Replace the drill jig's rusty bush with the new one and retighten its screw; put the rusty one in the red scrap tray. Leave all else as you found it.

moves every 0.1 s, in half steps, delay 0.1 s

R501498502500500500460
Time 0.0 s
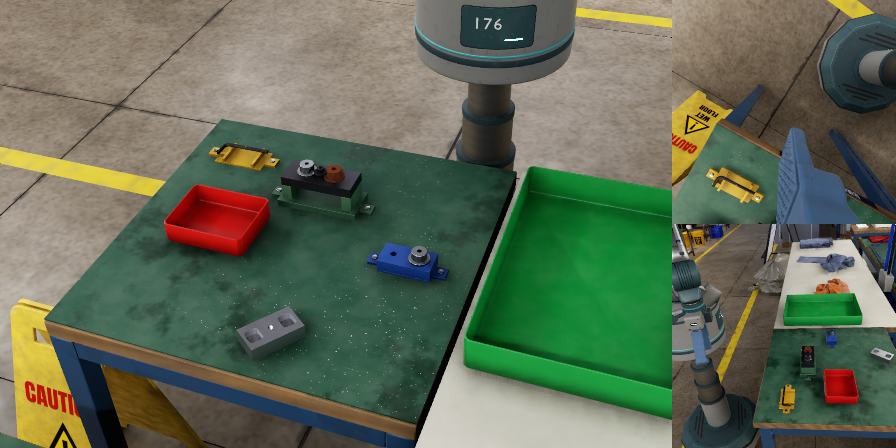C539 R459679662499600500599501488090e521543673

R498506489500502500460
R494520472498506500460
R488536448493522496500
R482544428487544493460
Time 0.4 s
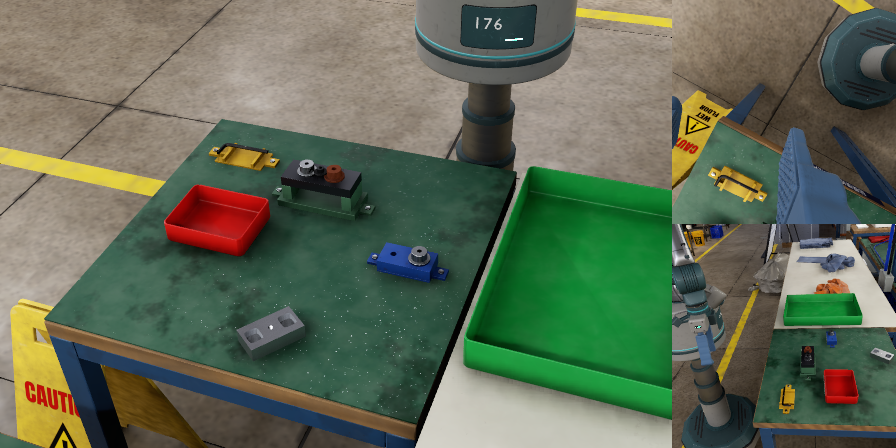C539 R458684656501600498598499480051e516546670

R478546419482560490469
R480544419480568489500
R481540424478572491500
R479540425478572491500
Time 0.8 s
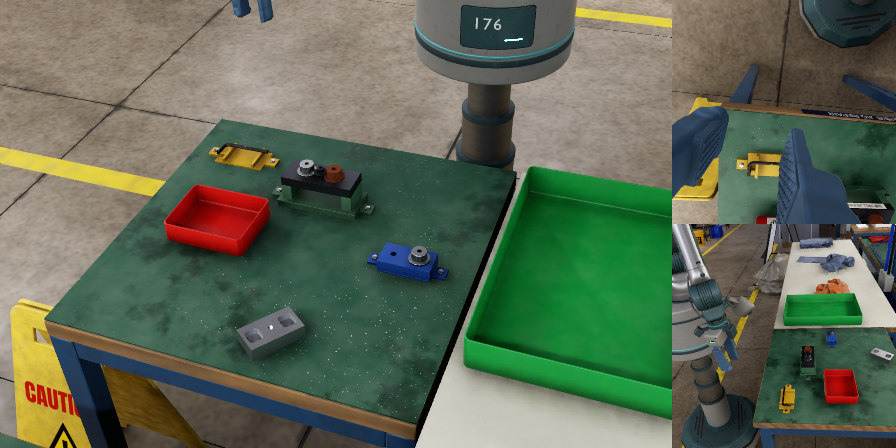C539 R453694639505599483577486438021e506555664

R479542425478572489500
R479546425478572489500
R478548429478572491500
R479550433478572491489
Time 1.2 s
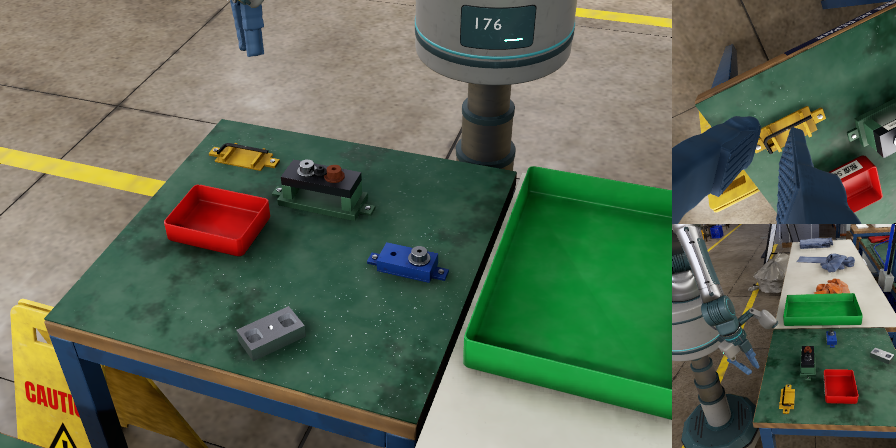C539 R447706621499594465527467409020e498565659

R478554437478574491500
R479560442478574491500
R482572448480564491500
R484584455483552494500
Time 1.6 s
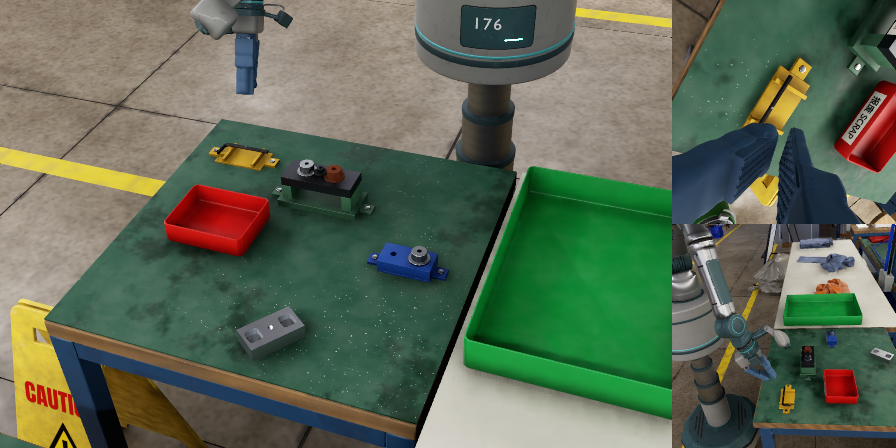C539 R443719609488589456482454413007e491577652

R489582471491536496500
R495566486496516499500
R499538498
R500512500
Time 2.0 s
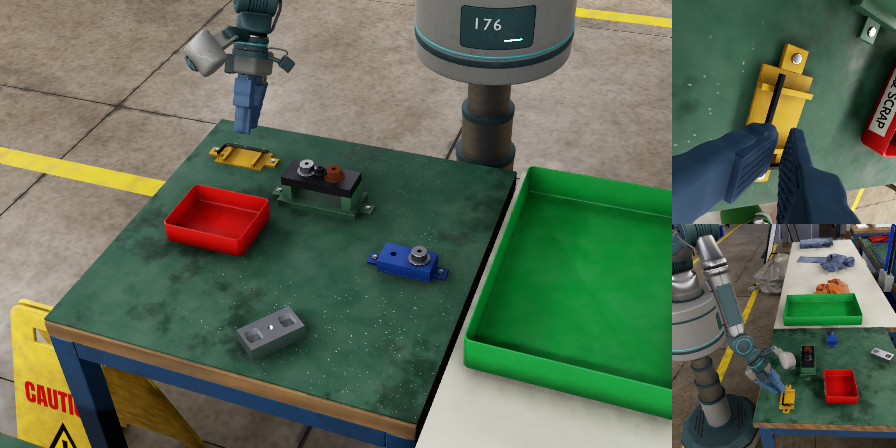C539 R441734605483587455468451419007e486589647

hold
hold
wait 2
R503496503
R505494503
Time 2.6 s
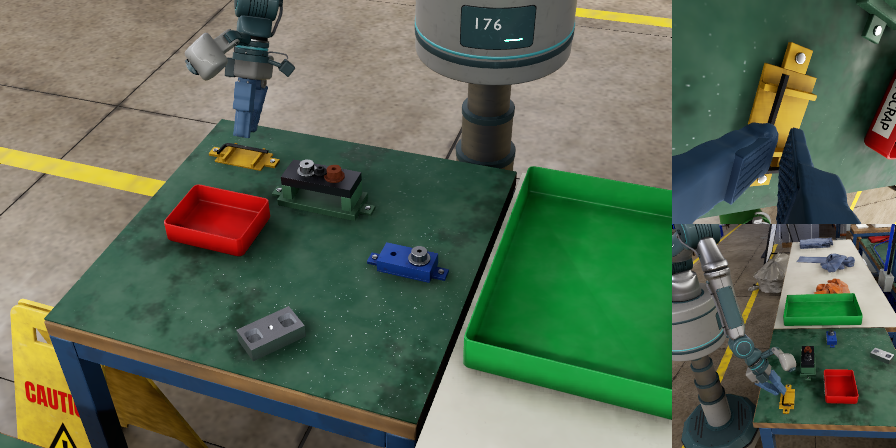C539 R441734605482587454468451419007e486590647

hold
hold
hold
R502506500
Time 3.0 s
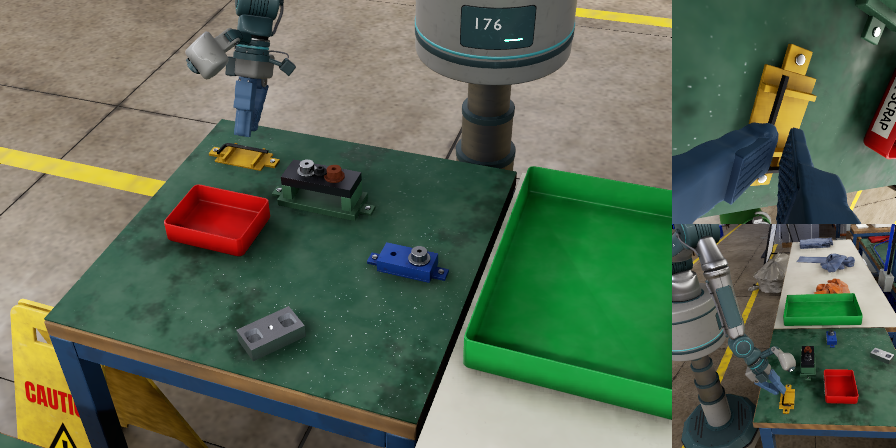C539 R441733605482587454468451419007e486589647

R500514498498502501500
R499524496497502503500
R499530496497502503500
R501524496
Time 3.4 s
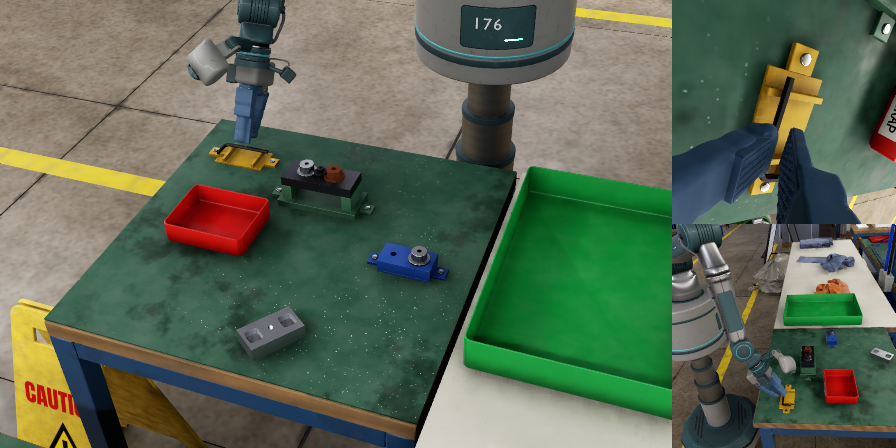C539 R440739604480586453468449420007e484594646

R500514498
R502504499
hold
R504498501498500500500
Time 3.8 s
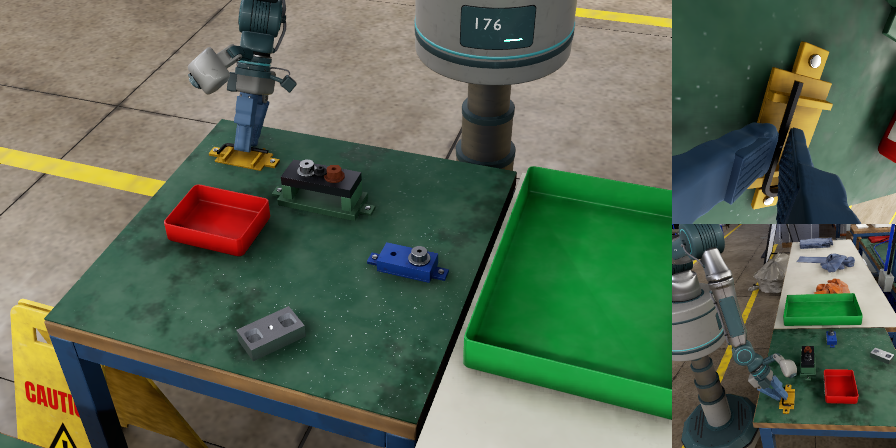C539 R440741603480586453468449420007e484596646

R501498502
hold
hold
R502500500
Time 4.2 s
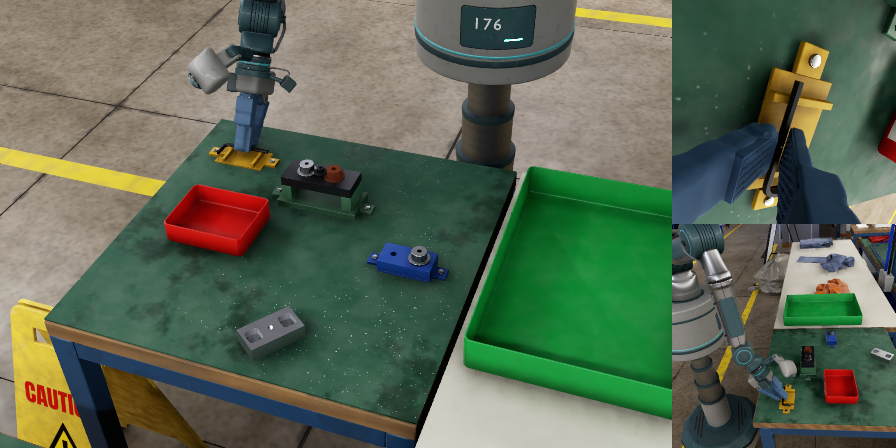C539 R440741603481586452468449421007e484597646

R502504499
R501506496
R501506496
R500504498
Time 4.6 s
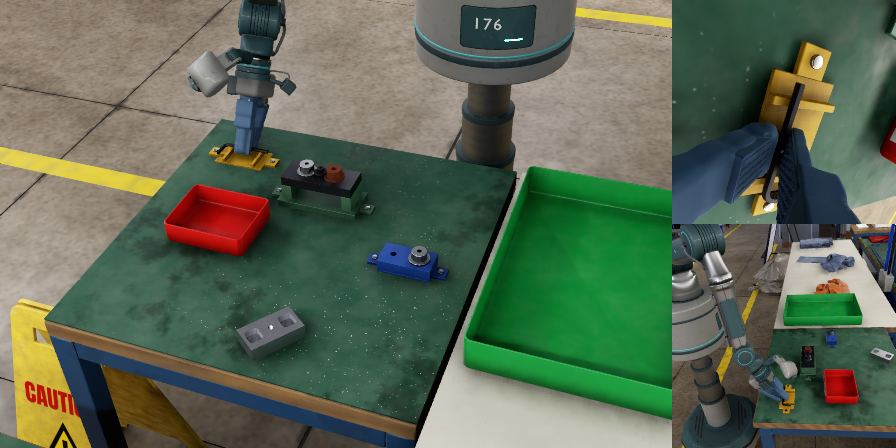C539 R440743602481586453468449420007e483598645

R500502498
R500502498
R502498500
hold
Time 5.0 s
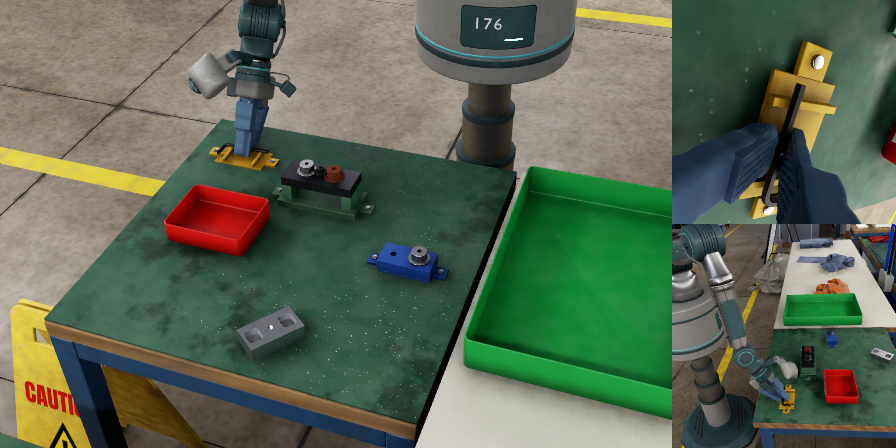C539 R440743602480586453468449420007e483599645

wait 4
R501498502500500500493
hold
hold
hold
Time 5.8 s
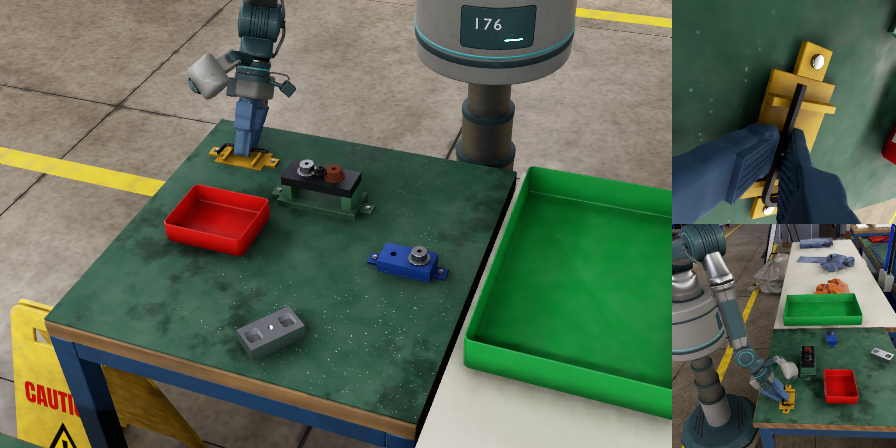C539 R440743602480586453468449420006e483599645

R504498501
hold
hold
R504496501500500500504
hold
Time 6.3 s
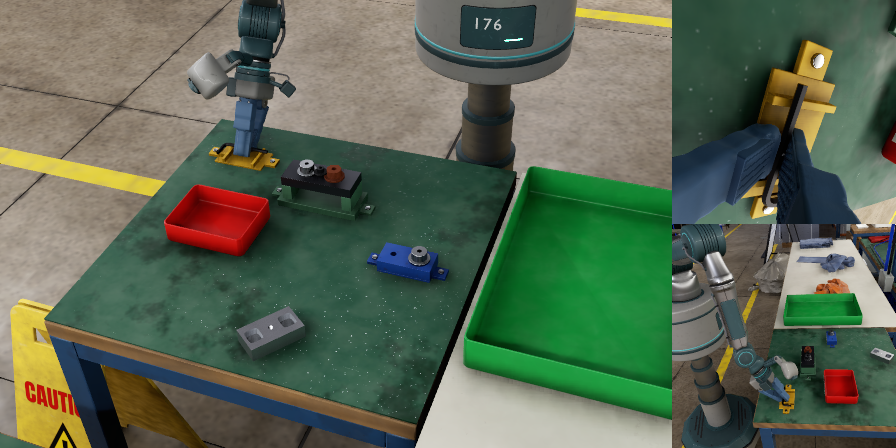C539 R440743602480586453468449420005e483599645

hold
R501498502
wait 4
R502498500500500500490
hold
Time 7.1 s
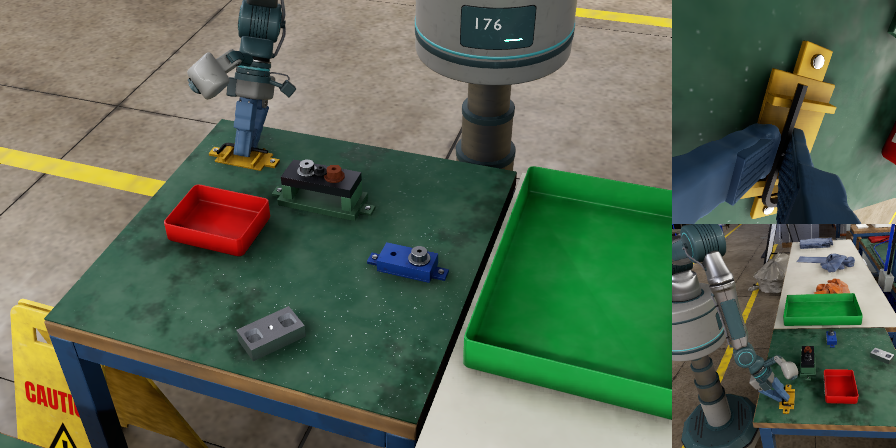C539 R440743602480586453468449420005e483599645

hold
hold
hold
hold
R503496503500500500504
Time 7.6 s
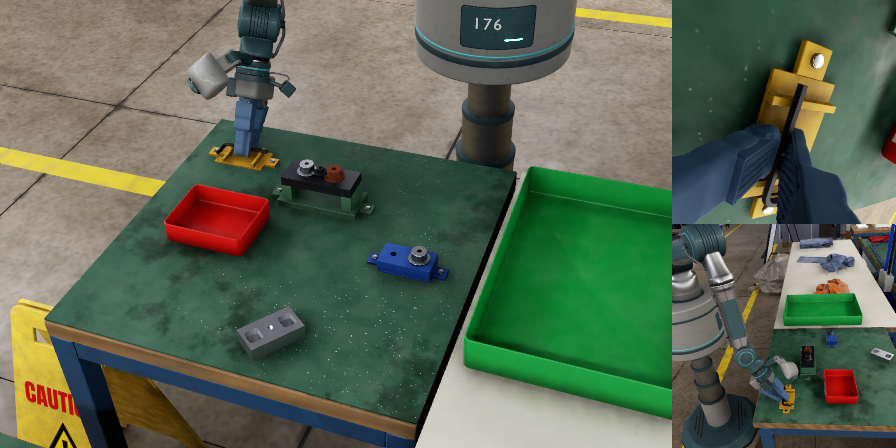C539 R440743602480586453468449420005e483599645

hold
hold
hold
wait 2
R502490500500500500490
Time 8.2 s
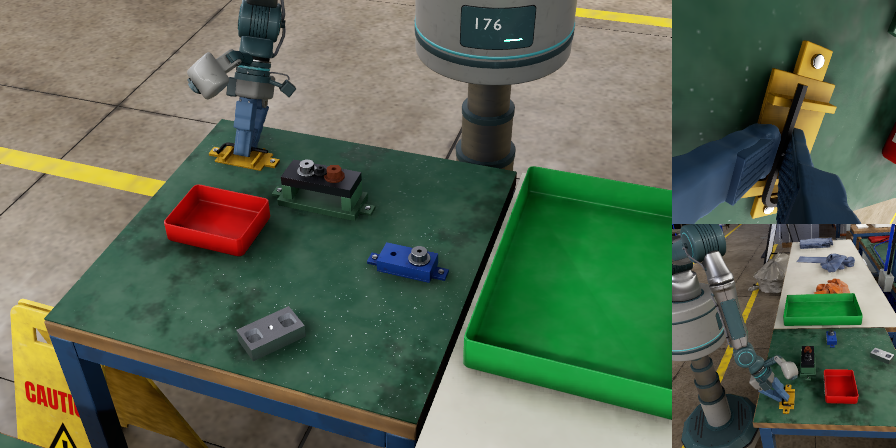C539 R440743602480586453468449420005e483599645

R502482500
R504476501
R506470501498498500500
R512448495496488499500
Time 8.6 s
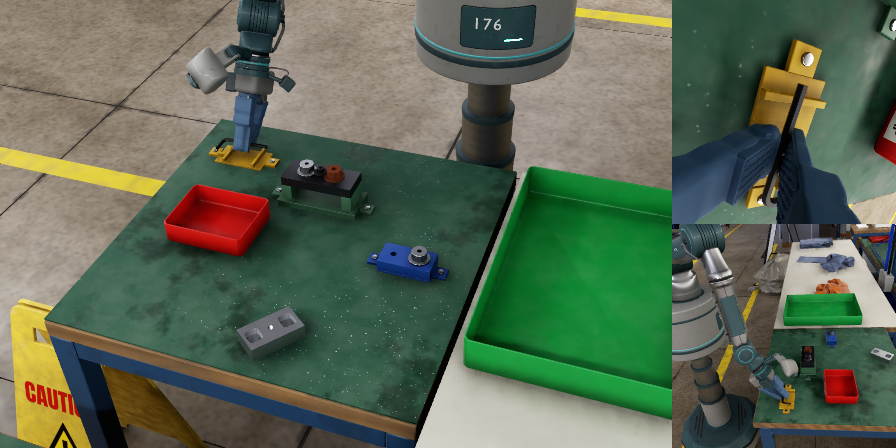C539 R440738602481586452469448420005e484595646

R520426486493476496500
R534426479494462492500
R543440475497452487500
R545454476506446485500
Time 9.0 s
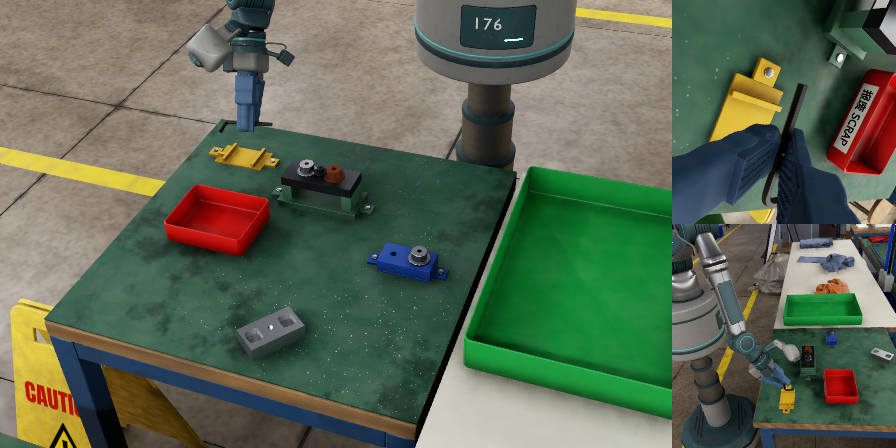C539 R446725597498585447487447416005e488586648

R546464478515444487500
R545472482525444492500
R541476485532448497500
R538478487537452501500
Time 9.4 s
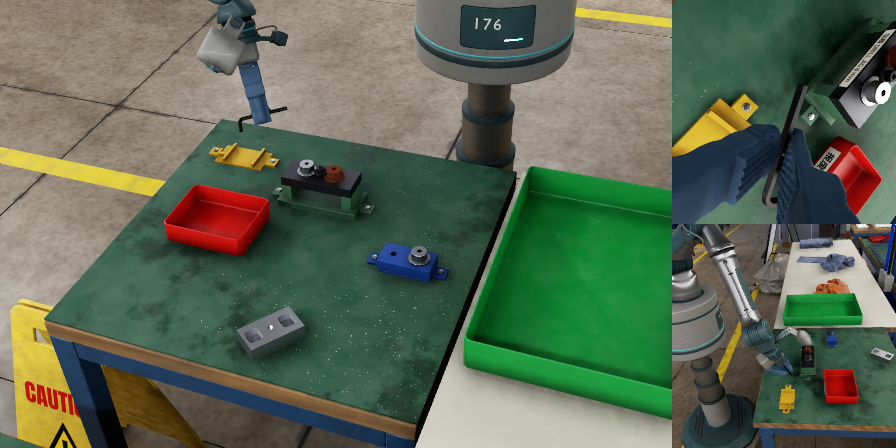C539 R455719593522592466519462410005e492584641

R534482488538454505500
R529484489541456510500
R529486490542458514500
R527486490543460518500
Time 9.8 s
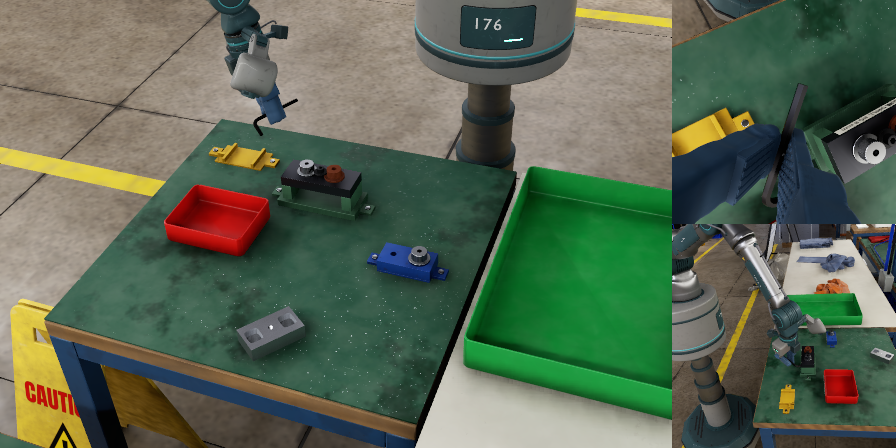C539 R461716590521598502550491414005e500583627

R525488490542462522500
R523488489541462524500
R521488489541464528500
R521488491540464532500
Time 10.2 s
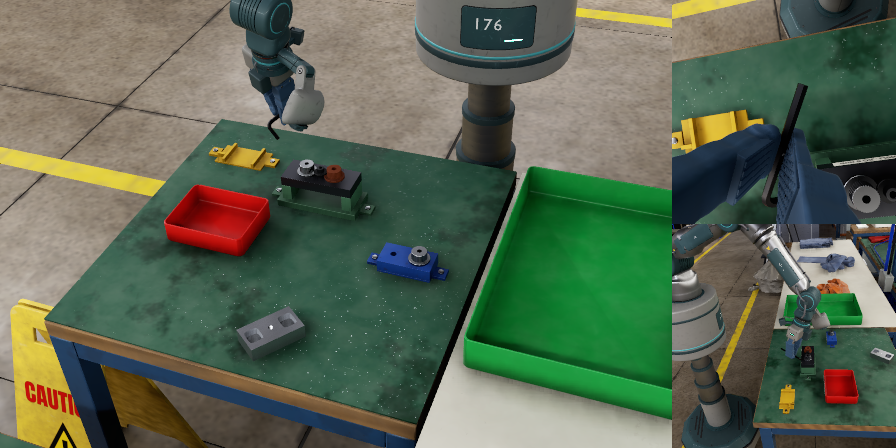C539 R466713586494592539571531437005e512585613

R521488489537464534500
R520488486535464535500
R518488486533462535500
R518490484530460536500
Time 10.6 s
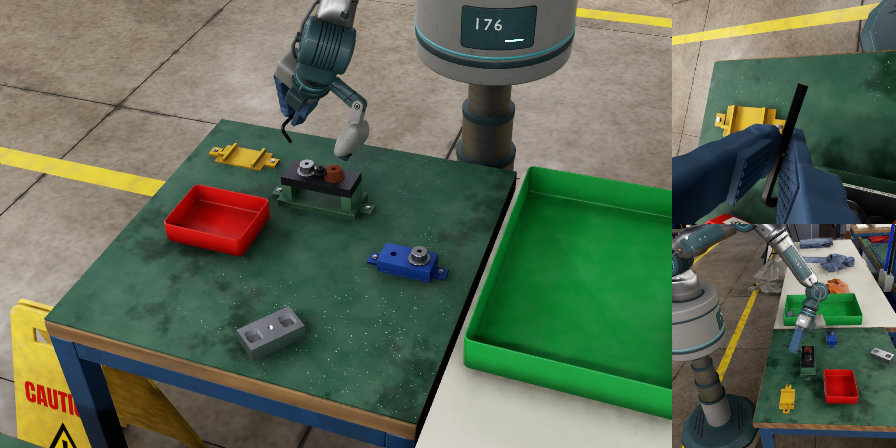C539 R470711583464576554573559465005e525590601

R522490478526460537500
R531492473521460534500
R539496466518462529500
R537506468512472517500
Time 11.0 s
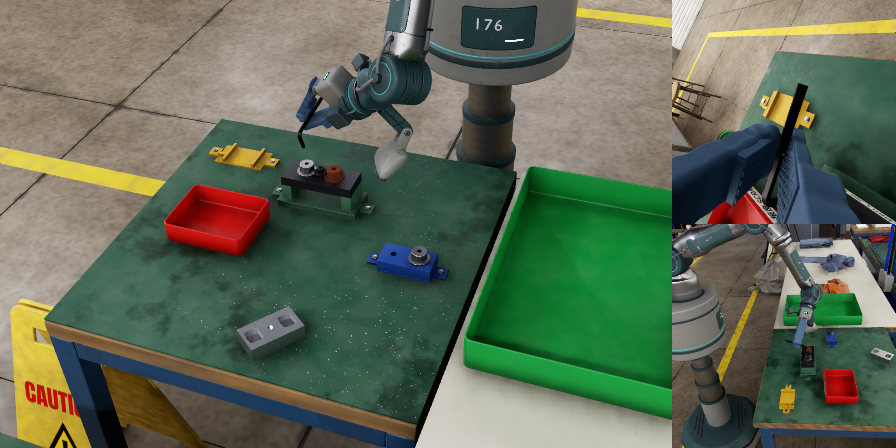C539 R476710577432554550561579497005e539595592

R530516476504484507500
R517512490
hold
R501496502500500498500
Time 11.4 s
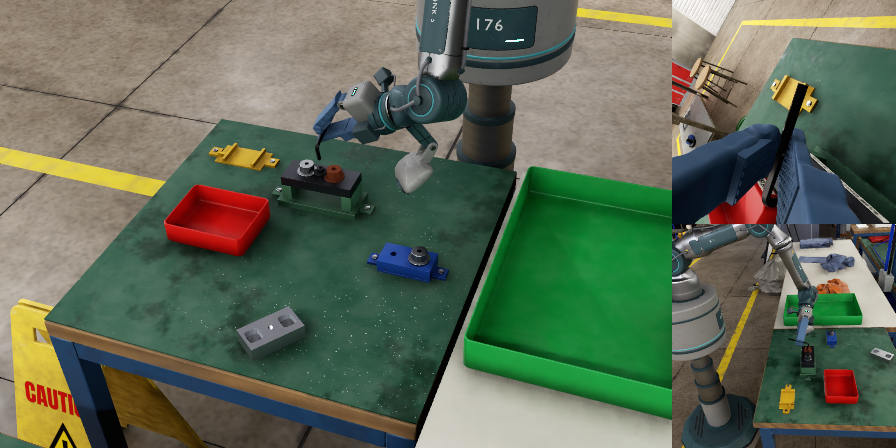C539 R480713573427551546558581503005e543599589

hold
R502498500
hold
R504506501500502500500
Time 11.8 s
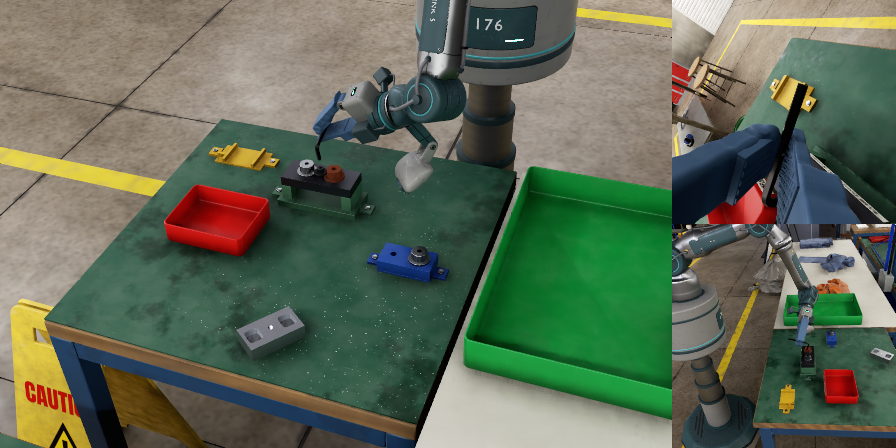C539 R480713573427551546559581503005e543599589

R506512499500502498500
R504514501500502498500
R502512500
R501508502
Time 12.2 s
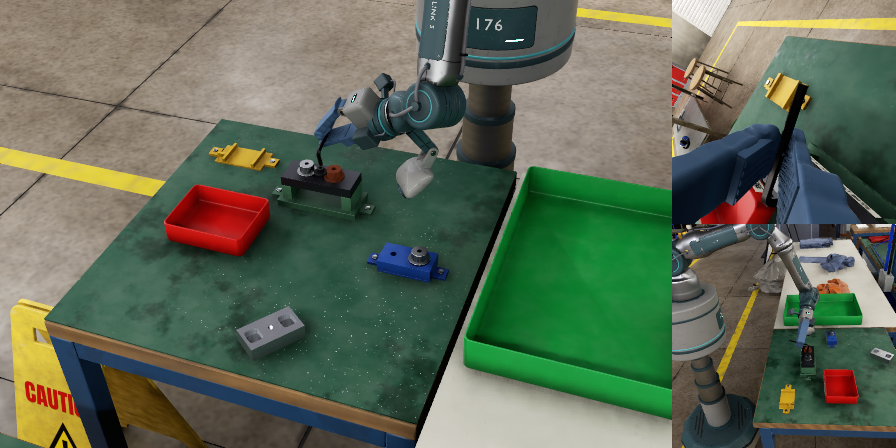C539 R480716573429551547560580503005e542602588

R501504502
R502502500
hold
R502500500498500500500
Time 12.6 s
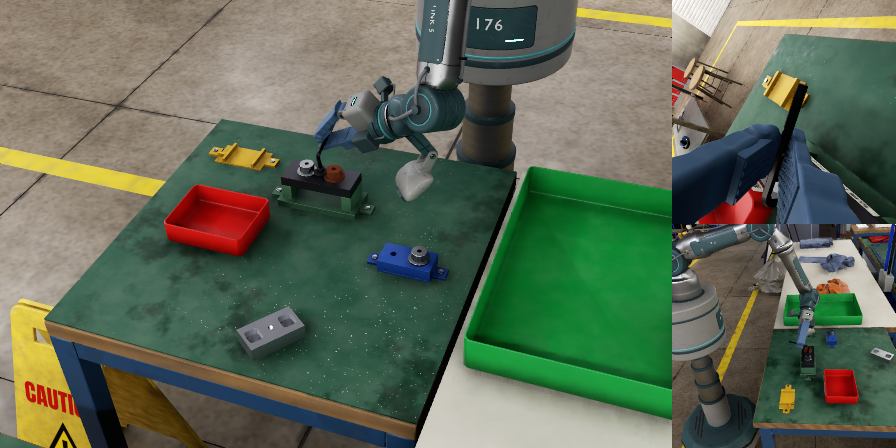C539 R480717572428551547559580502005e542603588

R502500500496500499500
R501502502489500504500
R503506505482500506500
R503508505477500509500
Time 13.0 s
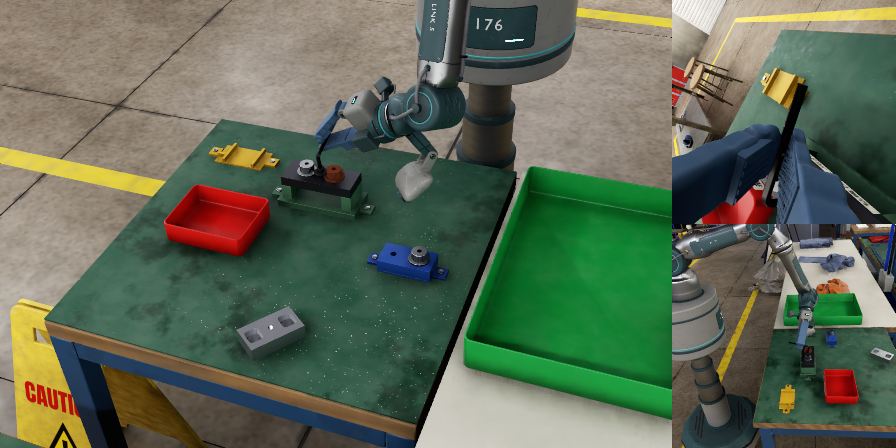C539 R480718573427553543557582496005e542601589

R503510505475500508500
R503510505477500509500
R503508505480500507500
R503506503486500505500
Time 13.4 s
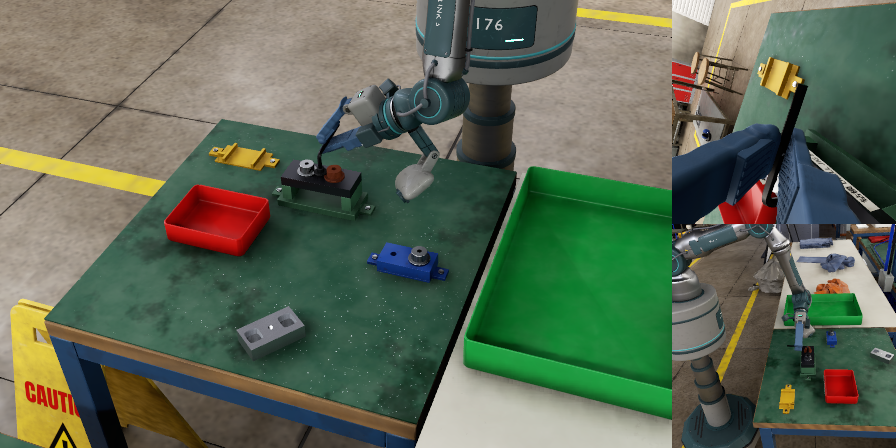C539 R481721574423555534552584482005e543599589

R503502503
hold
R501500502
hold
hold
R501498502500500500500
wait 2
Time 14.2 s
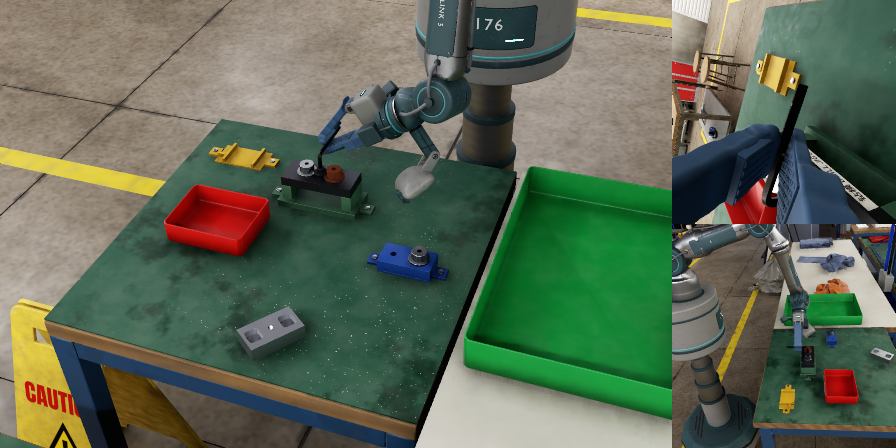C539 R481721574423555533551584479005e543599589

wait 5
R501498502500500500510
hold
R502500500
R502500500
hold
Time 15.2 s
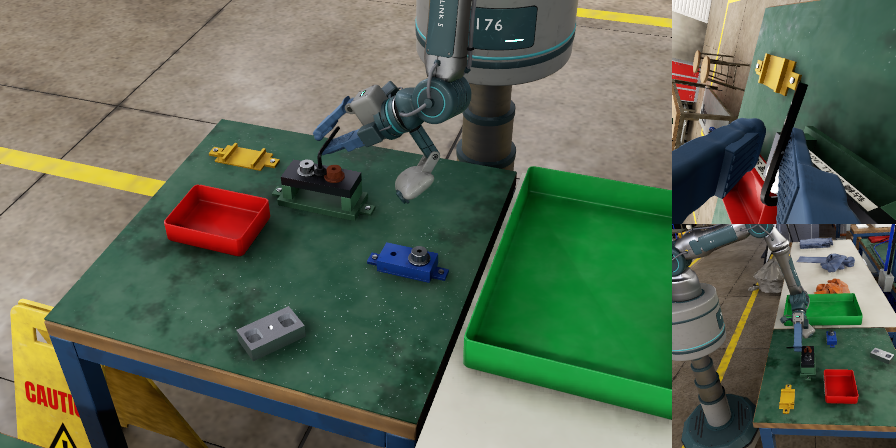C539 R481722574423555533551584479016e543599589

hold
R513490499
R524484493500500498540
R529482492494502490540
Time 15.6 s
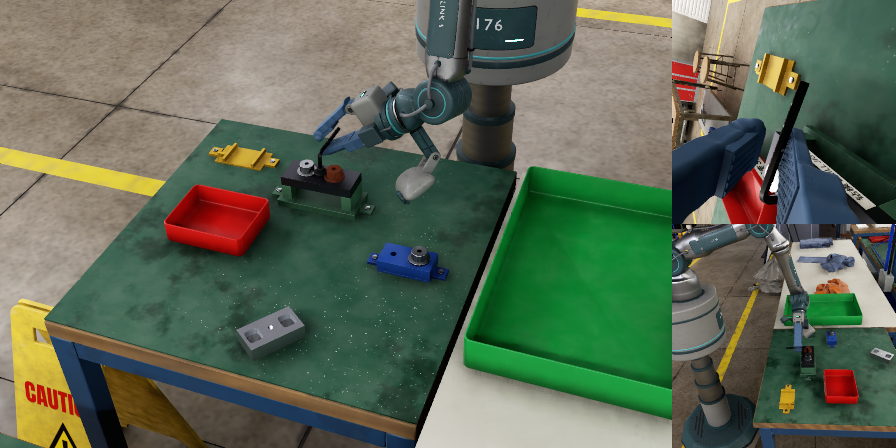C539 R482721574423555533551584479016e545598589

R524486495487506478540
R512494503478512462540
R504502507471514448540
R502502507468516443534
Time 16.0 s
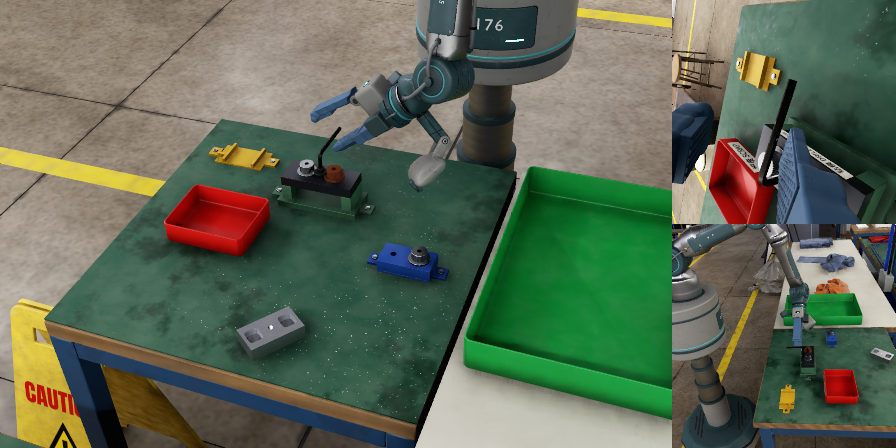C539 R486719573438573529565568467059e540585596

R505502505469516441500
R507504504470516445500
R505502503471514450500
R501500506474512455500
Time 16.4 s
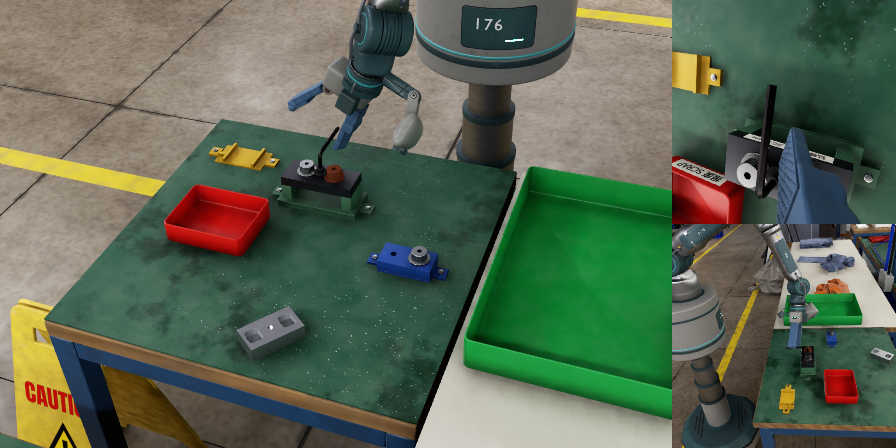C539 R487720574480597511581523446090e527576608

R495500511476512461500
R487500513484508473500
R476498515
R468498513
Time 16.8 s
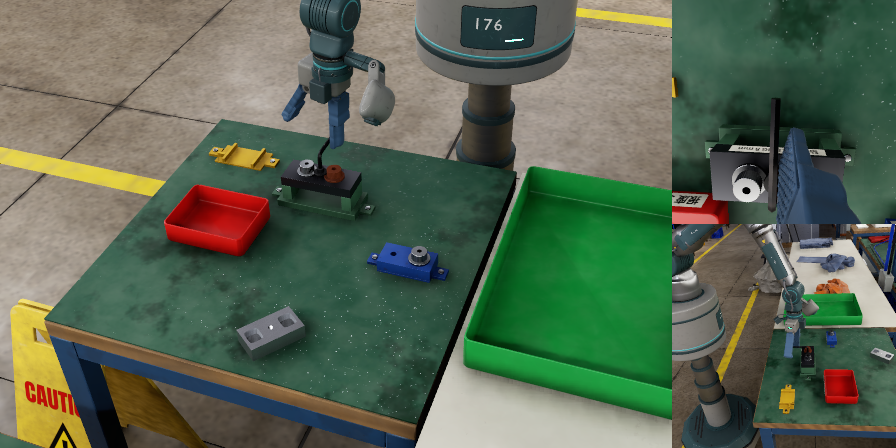C539 R485720575499600500580501440090e518576615

R458500511
R452500501
R452500484
R465498481500500500500
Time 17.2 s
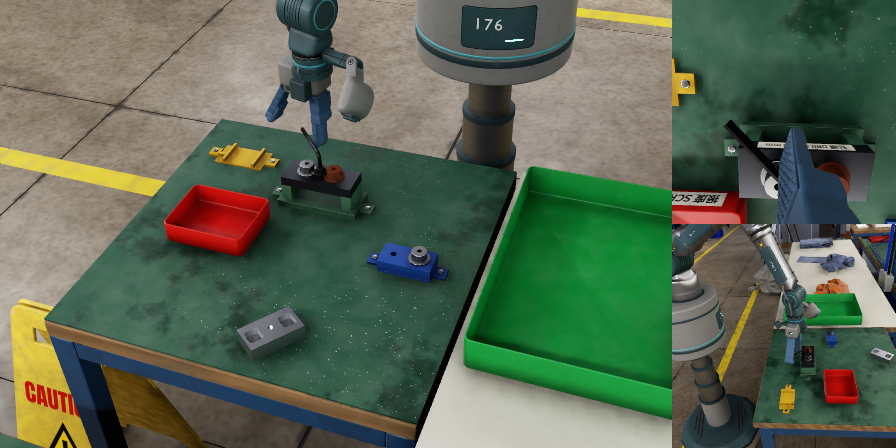C539 R476721576500600500580500440090e513580616

hold
R500496500
hold
hold
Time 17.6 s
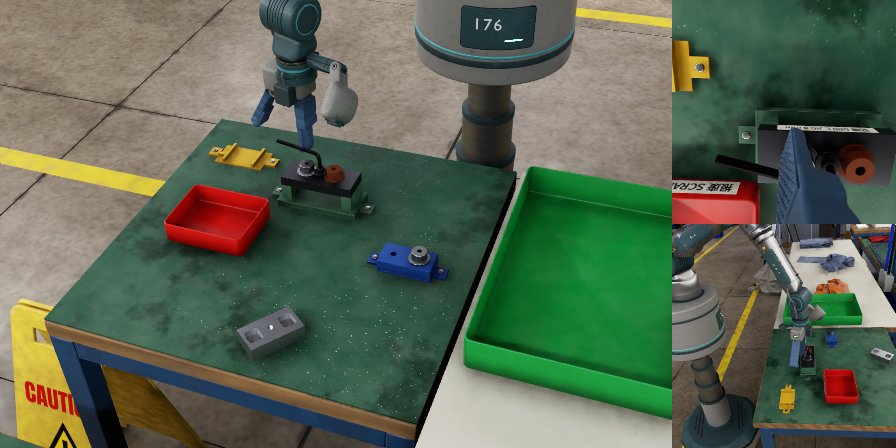C539 R472721574500600500580500440090e512581616

hold
R499498496
R483498475
R471496448
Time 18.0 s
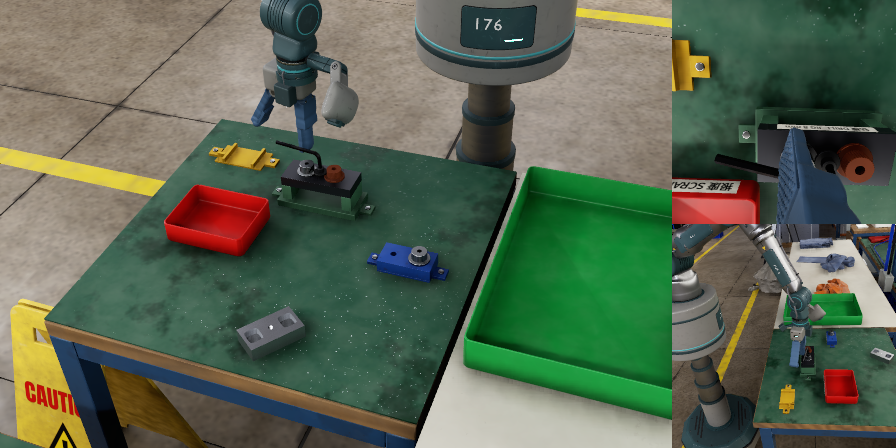C539 R471721572500600500580500440090e512582615

R488498423
R521498414
R563496435
R589494470
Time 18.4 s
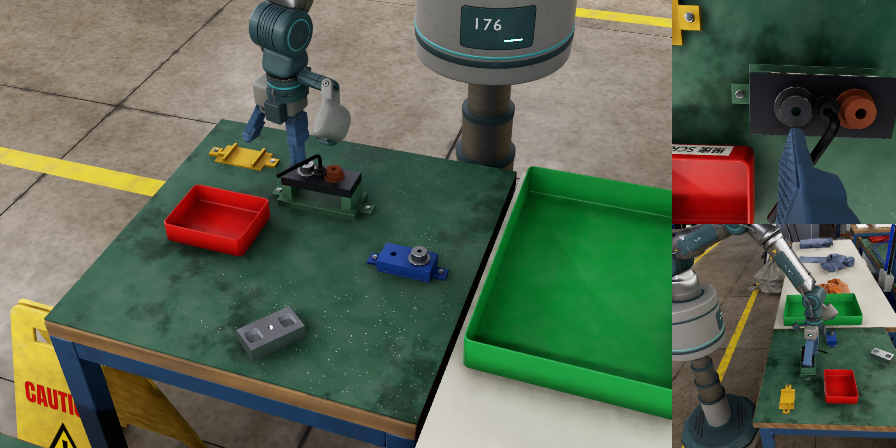C539 R472721557500600501580500440090e516589608

R590494519
R574496561
R534496588
R489496596
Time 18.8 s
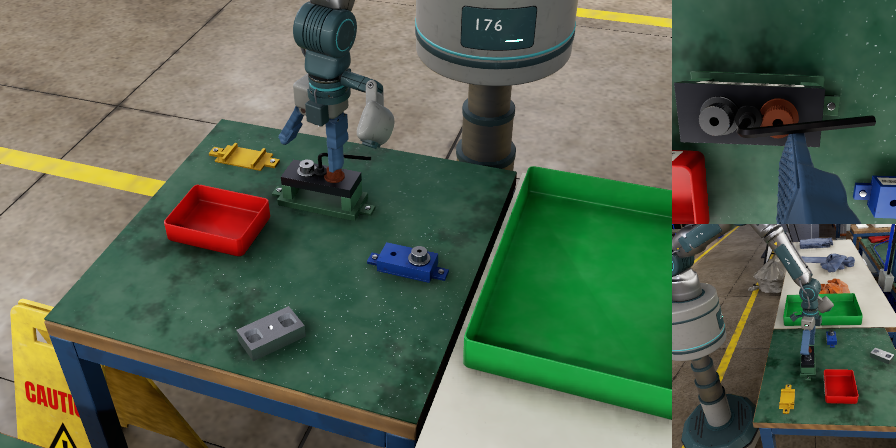C539 R488721562499600500580501441090e521579610

R445498573
R417498536
R413498487
R426496447
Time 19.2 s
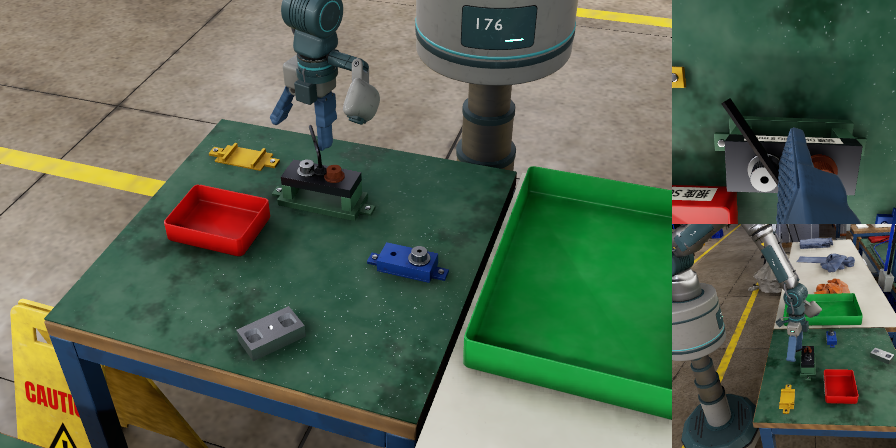C539 R476720574500600500580500440090e513581616

R468496418
R514496409
R558496430
R585496463
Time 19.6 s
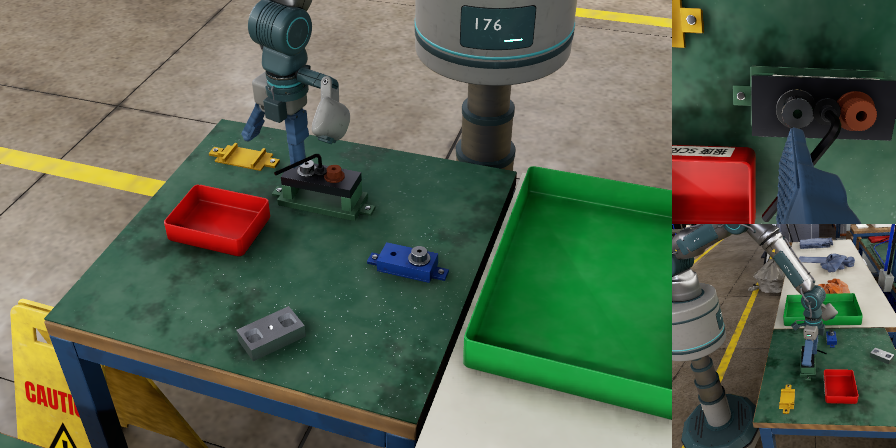C539 R473721556500600501580500440090e516588608

R591496514
R579496556
R539496585
R496496596
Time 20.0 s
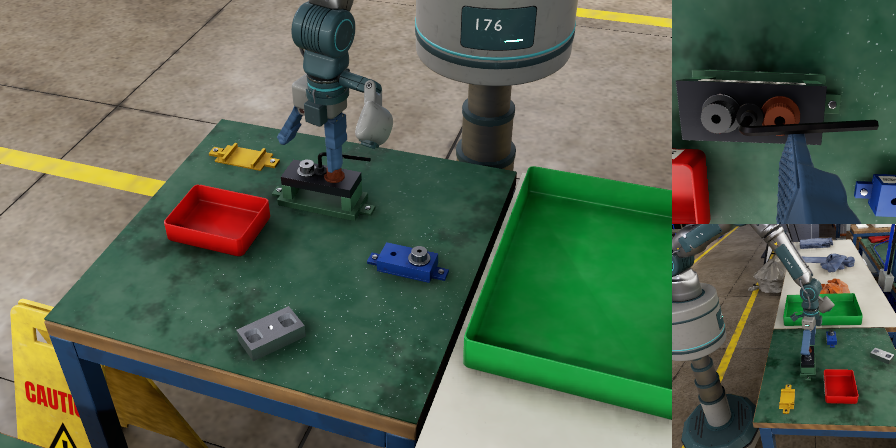C539 R488720564499600500580501440090e522579610

R448498578
R420498543
R413498494
R423496451
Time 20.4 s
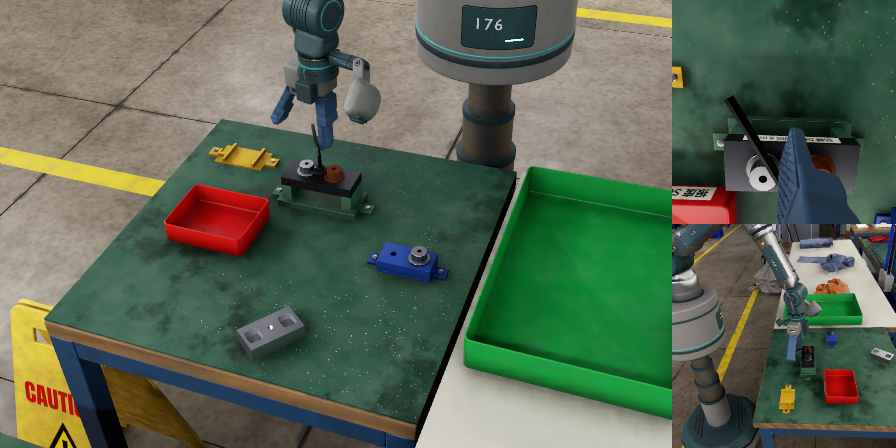C539 R476720574500600500580500440090e513580616

R464496419
R507496409
R555496427
R584496458
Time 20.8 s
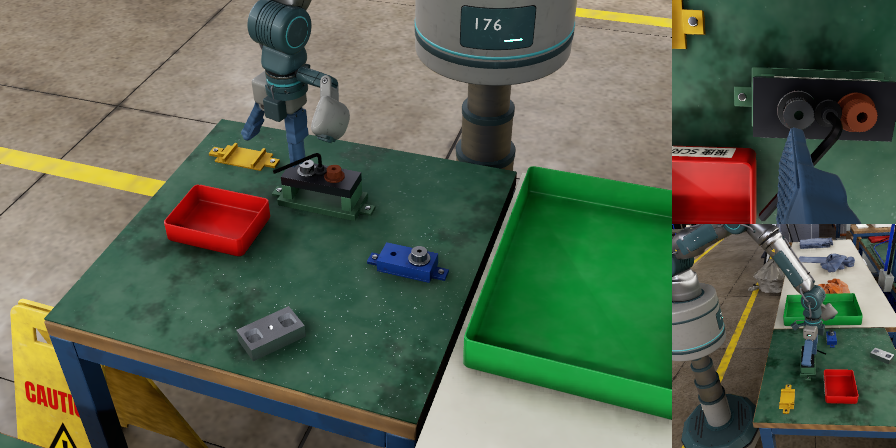C539 R473720556500600501580500440090e515588609

R593494508
R582496551
R545496585
R501496597
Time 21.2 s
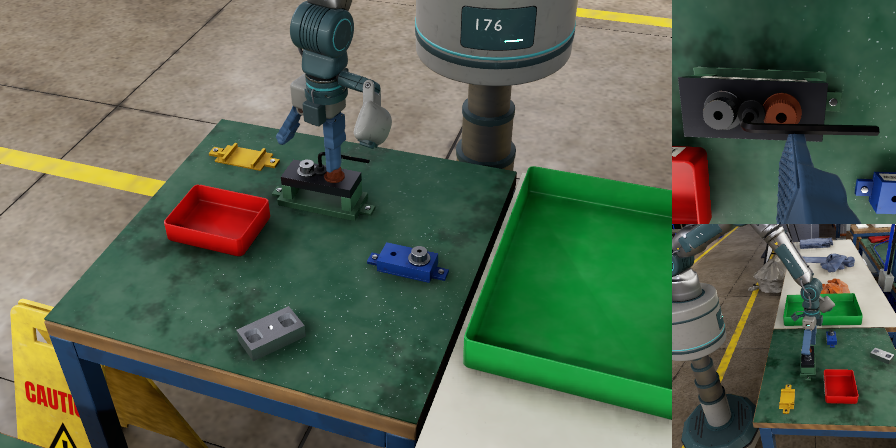C539 R488720561499600500580501440090e522579610

R454496580
R423498547
R412498499
R420498456
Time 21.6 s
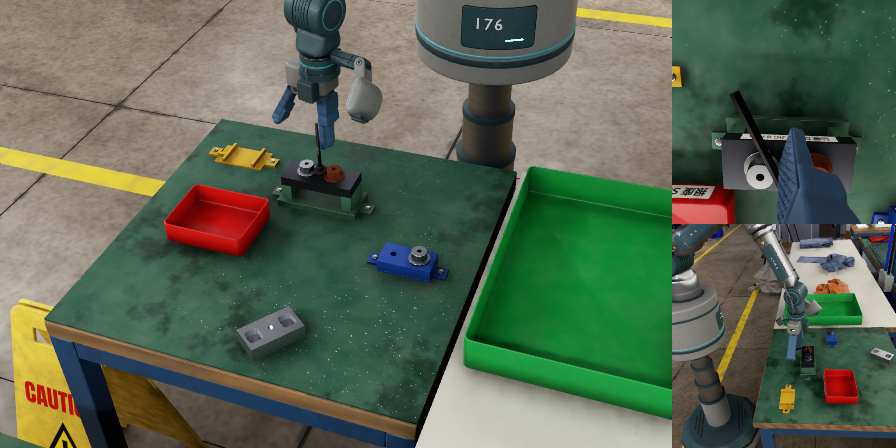C539 R477720574500600500580500440090e513580616

R459498422
R502496408
R549494423
R581494454
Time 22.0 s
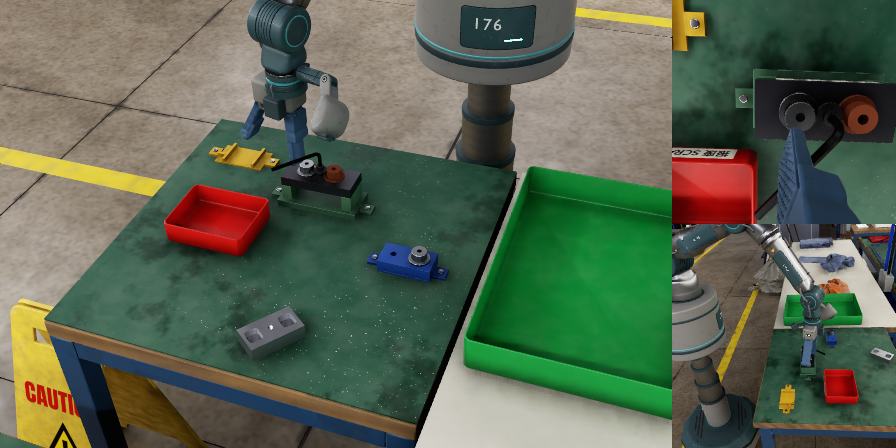C539 R470720558500600501580500440090e515588609

R594496502
R586496545
R555496571
R520496579
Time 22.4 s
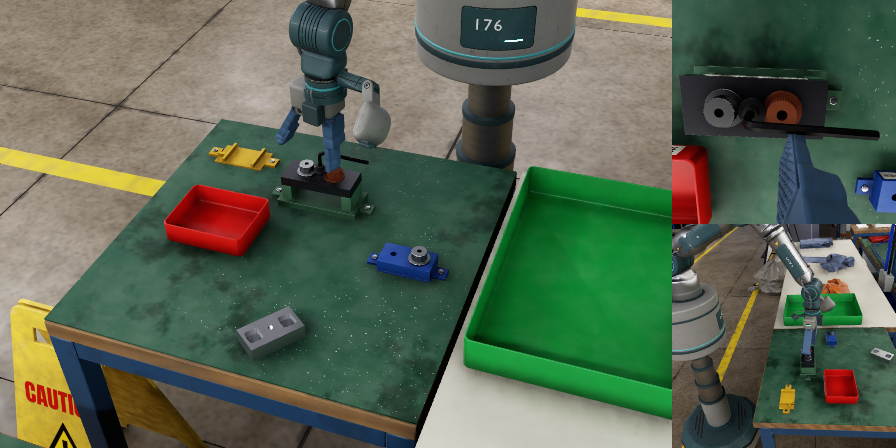C539 R489720562499600500580500440090e522579609

R499498566
R491498545
R494498523
R500496508
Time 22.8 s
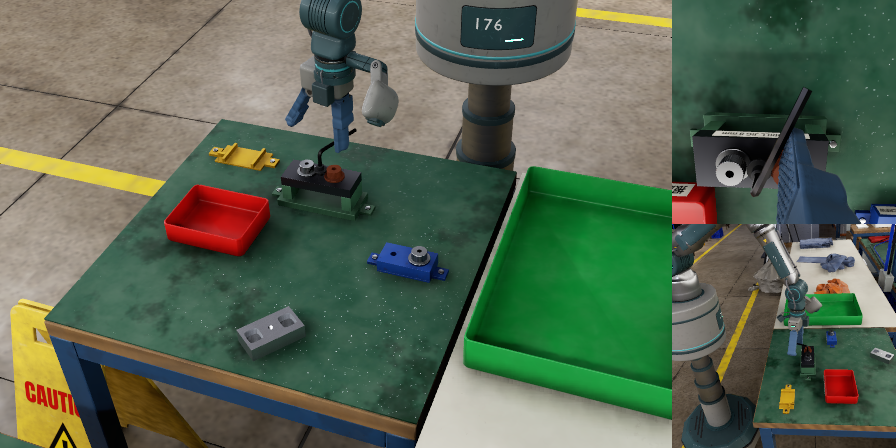C539 R487720572500600500580500440090e520576613

hold
hold
R498498489499502498460
R493500478497504495460
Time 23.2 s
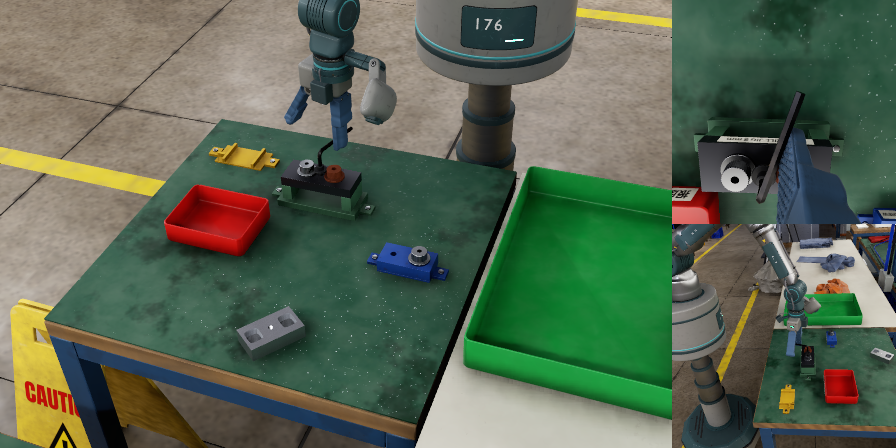C539 R487720571501600500580499440090e520576613

R487502468495504495460
R481504467494504492460
R480508471494504492460
R483512477
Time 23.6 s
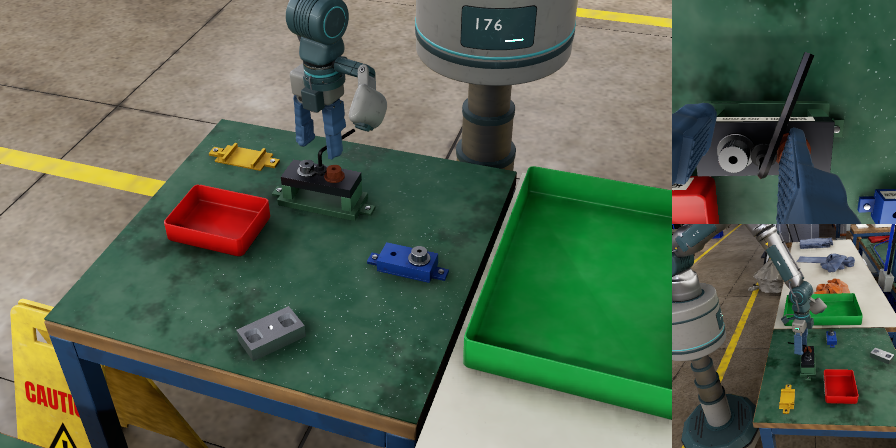C539 R483721564506600496578493438050e516582612

R489512485
R496510493498500500500
R498504501
R497502505
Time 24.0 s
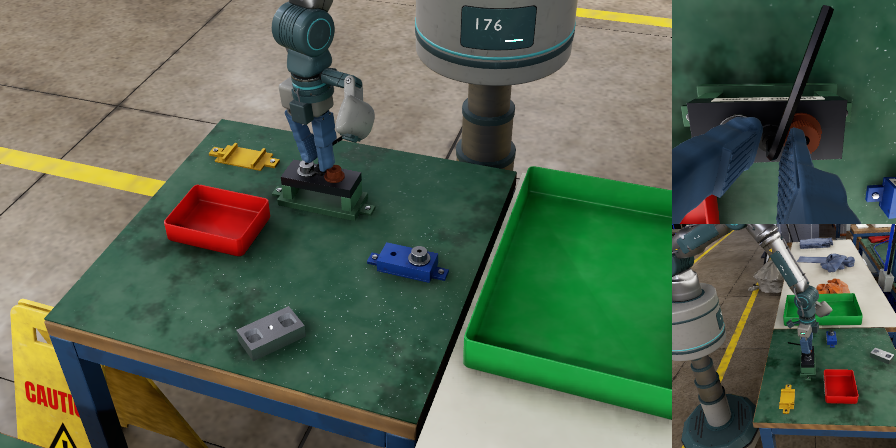C539 R481724562507600495578491437018e515585611

hold
hold
hold
R501496502500500502482
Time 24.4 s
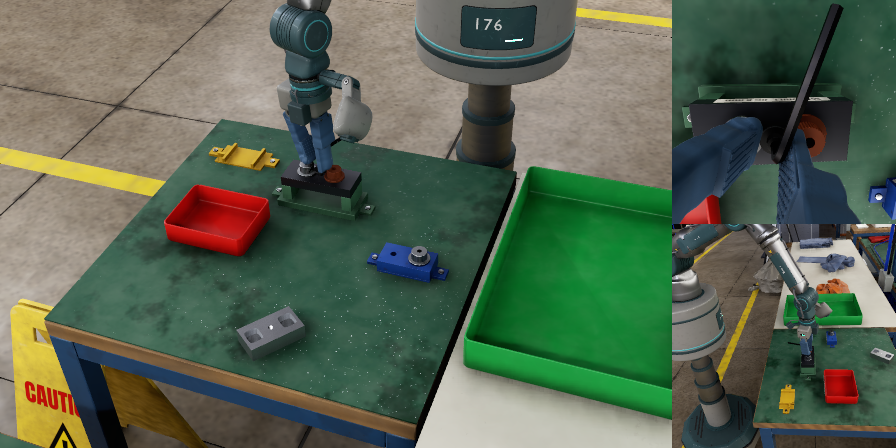C539 R481724562507600495578491437018e514585611

hold
R502496500500500500500
hold
hold
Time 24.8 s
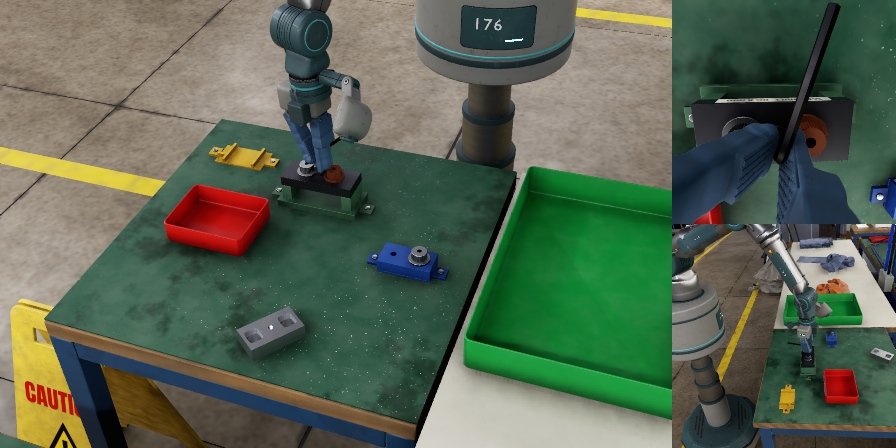C539 R480724563507600495577492437006e514585611

hold
R504498501498482500500
R503498503498464500500
R505498503500450500500
R505498503500442500500
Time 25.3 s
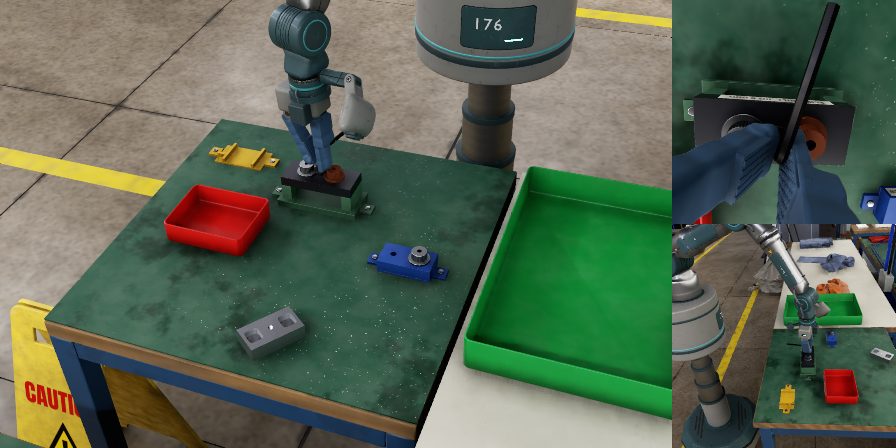C539 R481724563508600496587491452006e514586611

R505498503498440500500
R505498505498440500500
R503498505500440500500
R503496505500444500500
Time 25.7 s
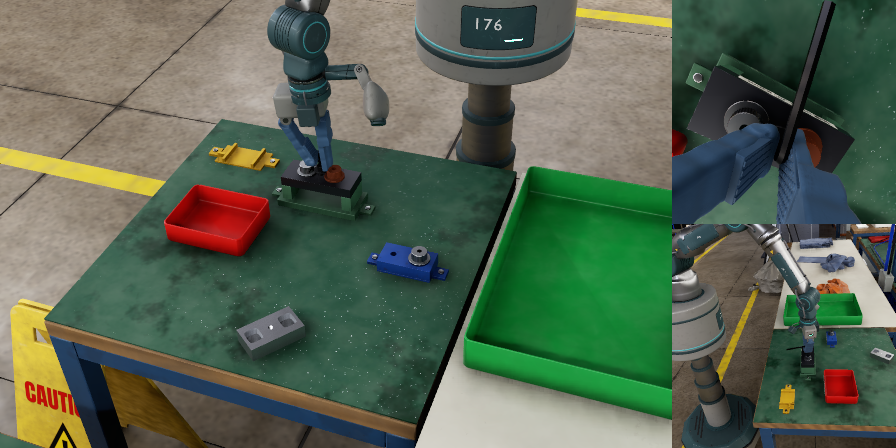C539 R481724564508600500600492500006e514587610

R503496503500464500500
R503494503
hold
R504494501
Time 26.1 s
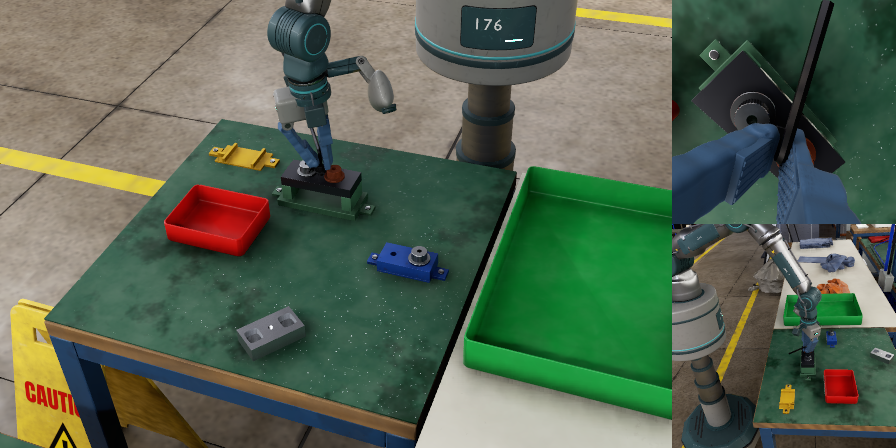C539 R481724564508600502598492516006e515587610

hold
hold
R504488501
R504478501
R501470502
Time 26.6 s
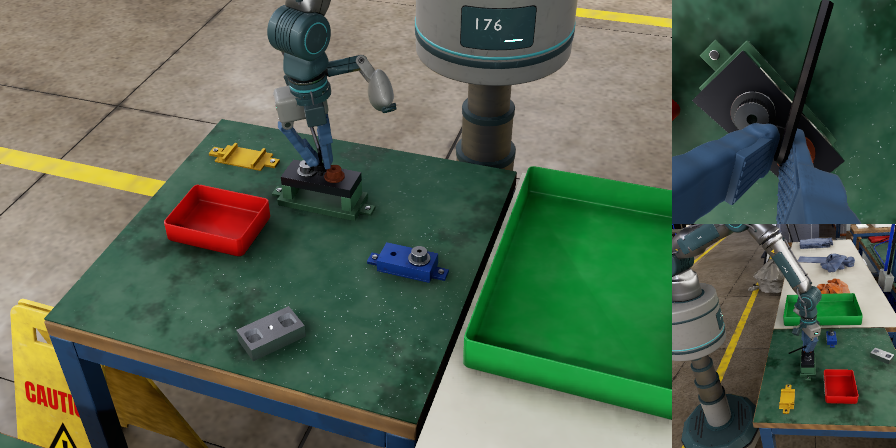C539 R481722564508600502598492516006e515585610

R502464500
R506444493498500500500
R515422481496498499500
R535414457494494499500
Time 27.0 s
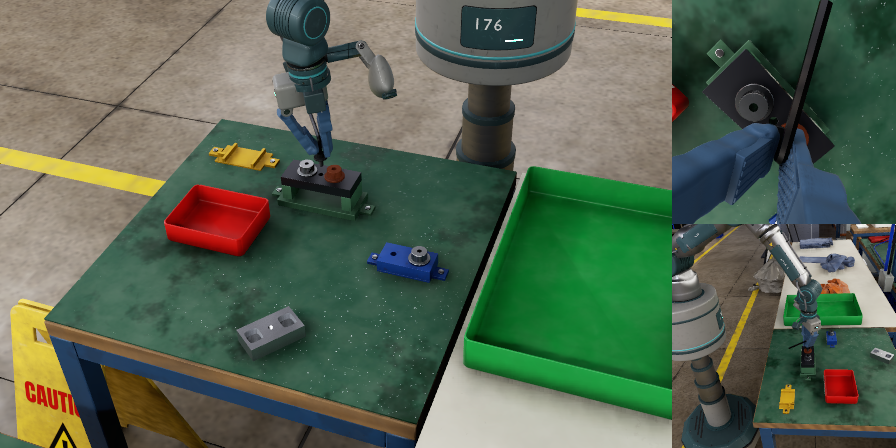C539 R482711561508600500598492517006e518577613

R554424431492490498500
R565456409490488498500
R571488400488488497500
R571520402488488499500
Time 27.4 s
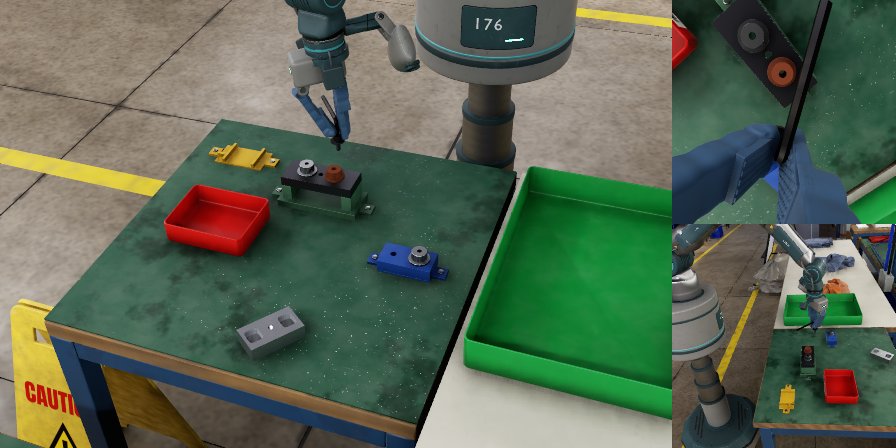C539 R493700546510599495597492524006e527575608

R567542407486488499500
R560570420486490497500
R551588434486490497500
R533596457
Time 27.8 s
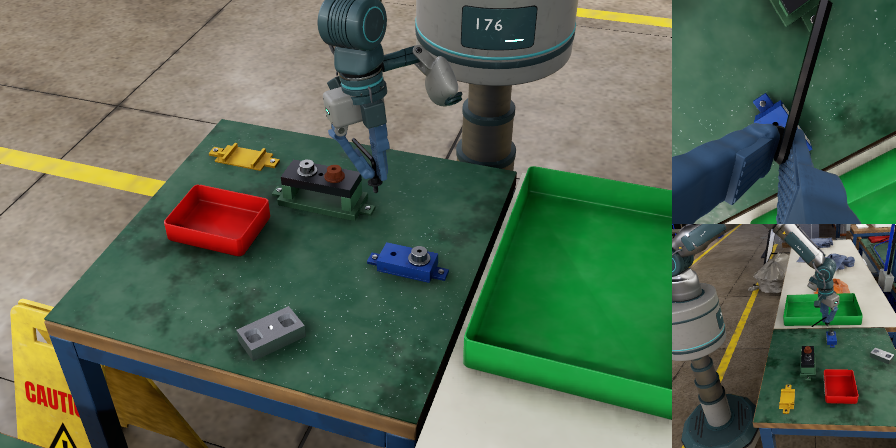C539 R508715525512598487594493534006e532589598

R520590476494498501500
R508566492
R502538500
R501514504
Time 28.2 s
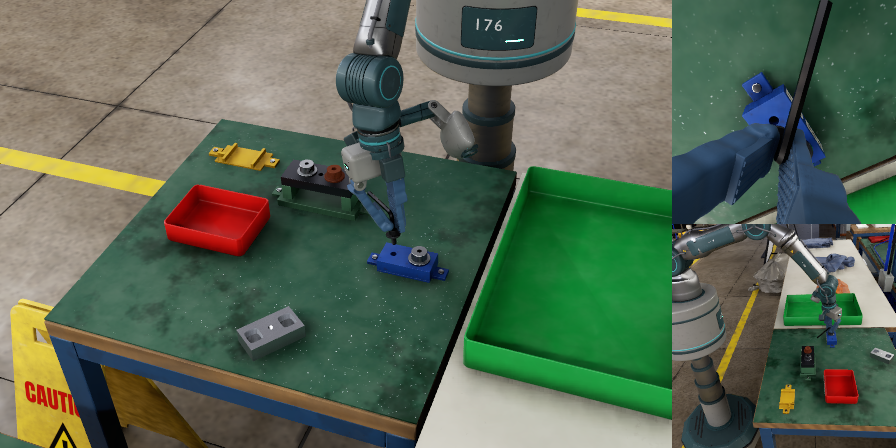C539 R510729521512598485594494535006e532600593

hold
R501498502
hold
hold
R501498502498498500500
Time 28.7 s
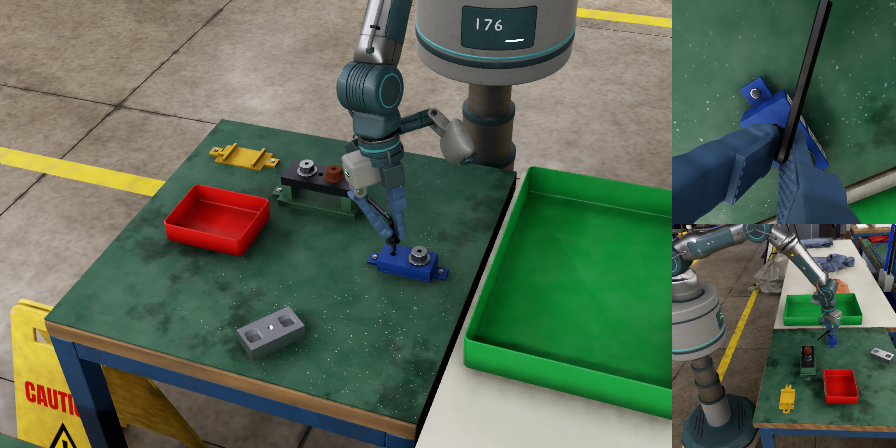C539 R510730521512598485593494535006e532601593

R500502500
R500504500498500500500
R502504500498500500500
R501504502496498499500
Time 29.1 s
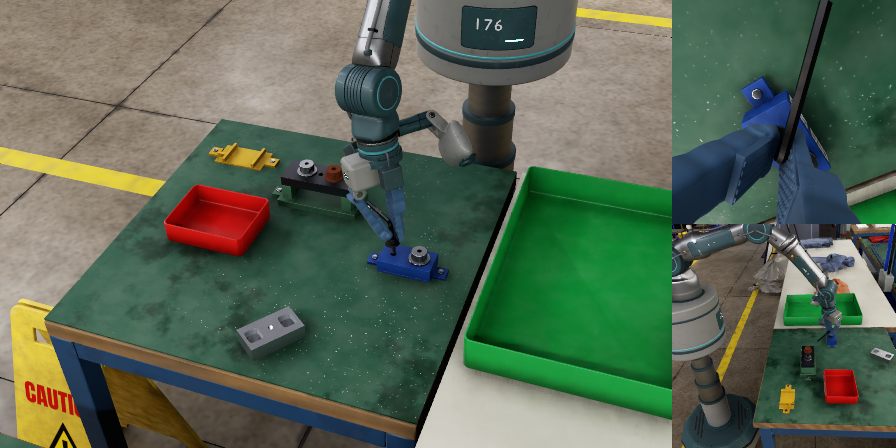C539 R510732521513598483593494536006e531602593

R501506502494500499500
R501508502492500498500
R501508502495500497500
R501506502495500497500
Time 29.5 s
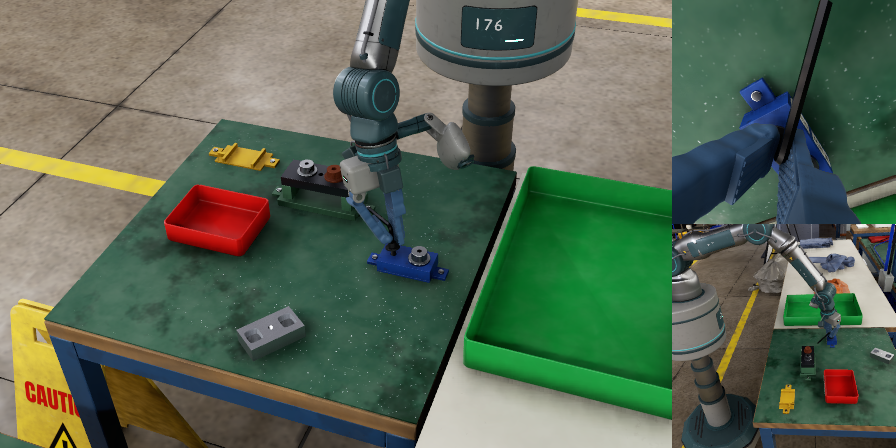C539 R510734521515597479593493536006e530603593

R502506500494500499500
R502506500
R504504501
R501496502
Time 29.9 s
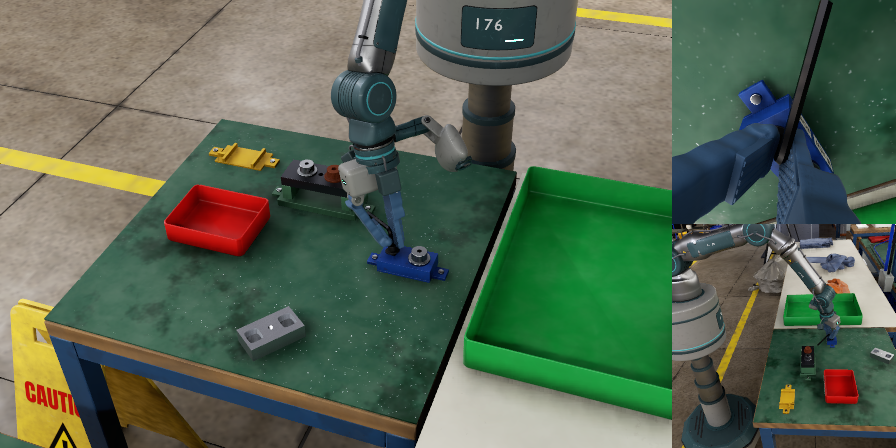C539 R510735521515596477593494537006e529603593

hold
hold
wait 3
R504498501500500500512
hold
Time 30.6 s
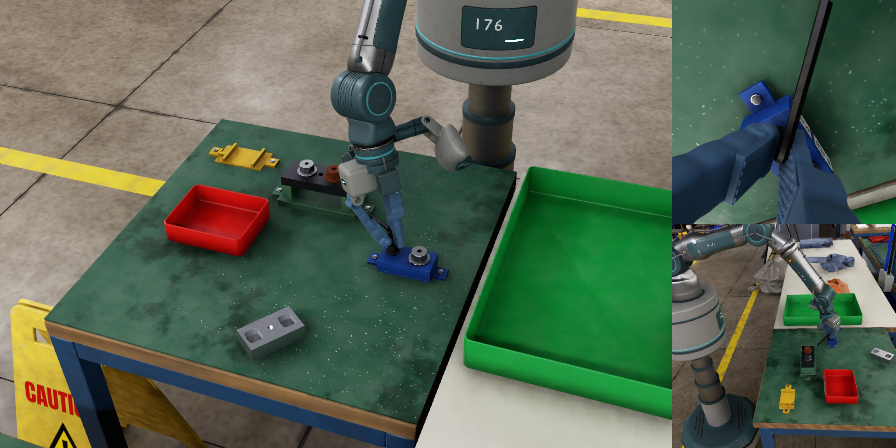C539 R510735521516596477593494537006e529603594

hold
R501496502
hold
hold
R503494503
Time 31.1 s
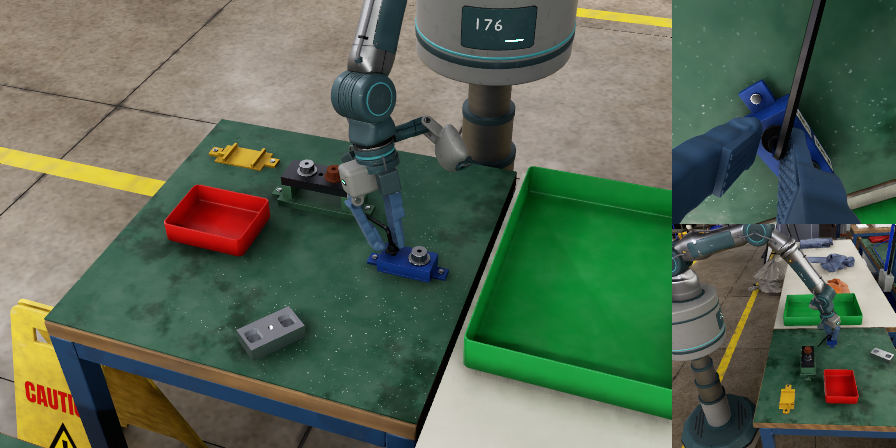C539 R510735521516596477593494537018e529603594

R505478503
R507456504
R507440504
R506434510500498500518
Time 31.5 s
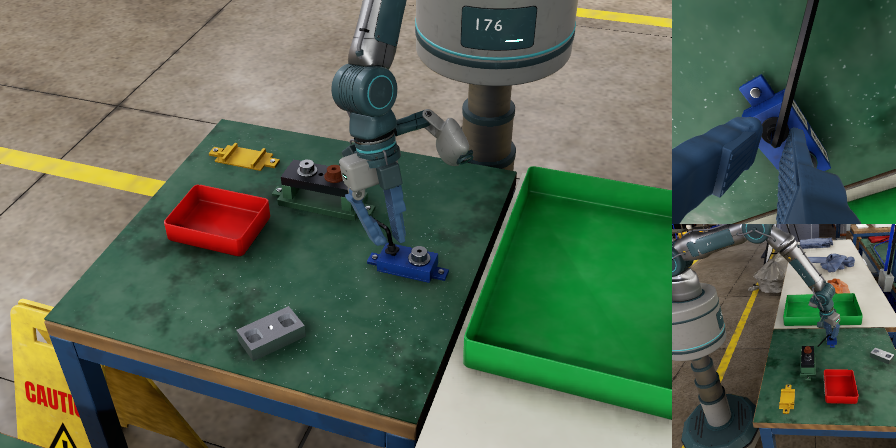C539 R510727521515596477593494536018e530597595

R486440540503484505500
R464452572506466510500
R451470591509450514500
R448484597512440517500
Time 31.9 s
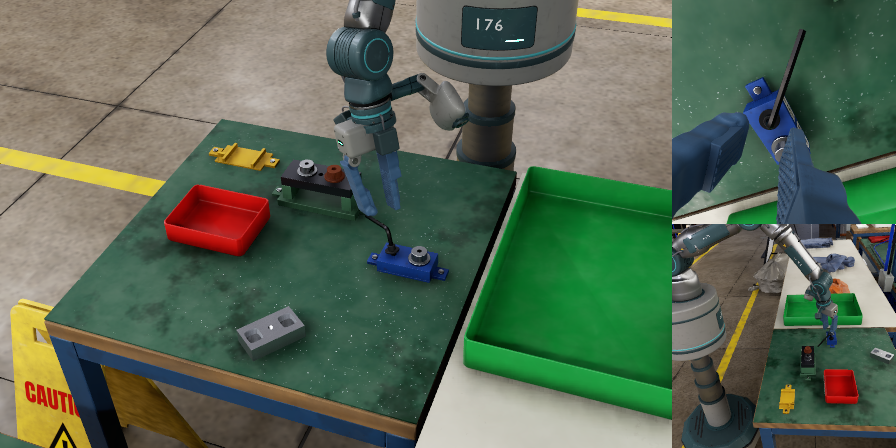C539 R504718534513598483583498556036e528585602

R448494599514436520500
R448500599514436520500
R448504597512442517500
R451510591511452515500
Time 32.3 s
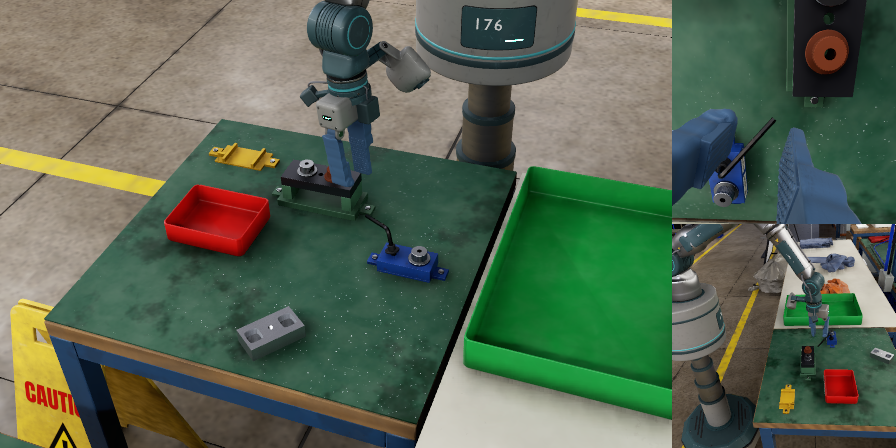C539 R493718555505600496549501587036e524580607

R465516568506472510500
R480520542503490505500
R491514520
hold
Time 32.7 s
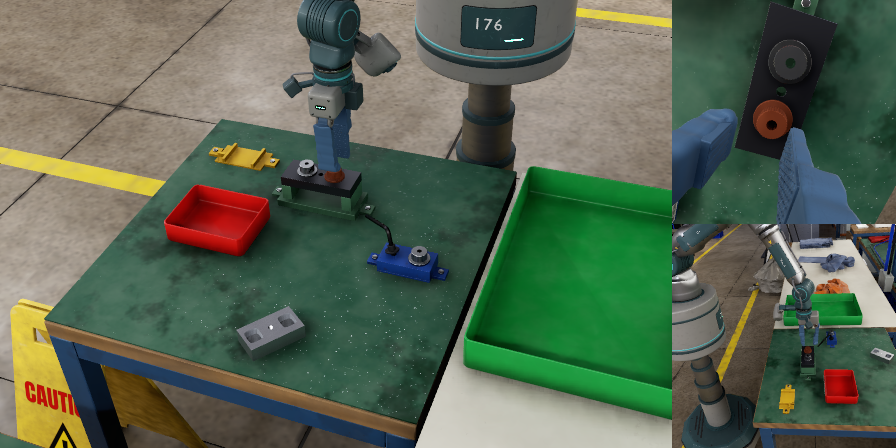C539 R487721565501600499537501593036e520580610

hold
R501496502
hold
hold
R501508502
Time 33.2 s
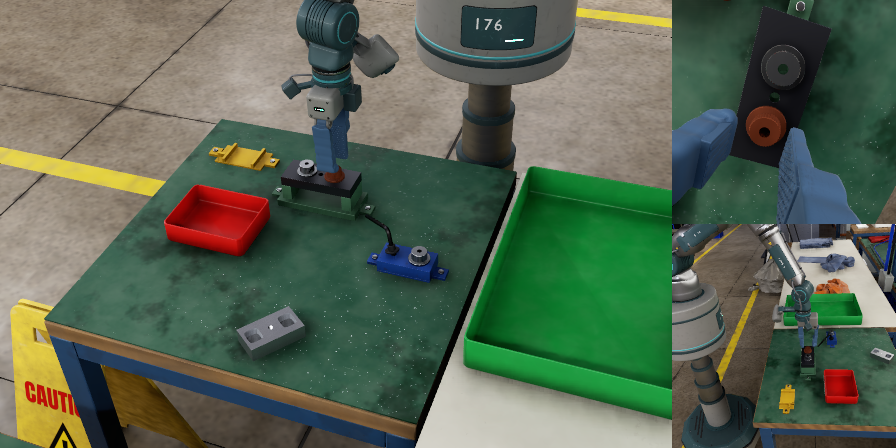C539 R487721565500600499538500593036e520580610

R501520502502498500500
R500526502
R500522500
R500512498
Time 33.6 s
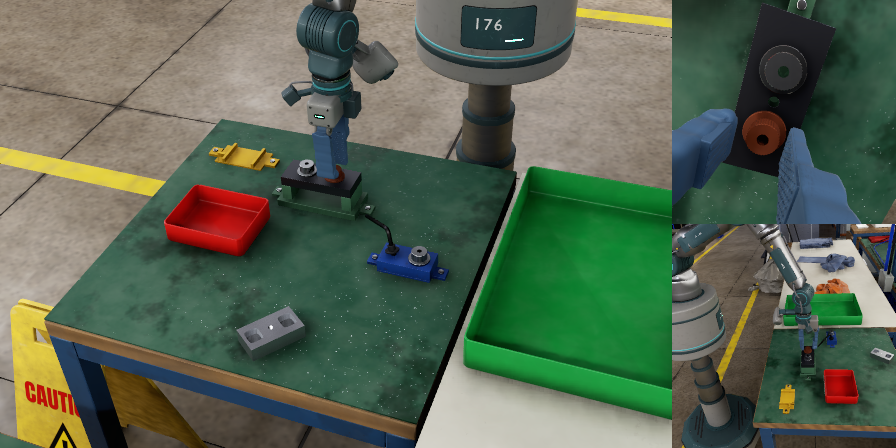C539 R487727565500600501537499593036e519584608

R501502496
R500498498
hold
hold
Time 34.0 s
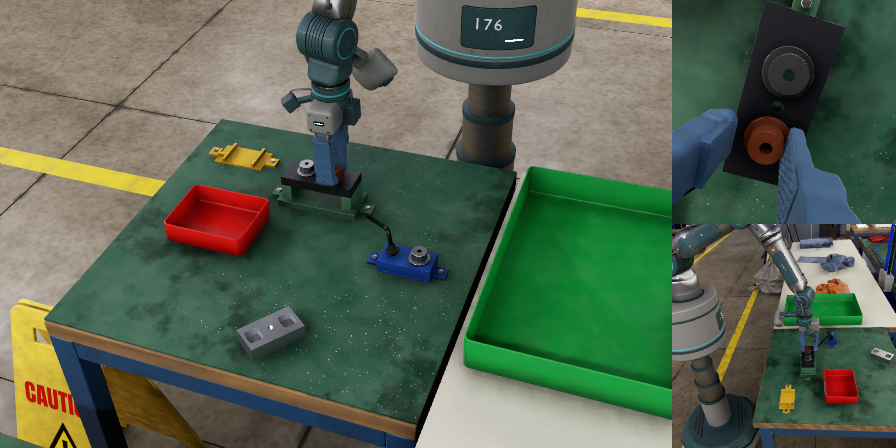C539 R486727564500600500537499593036e519585608

R501496502500500500464
hold
hold
hold
hold
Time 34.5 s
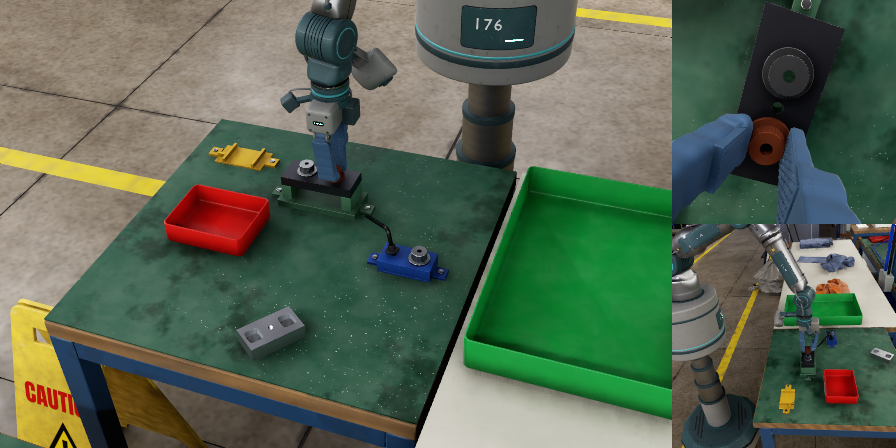C539 R486727564500600501537499593025e519585608

hold
R504486501
R504474501
R501462502
R496454501
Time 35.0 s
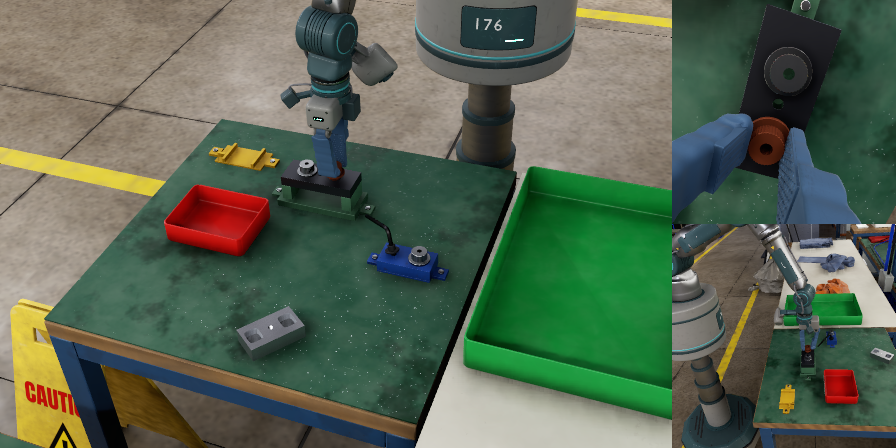C539 R486722564500600500537500593025e520582609

R470448495
R440446486
R403462477
R380482469
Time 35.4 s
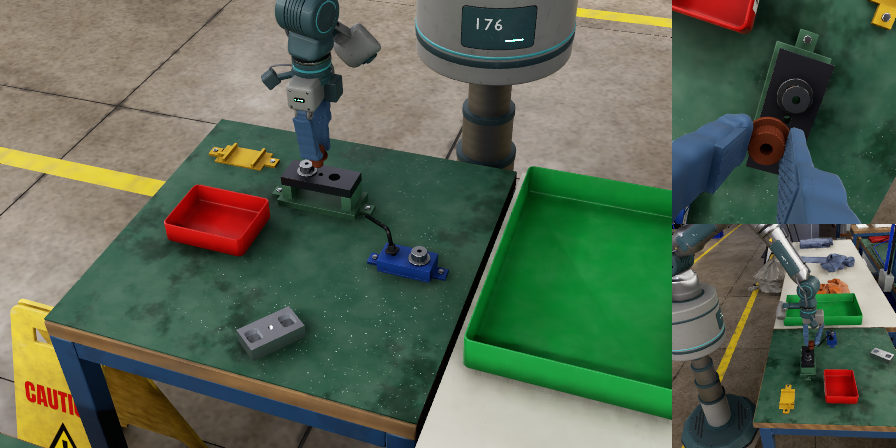C539 R474713561501600501537499593025e516581612

R368502466
R372516469
R387532473
R403542477
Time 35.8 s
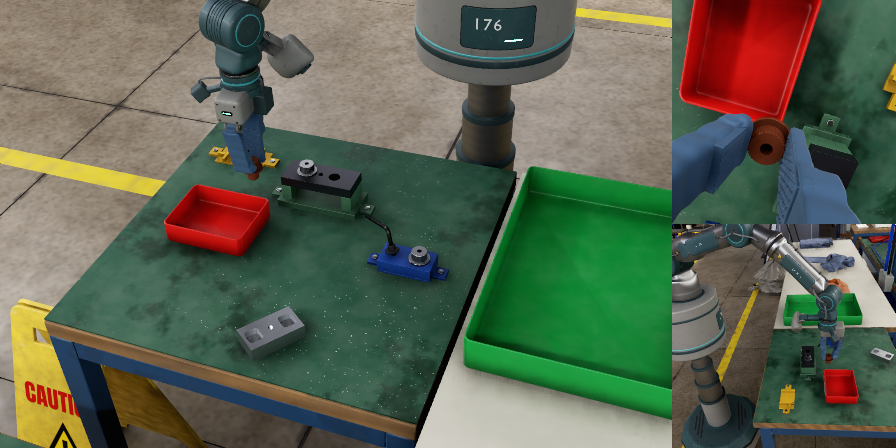C539 R443718554502600501537498593025e504604612

R432546484497500503500
R463546491
R486530497
hold
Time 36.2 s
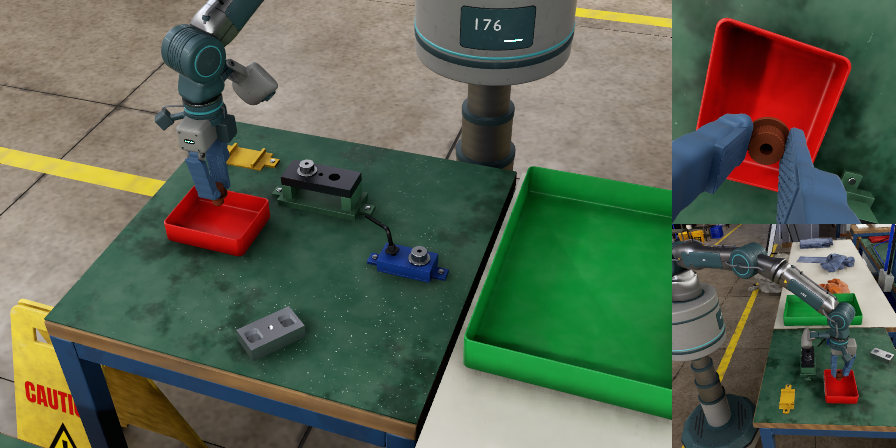C539 R435726552501600501537499593025e499624612

hold
R505496503
hold
hold
R503508505
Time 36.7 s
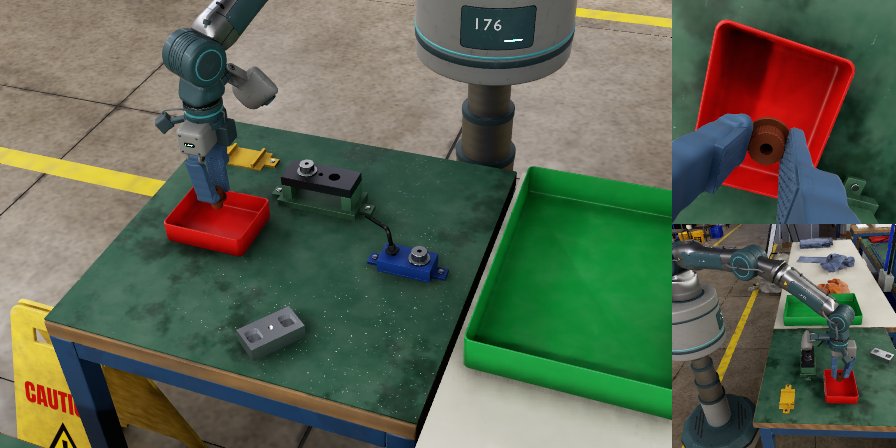C539 R435726552500600500537500593025e499624612

R501526506
R500540508498502501500
R501544506
R503532505
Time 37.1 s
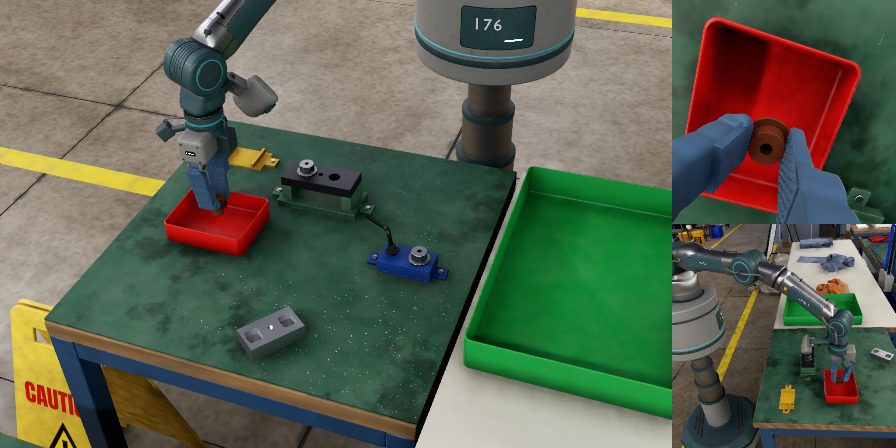C539 R435735553500600500538500593025e499630612

R503516503
R503502503
hold
hold
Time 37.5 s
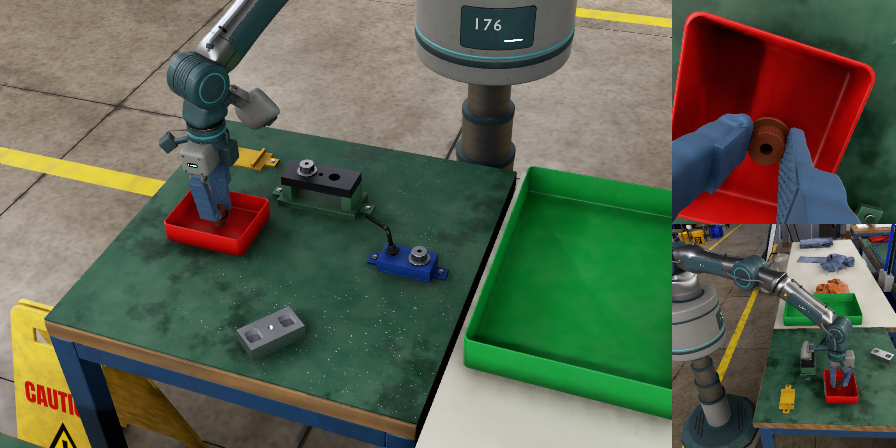C539 R435737552500600499538501593025e499633612

R505498505502500499511
R506496508
R506496508500500500500
hold
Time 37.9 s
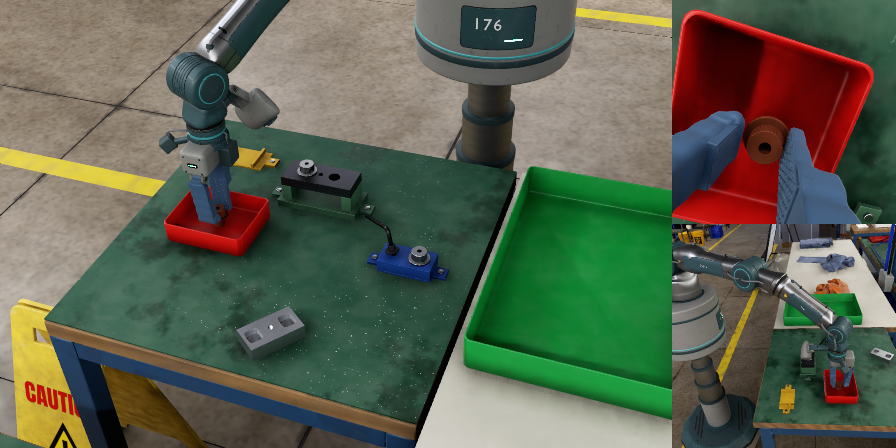C539 R435737553500600500538500593036e499632612

hold
hold
hold
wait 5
R505484503
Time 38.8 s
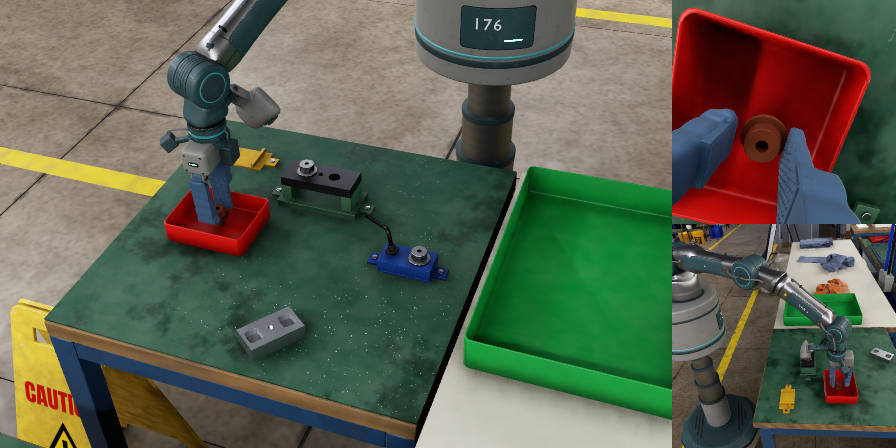C539 R435737553500600500538500593036e499632612

R505472503
R503462503
R505456503
R519438496
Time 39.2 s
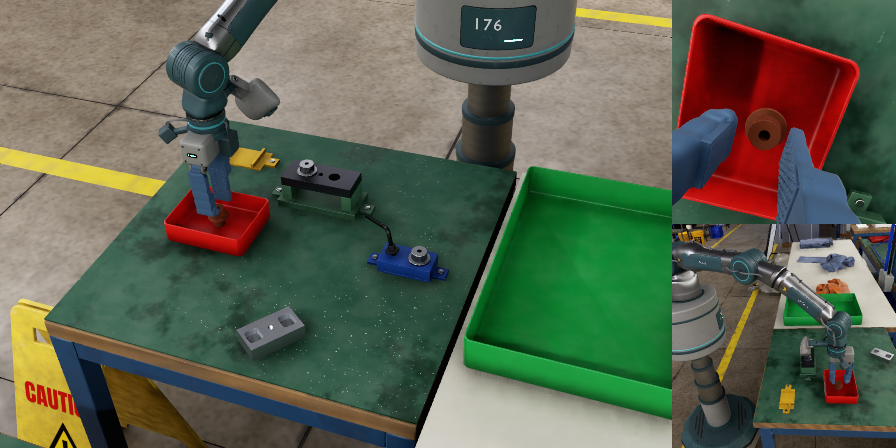C539 R436730553500600500538500593036e499625612

R540420487
R572420476
R596432468
R608450460
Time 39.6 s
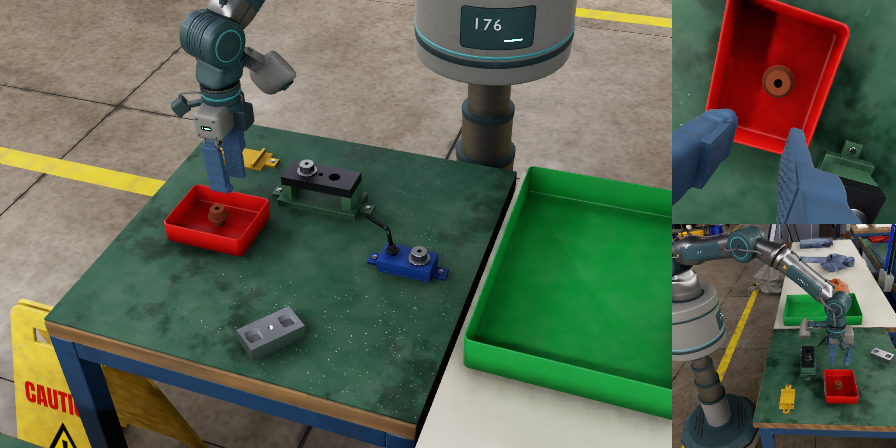C539 R452714547500600500538501593036e506604609

R613466459
R615478458
R617484458
R617494458
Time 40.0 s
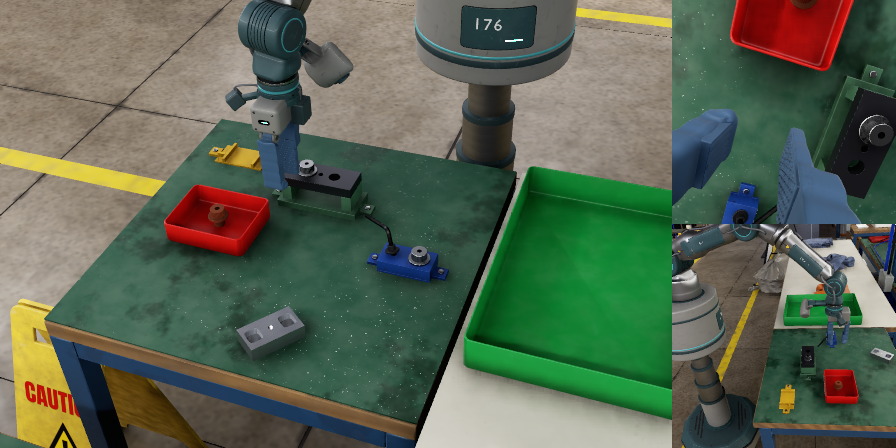C539 R474710538500600500538500593036e519593603

R617502458
R616508456
R615516458
R613528459
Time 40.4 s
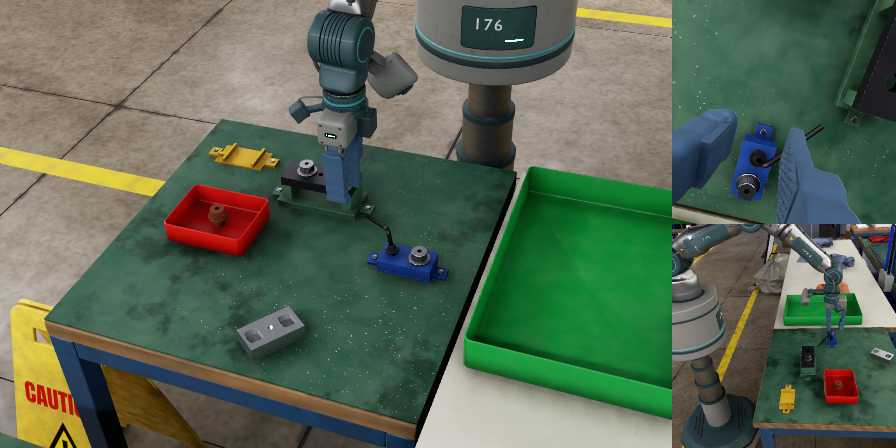C539 R498712528500600500538500593036e532591597

R608540462
R594554467
R576564475
R546560486
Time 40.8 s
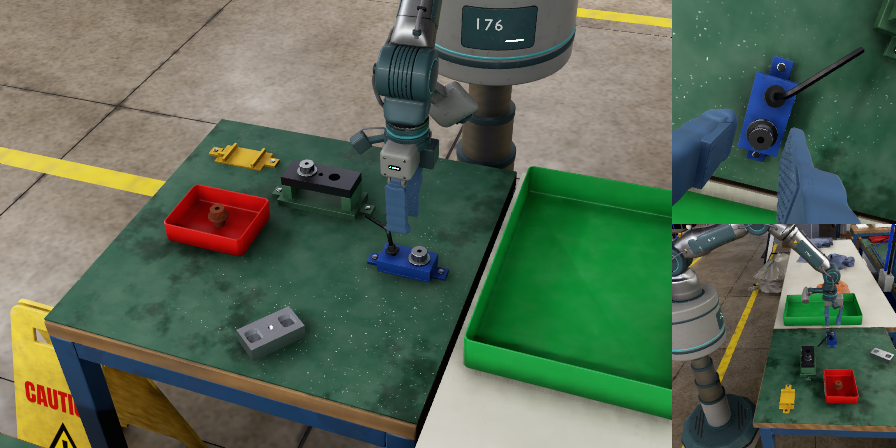C539 R520726519500600500538500593036e542599589

R520544494
R506522499
hold
hold
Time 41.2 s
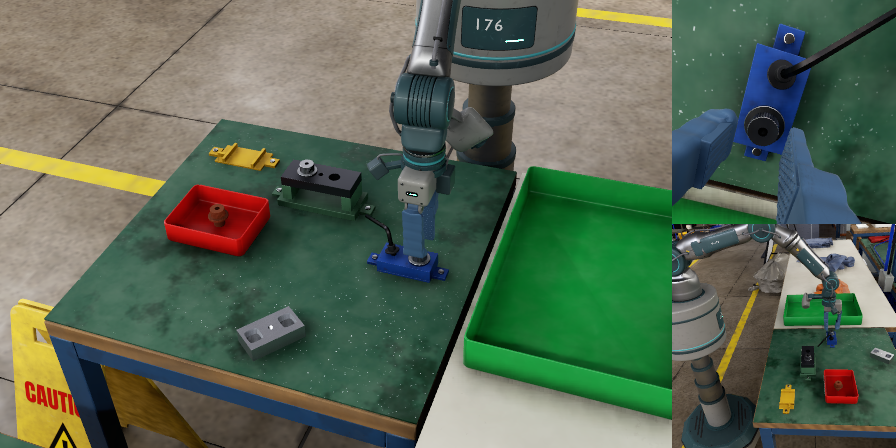C539 R521731519500600500538500593036e543604588

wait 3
R500498502
hold
R500498502
hold
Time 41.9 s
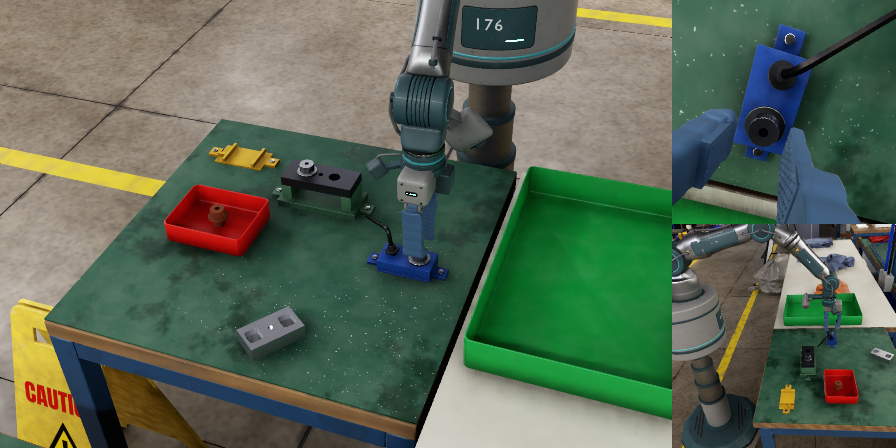C539 R521731519501600500538500593036e543604588

hold
hold
R501508502500500502500
R502520500
R502526500
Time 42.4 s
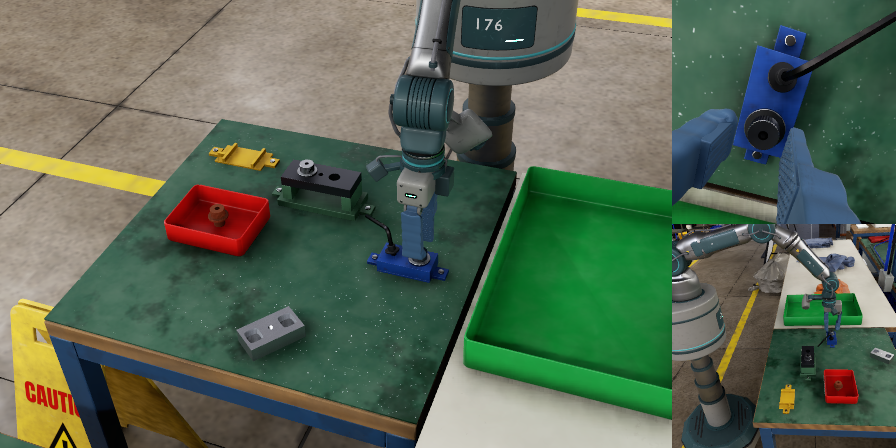C539 R521733519500600500538500593036e543606587

R500524500500498500500
R499514498
R499502496
hold
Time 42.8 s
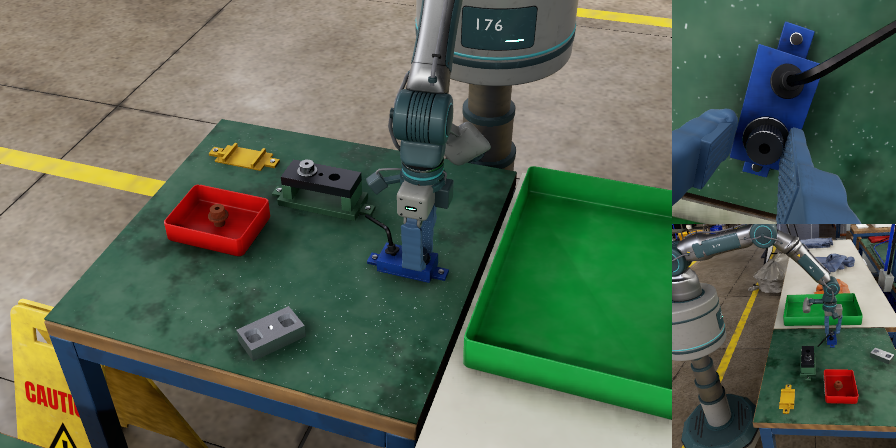C539 R520737518500600500537500593036e543610586

hold
R501496502500500502464
hold
R501496502500500500500
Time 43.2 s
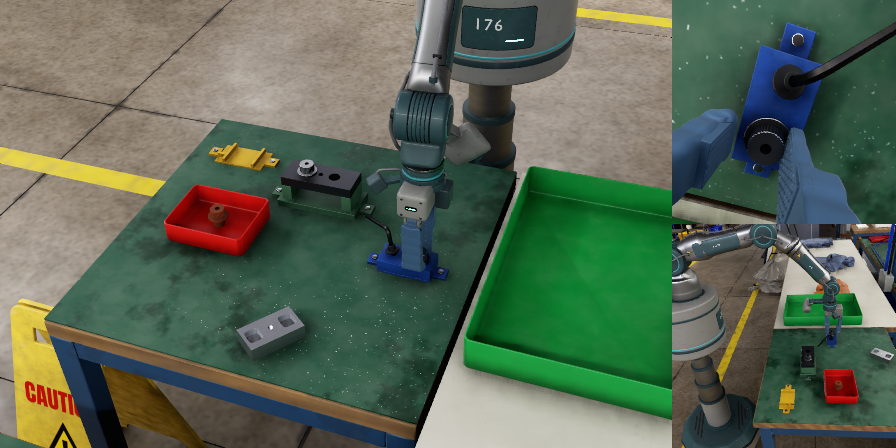C539 R520737518499600500537500593025e543609586

hold
hold
hold
R501484502
R501472502
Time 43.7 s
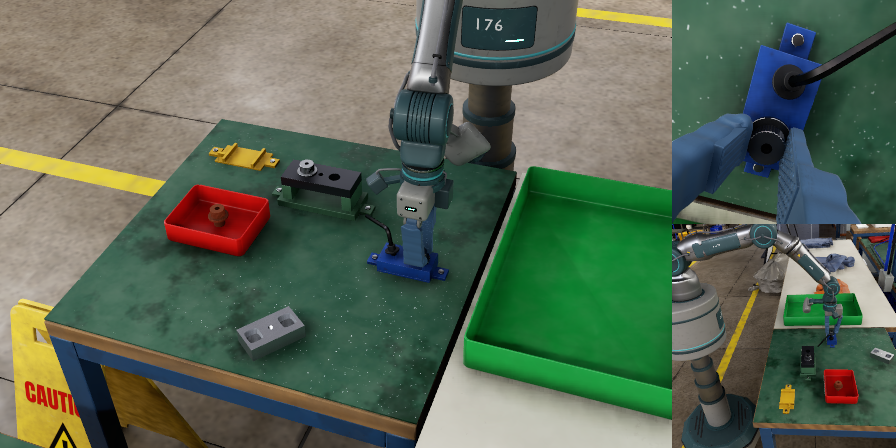C539 R520736518500600500537500593025e543609586

R502460500
R501454502
R496438509
R487426521
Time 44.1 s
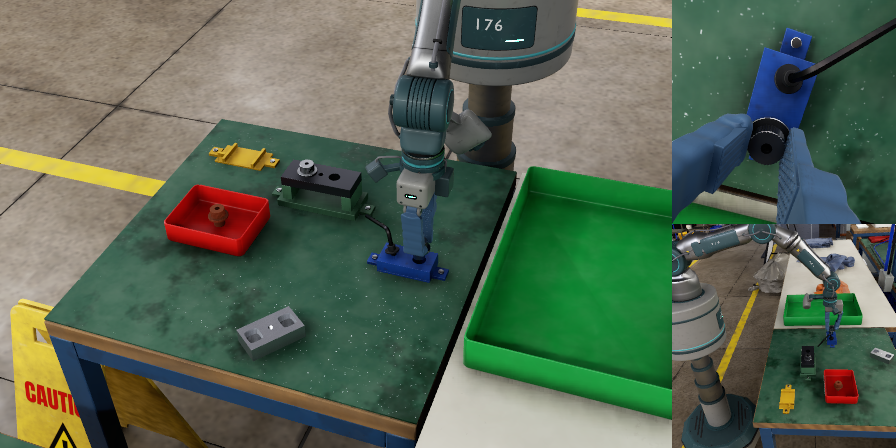C539 R520727518499600500537500593025e543601588

R468422546502500499500
R453426569
R439442582504500499500
R433458589
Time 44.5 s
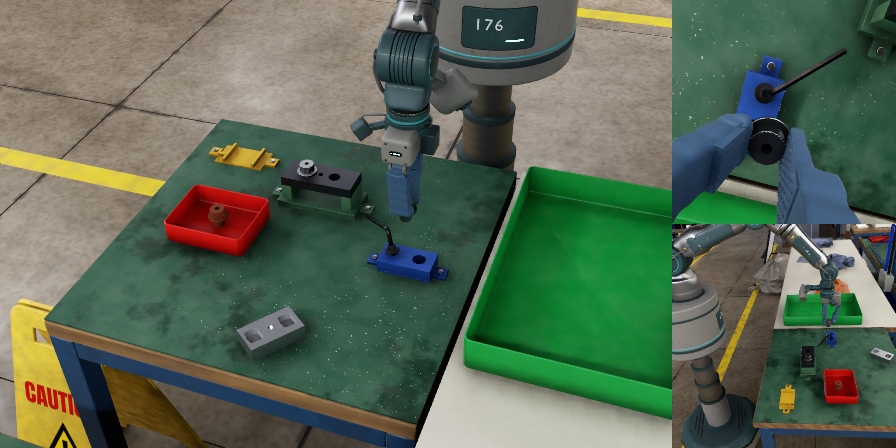C539 R510712531500600501537499593025e538584597

R432476595504502499500
R432488597
R432504597504500499500
R435518591
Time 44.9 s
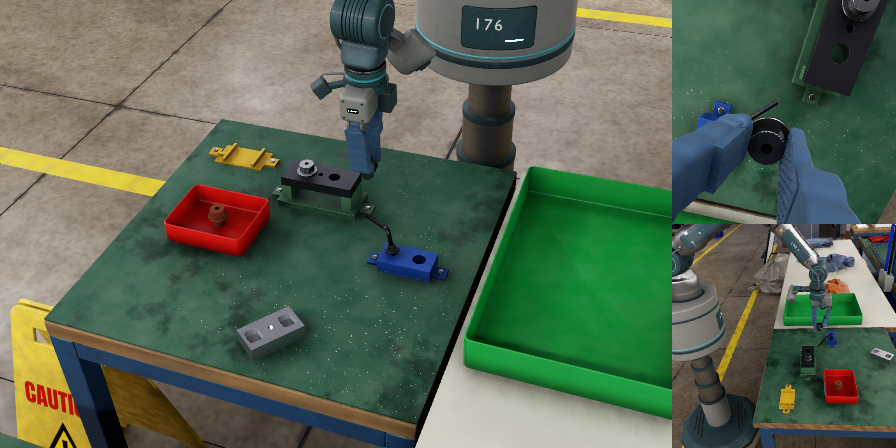C539 R495710552501600503537497593025e529577607

R449538574
R464548555
R483542529
R495526511
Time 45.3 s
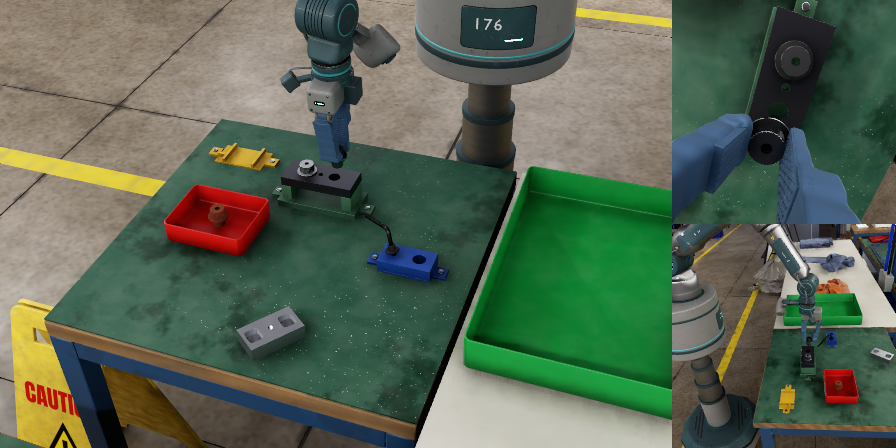C539 R486719564502600504537496593025e521580609

R501510502
hold
hold
hold
R504500501
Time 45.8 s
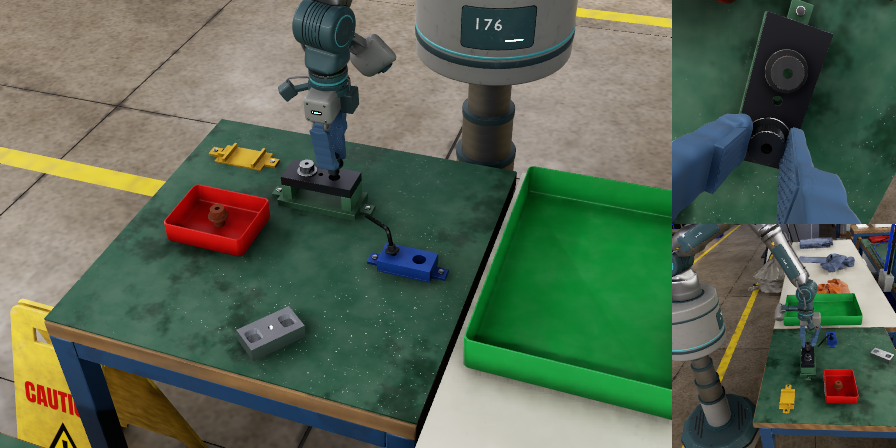C539 R486721564501600504537496593025e520581609

R504502501
R504504501
R502504500
R501506502
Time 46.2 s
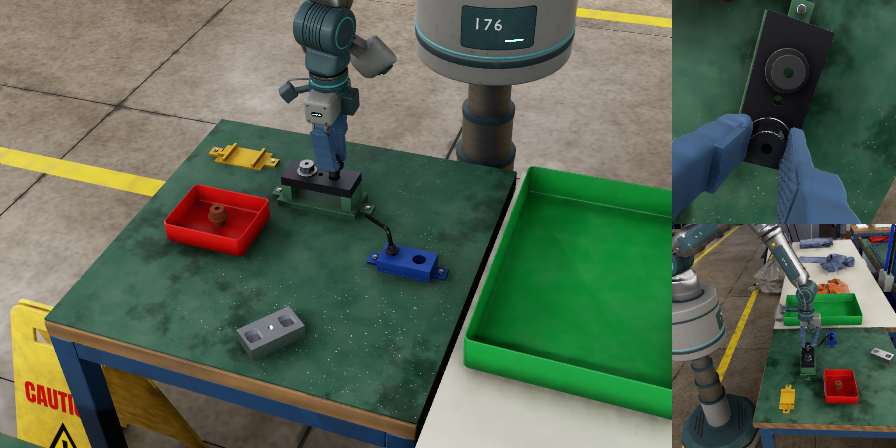C539 R487722564501600504537496593025e520582608

R501506502
R503506503
R502508500
R502508500
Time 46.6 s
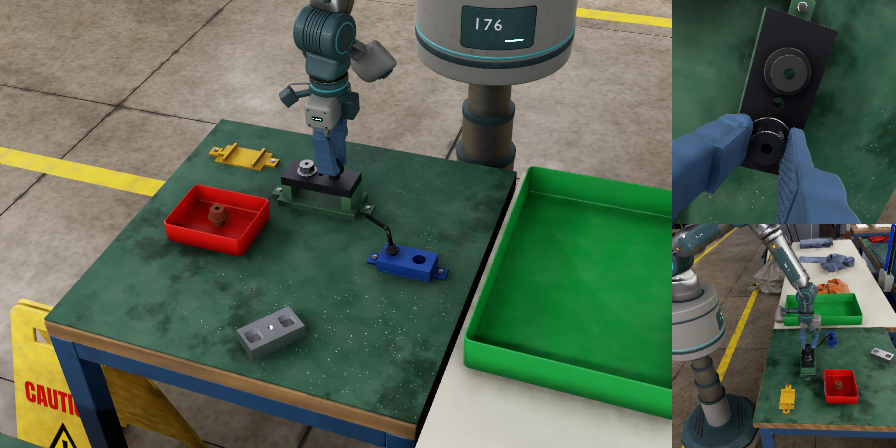C539 R487725564501600504537496593025e520584608

R502508500
R501508502
R501508502
R501508502
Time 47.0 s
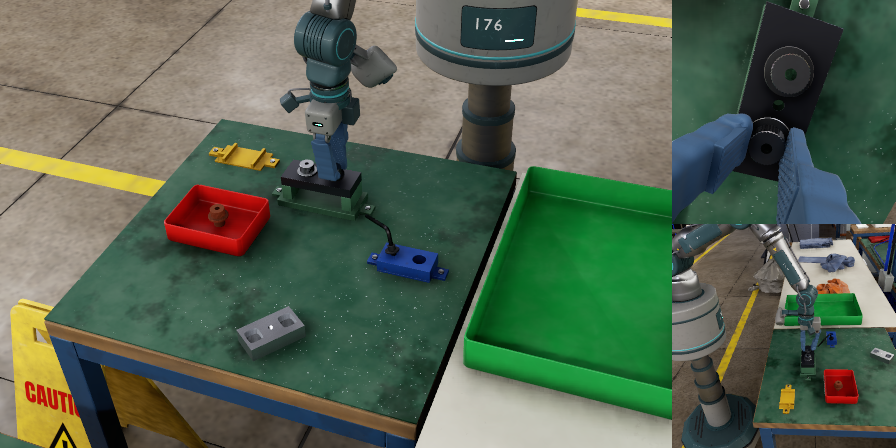C539 R486727564501600504537496593025e519586607

R504506501
R502496500
hold
hold
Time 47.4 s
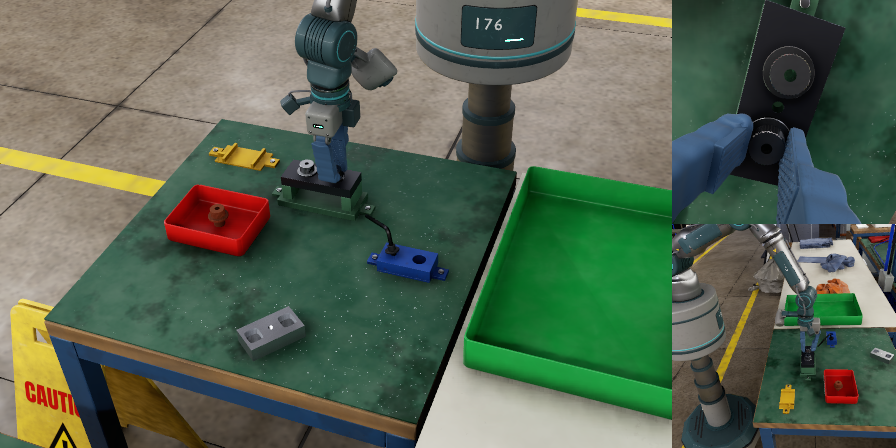C539 R487727564501600504537496593025e519586607

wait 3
R503496503500500500511
R505496505
hold
hold
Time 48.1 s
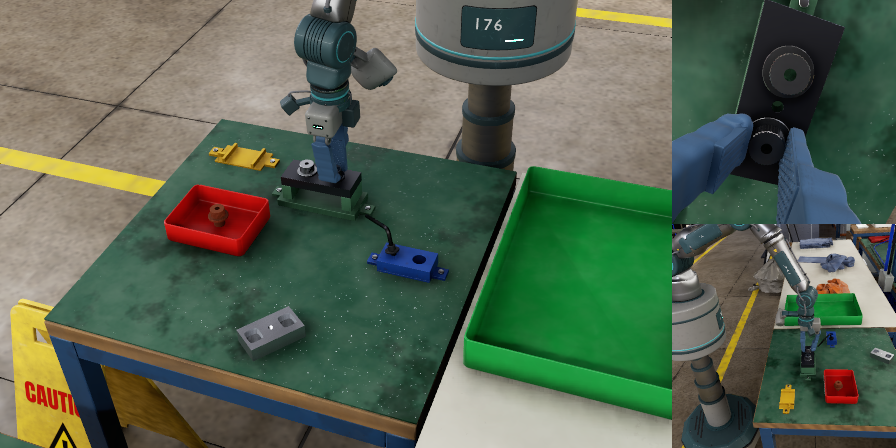C539 R487727564501600504537496593035e519586607

R501496502
hold
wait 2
R501486502
R501476502
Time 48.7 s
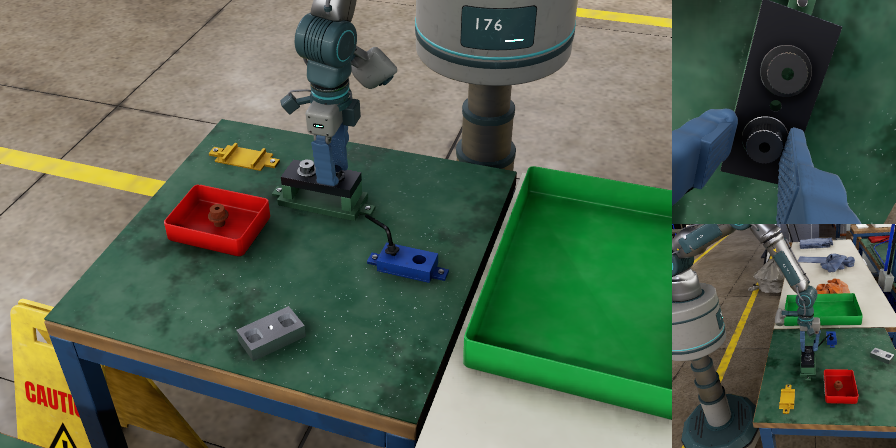C539 R487727564501600504537495593036e519585607

R501468502
R507466496498504500482
R522470466495518495500
R542482438493534488500
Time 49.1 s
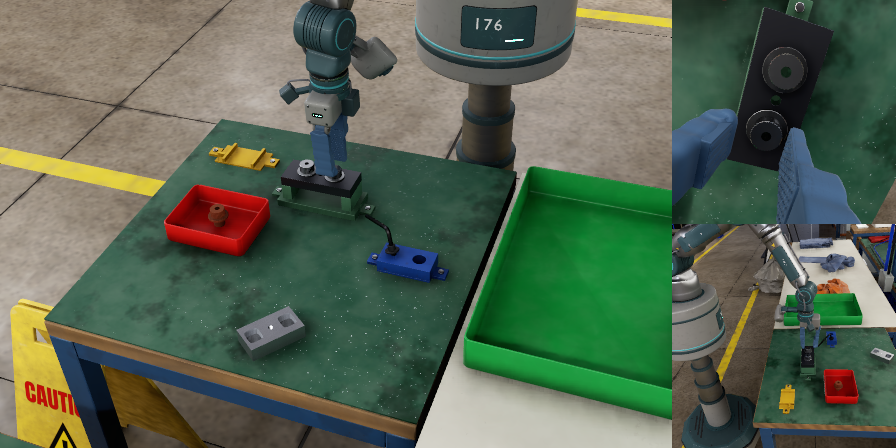C539 R487720563502600503540497592036e521581608

R552492420488550483500
R553498416482562479500
R551502416480566479500
R552504414480566479500
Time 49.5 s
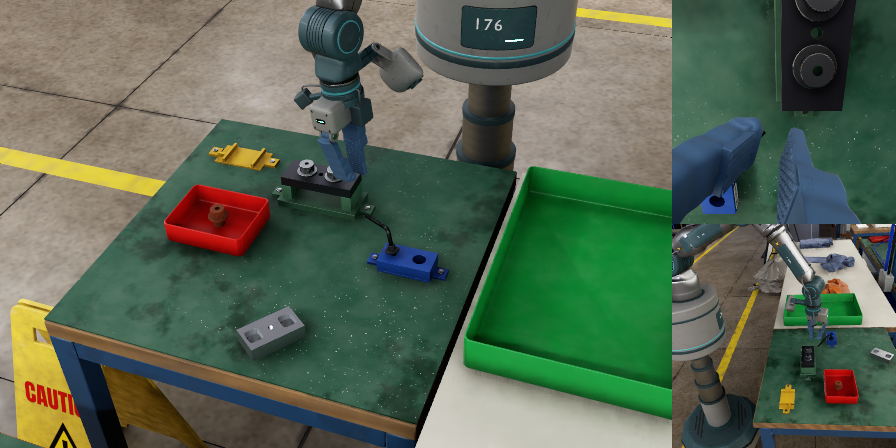C539 R498719545513599490572497570018e524585604

R552510414482558479500
R549514417485546484500
R537518439492526490500
R526516461
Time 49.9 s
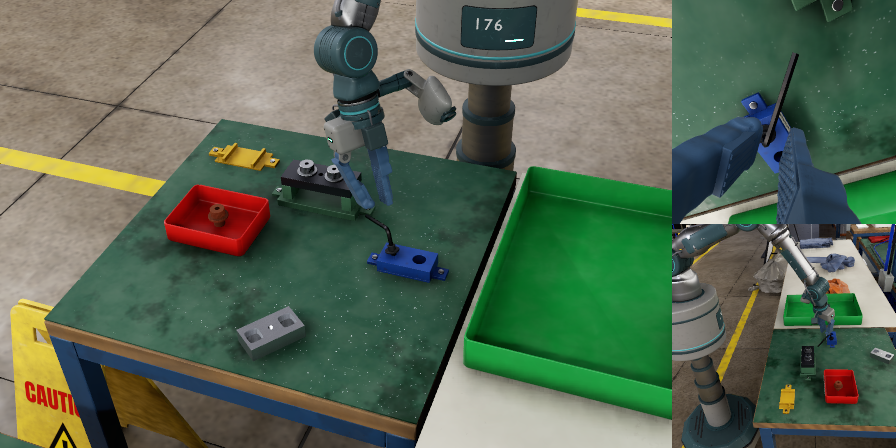C539 R508722527519595474592492538018e527591599

R512510484496502499500
R505502497
hold
hold
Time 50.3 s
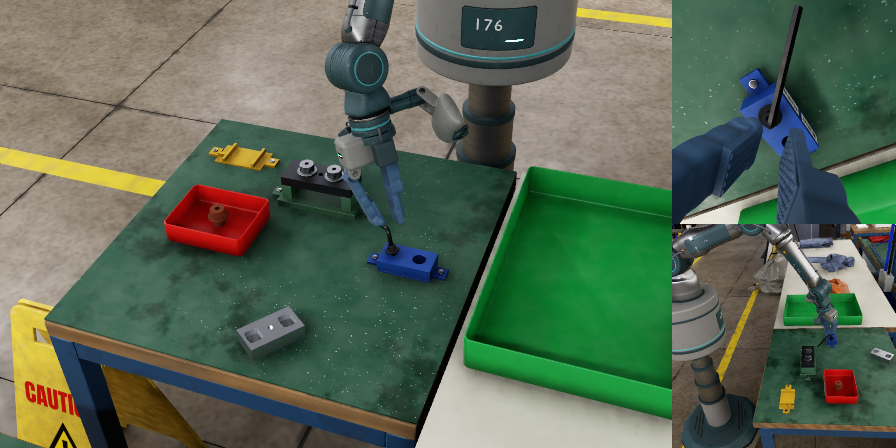C539 R510725524519594472593492536018e528593598

R501512496502496500500
R502526492502492500500
R504536491500492500500
R504534491500494502500
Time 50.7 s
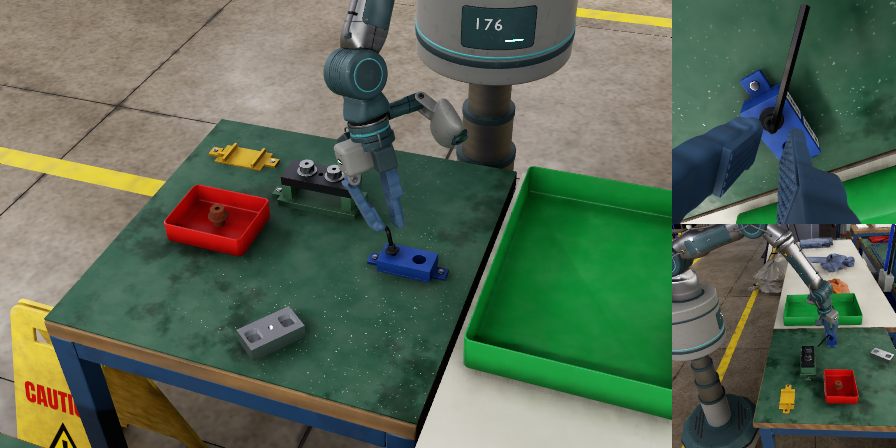C539 R510730522521594474591491540018e527599596

R506526493
R505518495
R500506498
R496500499
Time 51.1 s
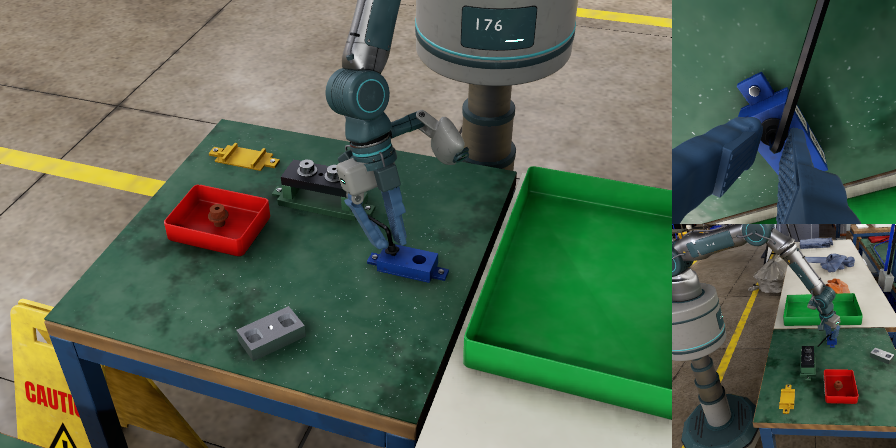C539 R510735520520594474591492542018e527604594

hold
hold
hold
R501496502500500500482
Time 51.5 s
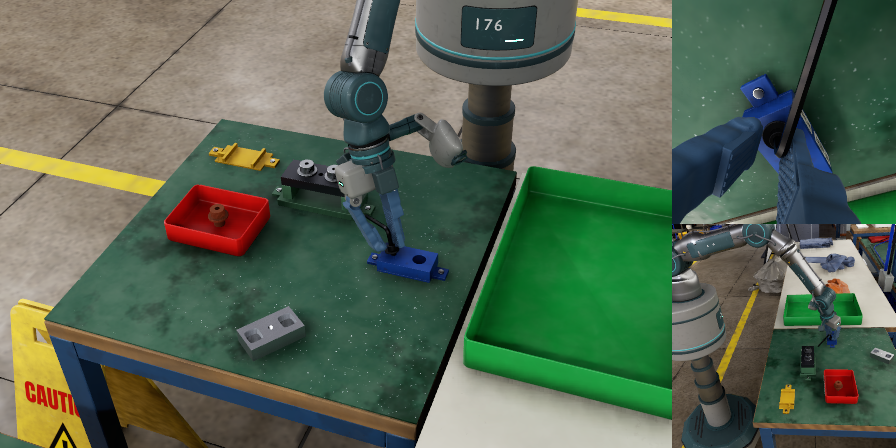C539 R510735520520594474591492541018e527604594

hold
hold
hold
hold
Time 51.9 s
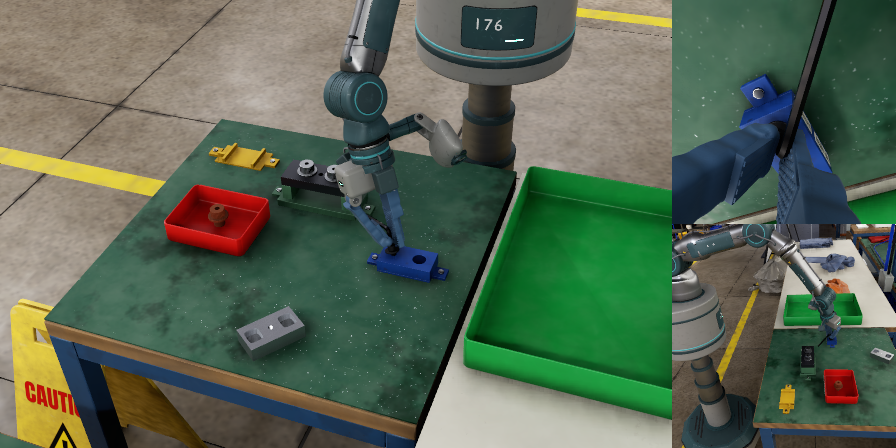C539 R510735520520594474591492541006e527604594

hold
R501488506
R500476508
R497466512
R497460514
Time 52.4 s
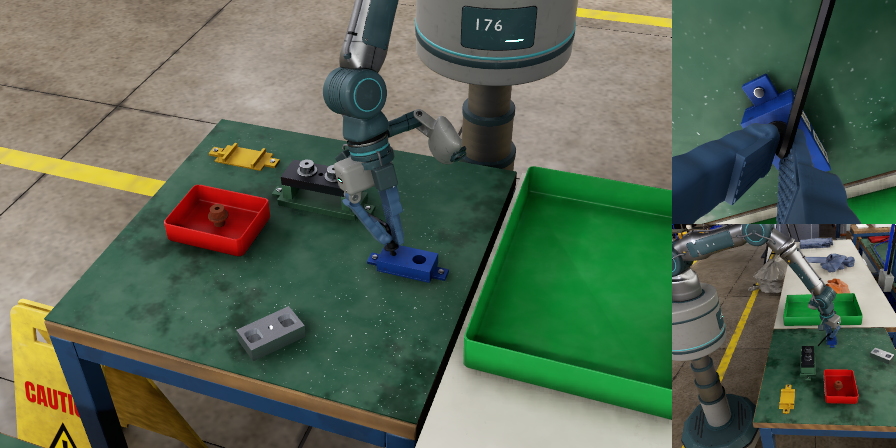C539 R509731521520594474591492541006e527600596

R498442510502502500500
R498420508504504501500
R495398513508510502500
R486386523512518503500
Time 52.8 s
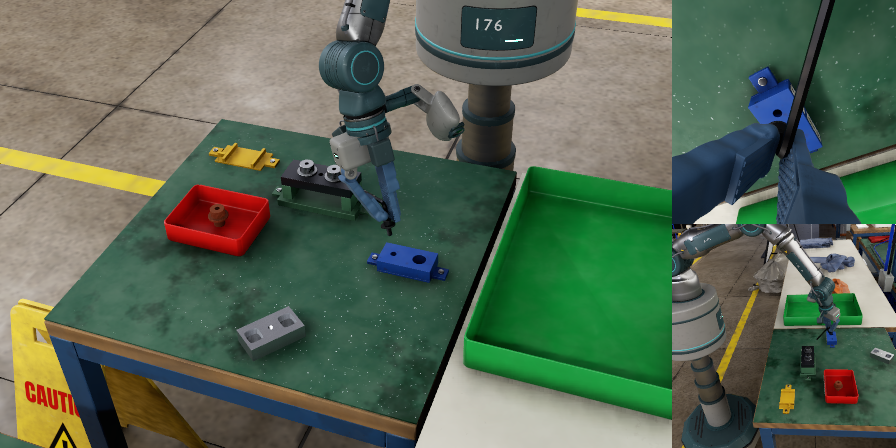C539 R508718523519595475592492539006e529587600

R477384538516524502500
R468392550518526502500
R456408563518526502500
R446428578519528505500
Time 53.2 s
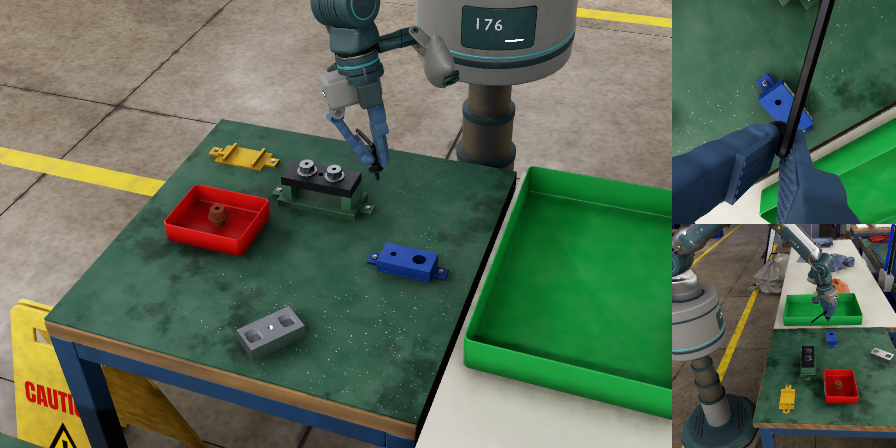C539 R501692533513598483598490518006e531571609

R437460590519528505500
R434494597519526505500
R437536590518526502500
R449570576518526502500
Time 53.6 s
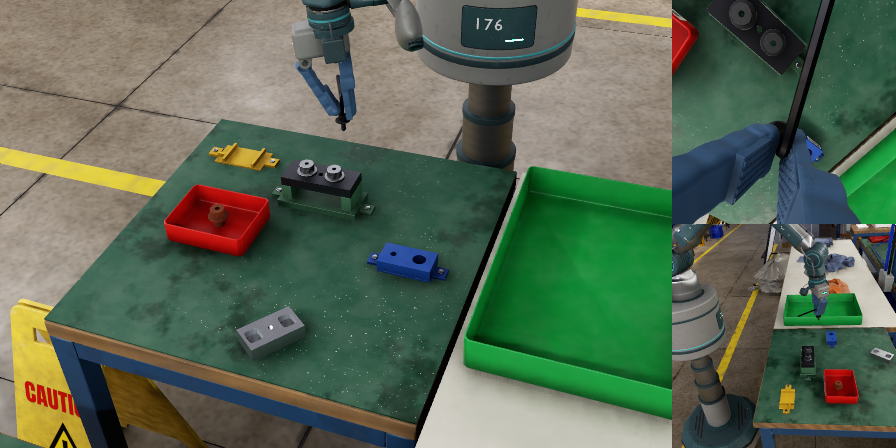C539 R487691553509599494600491497006e525567616

R464596557514522503500
R476604540509516504500
R488594524505508503500
R497574512
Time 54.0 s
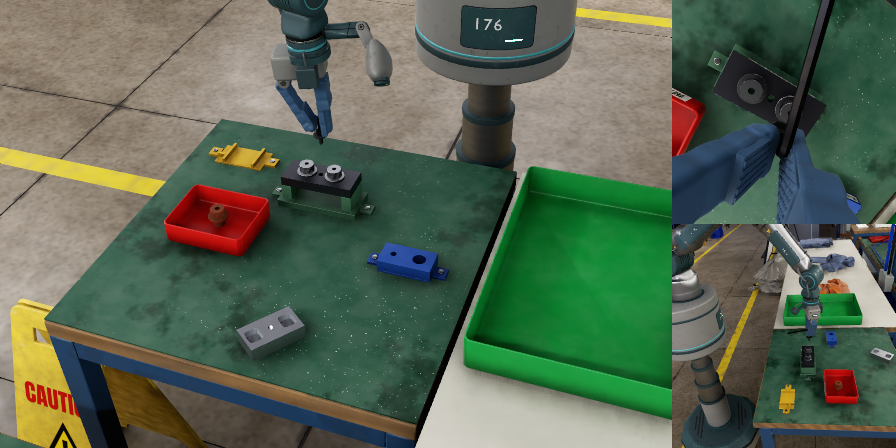C539 R481712562507600501598493484006e518579612

R501548504
R501528502
R501510502
hold
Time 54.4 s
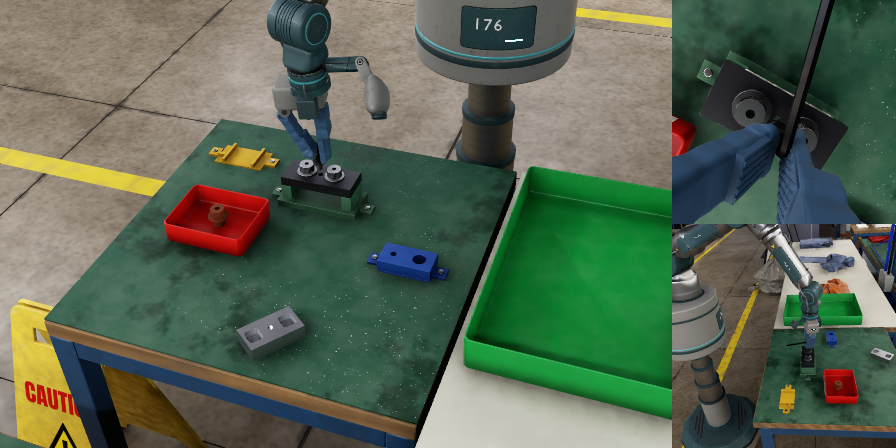C539 R480720562507600501598493484006e516584610

R503498503
R503498503
hold
hold
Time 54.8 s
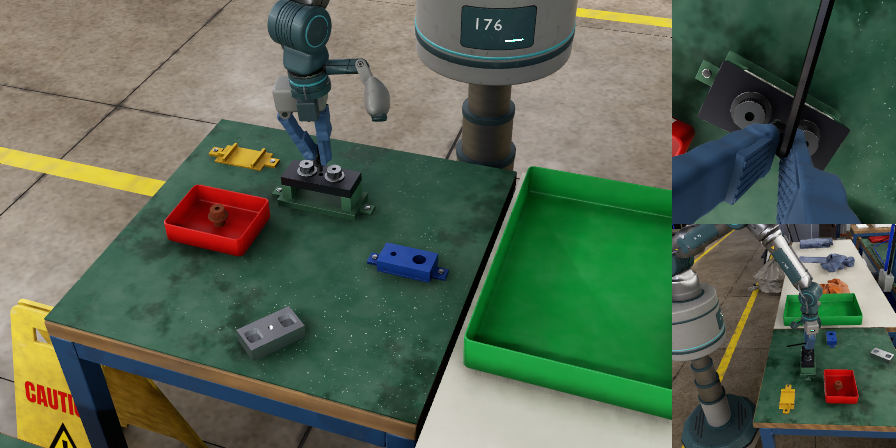C539 R480720562507600501598493484006e516584610

hold
R501500502
R503502503
R503504503
R504504501
R502504500
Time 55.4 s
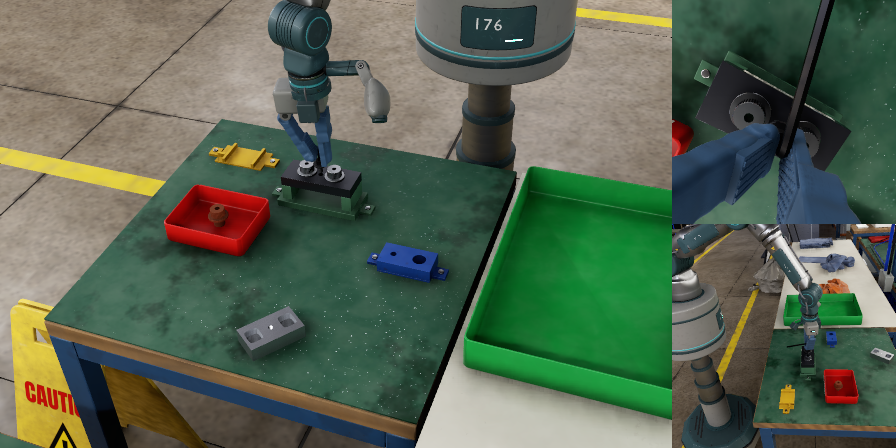C539 R481721562507600501598493484006e516585610

R501504502
R501506502
R501506502
R501504502
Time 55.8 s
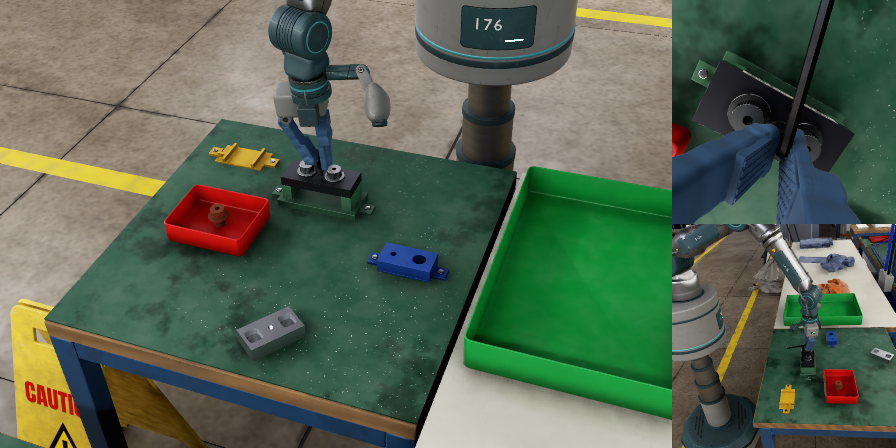C539 R481723562507600501598493484006e515587609

R503502503
hold
R501496502
hold
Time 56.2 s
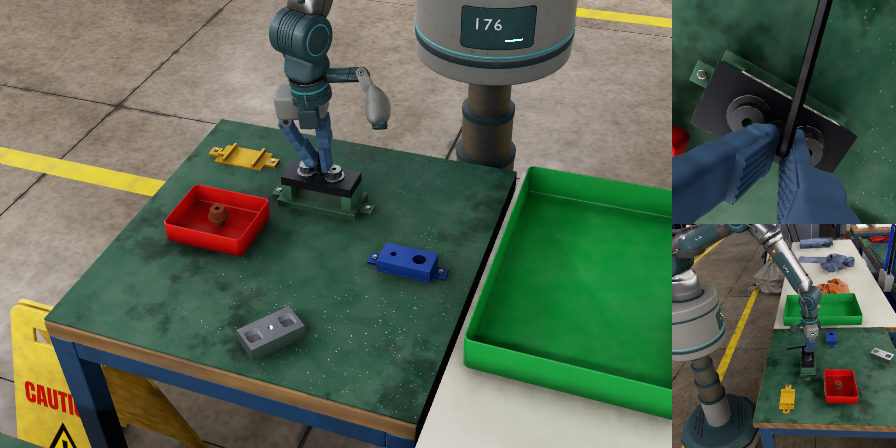C539 R480724562507600501598493484006e515587609

hold
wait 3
R502498500500512500500
R502498500500524500500
R502498500500532502500
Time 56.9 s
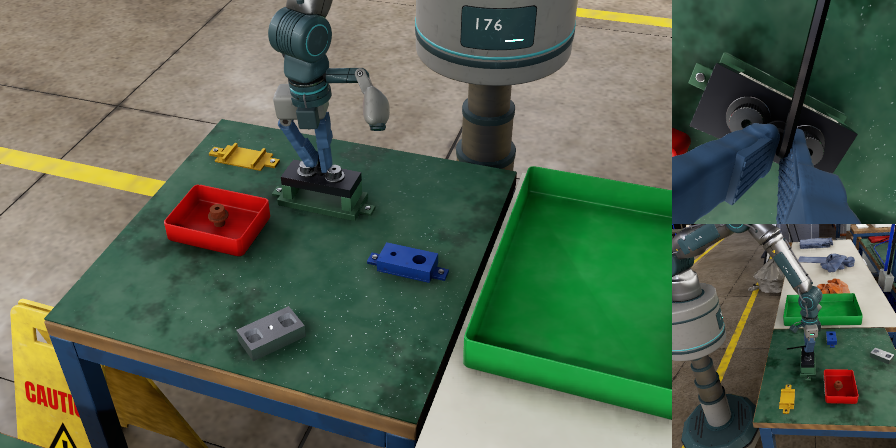C539 R480724562507600501597493476006e515587610

R500498500500536502500
R500498498500536500500
R500498500500538500500
R500498500500538502500
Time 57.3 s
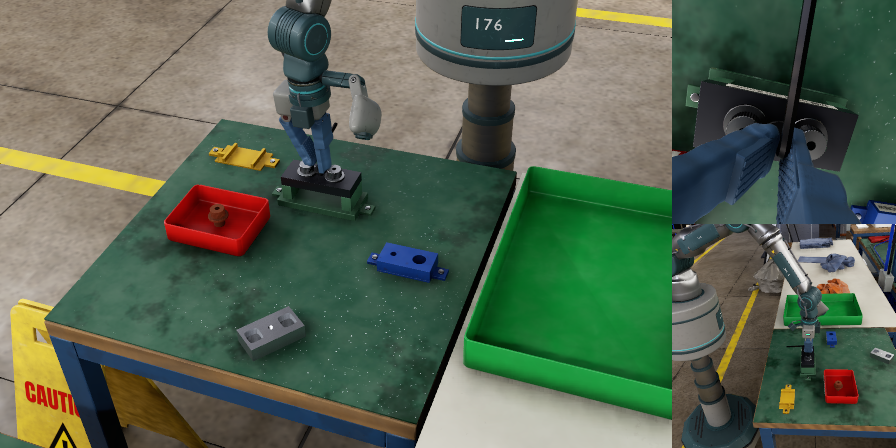C539 R480724562507600499586493450006e515587610

R500498500500534502500
R500496500500522500500
R502492500
hold
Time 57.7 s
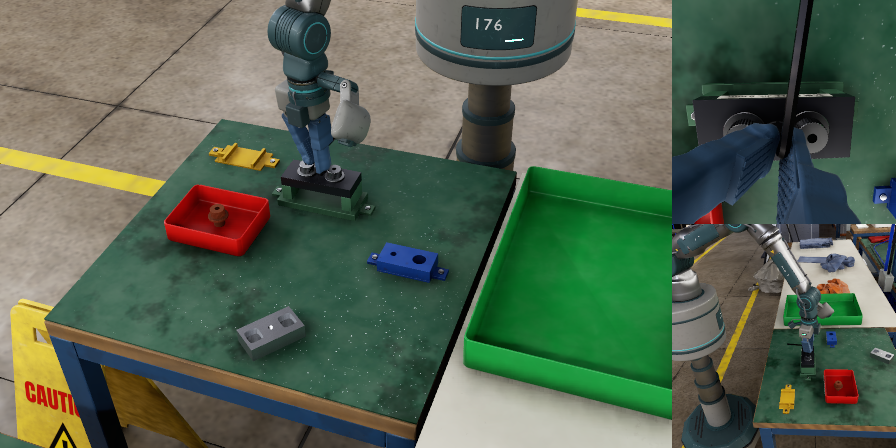C539 R480724562507600498577493436006e515586610

hold
R502494500507500496500
R502496500513500491514
hold
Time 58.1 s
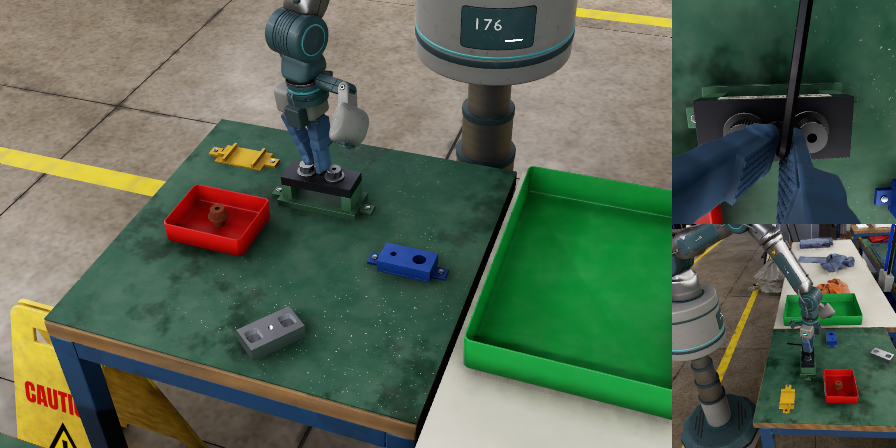C539 R480724562510599503577494436006e514589609

hold
R503498503500500500500
hold
hold
hold
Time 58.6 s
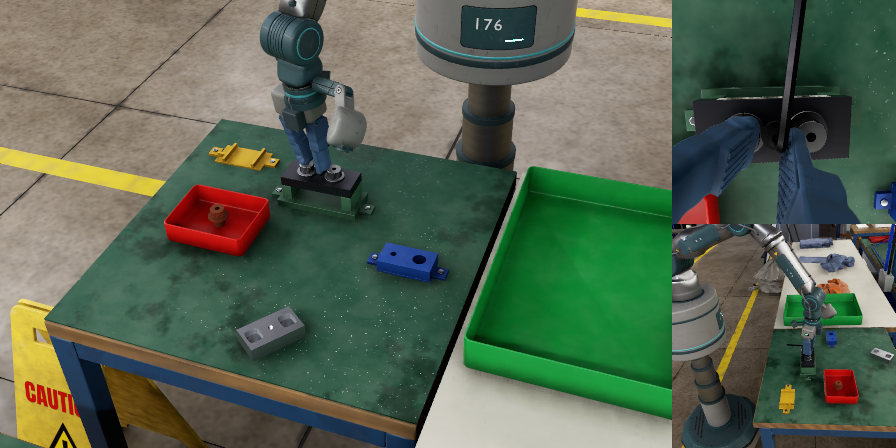C539 R480724562511599504577494436020e514590609

R502484490500496502510
R499472477497490503540
R482470463496478507540
R462480460496468509540
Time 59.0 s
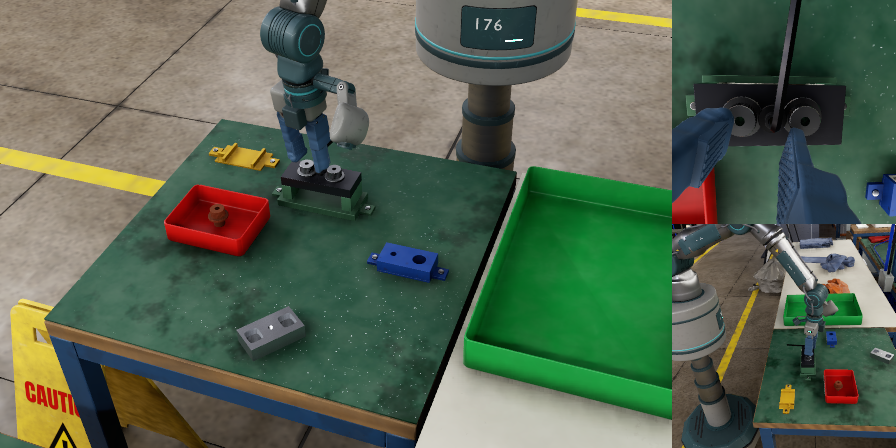C539 R477719556507600503584496446066e515589608

R445490483493466511530
R437498516493468511500
R451498552494478507500
R475498572497490503500
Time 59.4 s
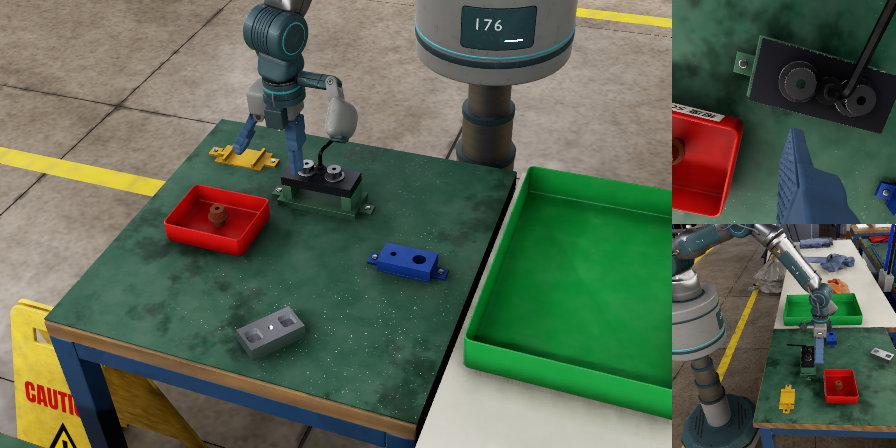C539 R465719561501600500593499464090e512589611

R500496570
R518498554
R518498529
R507498512
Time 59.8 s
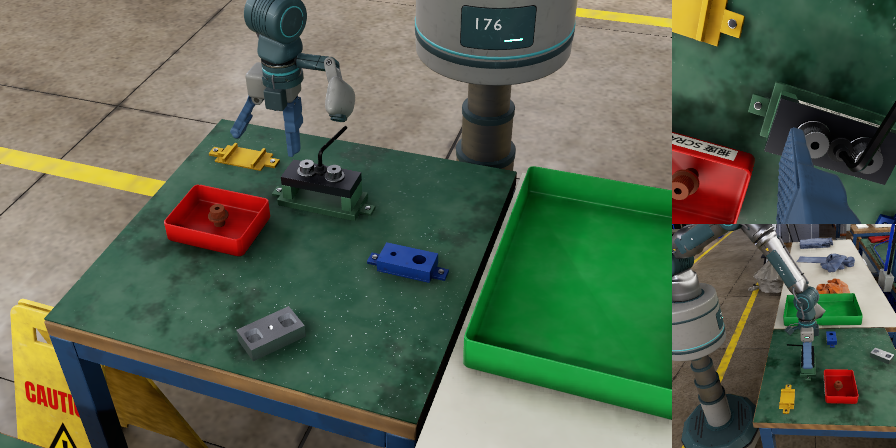C539 R468719570500600500593500464090e511583616

hold
hold
R533496524
R567496539
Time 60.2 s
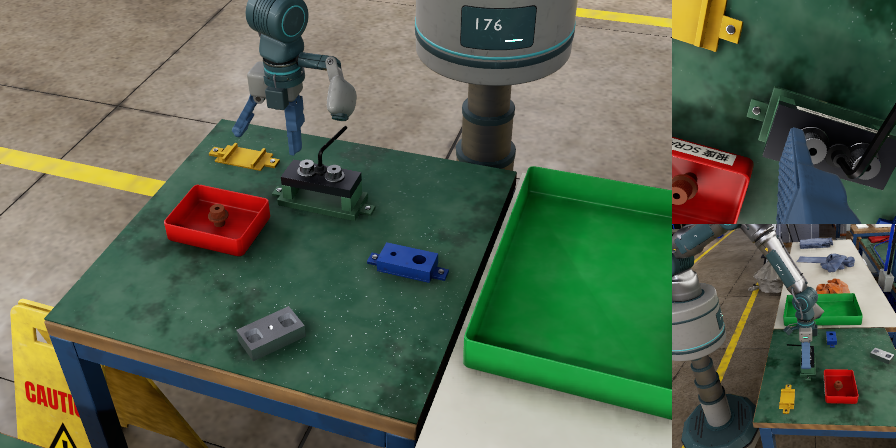C539 R472720573500600500593500464090e511582616

R593496516
R599496474
R569498428
R526500401
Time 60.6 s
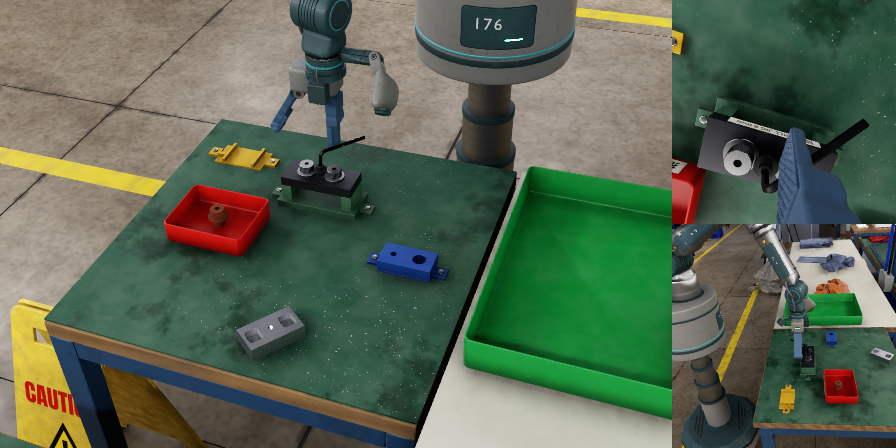C539 R487719567500600500593500464090e521578611

R467500408500500500500
R421498436
R398496496
R408496550
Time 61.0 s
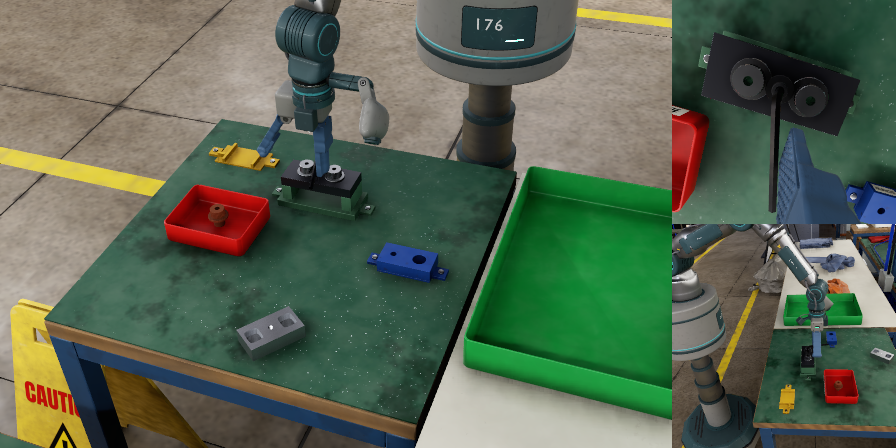C539 R471720556500600501593500464090e516588608

R453496592
R507496609
R562496585
R599498542
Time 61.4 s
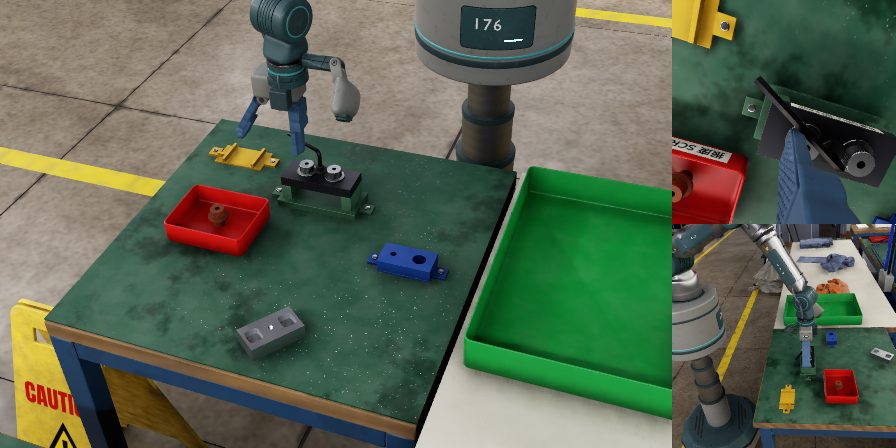C539 R475719574500600499593500463090e513580616

R601498481
R580498433
R527500404
R472500403
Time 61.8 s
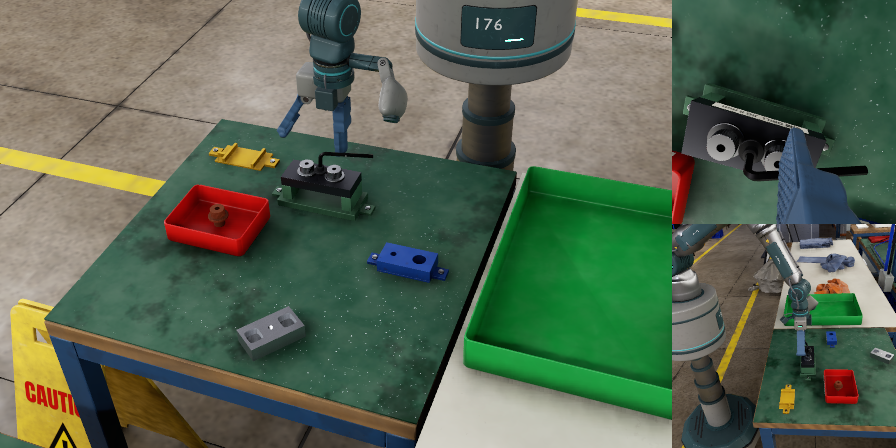C539 R487720559499600500593501464090e522580609

R422498438
R398496486
R411496546
R444496589
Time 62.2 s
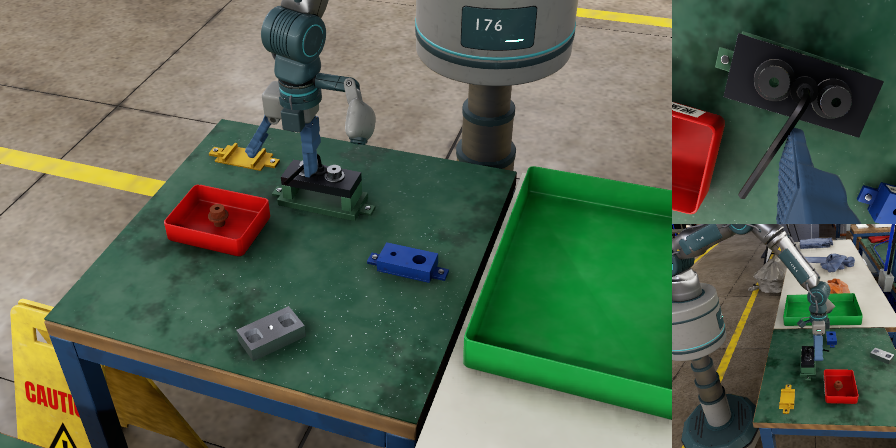C539 R468720560500600500593500464090e513589610

R502496603
R556496592
R596496544
R607498491
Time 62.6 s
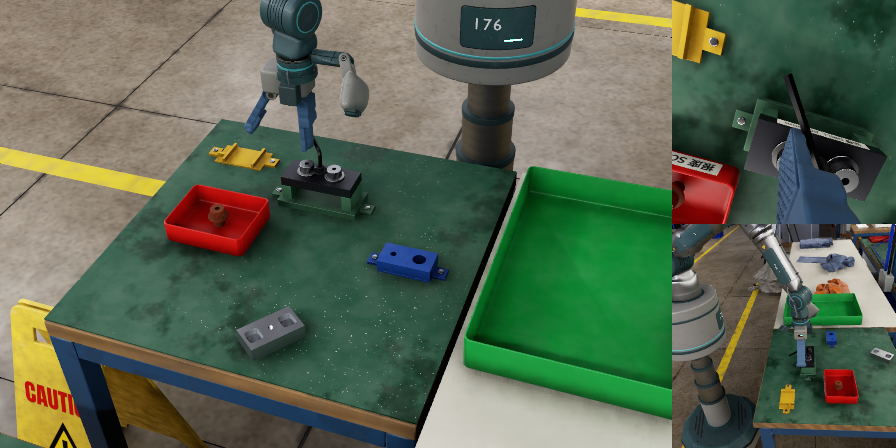C539 R478720574500600499593500464090e515578616

R579500437
R533498403
R476498404
R427498427
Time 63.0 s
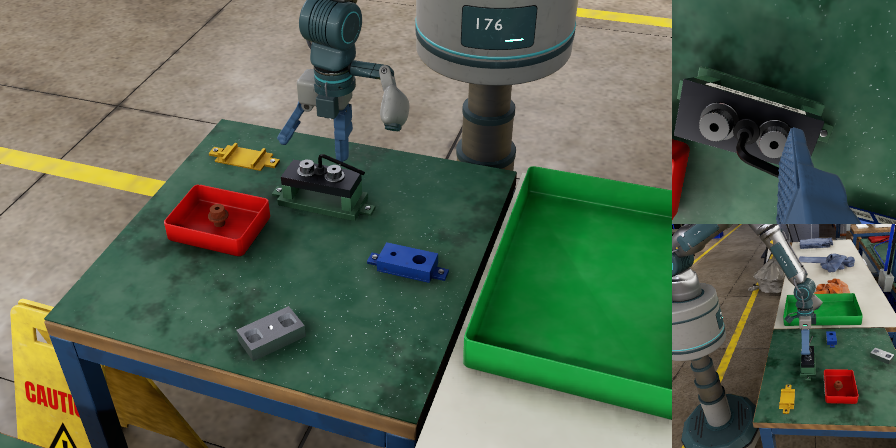C539 R483720556500600501593501464090e521583607

R401498484
R404498539
R445496585
R493496605
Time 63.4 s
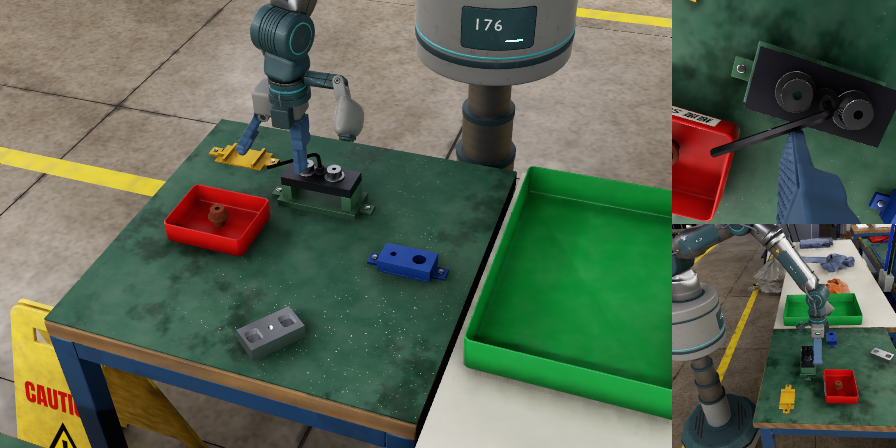C539 R467720562500600500593500464090e512587612

R554496591
R594496553
R605496492
R586498440
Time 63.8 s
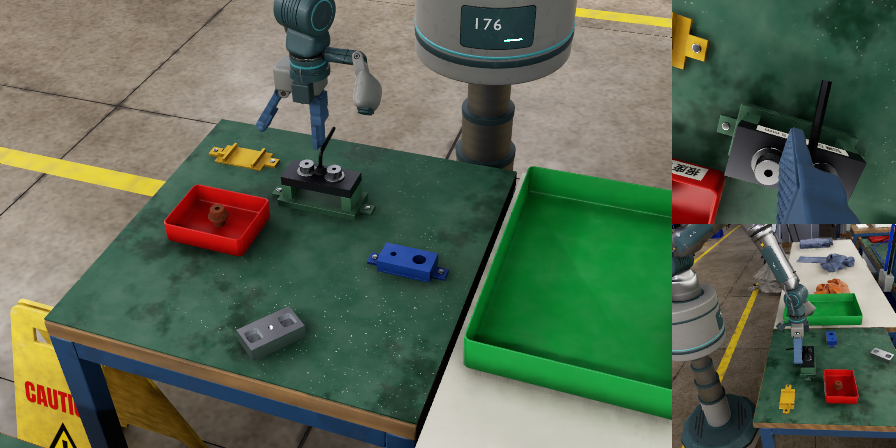C539 R485720571499600499593500464090e518577614

R536500408
R483500399
R430498430
R399498476
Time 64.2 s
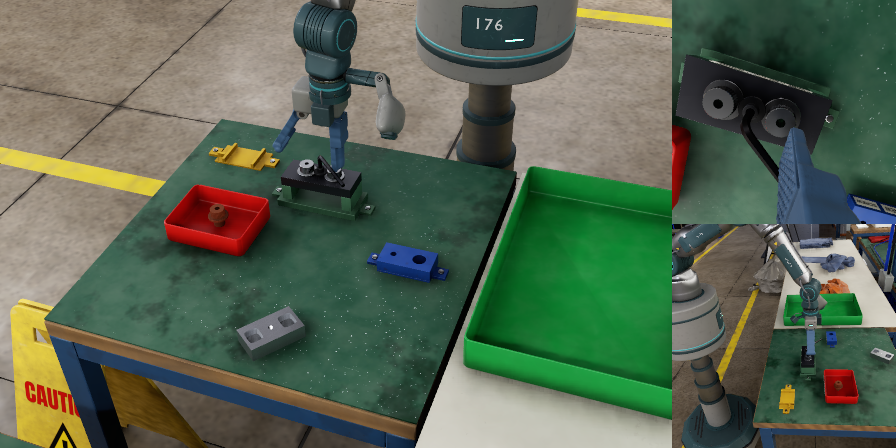C539 R478721554500600501593500464090e519586607

R405496537
R433496581
R481494596
R522496590
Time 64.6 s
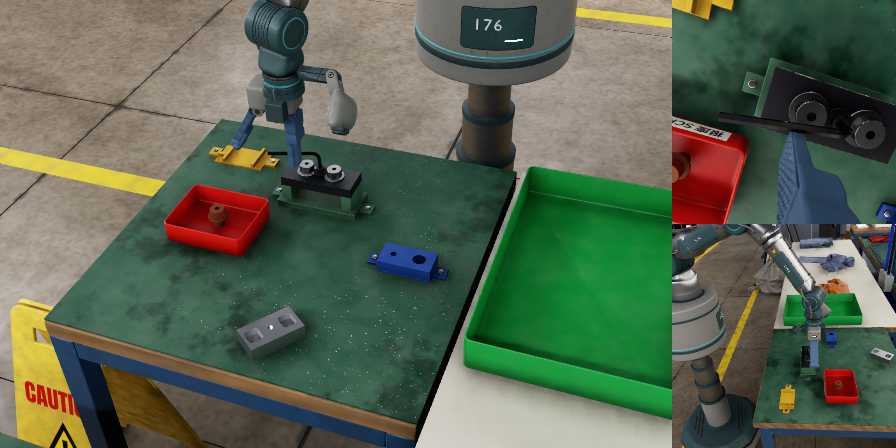C539 R467721567500600500593500464090e511585614

R540496565
R539498544
R523498524
hold
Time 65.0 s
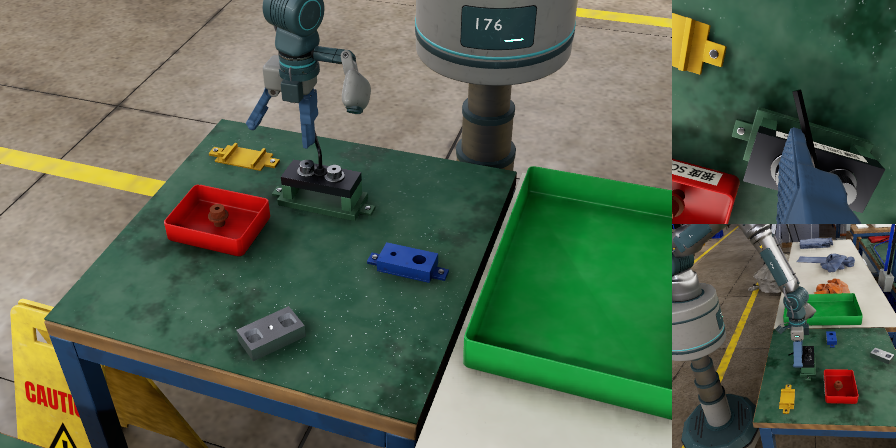C539 R473720577499600499593500464090e512579618

hold
hold
hold
R507498504
R513498507
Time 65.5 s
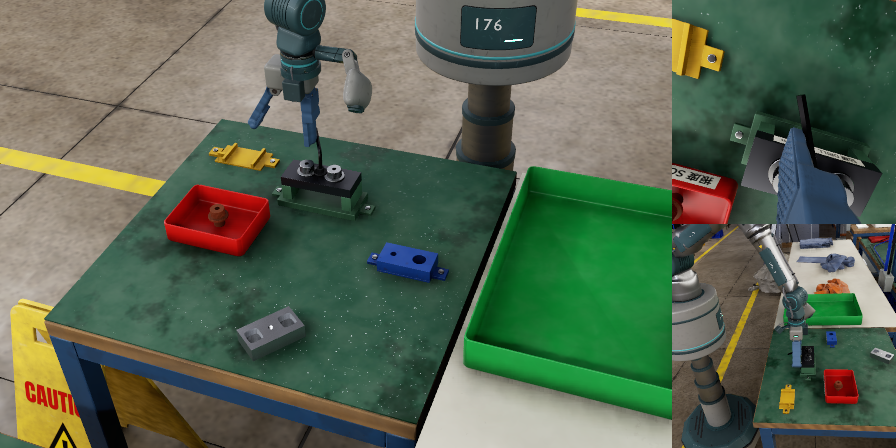C539 R474720577500600500593500464090e513578618

R515498508
R515498508
R517498508
R519496507
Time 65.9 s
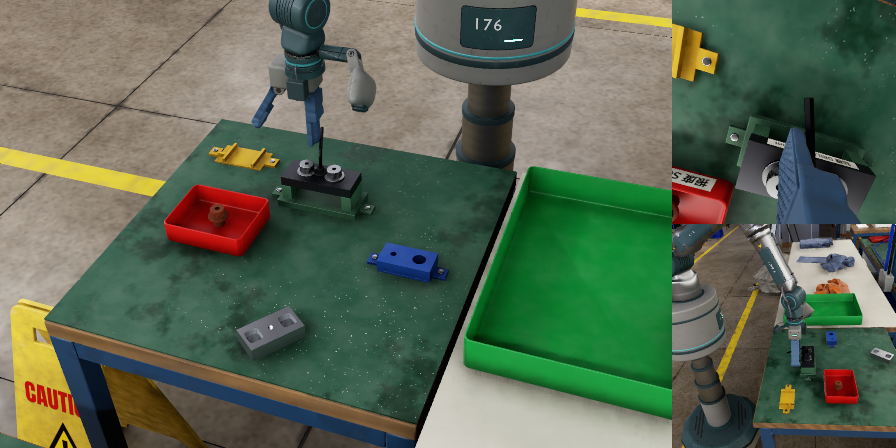C539 R476721578499600500593500463090e513577618

R519496507
R517498506
R519498507
R521498505
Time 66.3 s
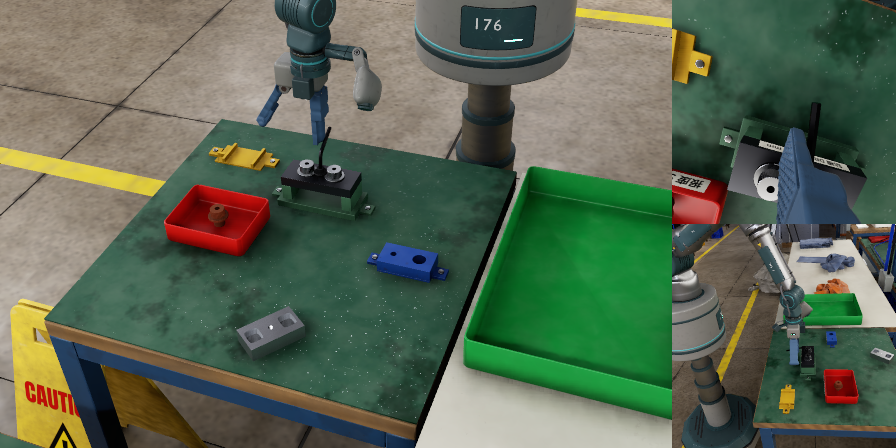C539 R478720578499600499593501463090e515576617

R521498505
R521498505
R522498503
R522498501
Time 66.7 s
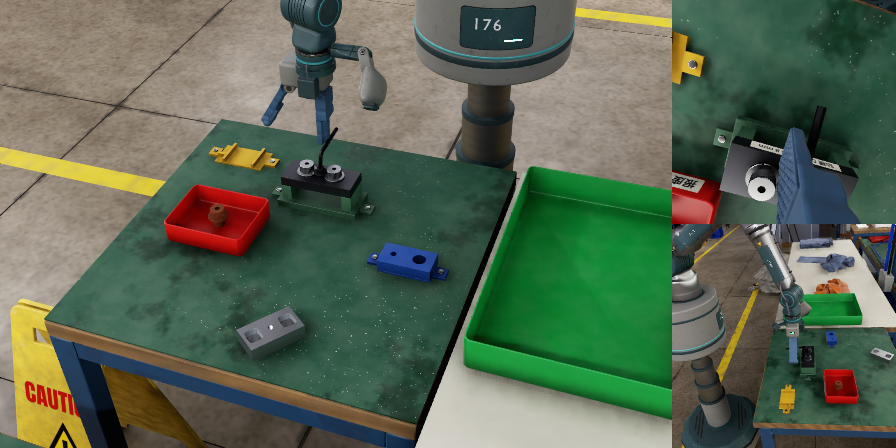C539 R480720578499600499593501463090e516575617

R524498502
R524500502
R501496502500500500500
hold
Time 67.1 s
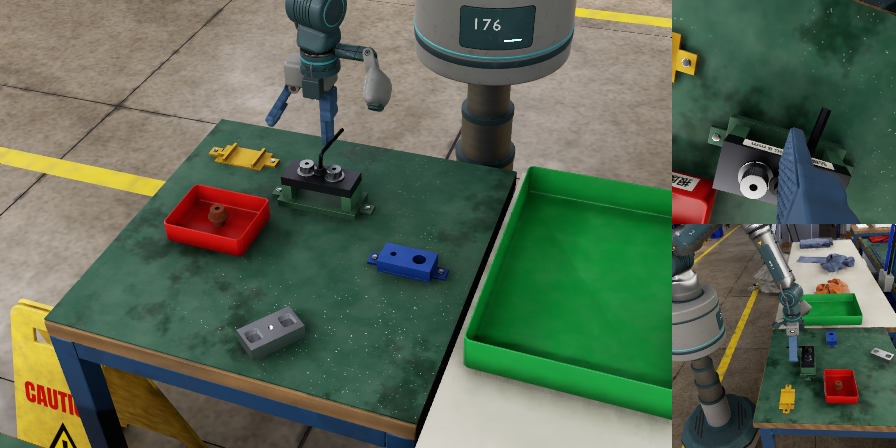C539 R481720578498600499593501463090e516575617

hold
hold
hold
hold
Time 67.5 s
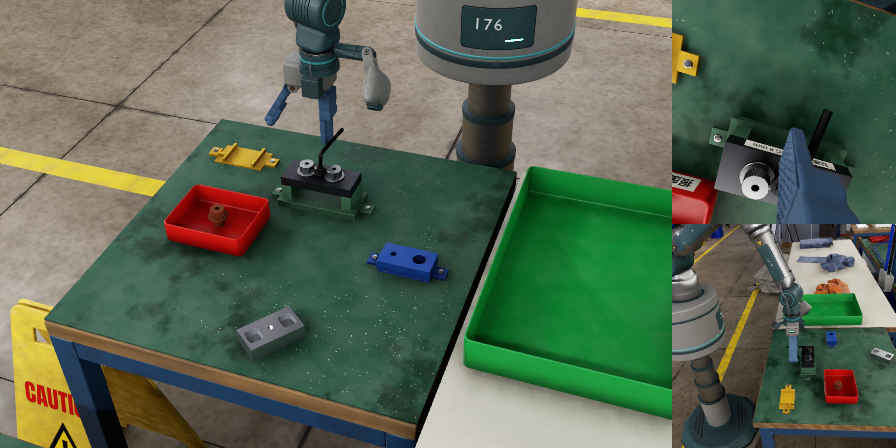C539 R481720578499600499593501463090e516575617

R500486502506500516500
R495474503513500530500
R500468500515500539500
R504472499518502543500
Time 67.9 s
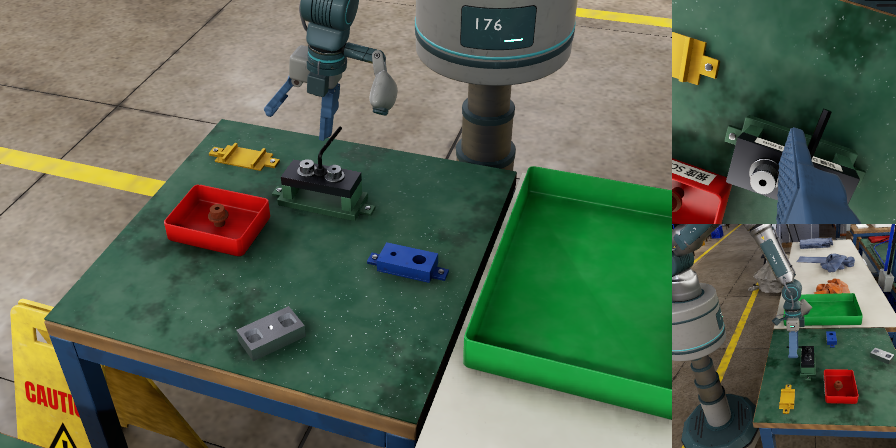C539 R481716578477597509590524464090e523572614

R506472493519502548460
R511472488522500555460
R516476485523500559460
R521484482523502559460
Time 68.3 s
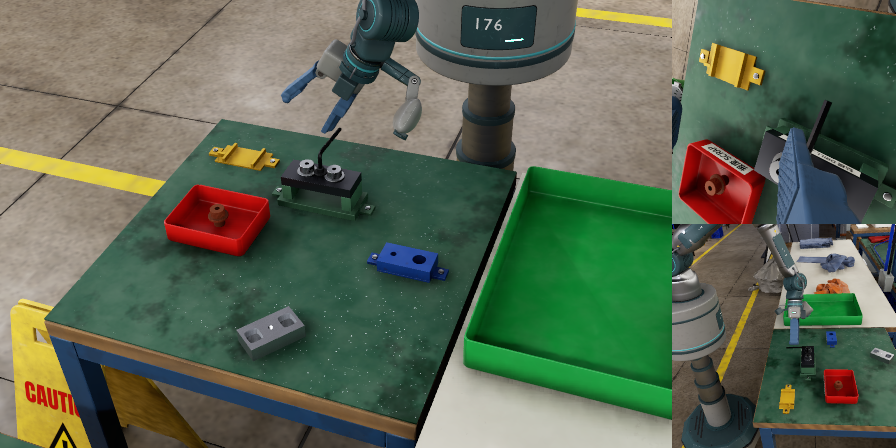C539 R483711576447582523575558469050e537576603

R523498481520502554466
R521518482516500545500
R515530487513500530500
R507532496507500514500
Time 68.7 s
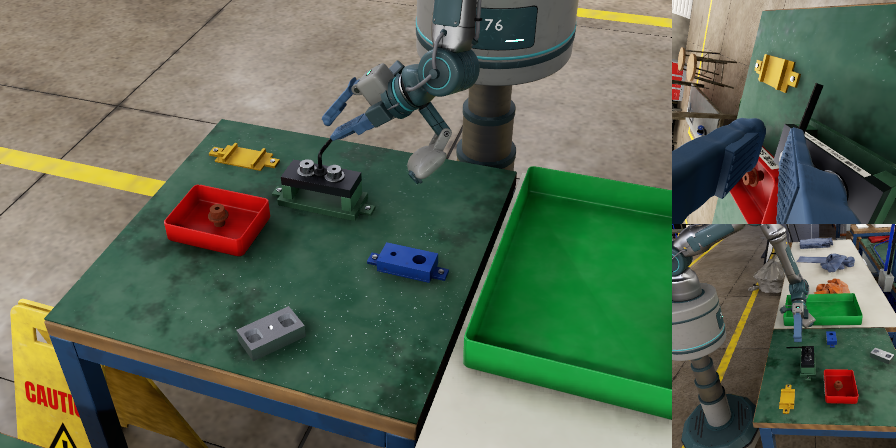C539 R487715571424557533552582478016e547593590

R501524502
hold
R501500502
hold
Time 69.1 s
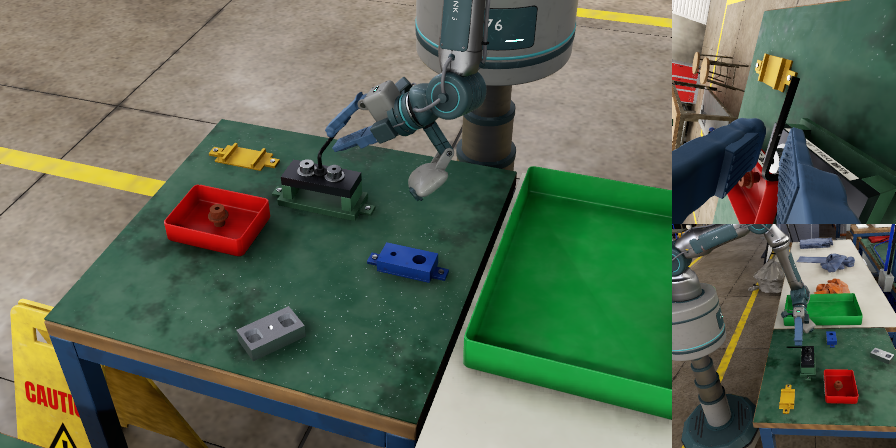C539 R487718572423555533551583478016e547596589

hold
hold
hold
hold
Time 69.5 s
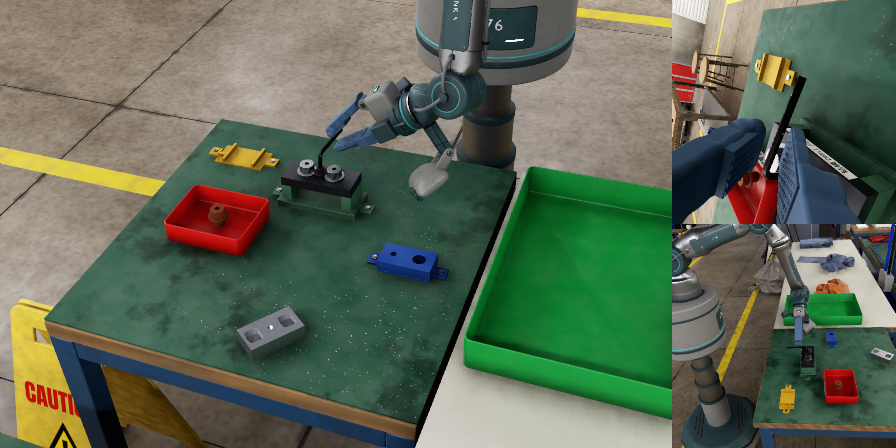C539 R487718571423555533551583478016e547596589

hold
hold
hold
hold
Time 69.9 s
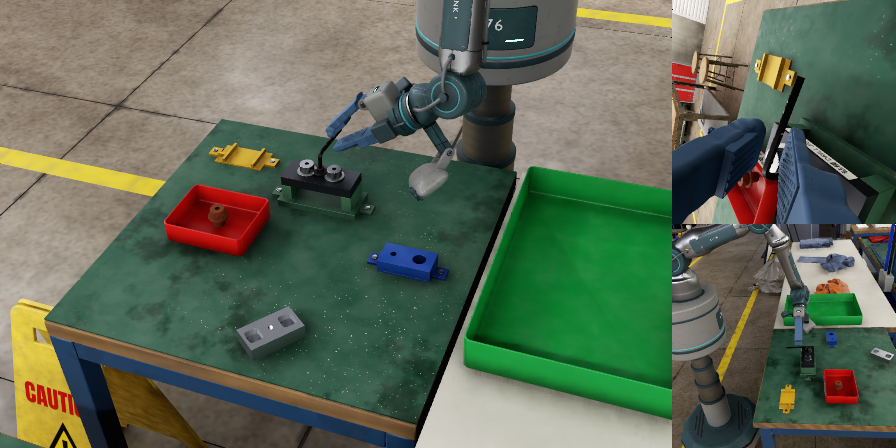C539 R487718571424555533551583478016e547596589

hold
hold
hold
hold
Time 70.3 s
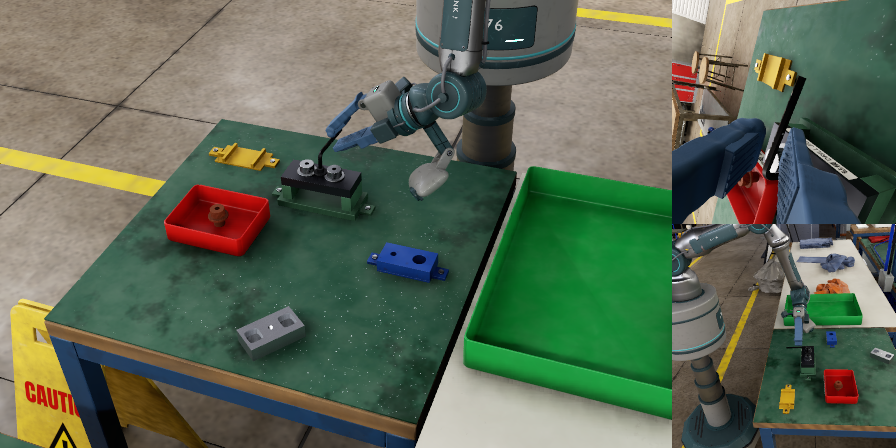C539 R487718571424555533551583478016e547596589

hold
hold
hold
hold
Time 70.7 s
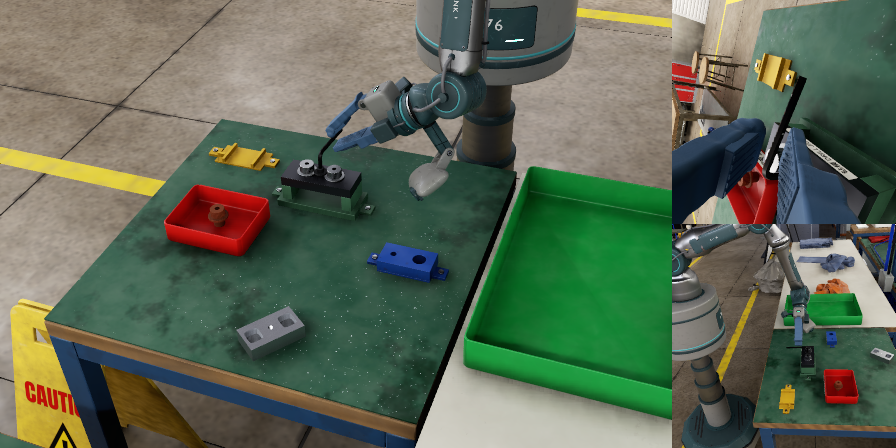C539 R487718571424555533551583478016e547596589

hold
hold
hold
hold
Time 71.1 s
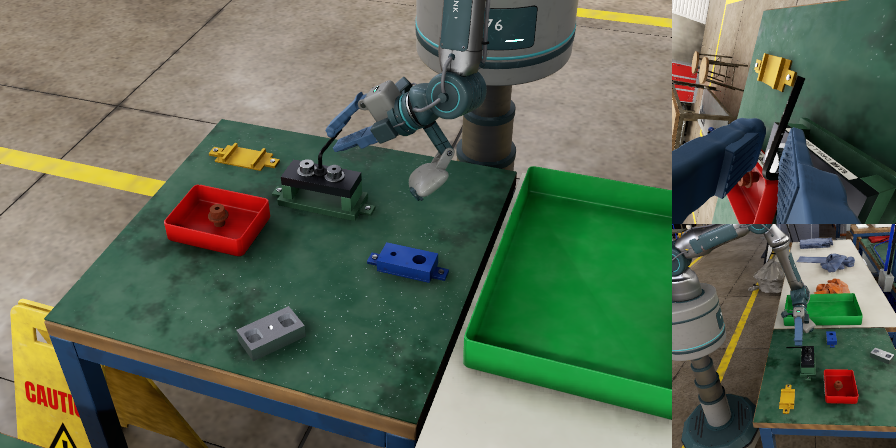C539 R487718571424555533551583478016e547596589

hold
hold
hold
hold
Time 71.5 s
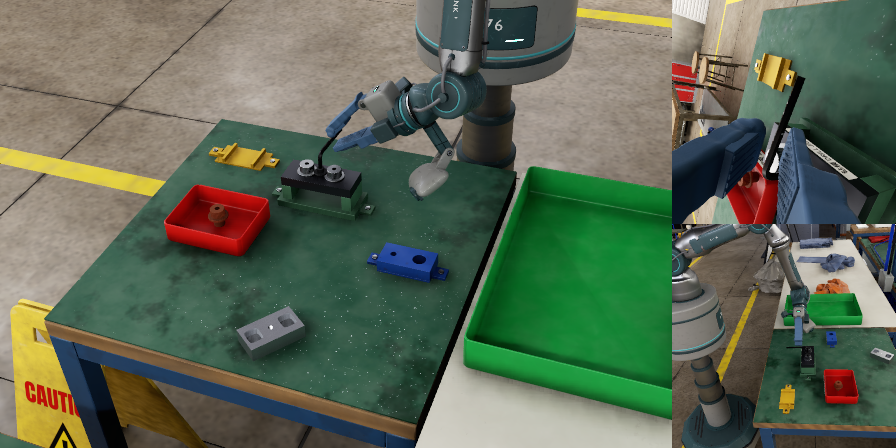C539 R487718571424555533551583478016e547596589

hold
hold
hold
hold
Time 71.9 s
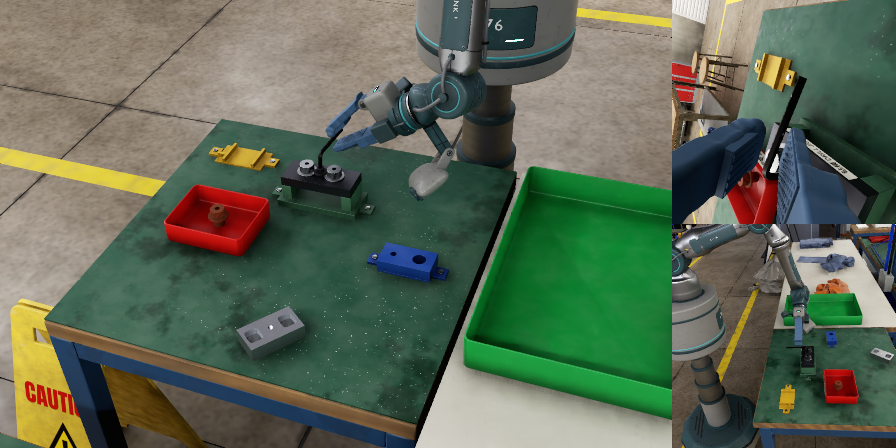C539 R487718571424555533551583478016e547596589

hold
hold
hold
hold
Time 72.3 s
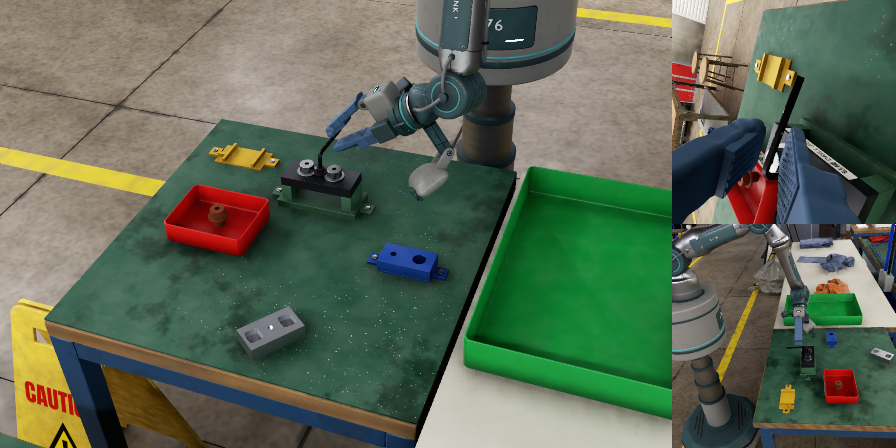C539 R487718571424555533551583478016e547596589

R495502505498500500500
R490508508498500501500
R485512511495502503500
R481514512493502502500
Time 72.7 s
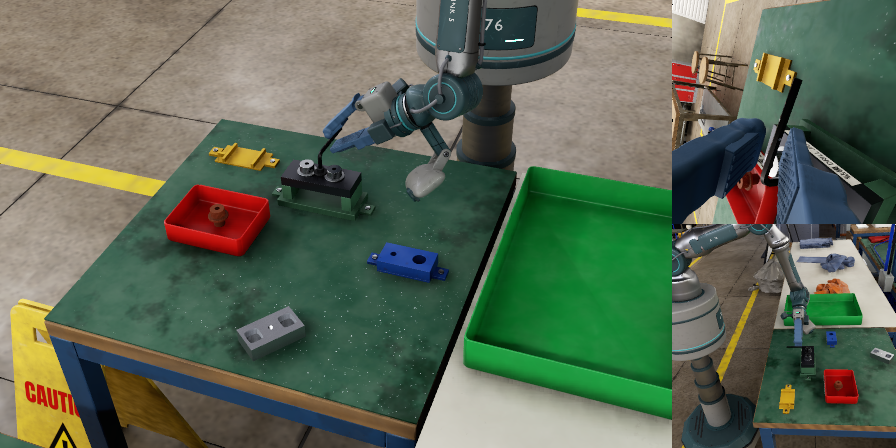C539 R484721573423555532550583476016e546598589

R481510510
R485506511
R492500506
R497494503
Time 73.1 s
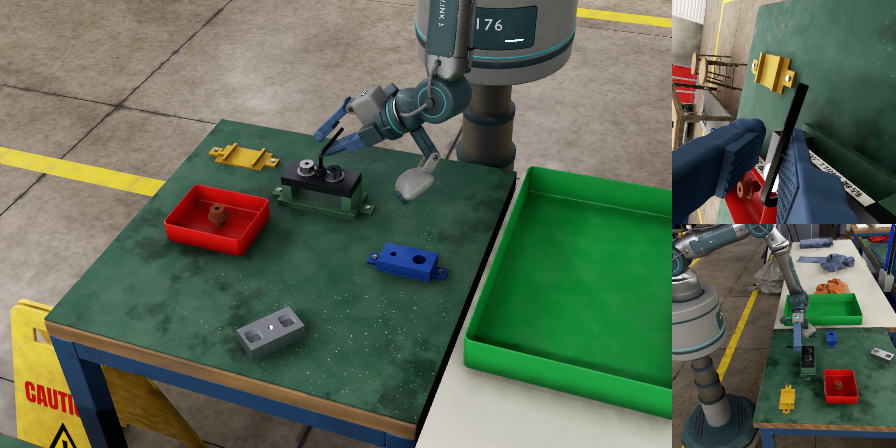C539 R481722574423556531550583475016e543599589

hold
hold
R501496502500500500484
hold
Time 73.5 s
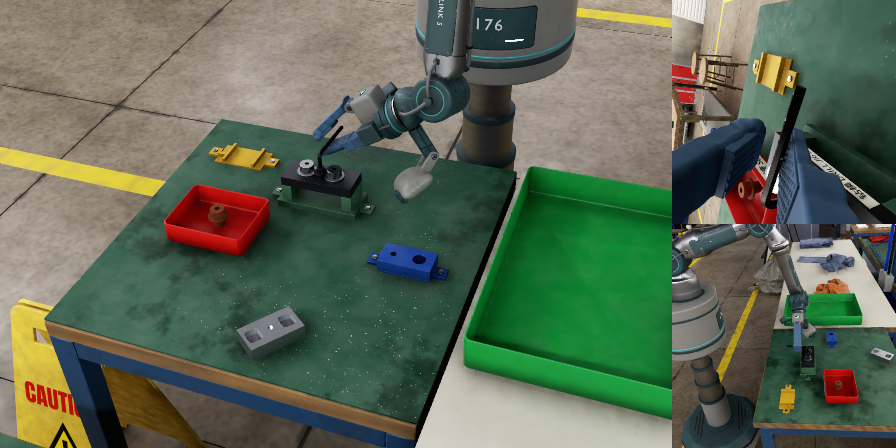C539 R481722574423556531550583475007e543598589

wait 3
R501498502
hold
hold
R501496502502502500500
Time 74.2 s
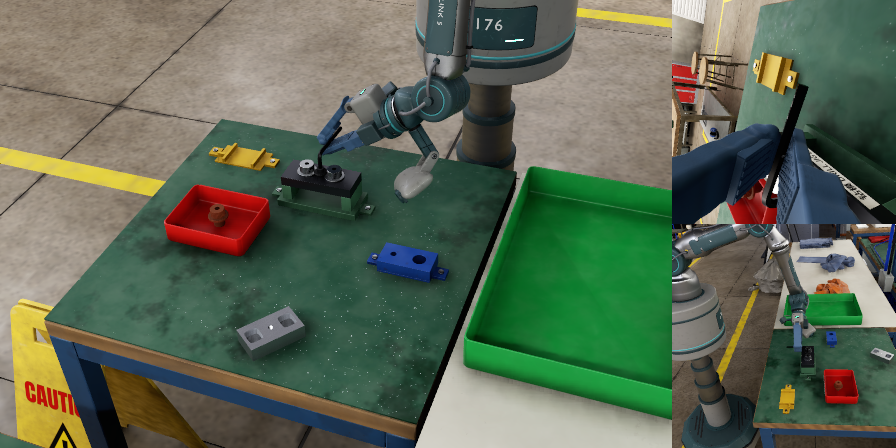C539 R481722574423556531550583475005e543598589

R502494500505502497500
R502492500505500497500
R500492502
R501490502
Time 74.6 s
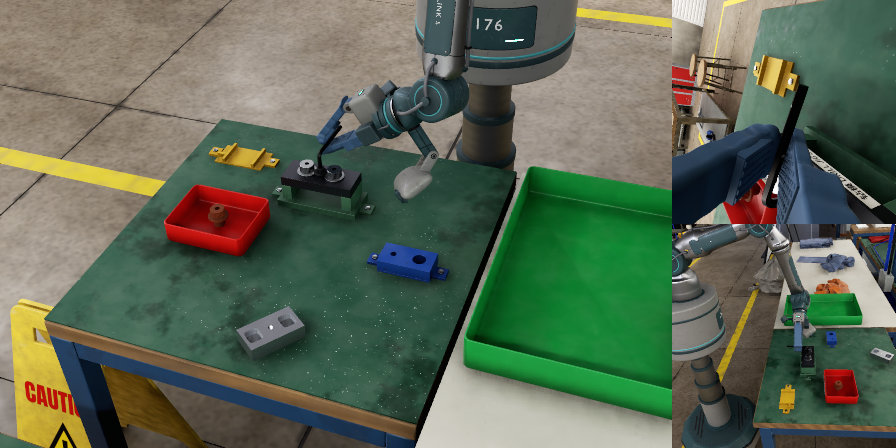C539 R481721574424556533551583477005e543598589

R502490500
R502492500
R501494502
hold
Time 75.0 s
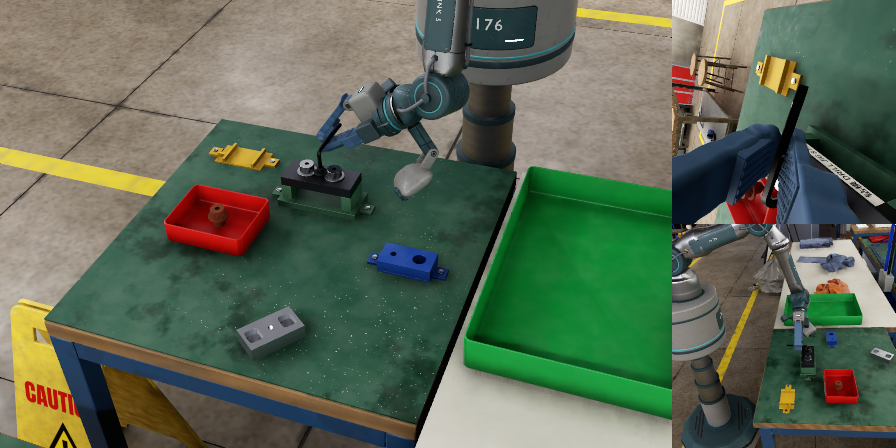C539 R481720574424556533551583477005e543597590

hold
hold
R502488500
R499478504500502500500
R488478516498512493500
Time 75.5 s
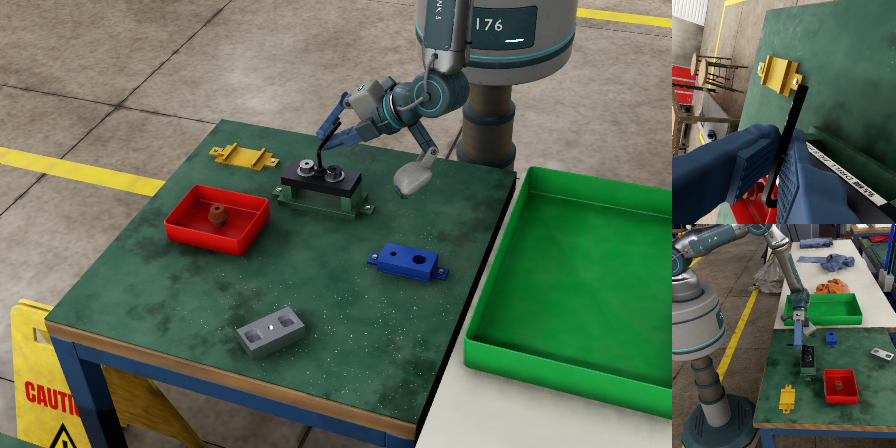C539 R480717575425556534551583476005e543595590

R473482528493524486500
R468492531489534477500
R475500529485538470500
R482504524481538467500
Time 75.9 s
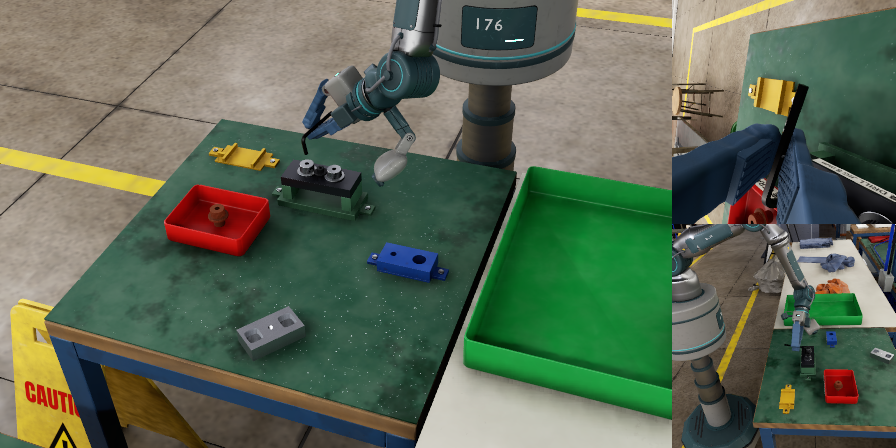C539 R474716581447572544557569455005e533590597

R487504521479536466500
R488504518475534467500
R486504515473534467500
R486506515471534468500
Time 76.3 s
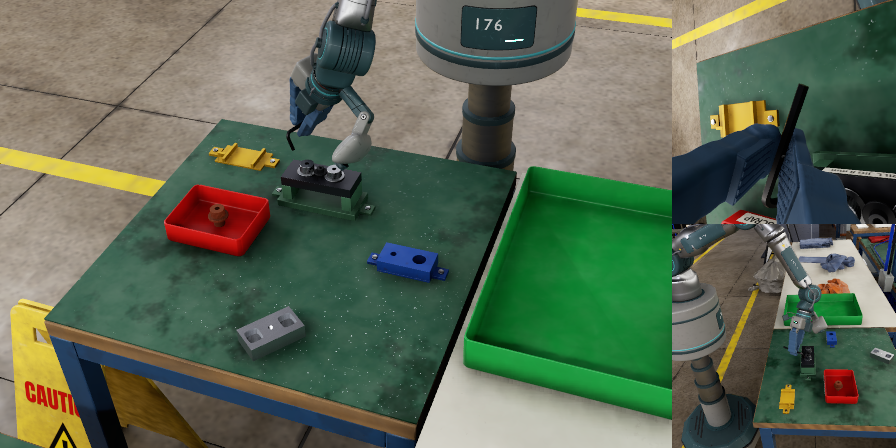C539 R471718584474588540557548433005e521586606

R484506515468532470500
R484506515465532473500
R484504515465534475500
R484504515464534479500
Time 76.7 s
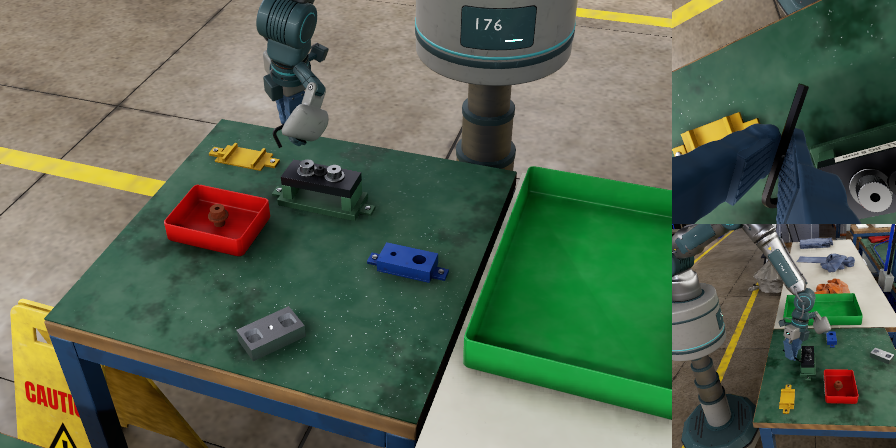C539 R467720587501598520544517412005e509583617

R480504514463534481500
R478506513462536485500
R476508515462538489500
R472508516463538493500
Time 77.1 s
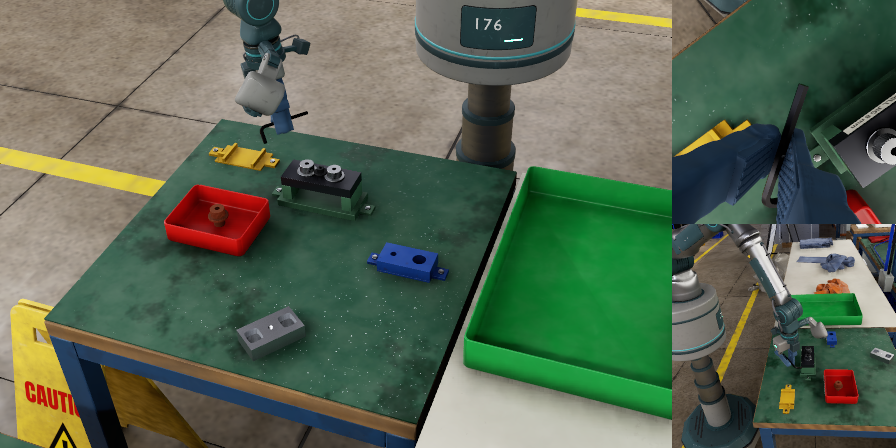C539 R460722590514598486516483403005e500582629

R469508517466540498500
R465510518470544505500
R460512521475548510500
R452518528483548512500
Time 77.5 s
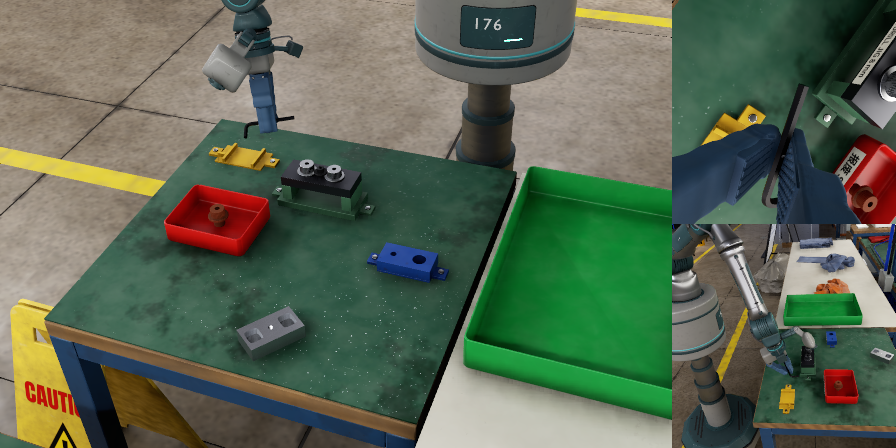C539 R453724594503593464489465407005e494582639

R446528534490546514500
R448544539497536512500
R454554538500524508500
R472548522501512504500
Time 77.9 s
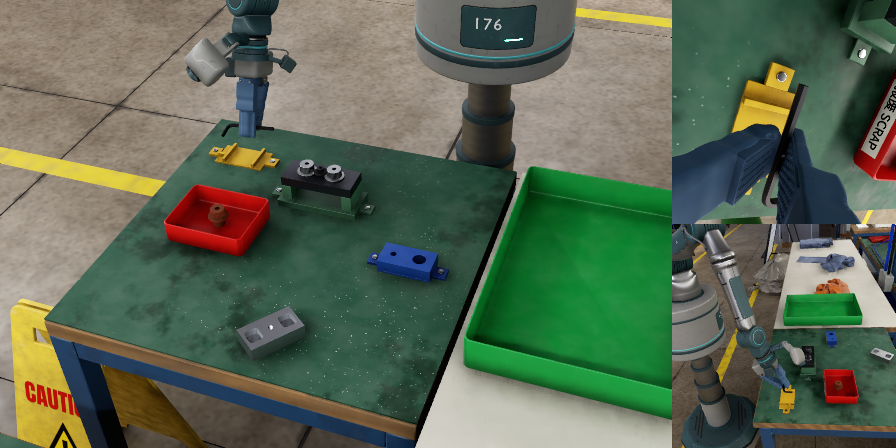C539 R442734602487592462468460414005e488589643

R490530508
R502512500500502500500
hold
hold
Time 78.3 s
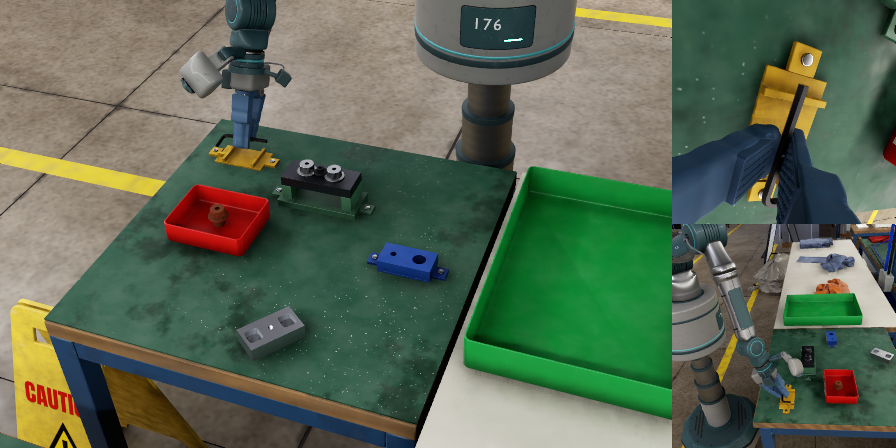C539 R440738603485592463466460415005e486593643

hold
R501502502
R501508502
R502512500
R504514501500502502500
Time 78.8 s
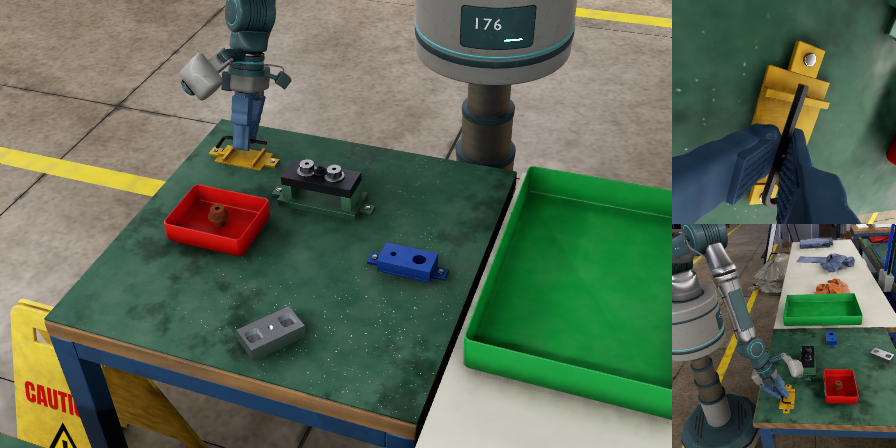C539 R440740603486592462466460415005e486595643

R504510501
R504506501
hold
R501498502
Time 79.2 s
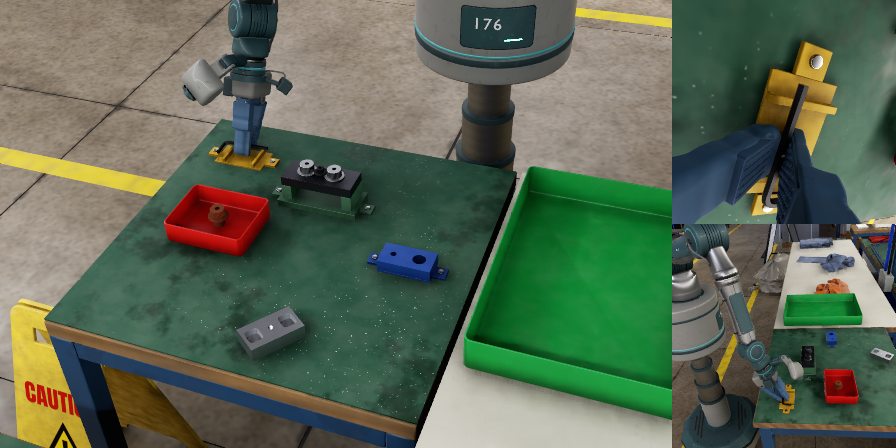C539 R440743602485591463466460415005e485597642

hold
hold
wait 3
R506498501
hold
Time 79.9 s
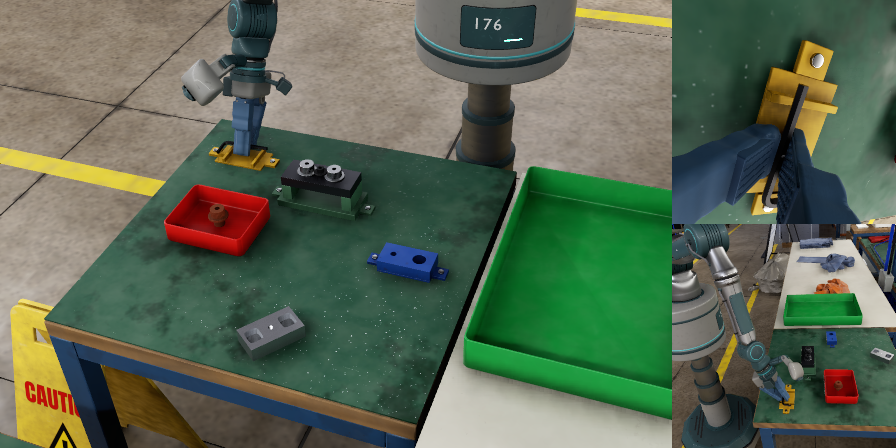C539 R440743602485591463466460415005e485597642

hold
hold
R503496503500500500510
R503496503500500500505
hold
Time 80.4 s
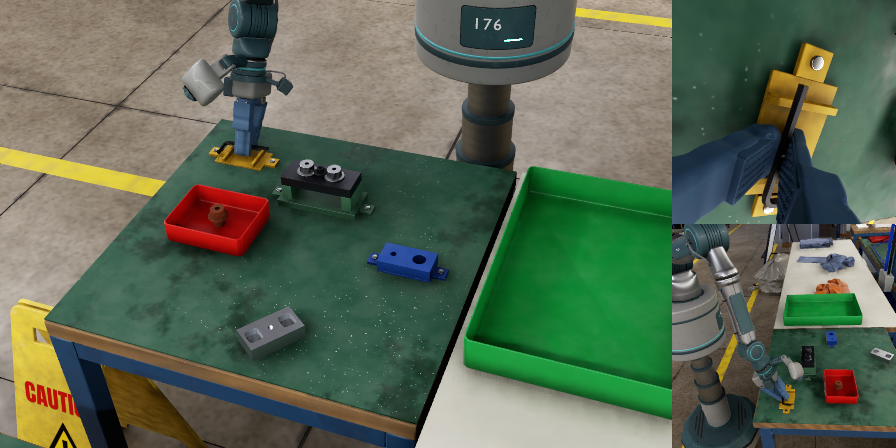C539 R440743602485591463466460415011e485597642

hold
R501496502
R502494500
R503490503
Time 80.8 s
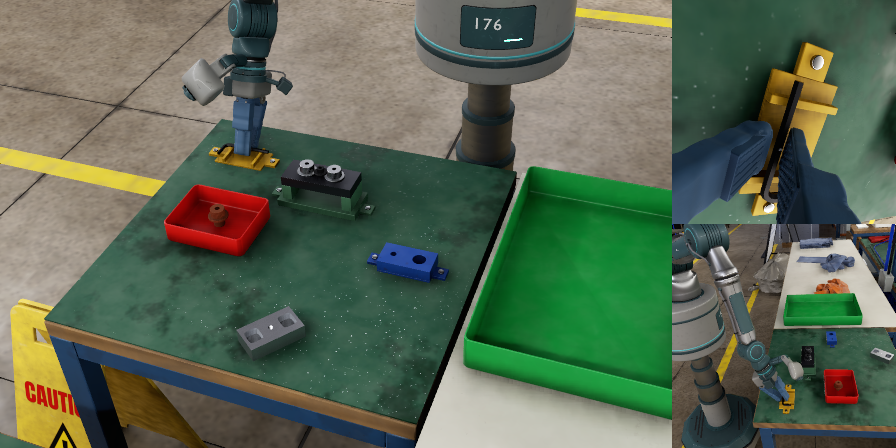C539 R440742602485591463466460415011e485596642

R505484505
R506464510
R508434516
R510410519500500500540
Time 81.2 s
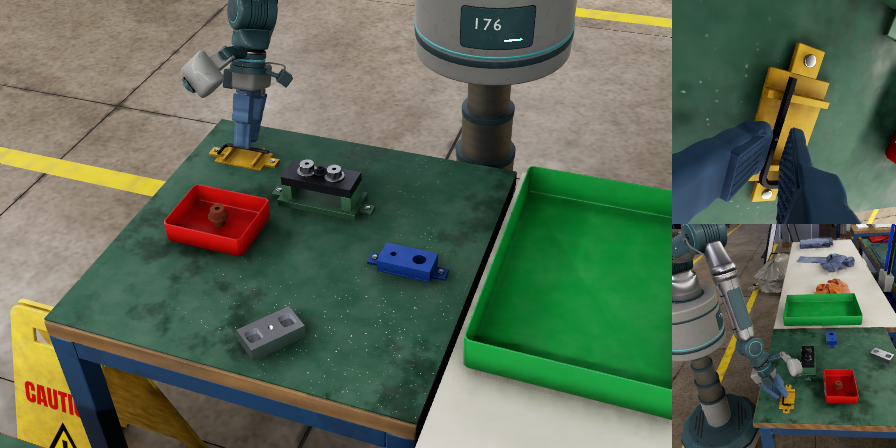C539 R441735604485591463466460415011e487589644

R509400514500500500540
R506402508500500500540
R503408503500500500540
R504424501500500500539
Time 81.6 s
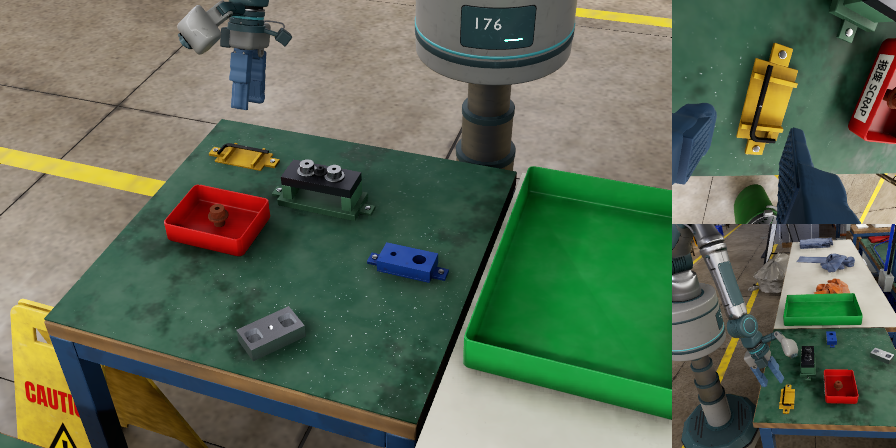C539 R441712606484591463466459415076e496572649

R504442501
R502464500
hold
hold
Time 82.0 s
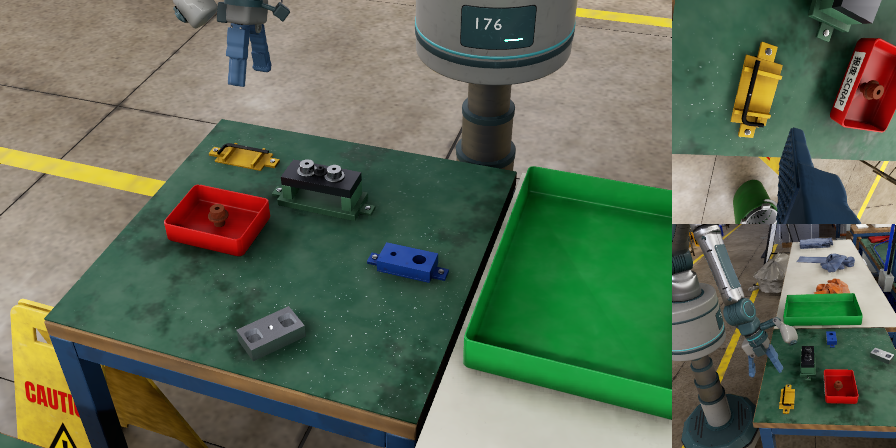C539 R441706606484591463465459415090e499567650

hold
R503496503
hold
hold
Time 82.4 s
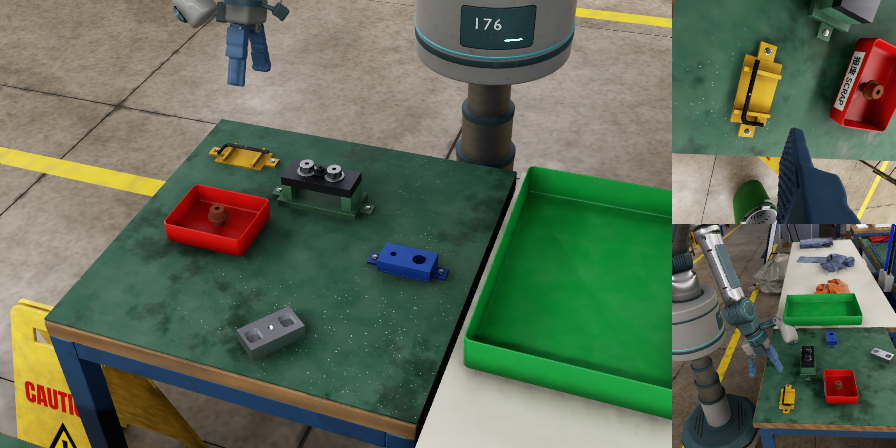C539 R442706606484591463466459415090e499567650

hold
hold
hold
hold
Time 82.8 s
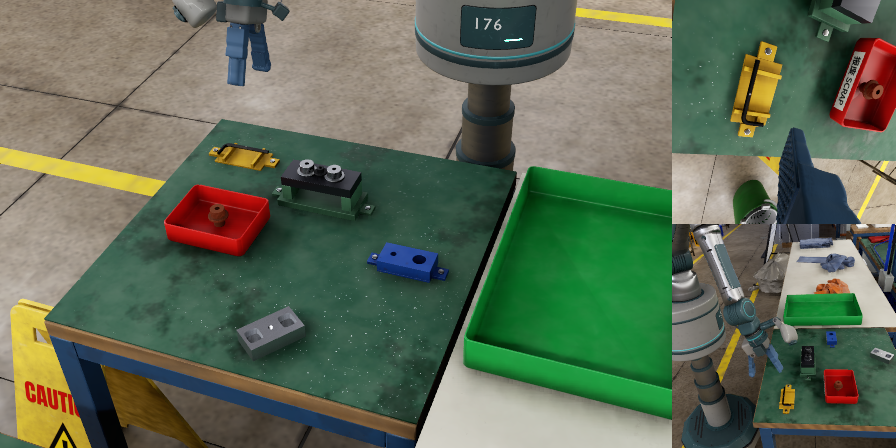C539 R441706606484591463466459415090e499567650

hold
hold
hold
hold
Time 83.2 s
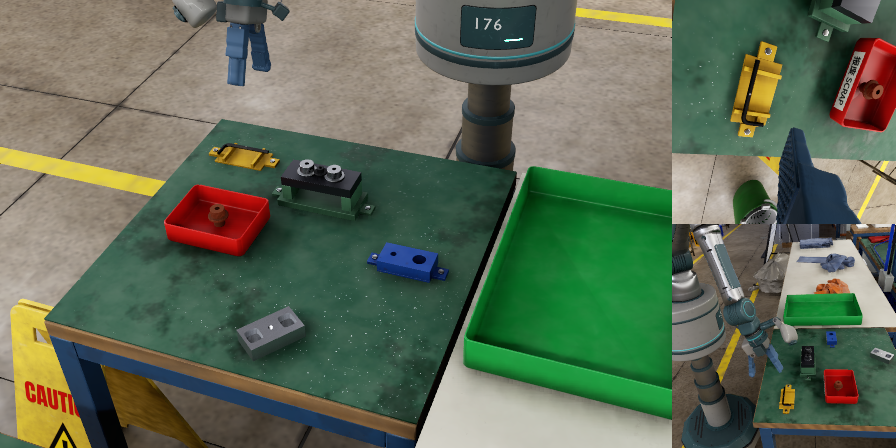C539 R441706606484591463466459415090e499567650

done
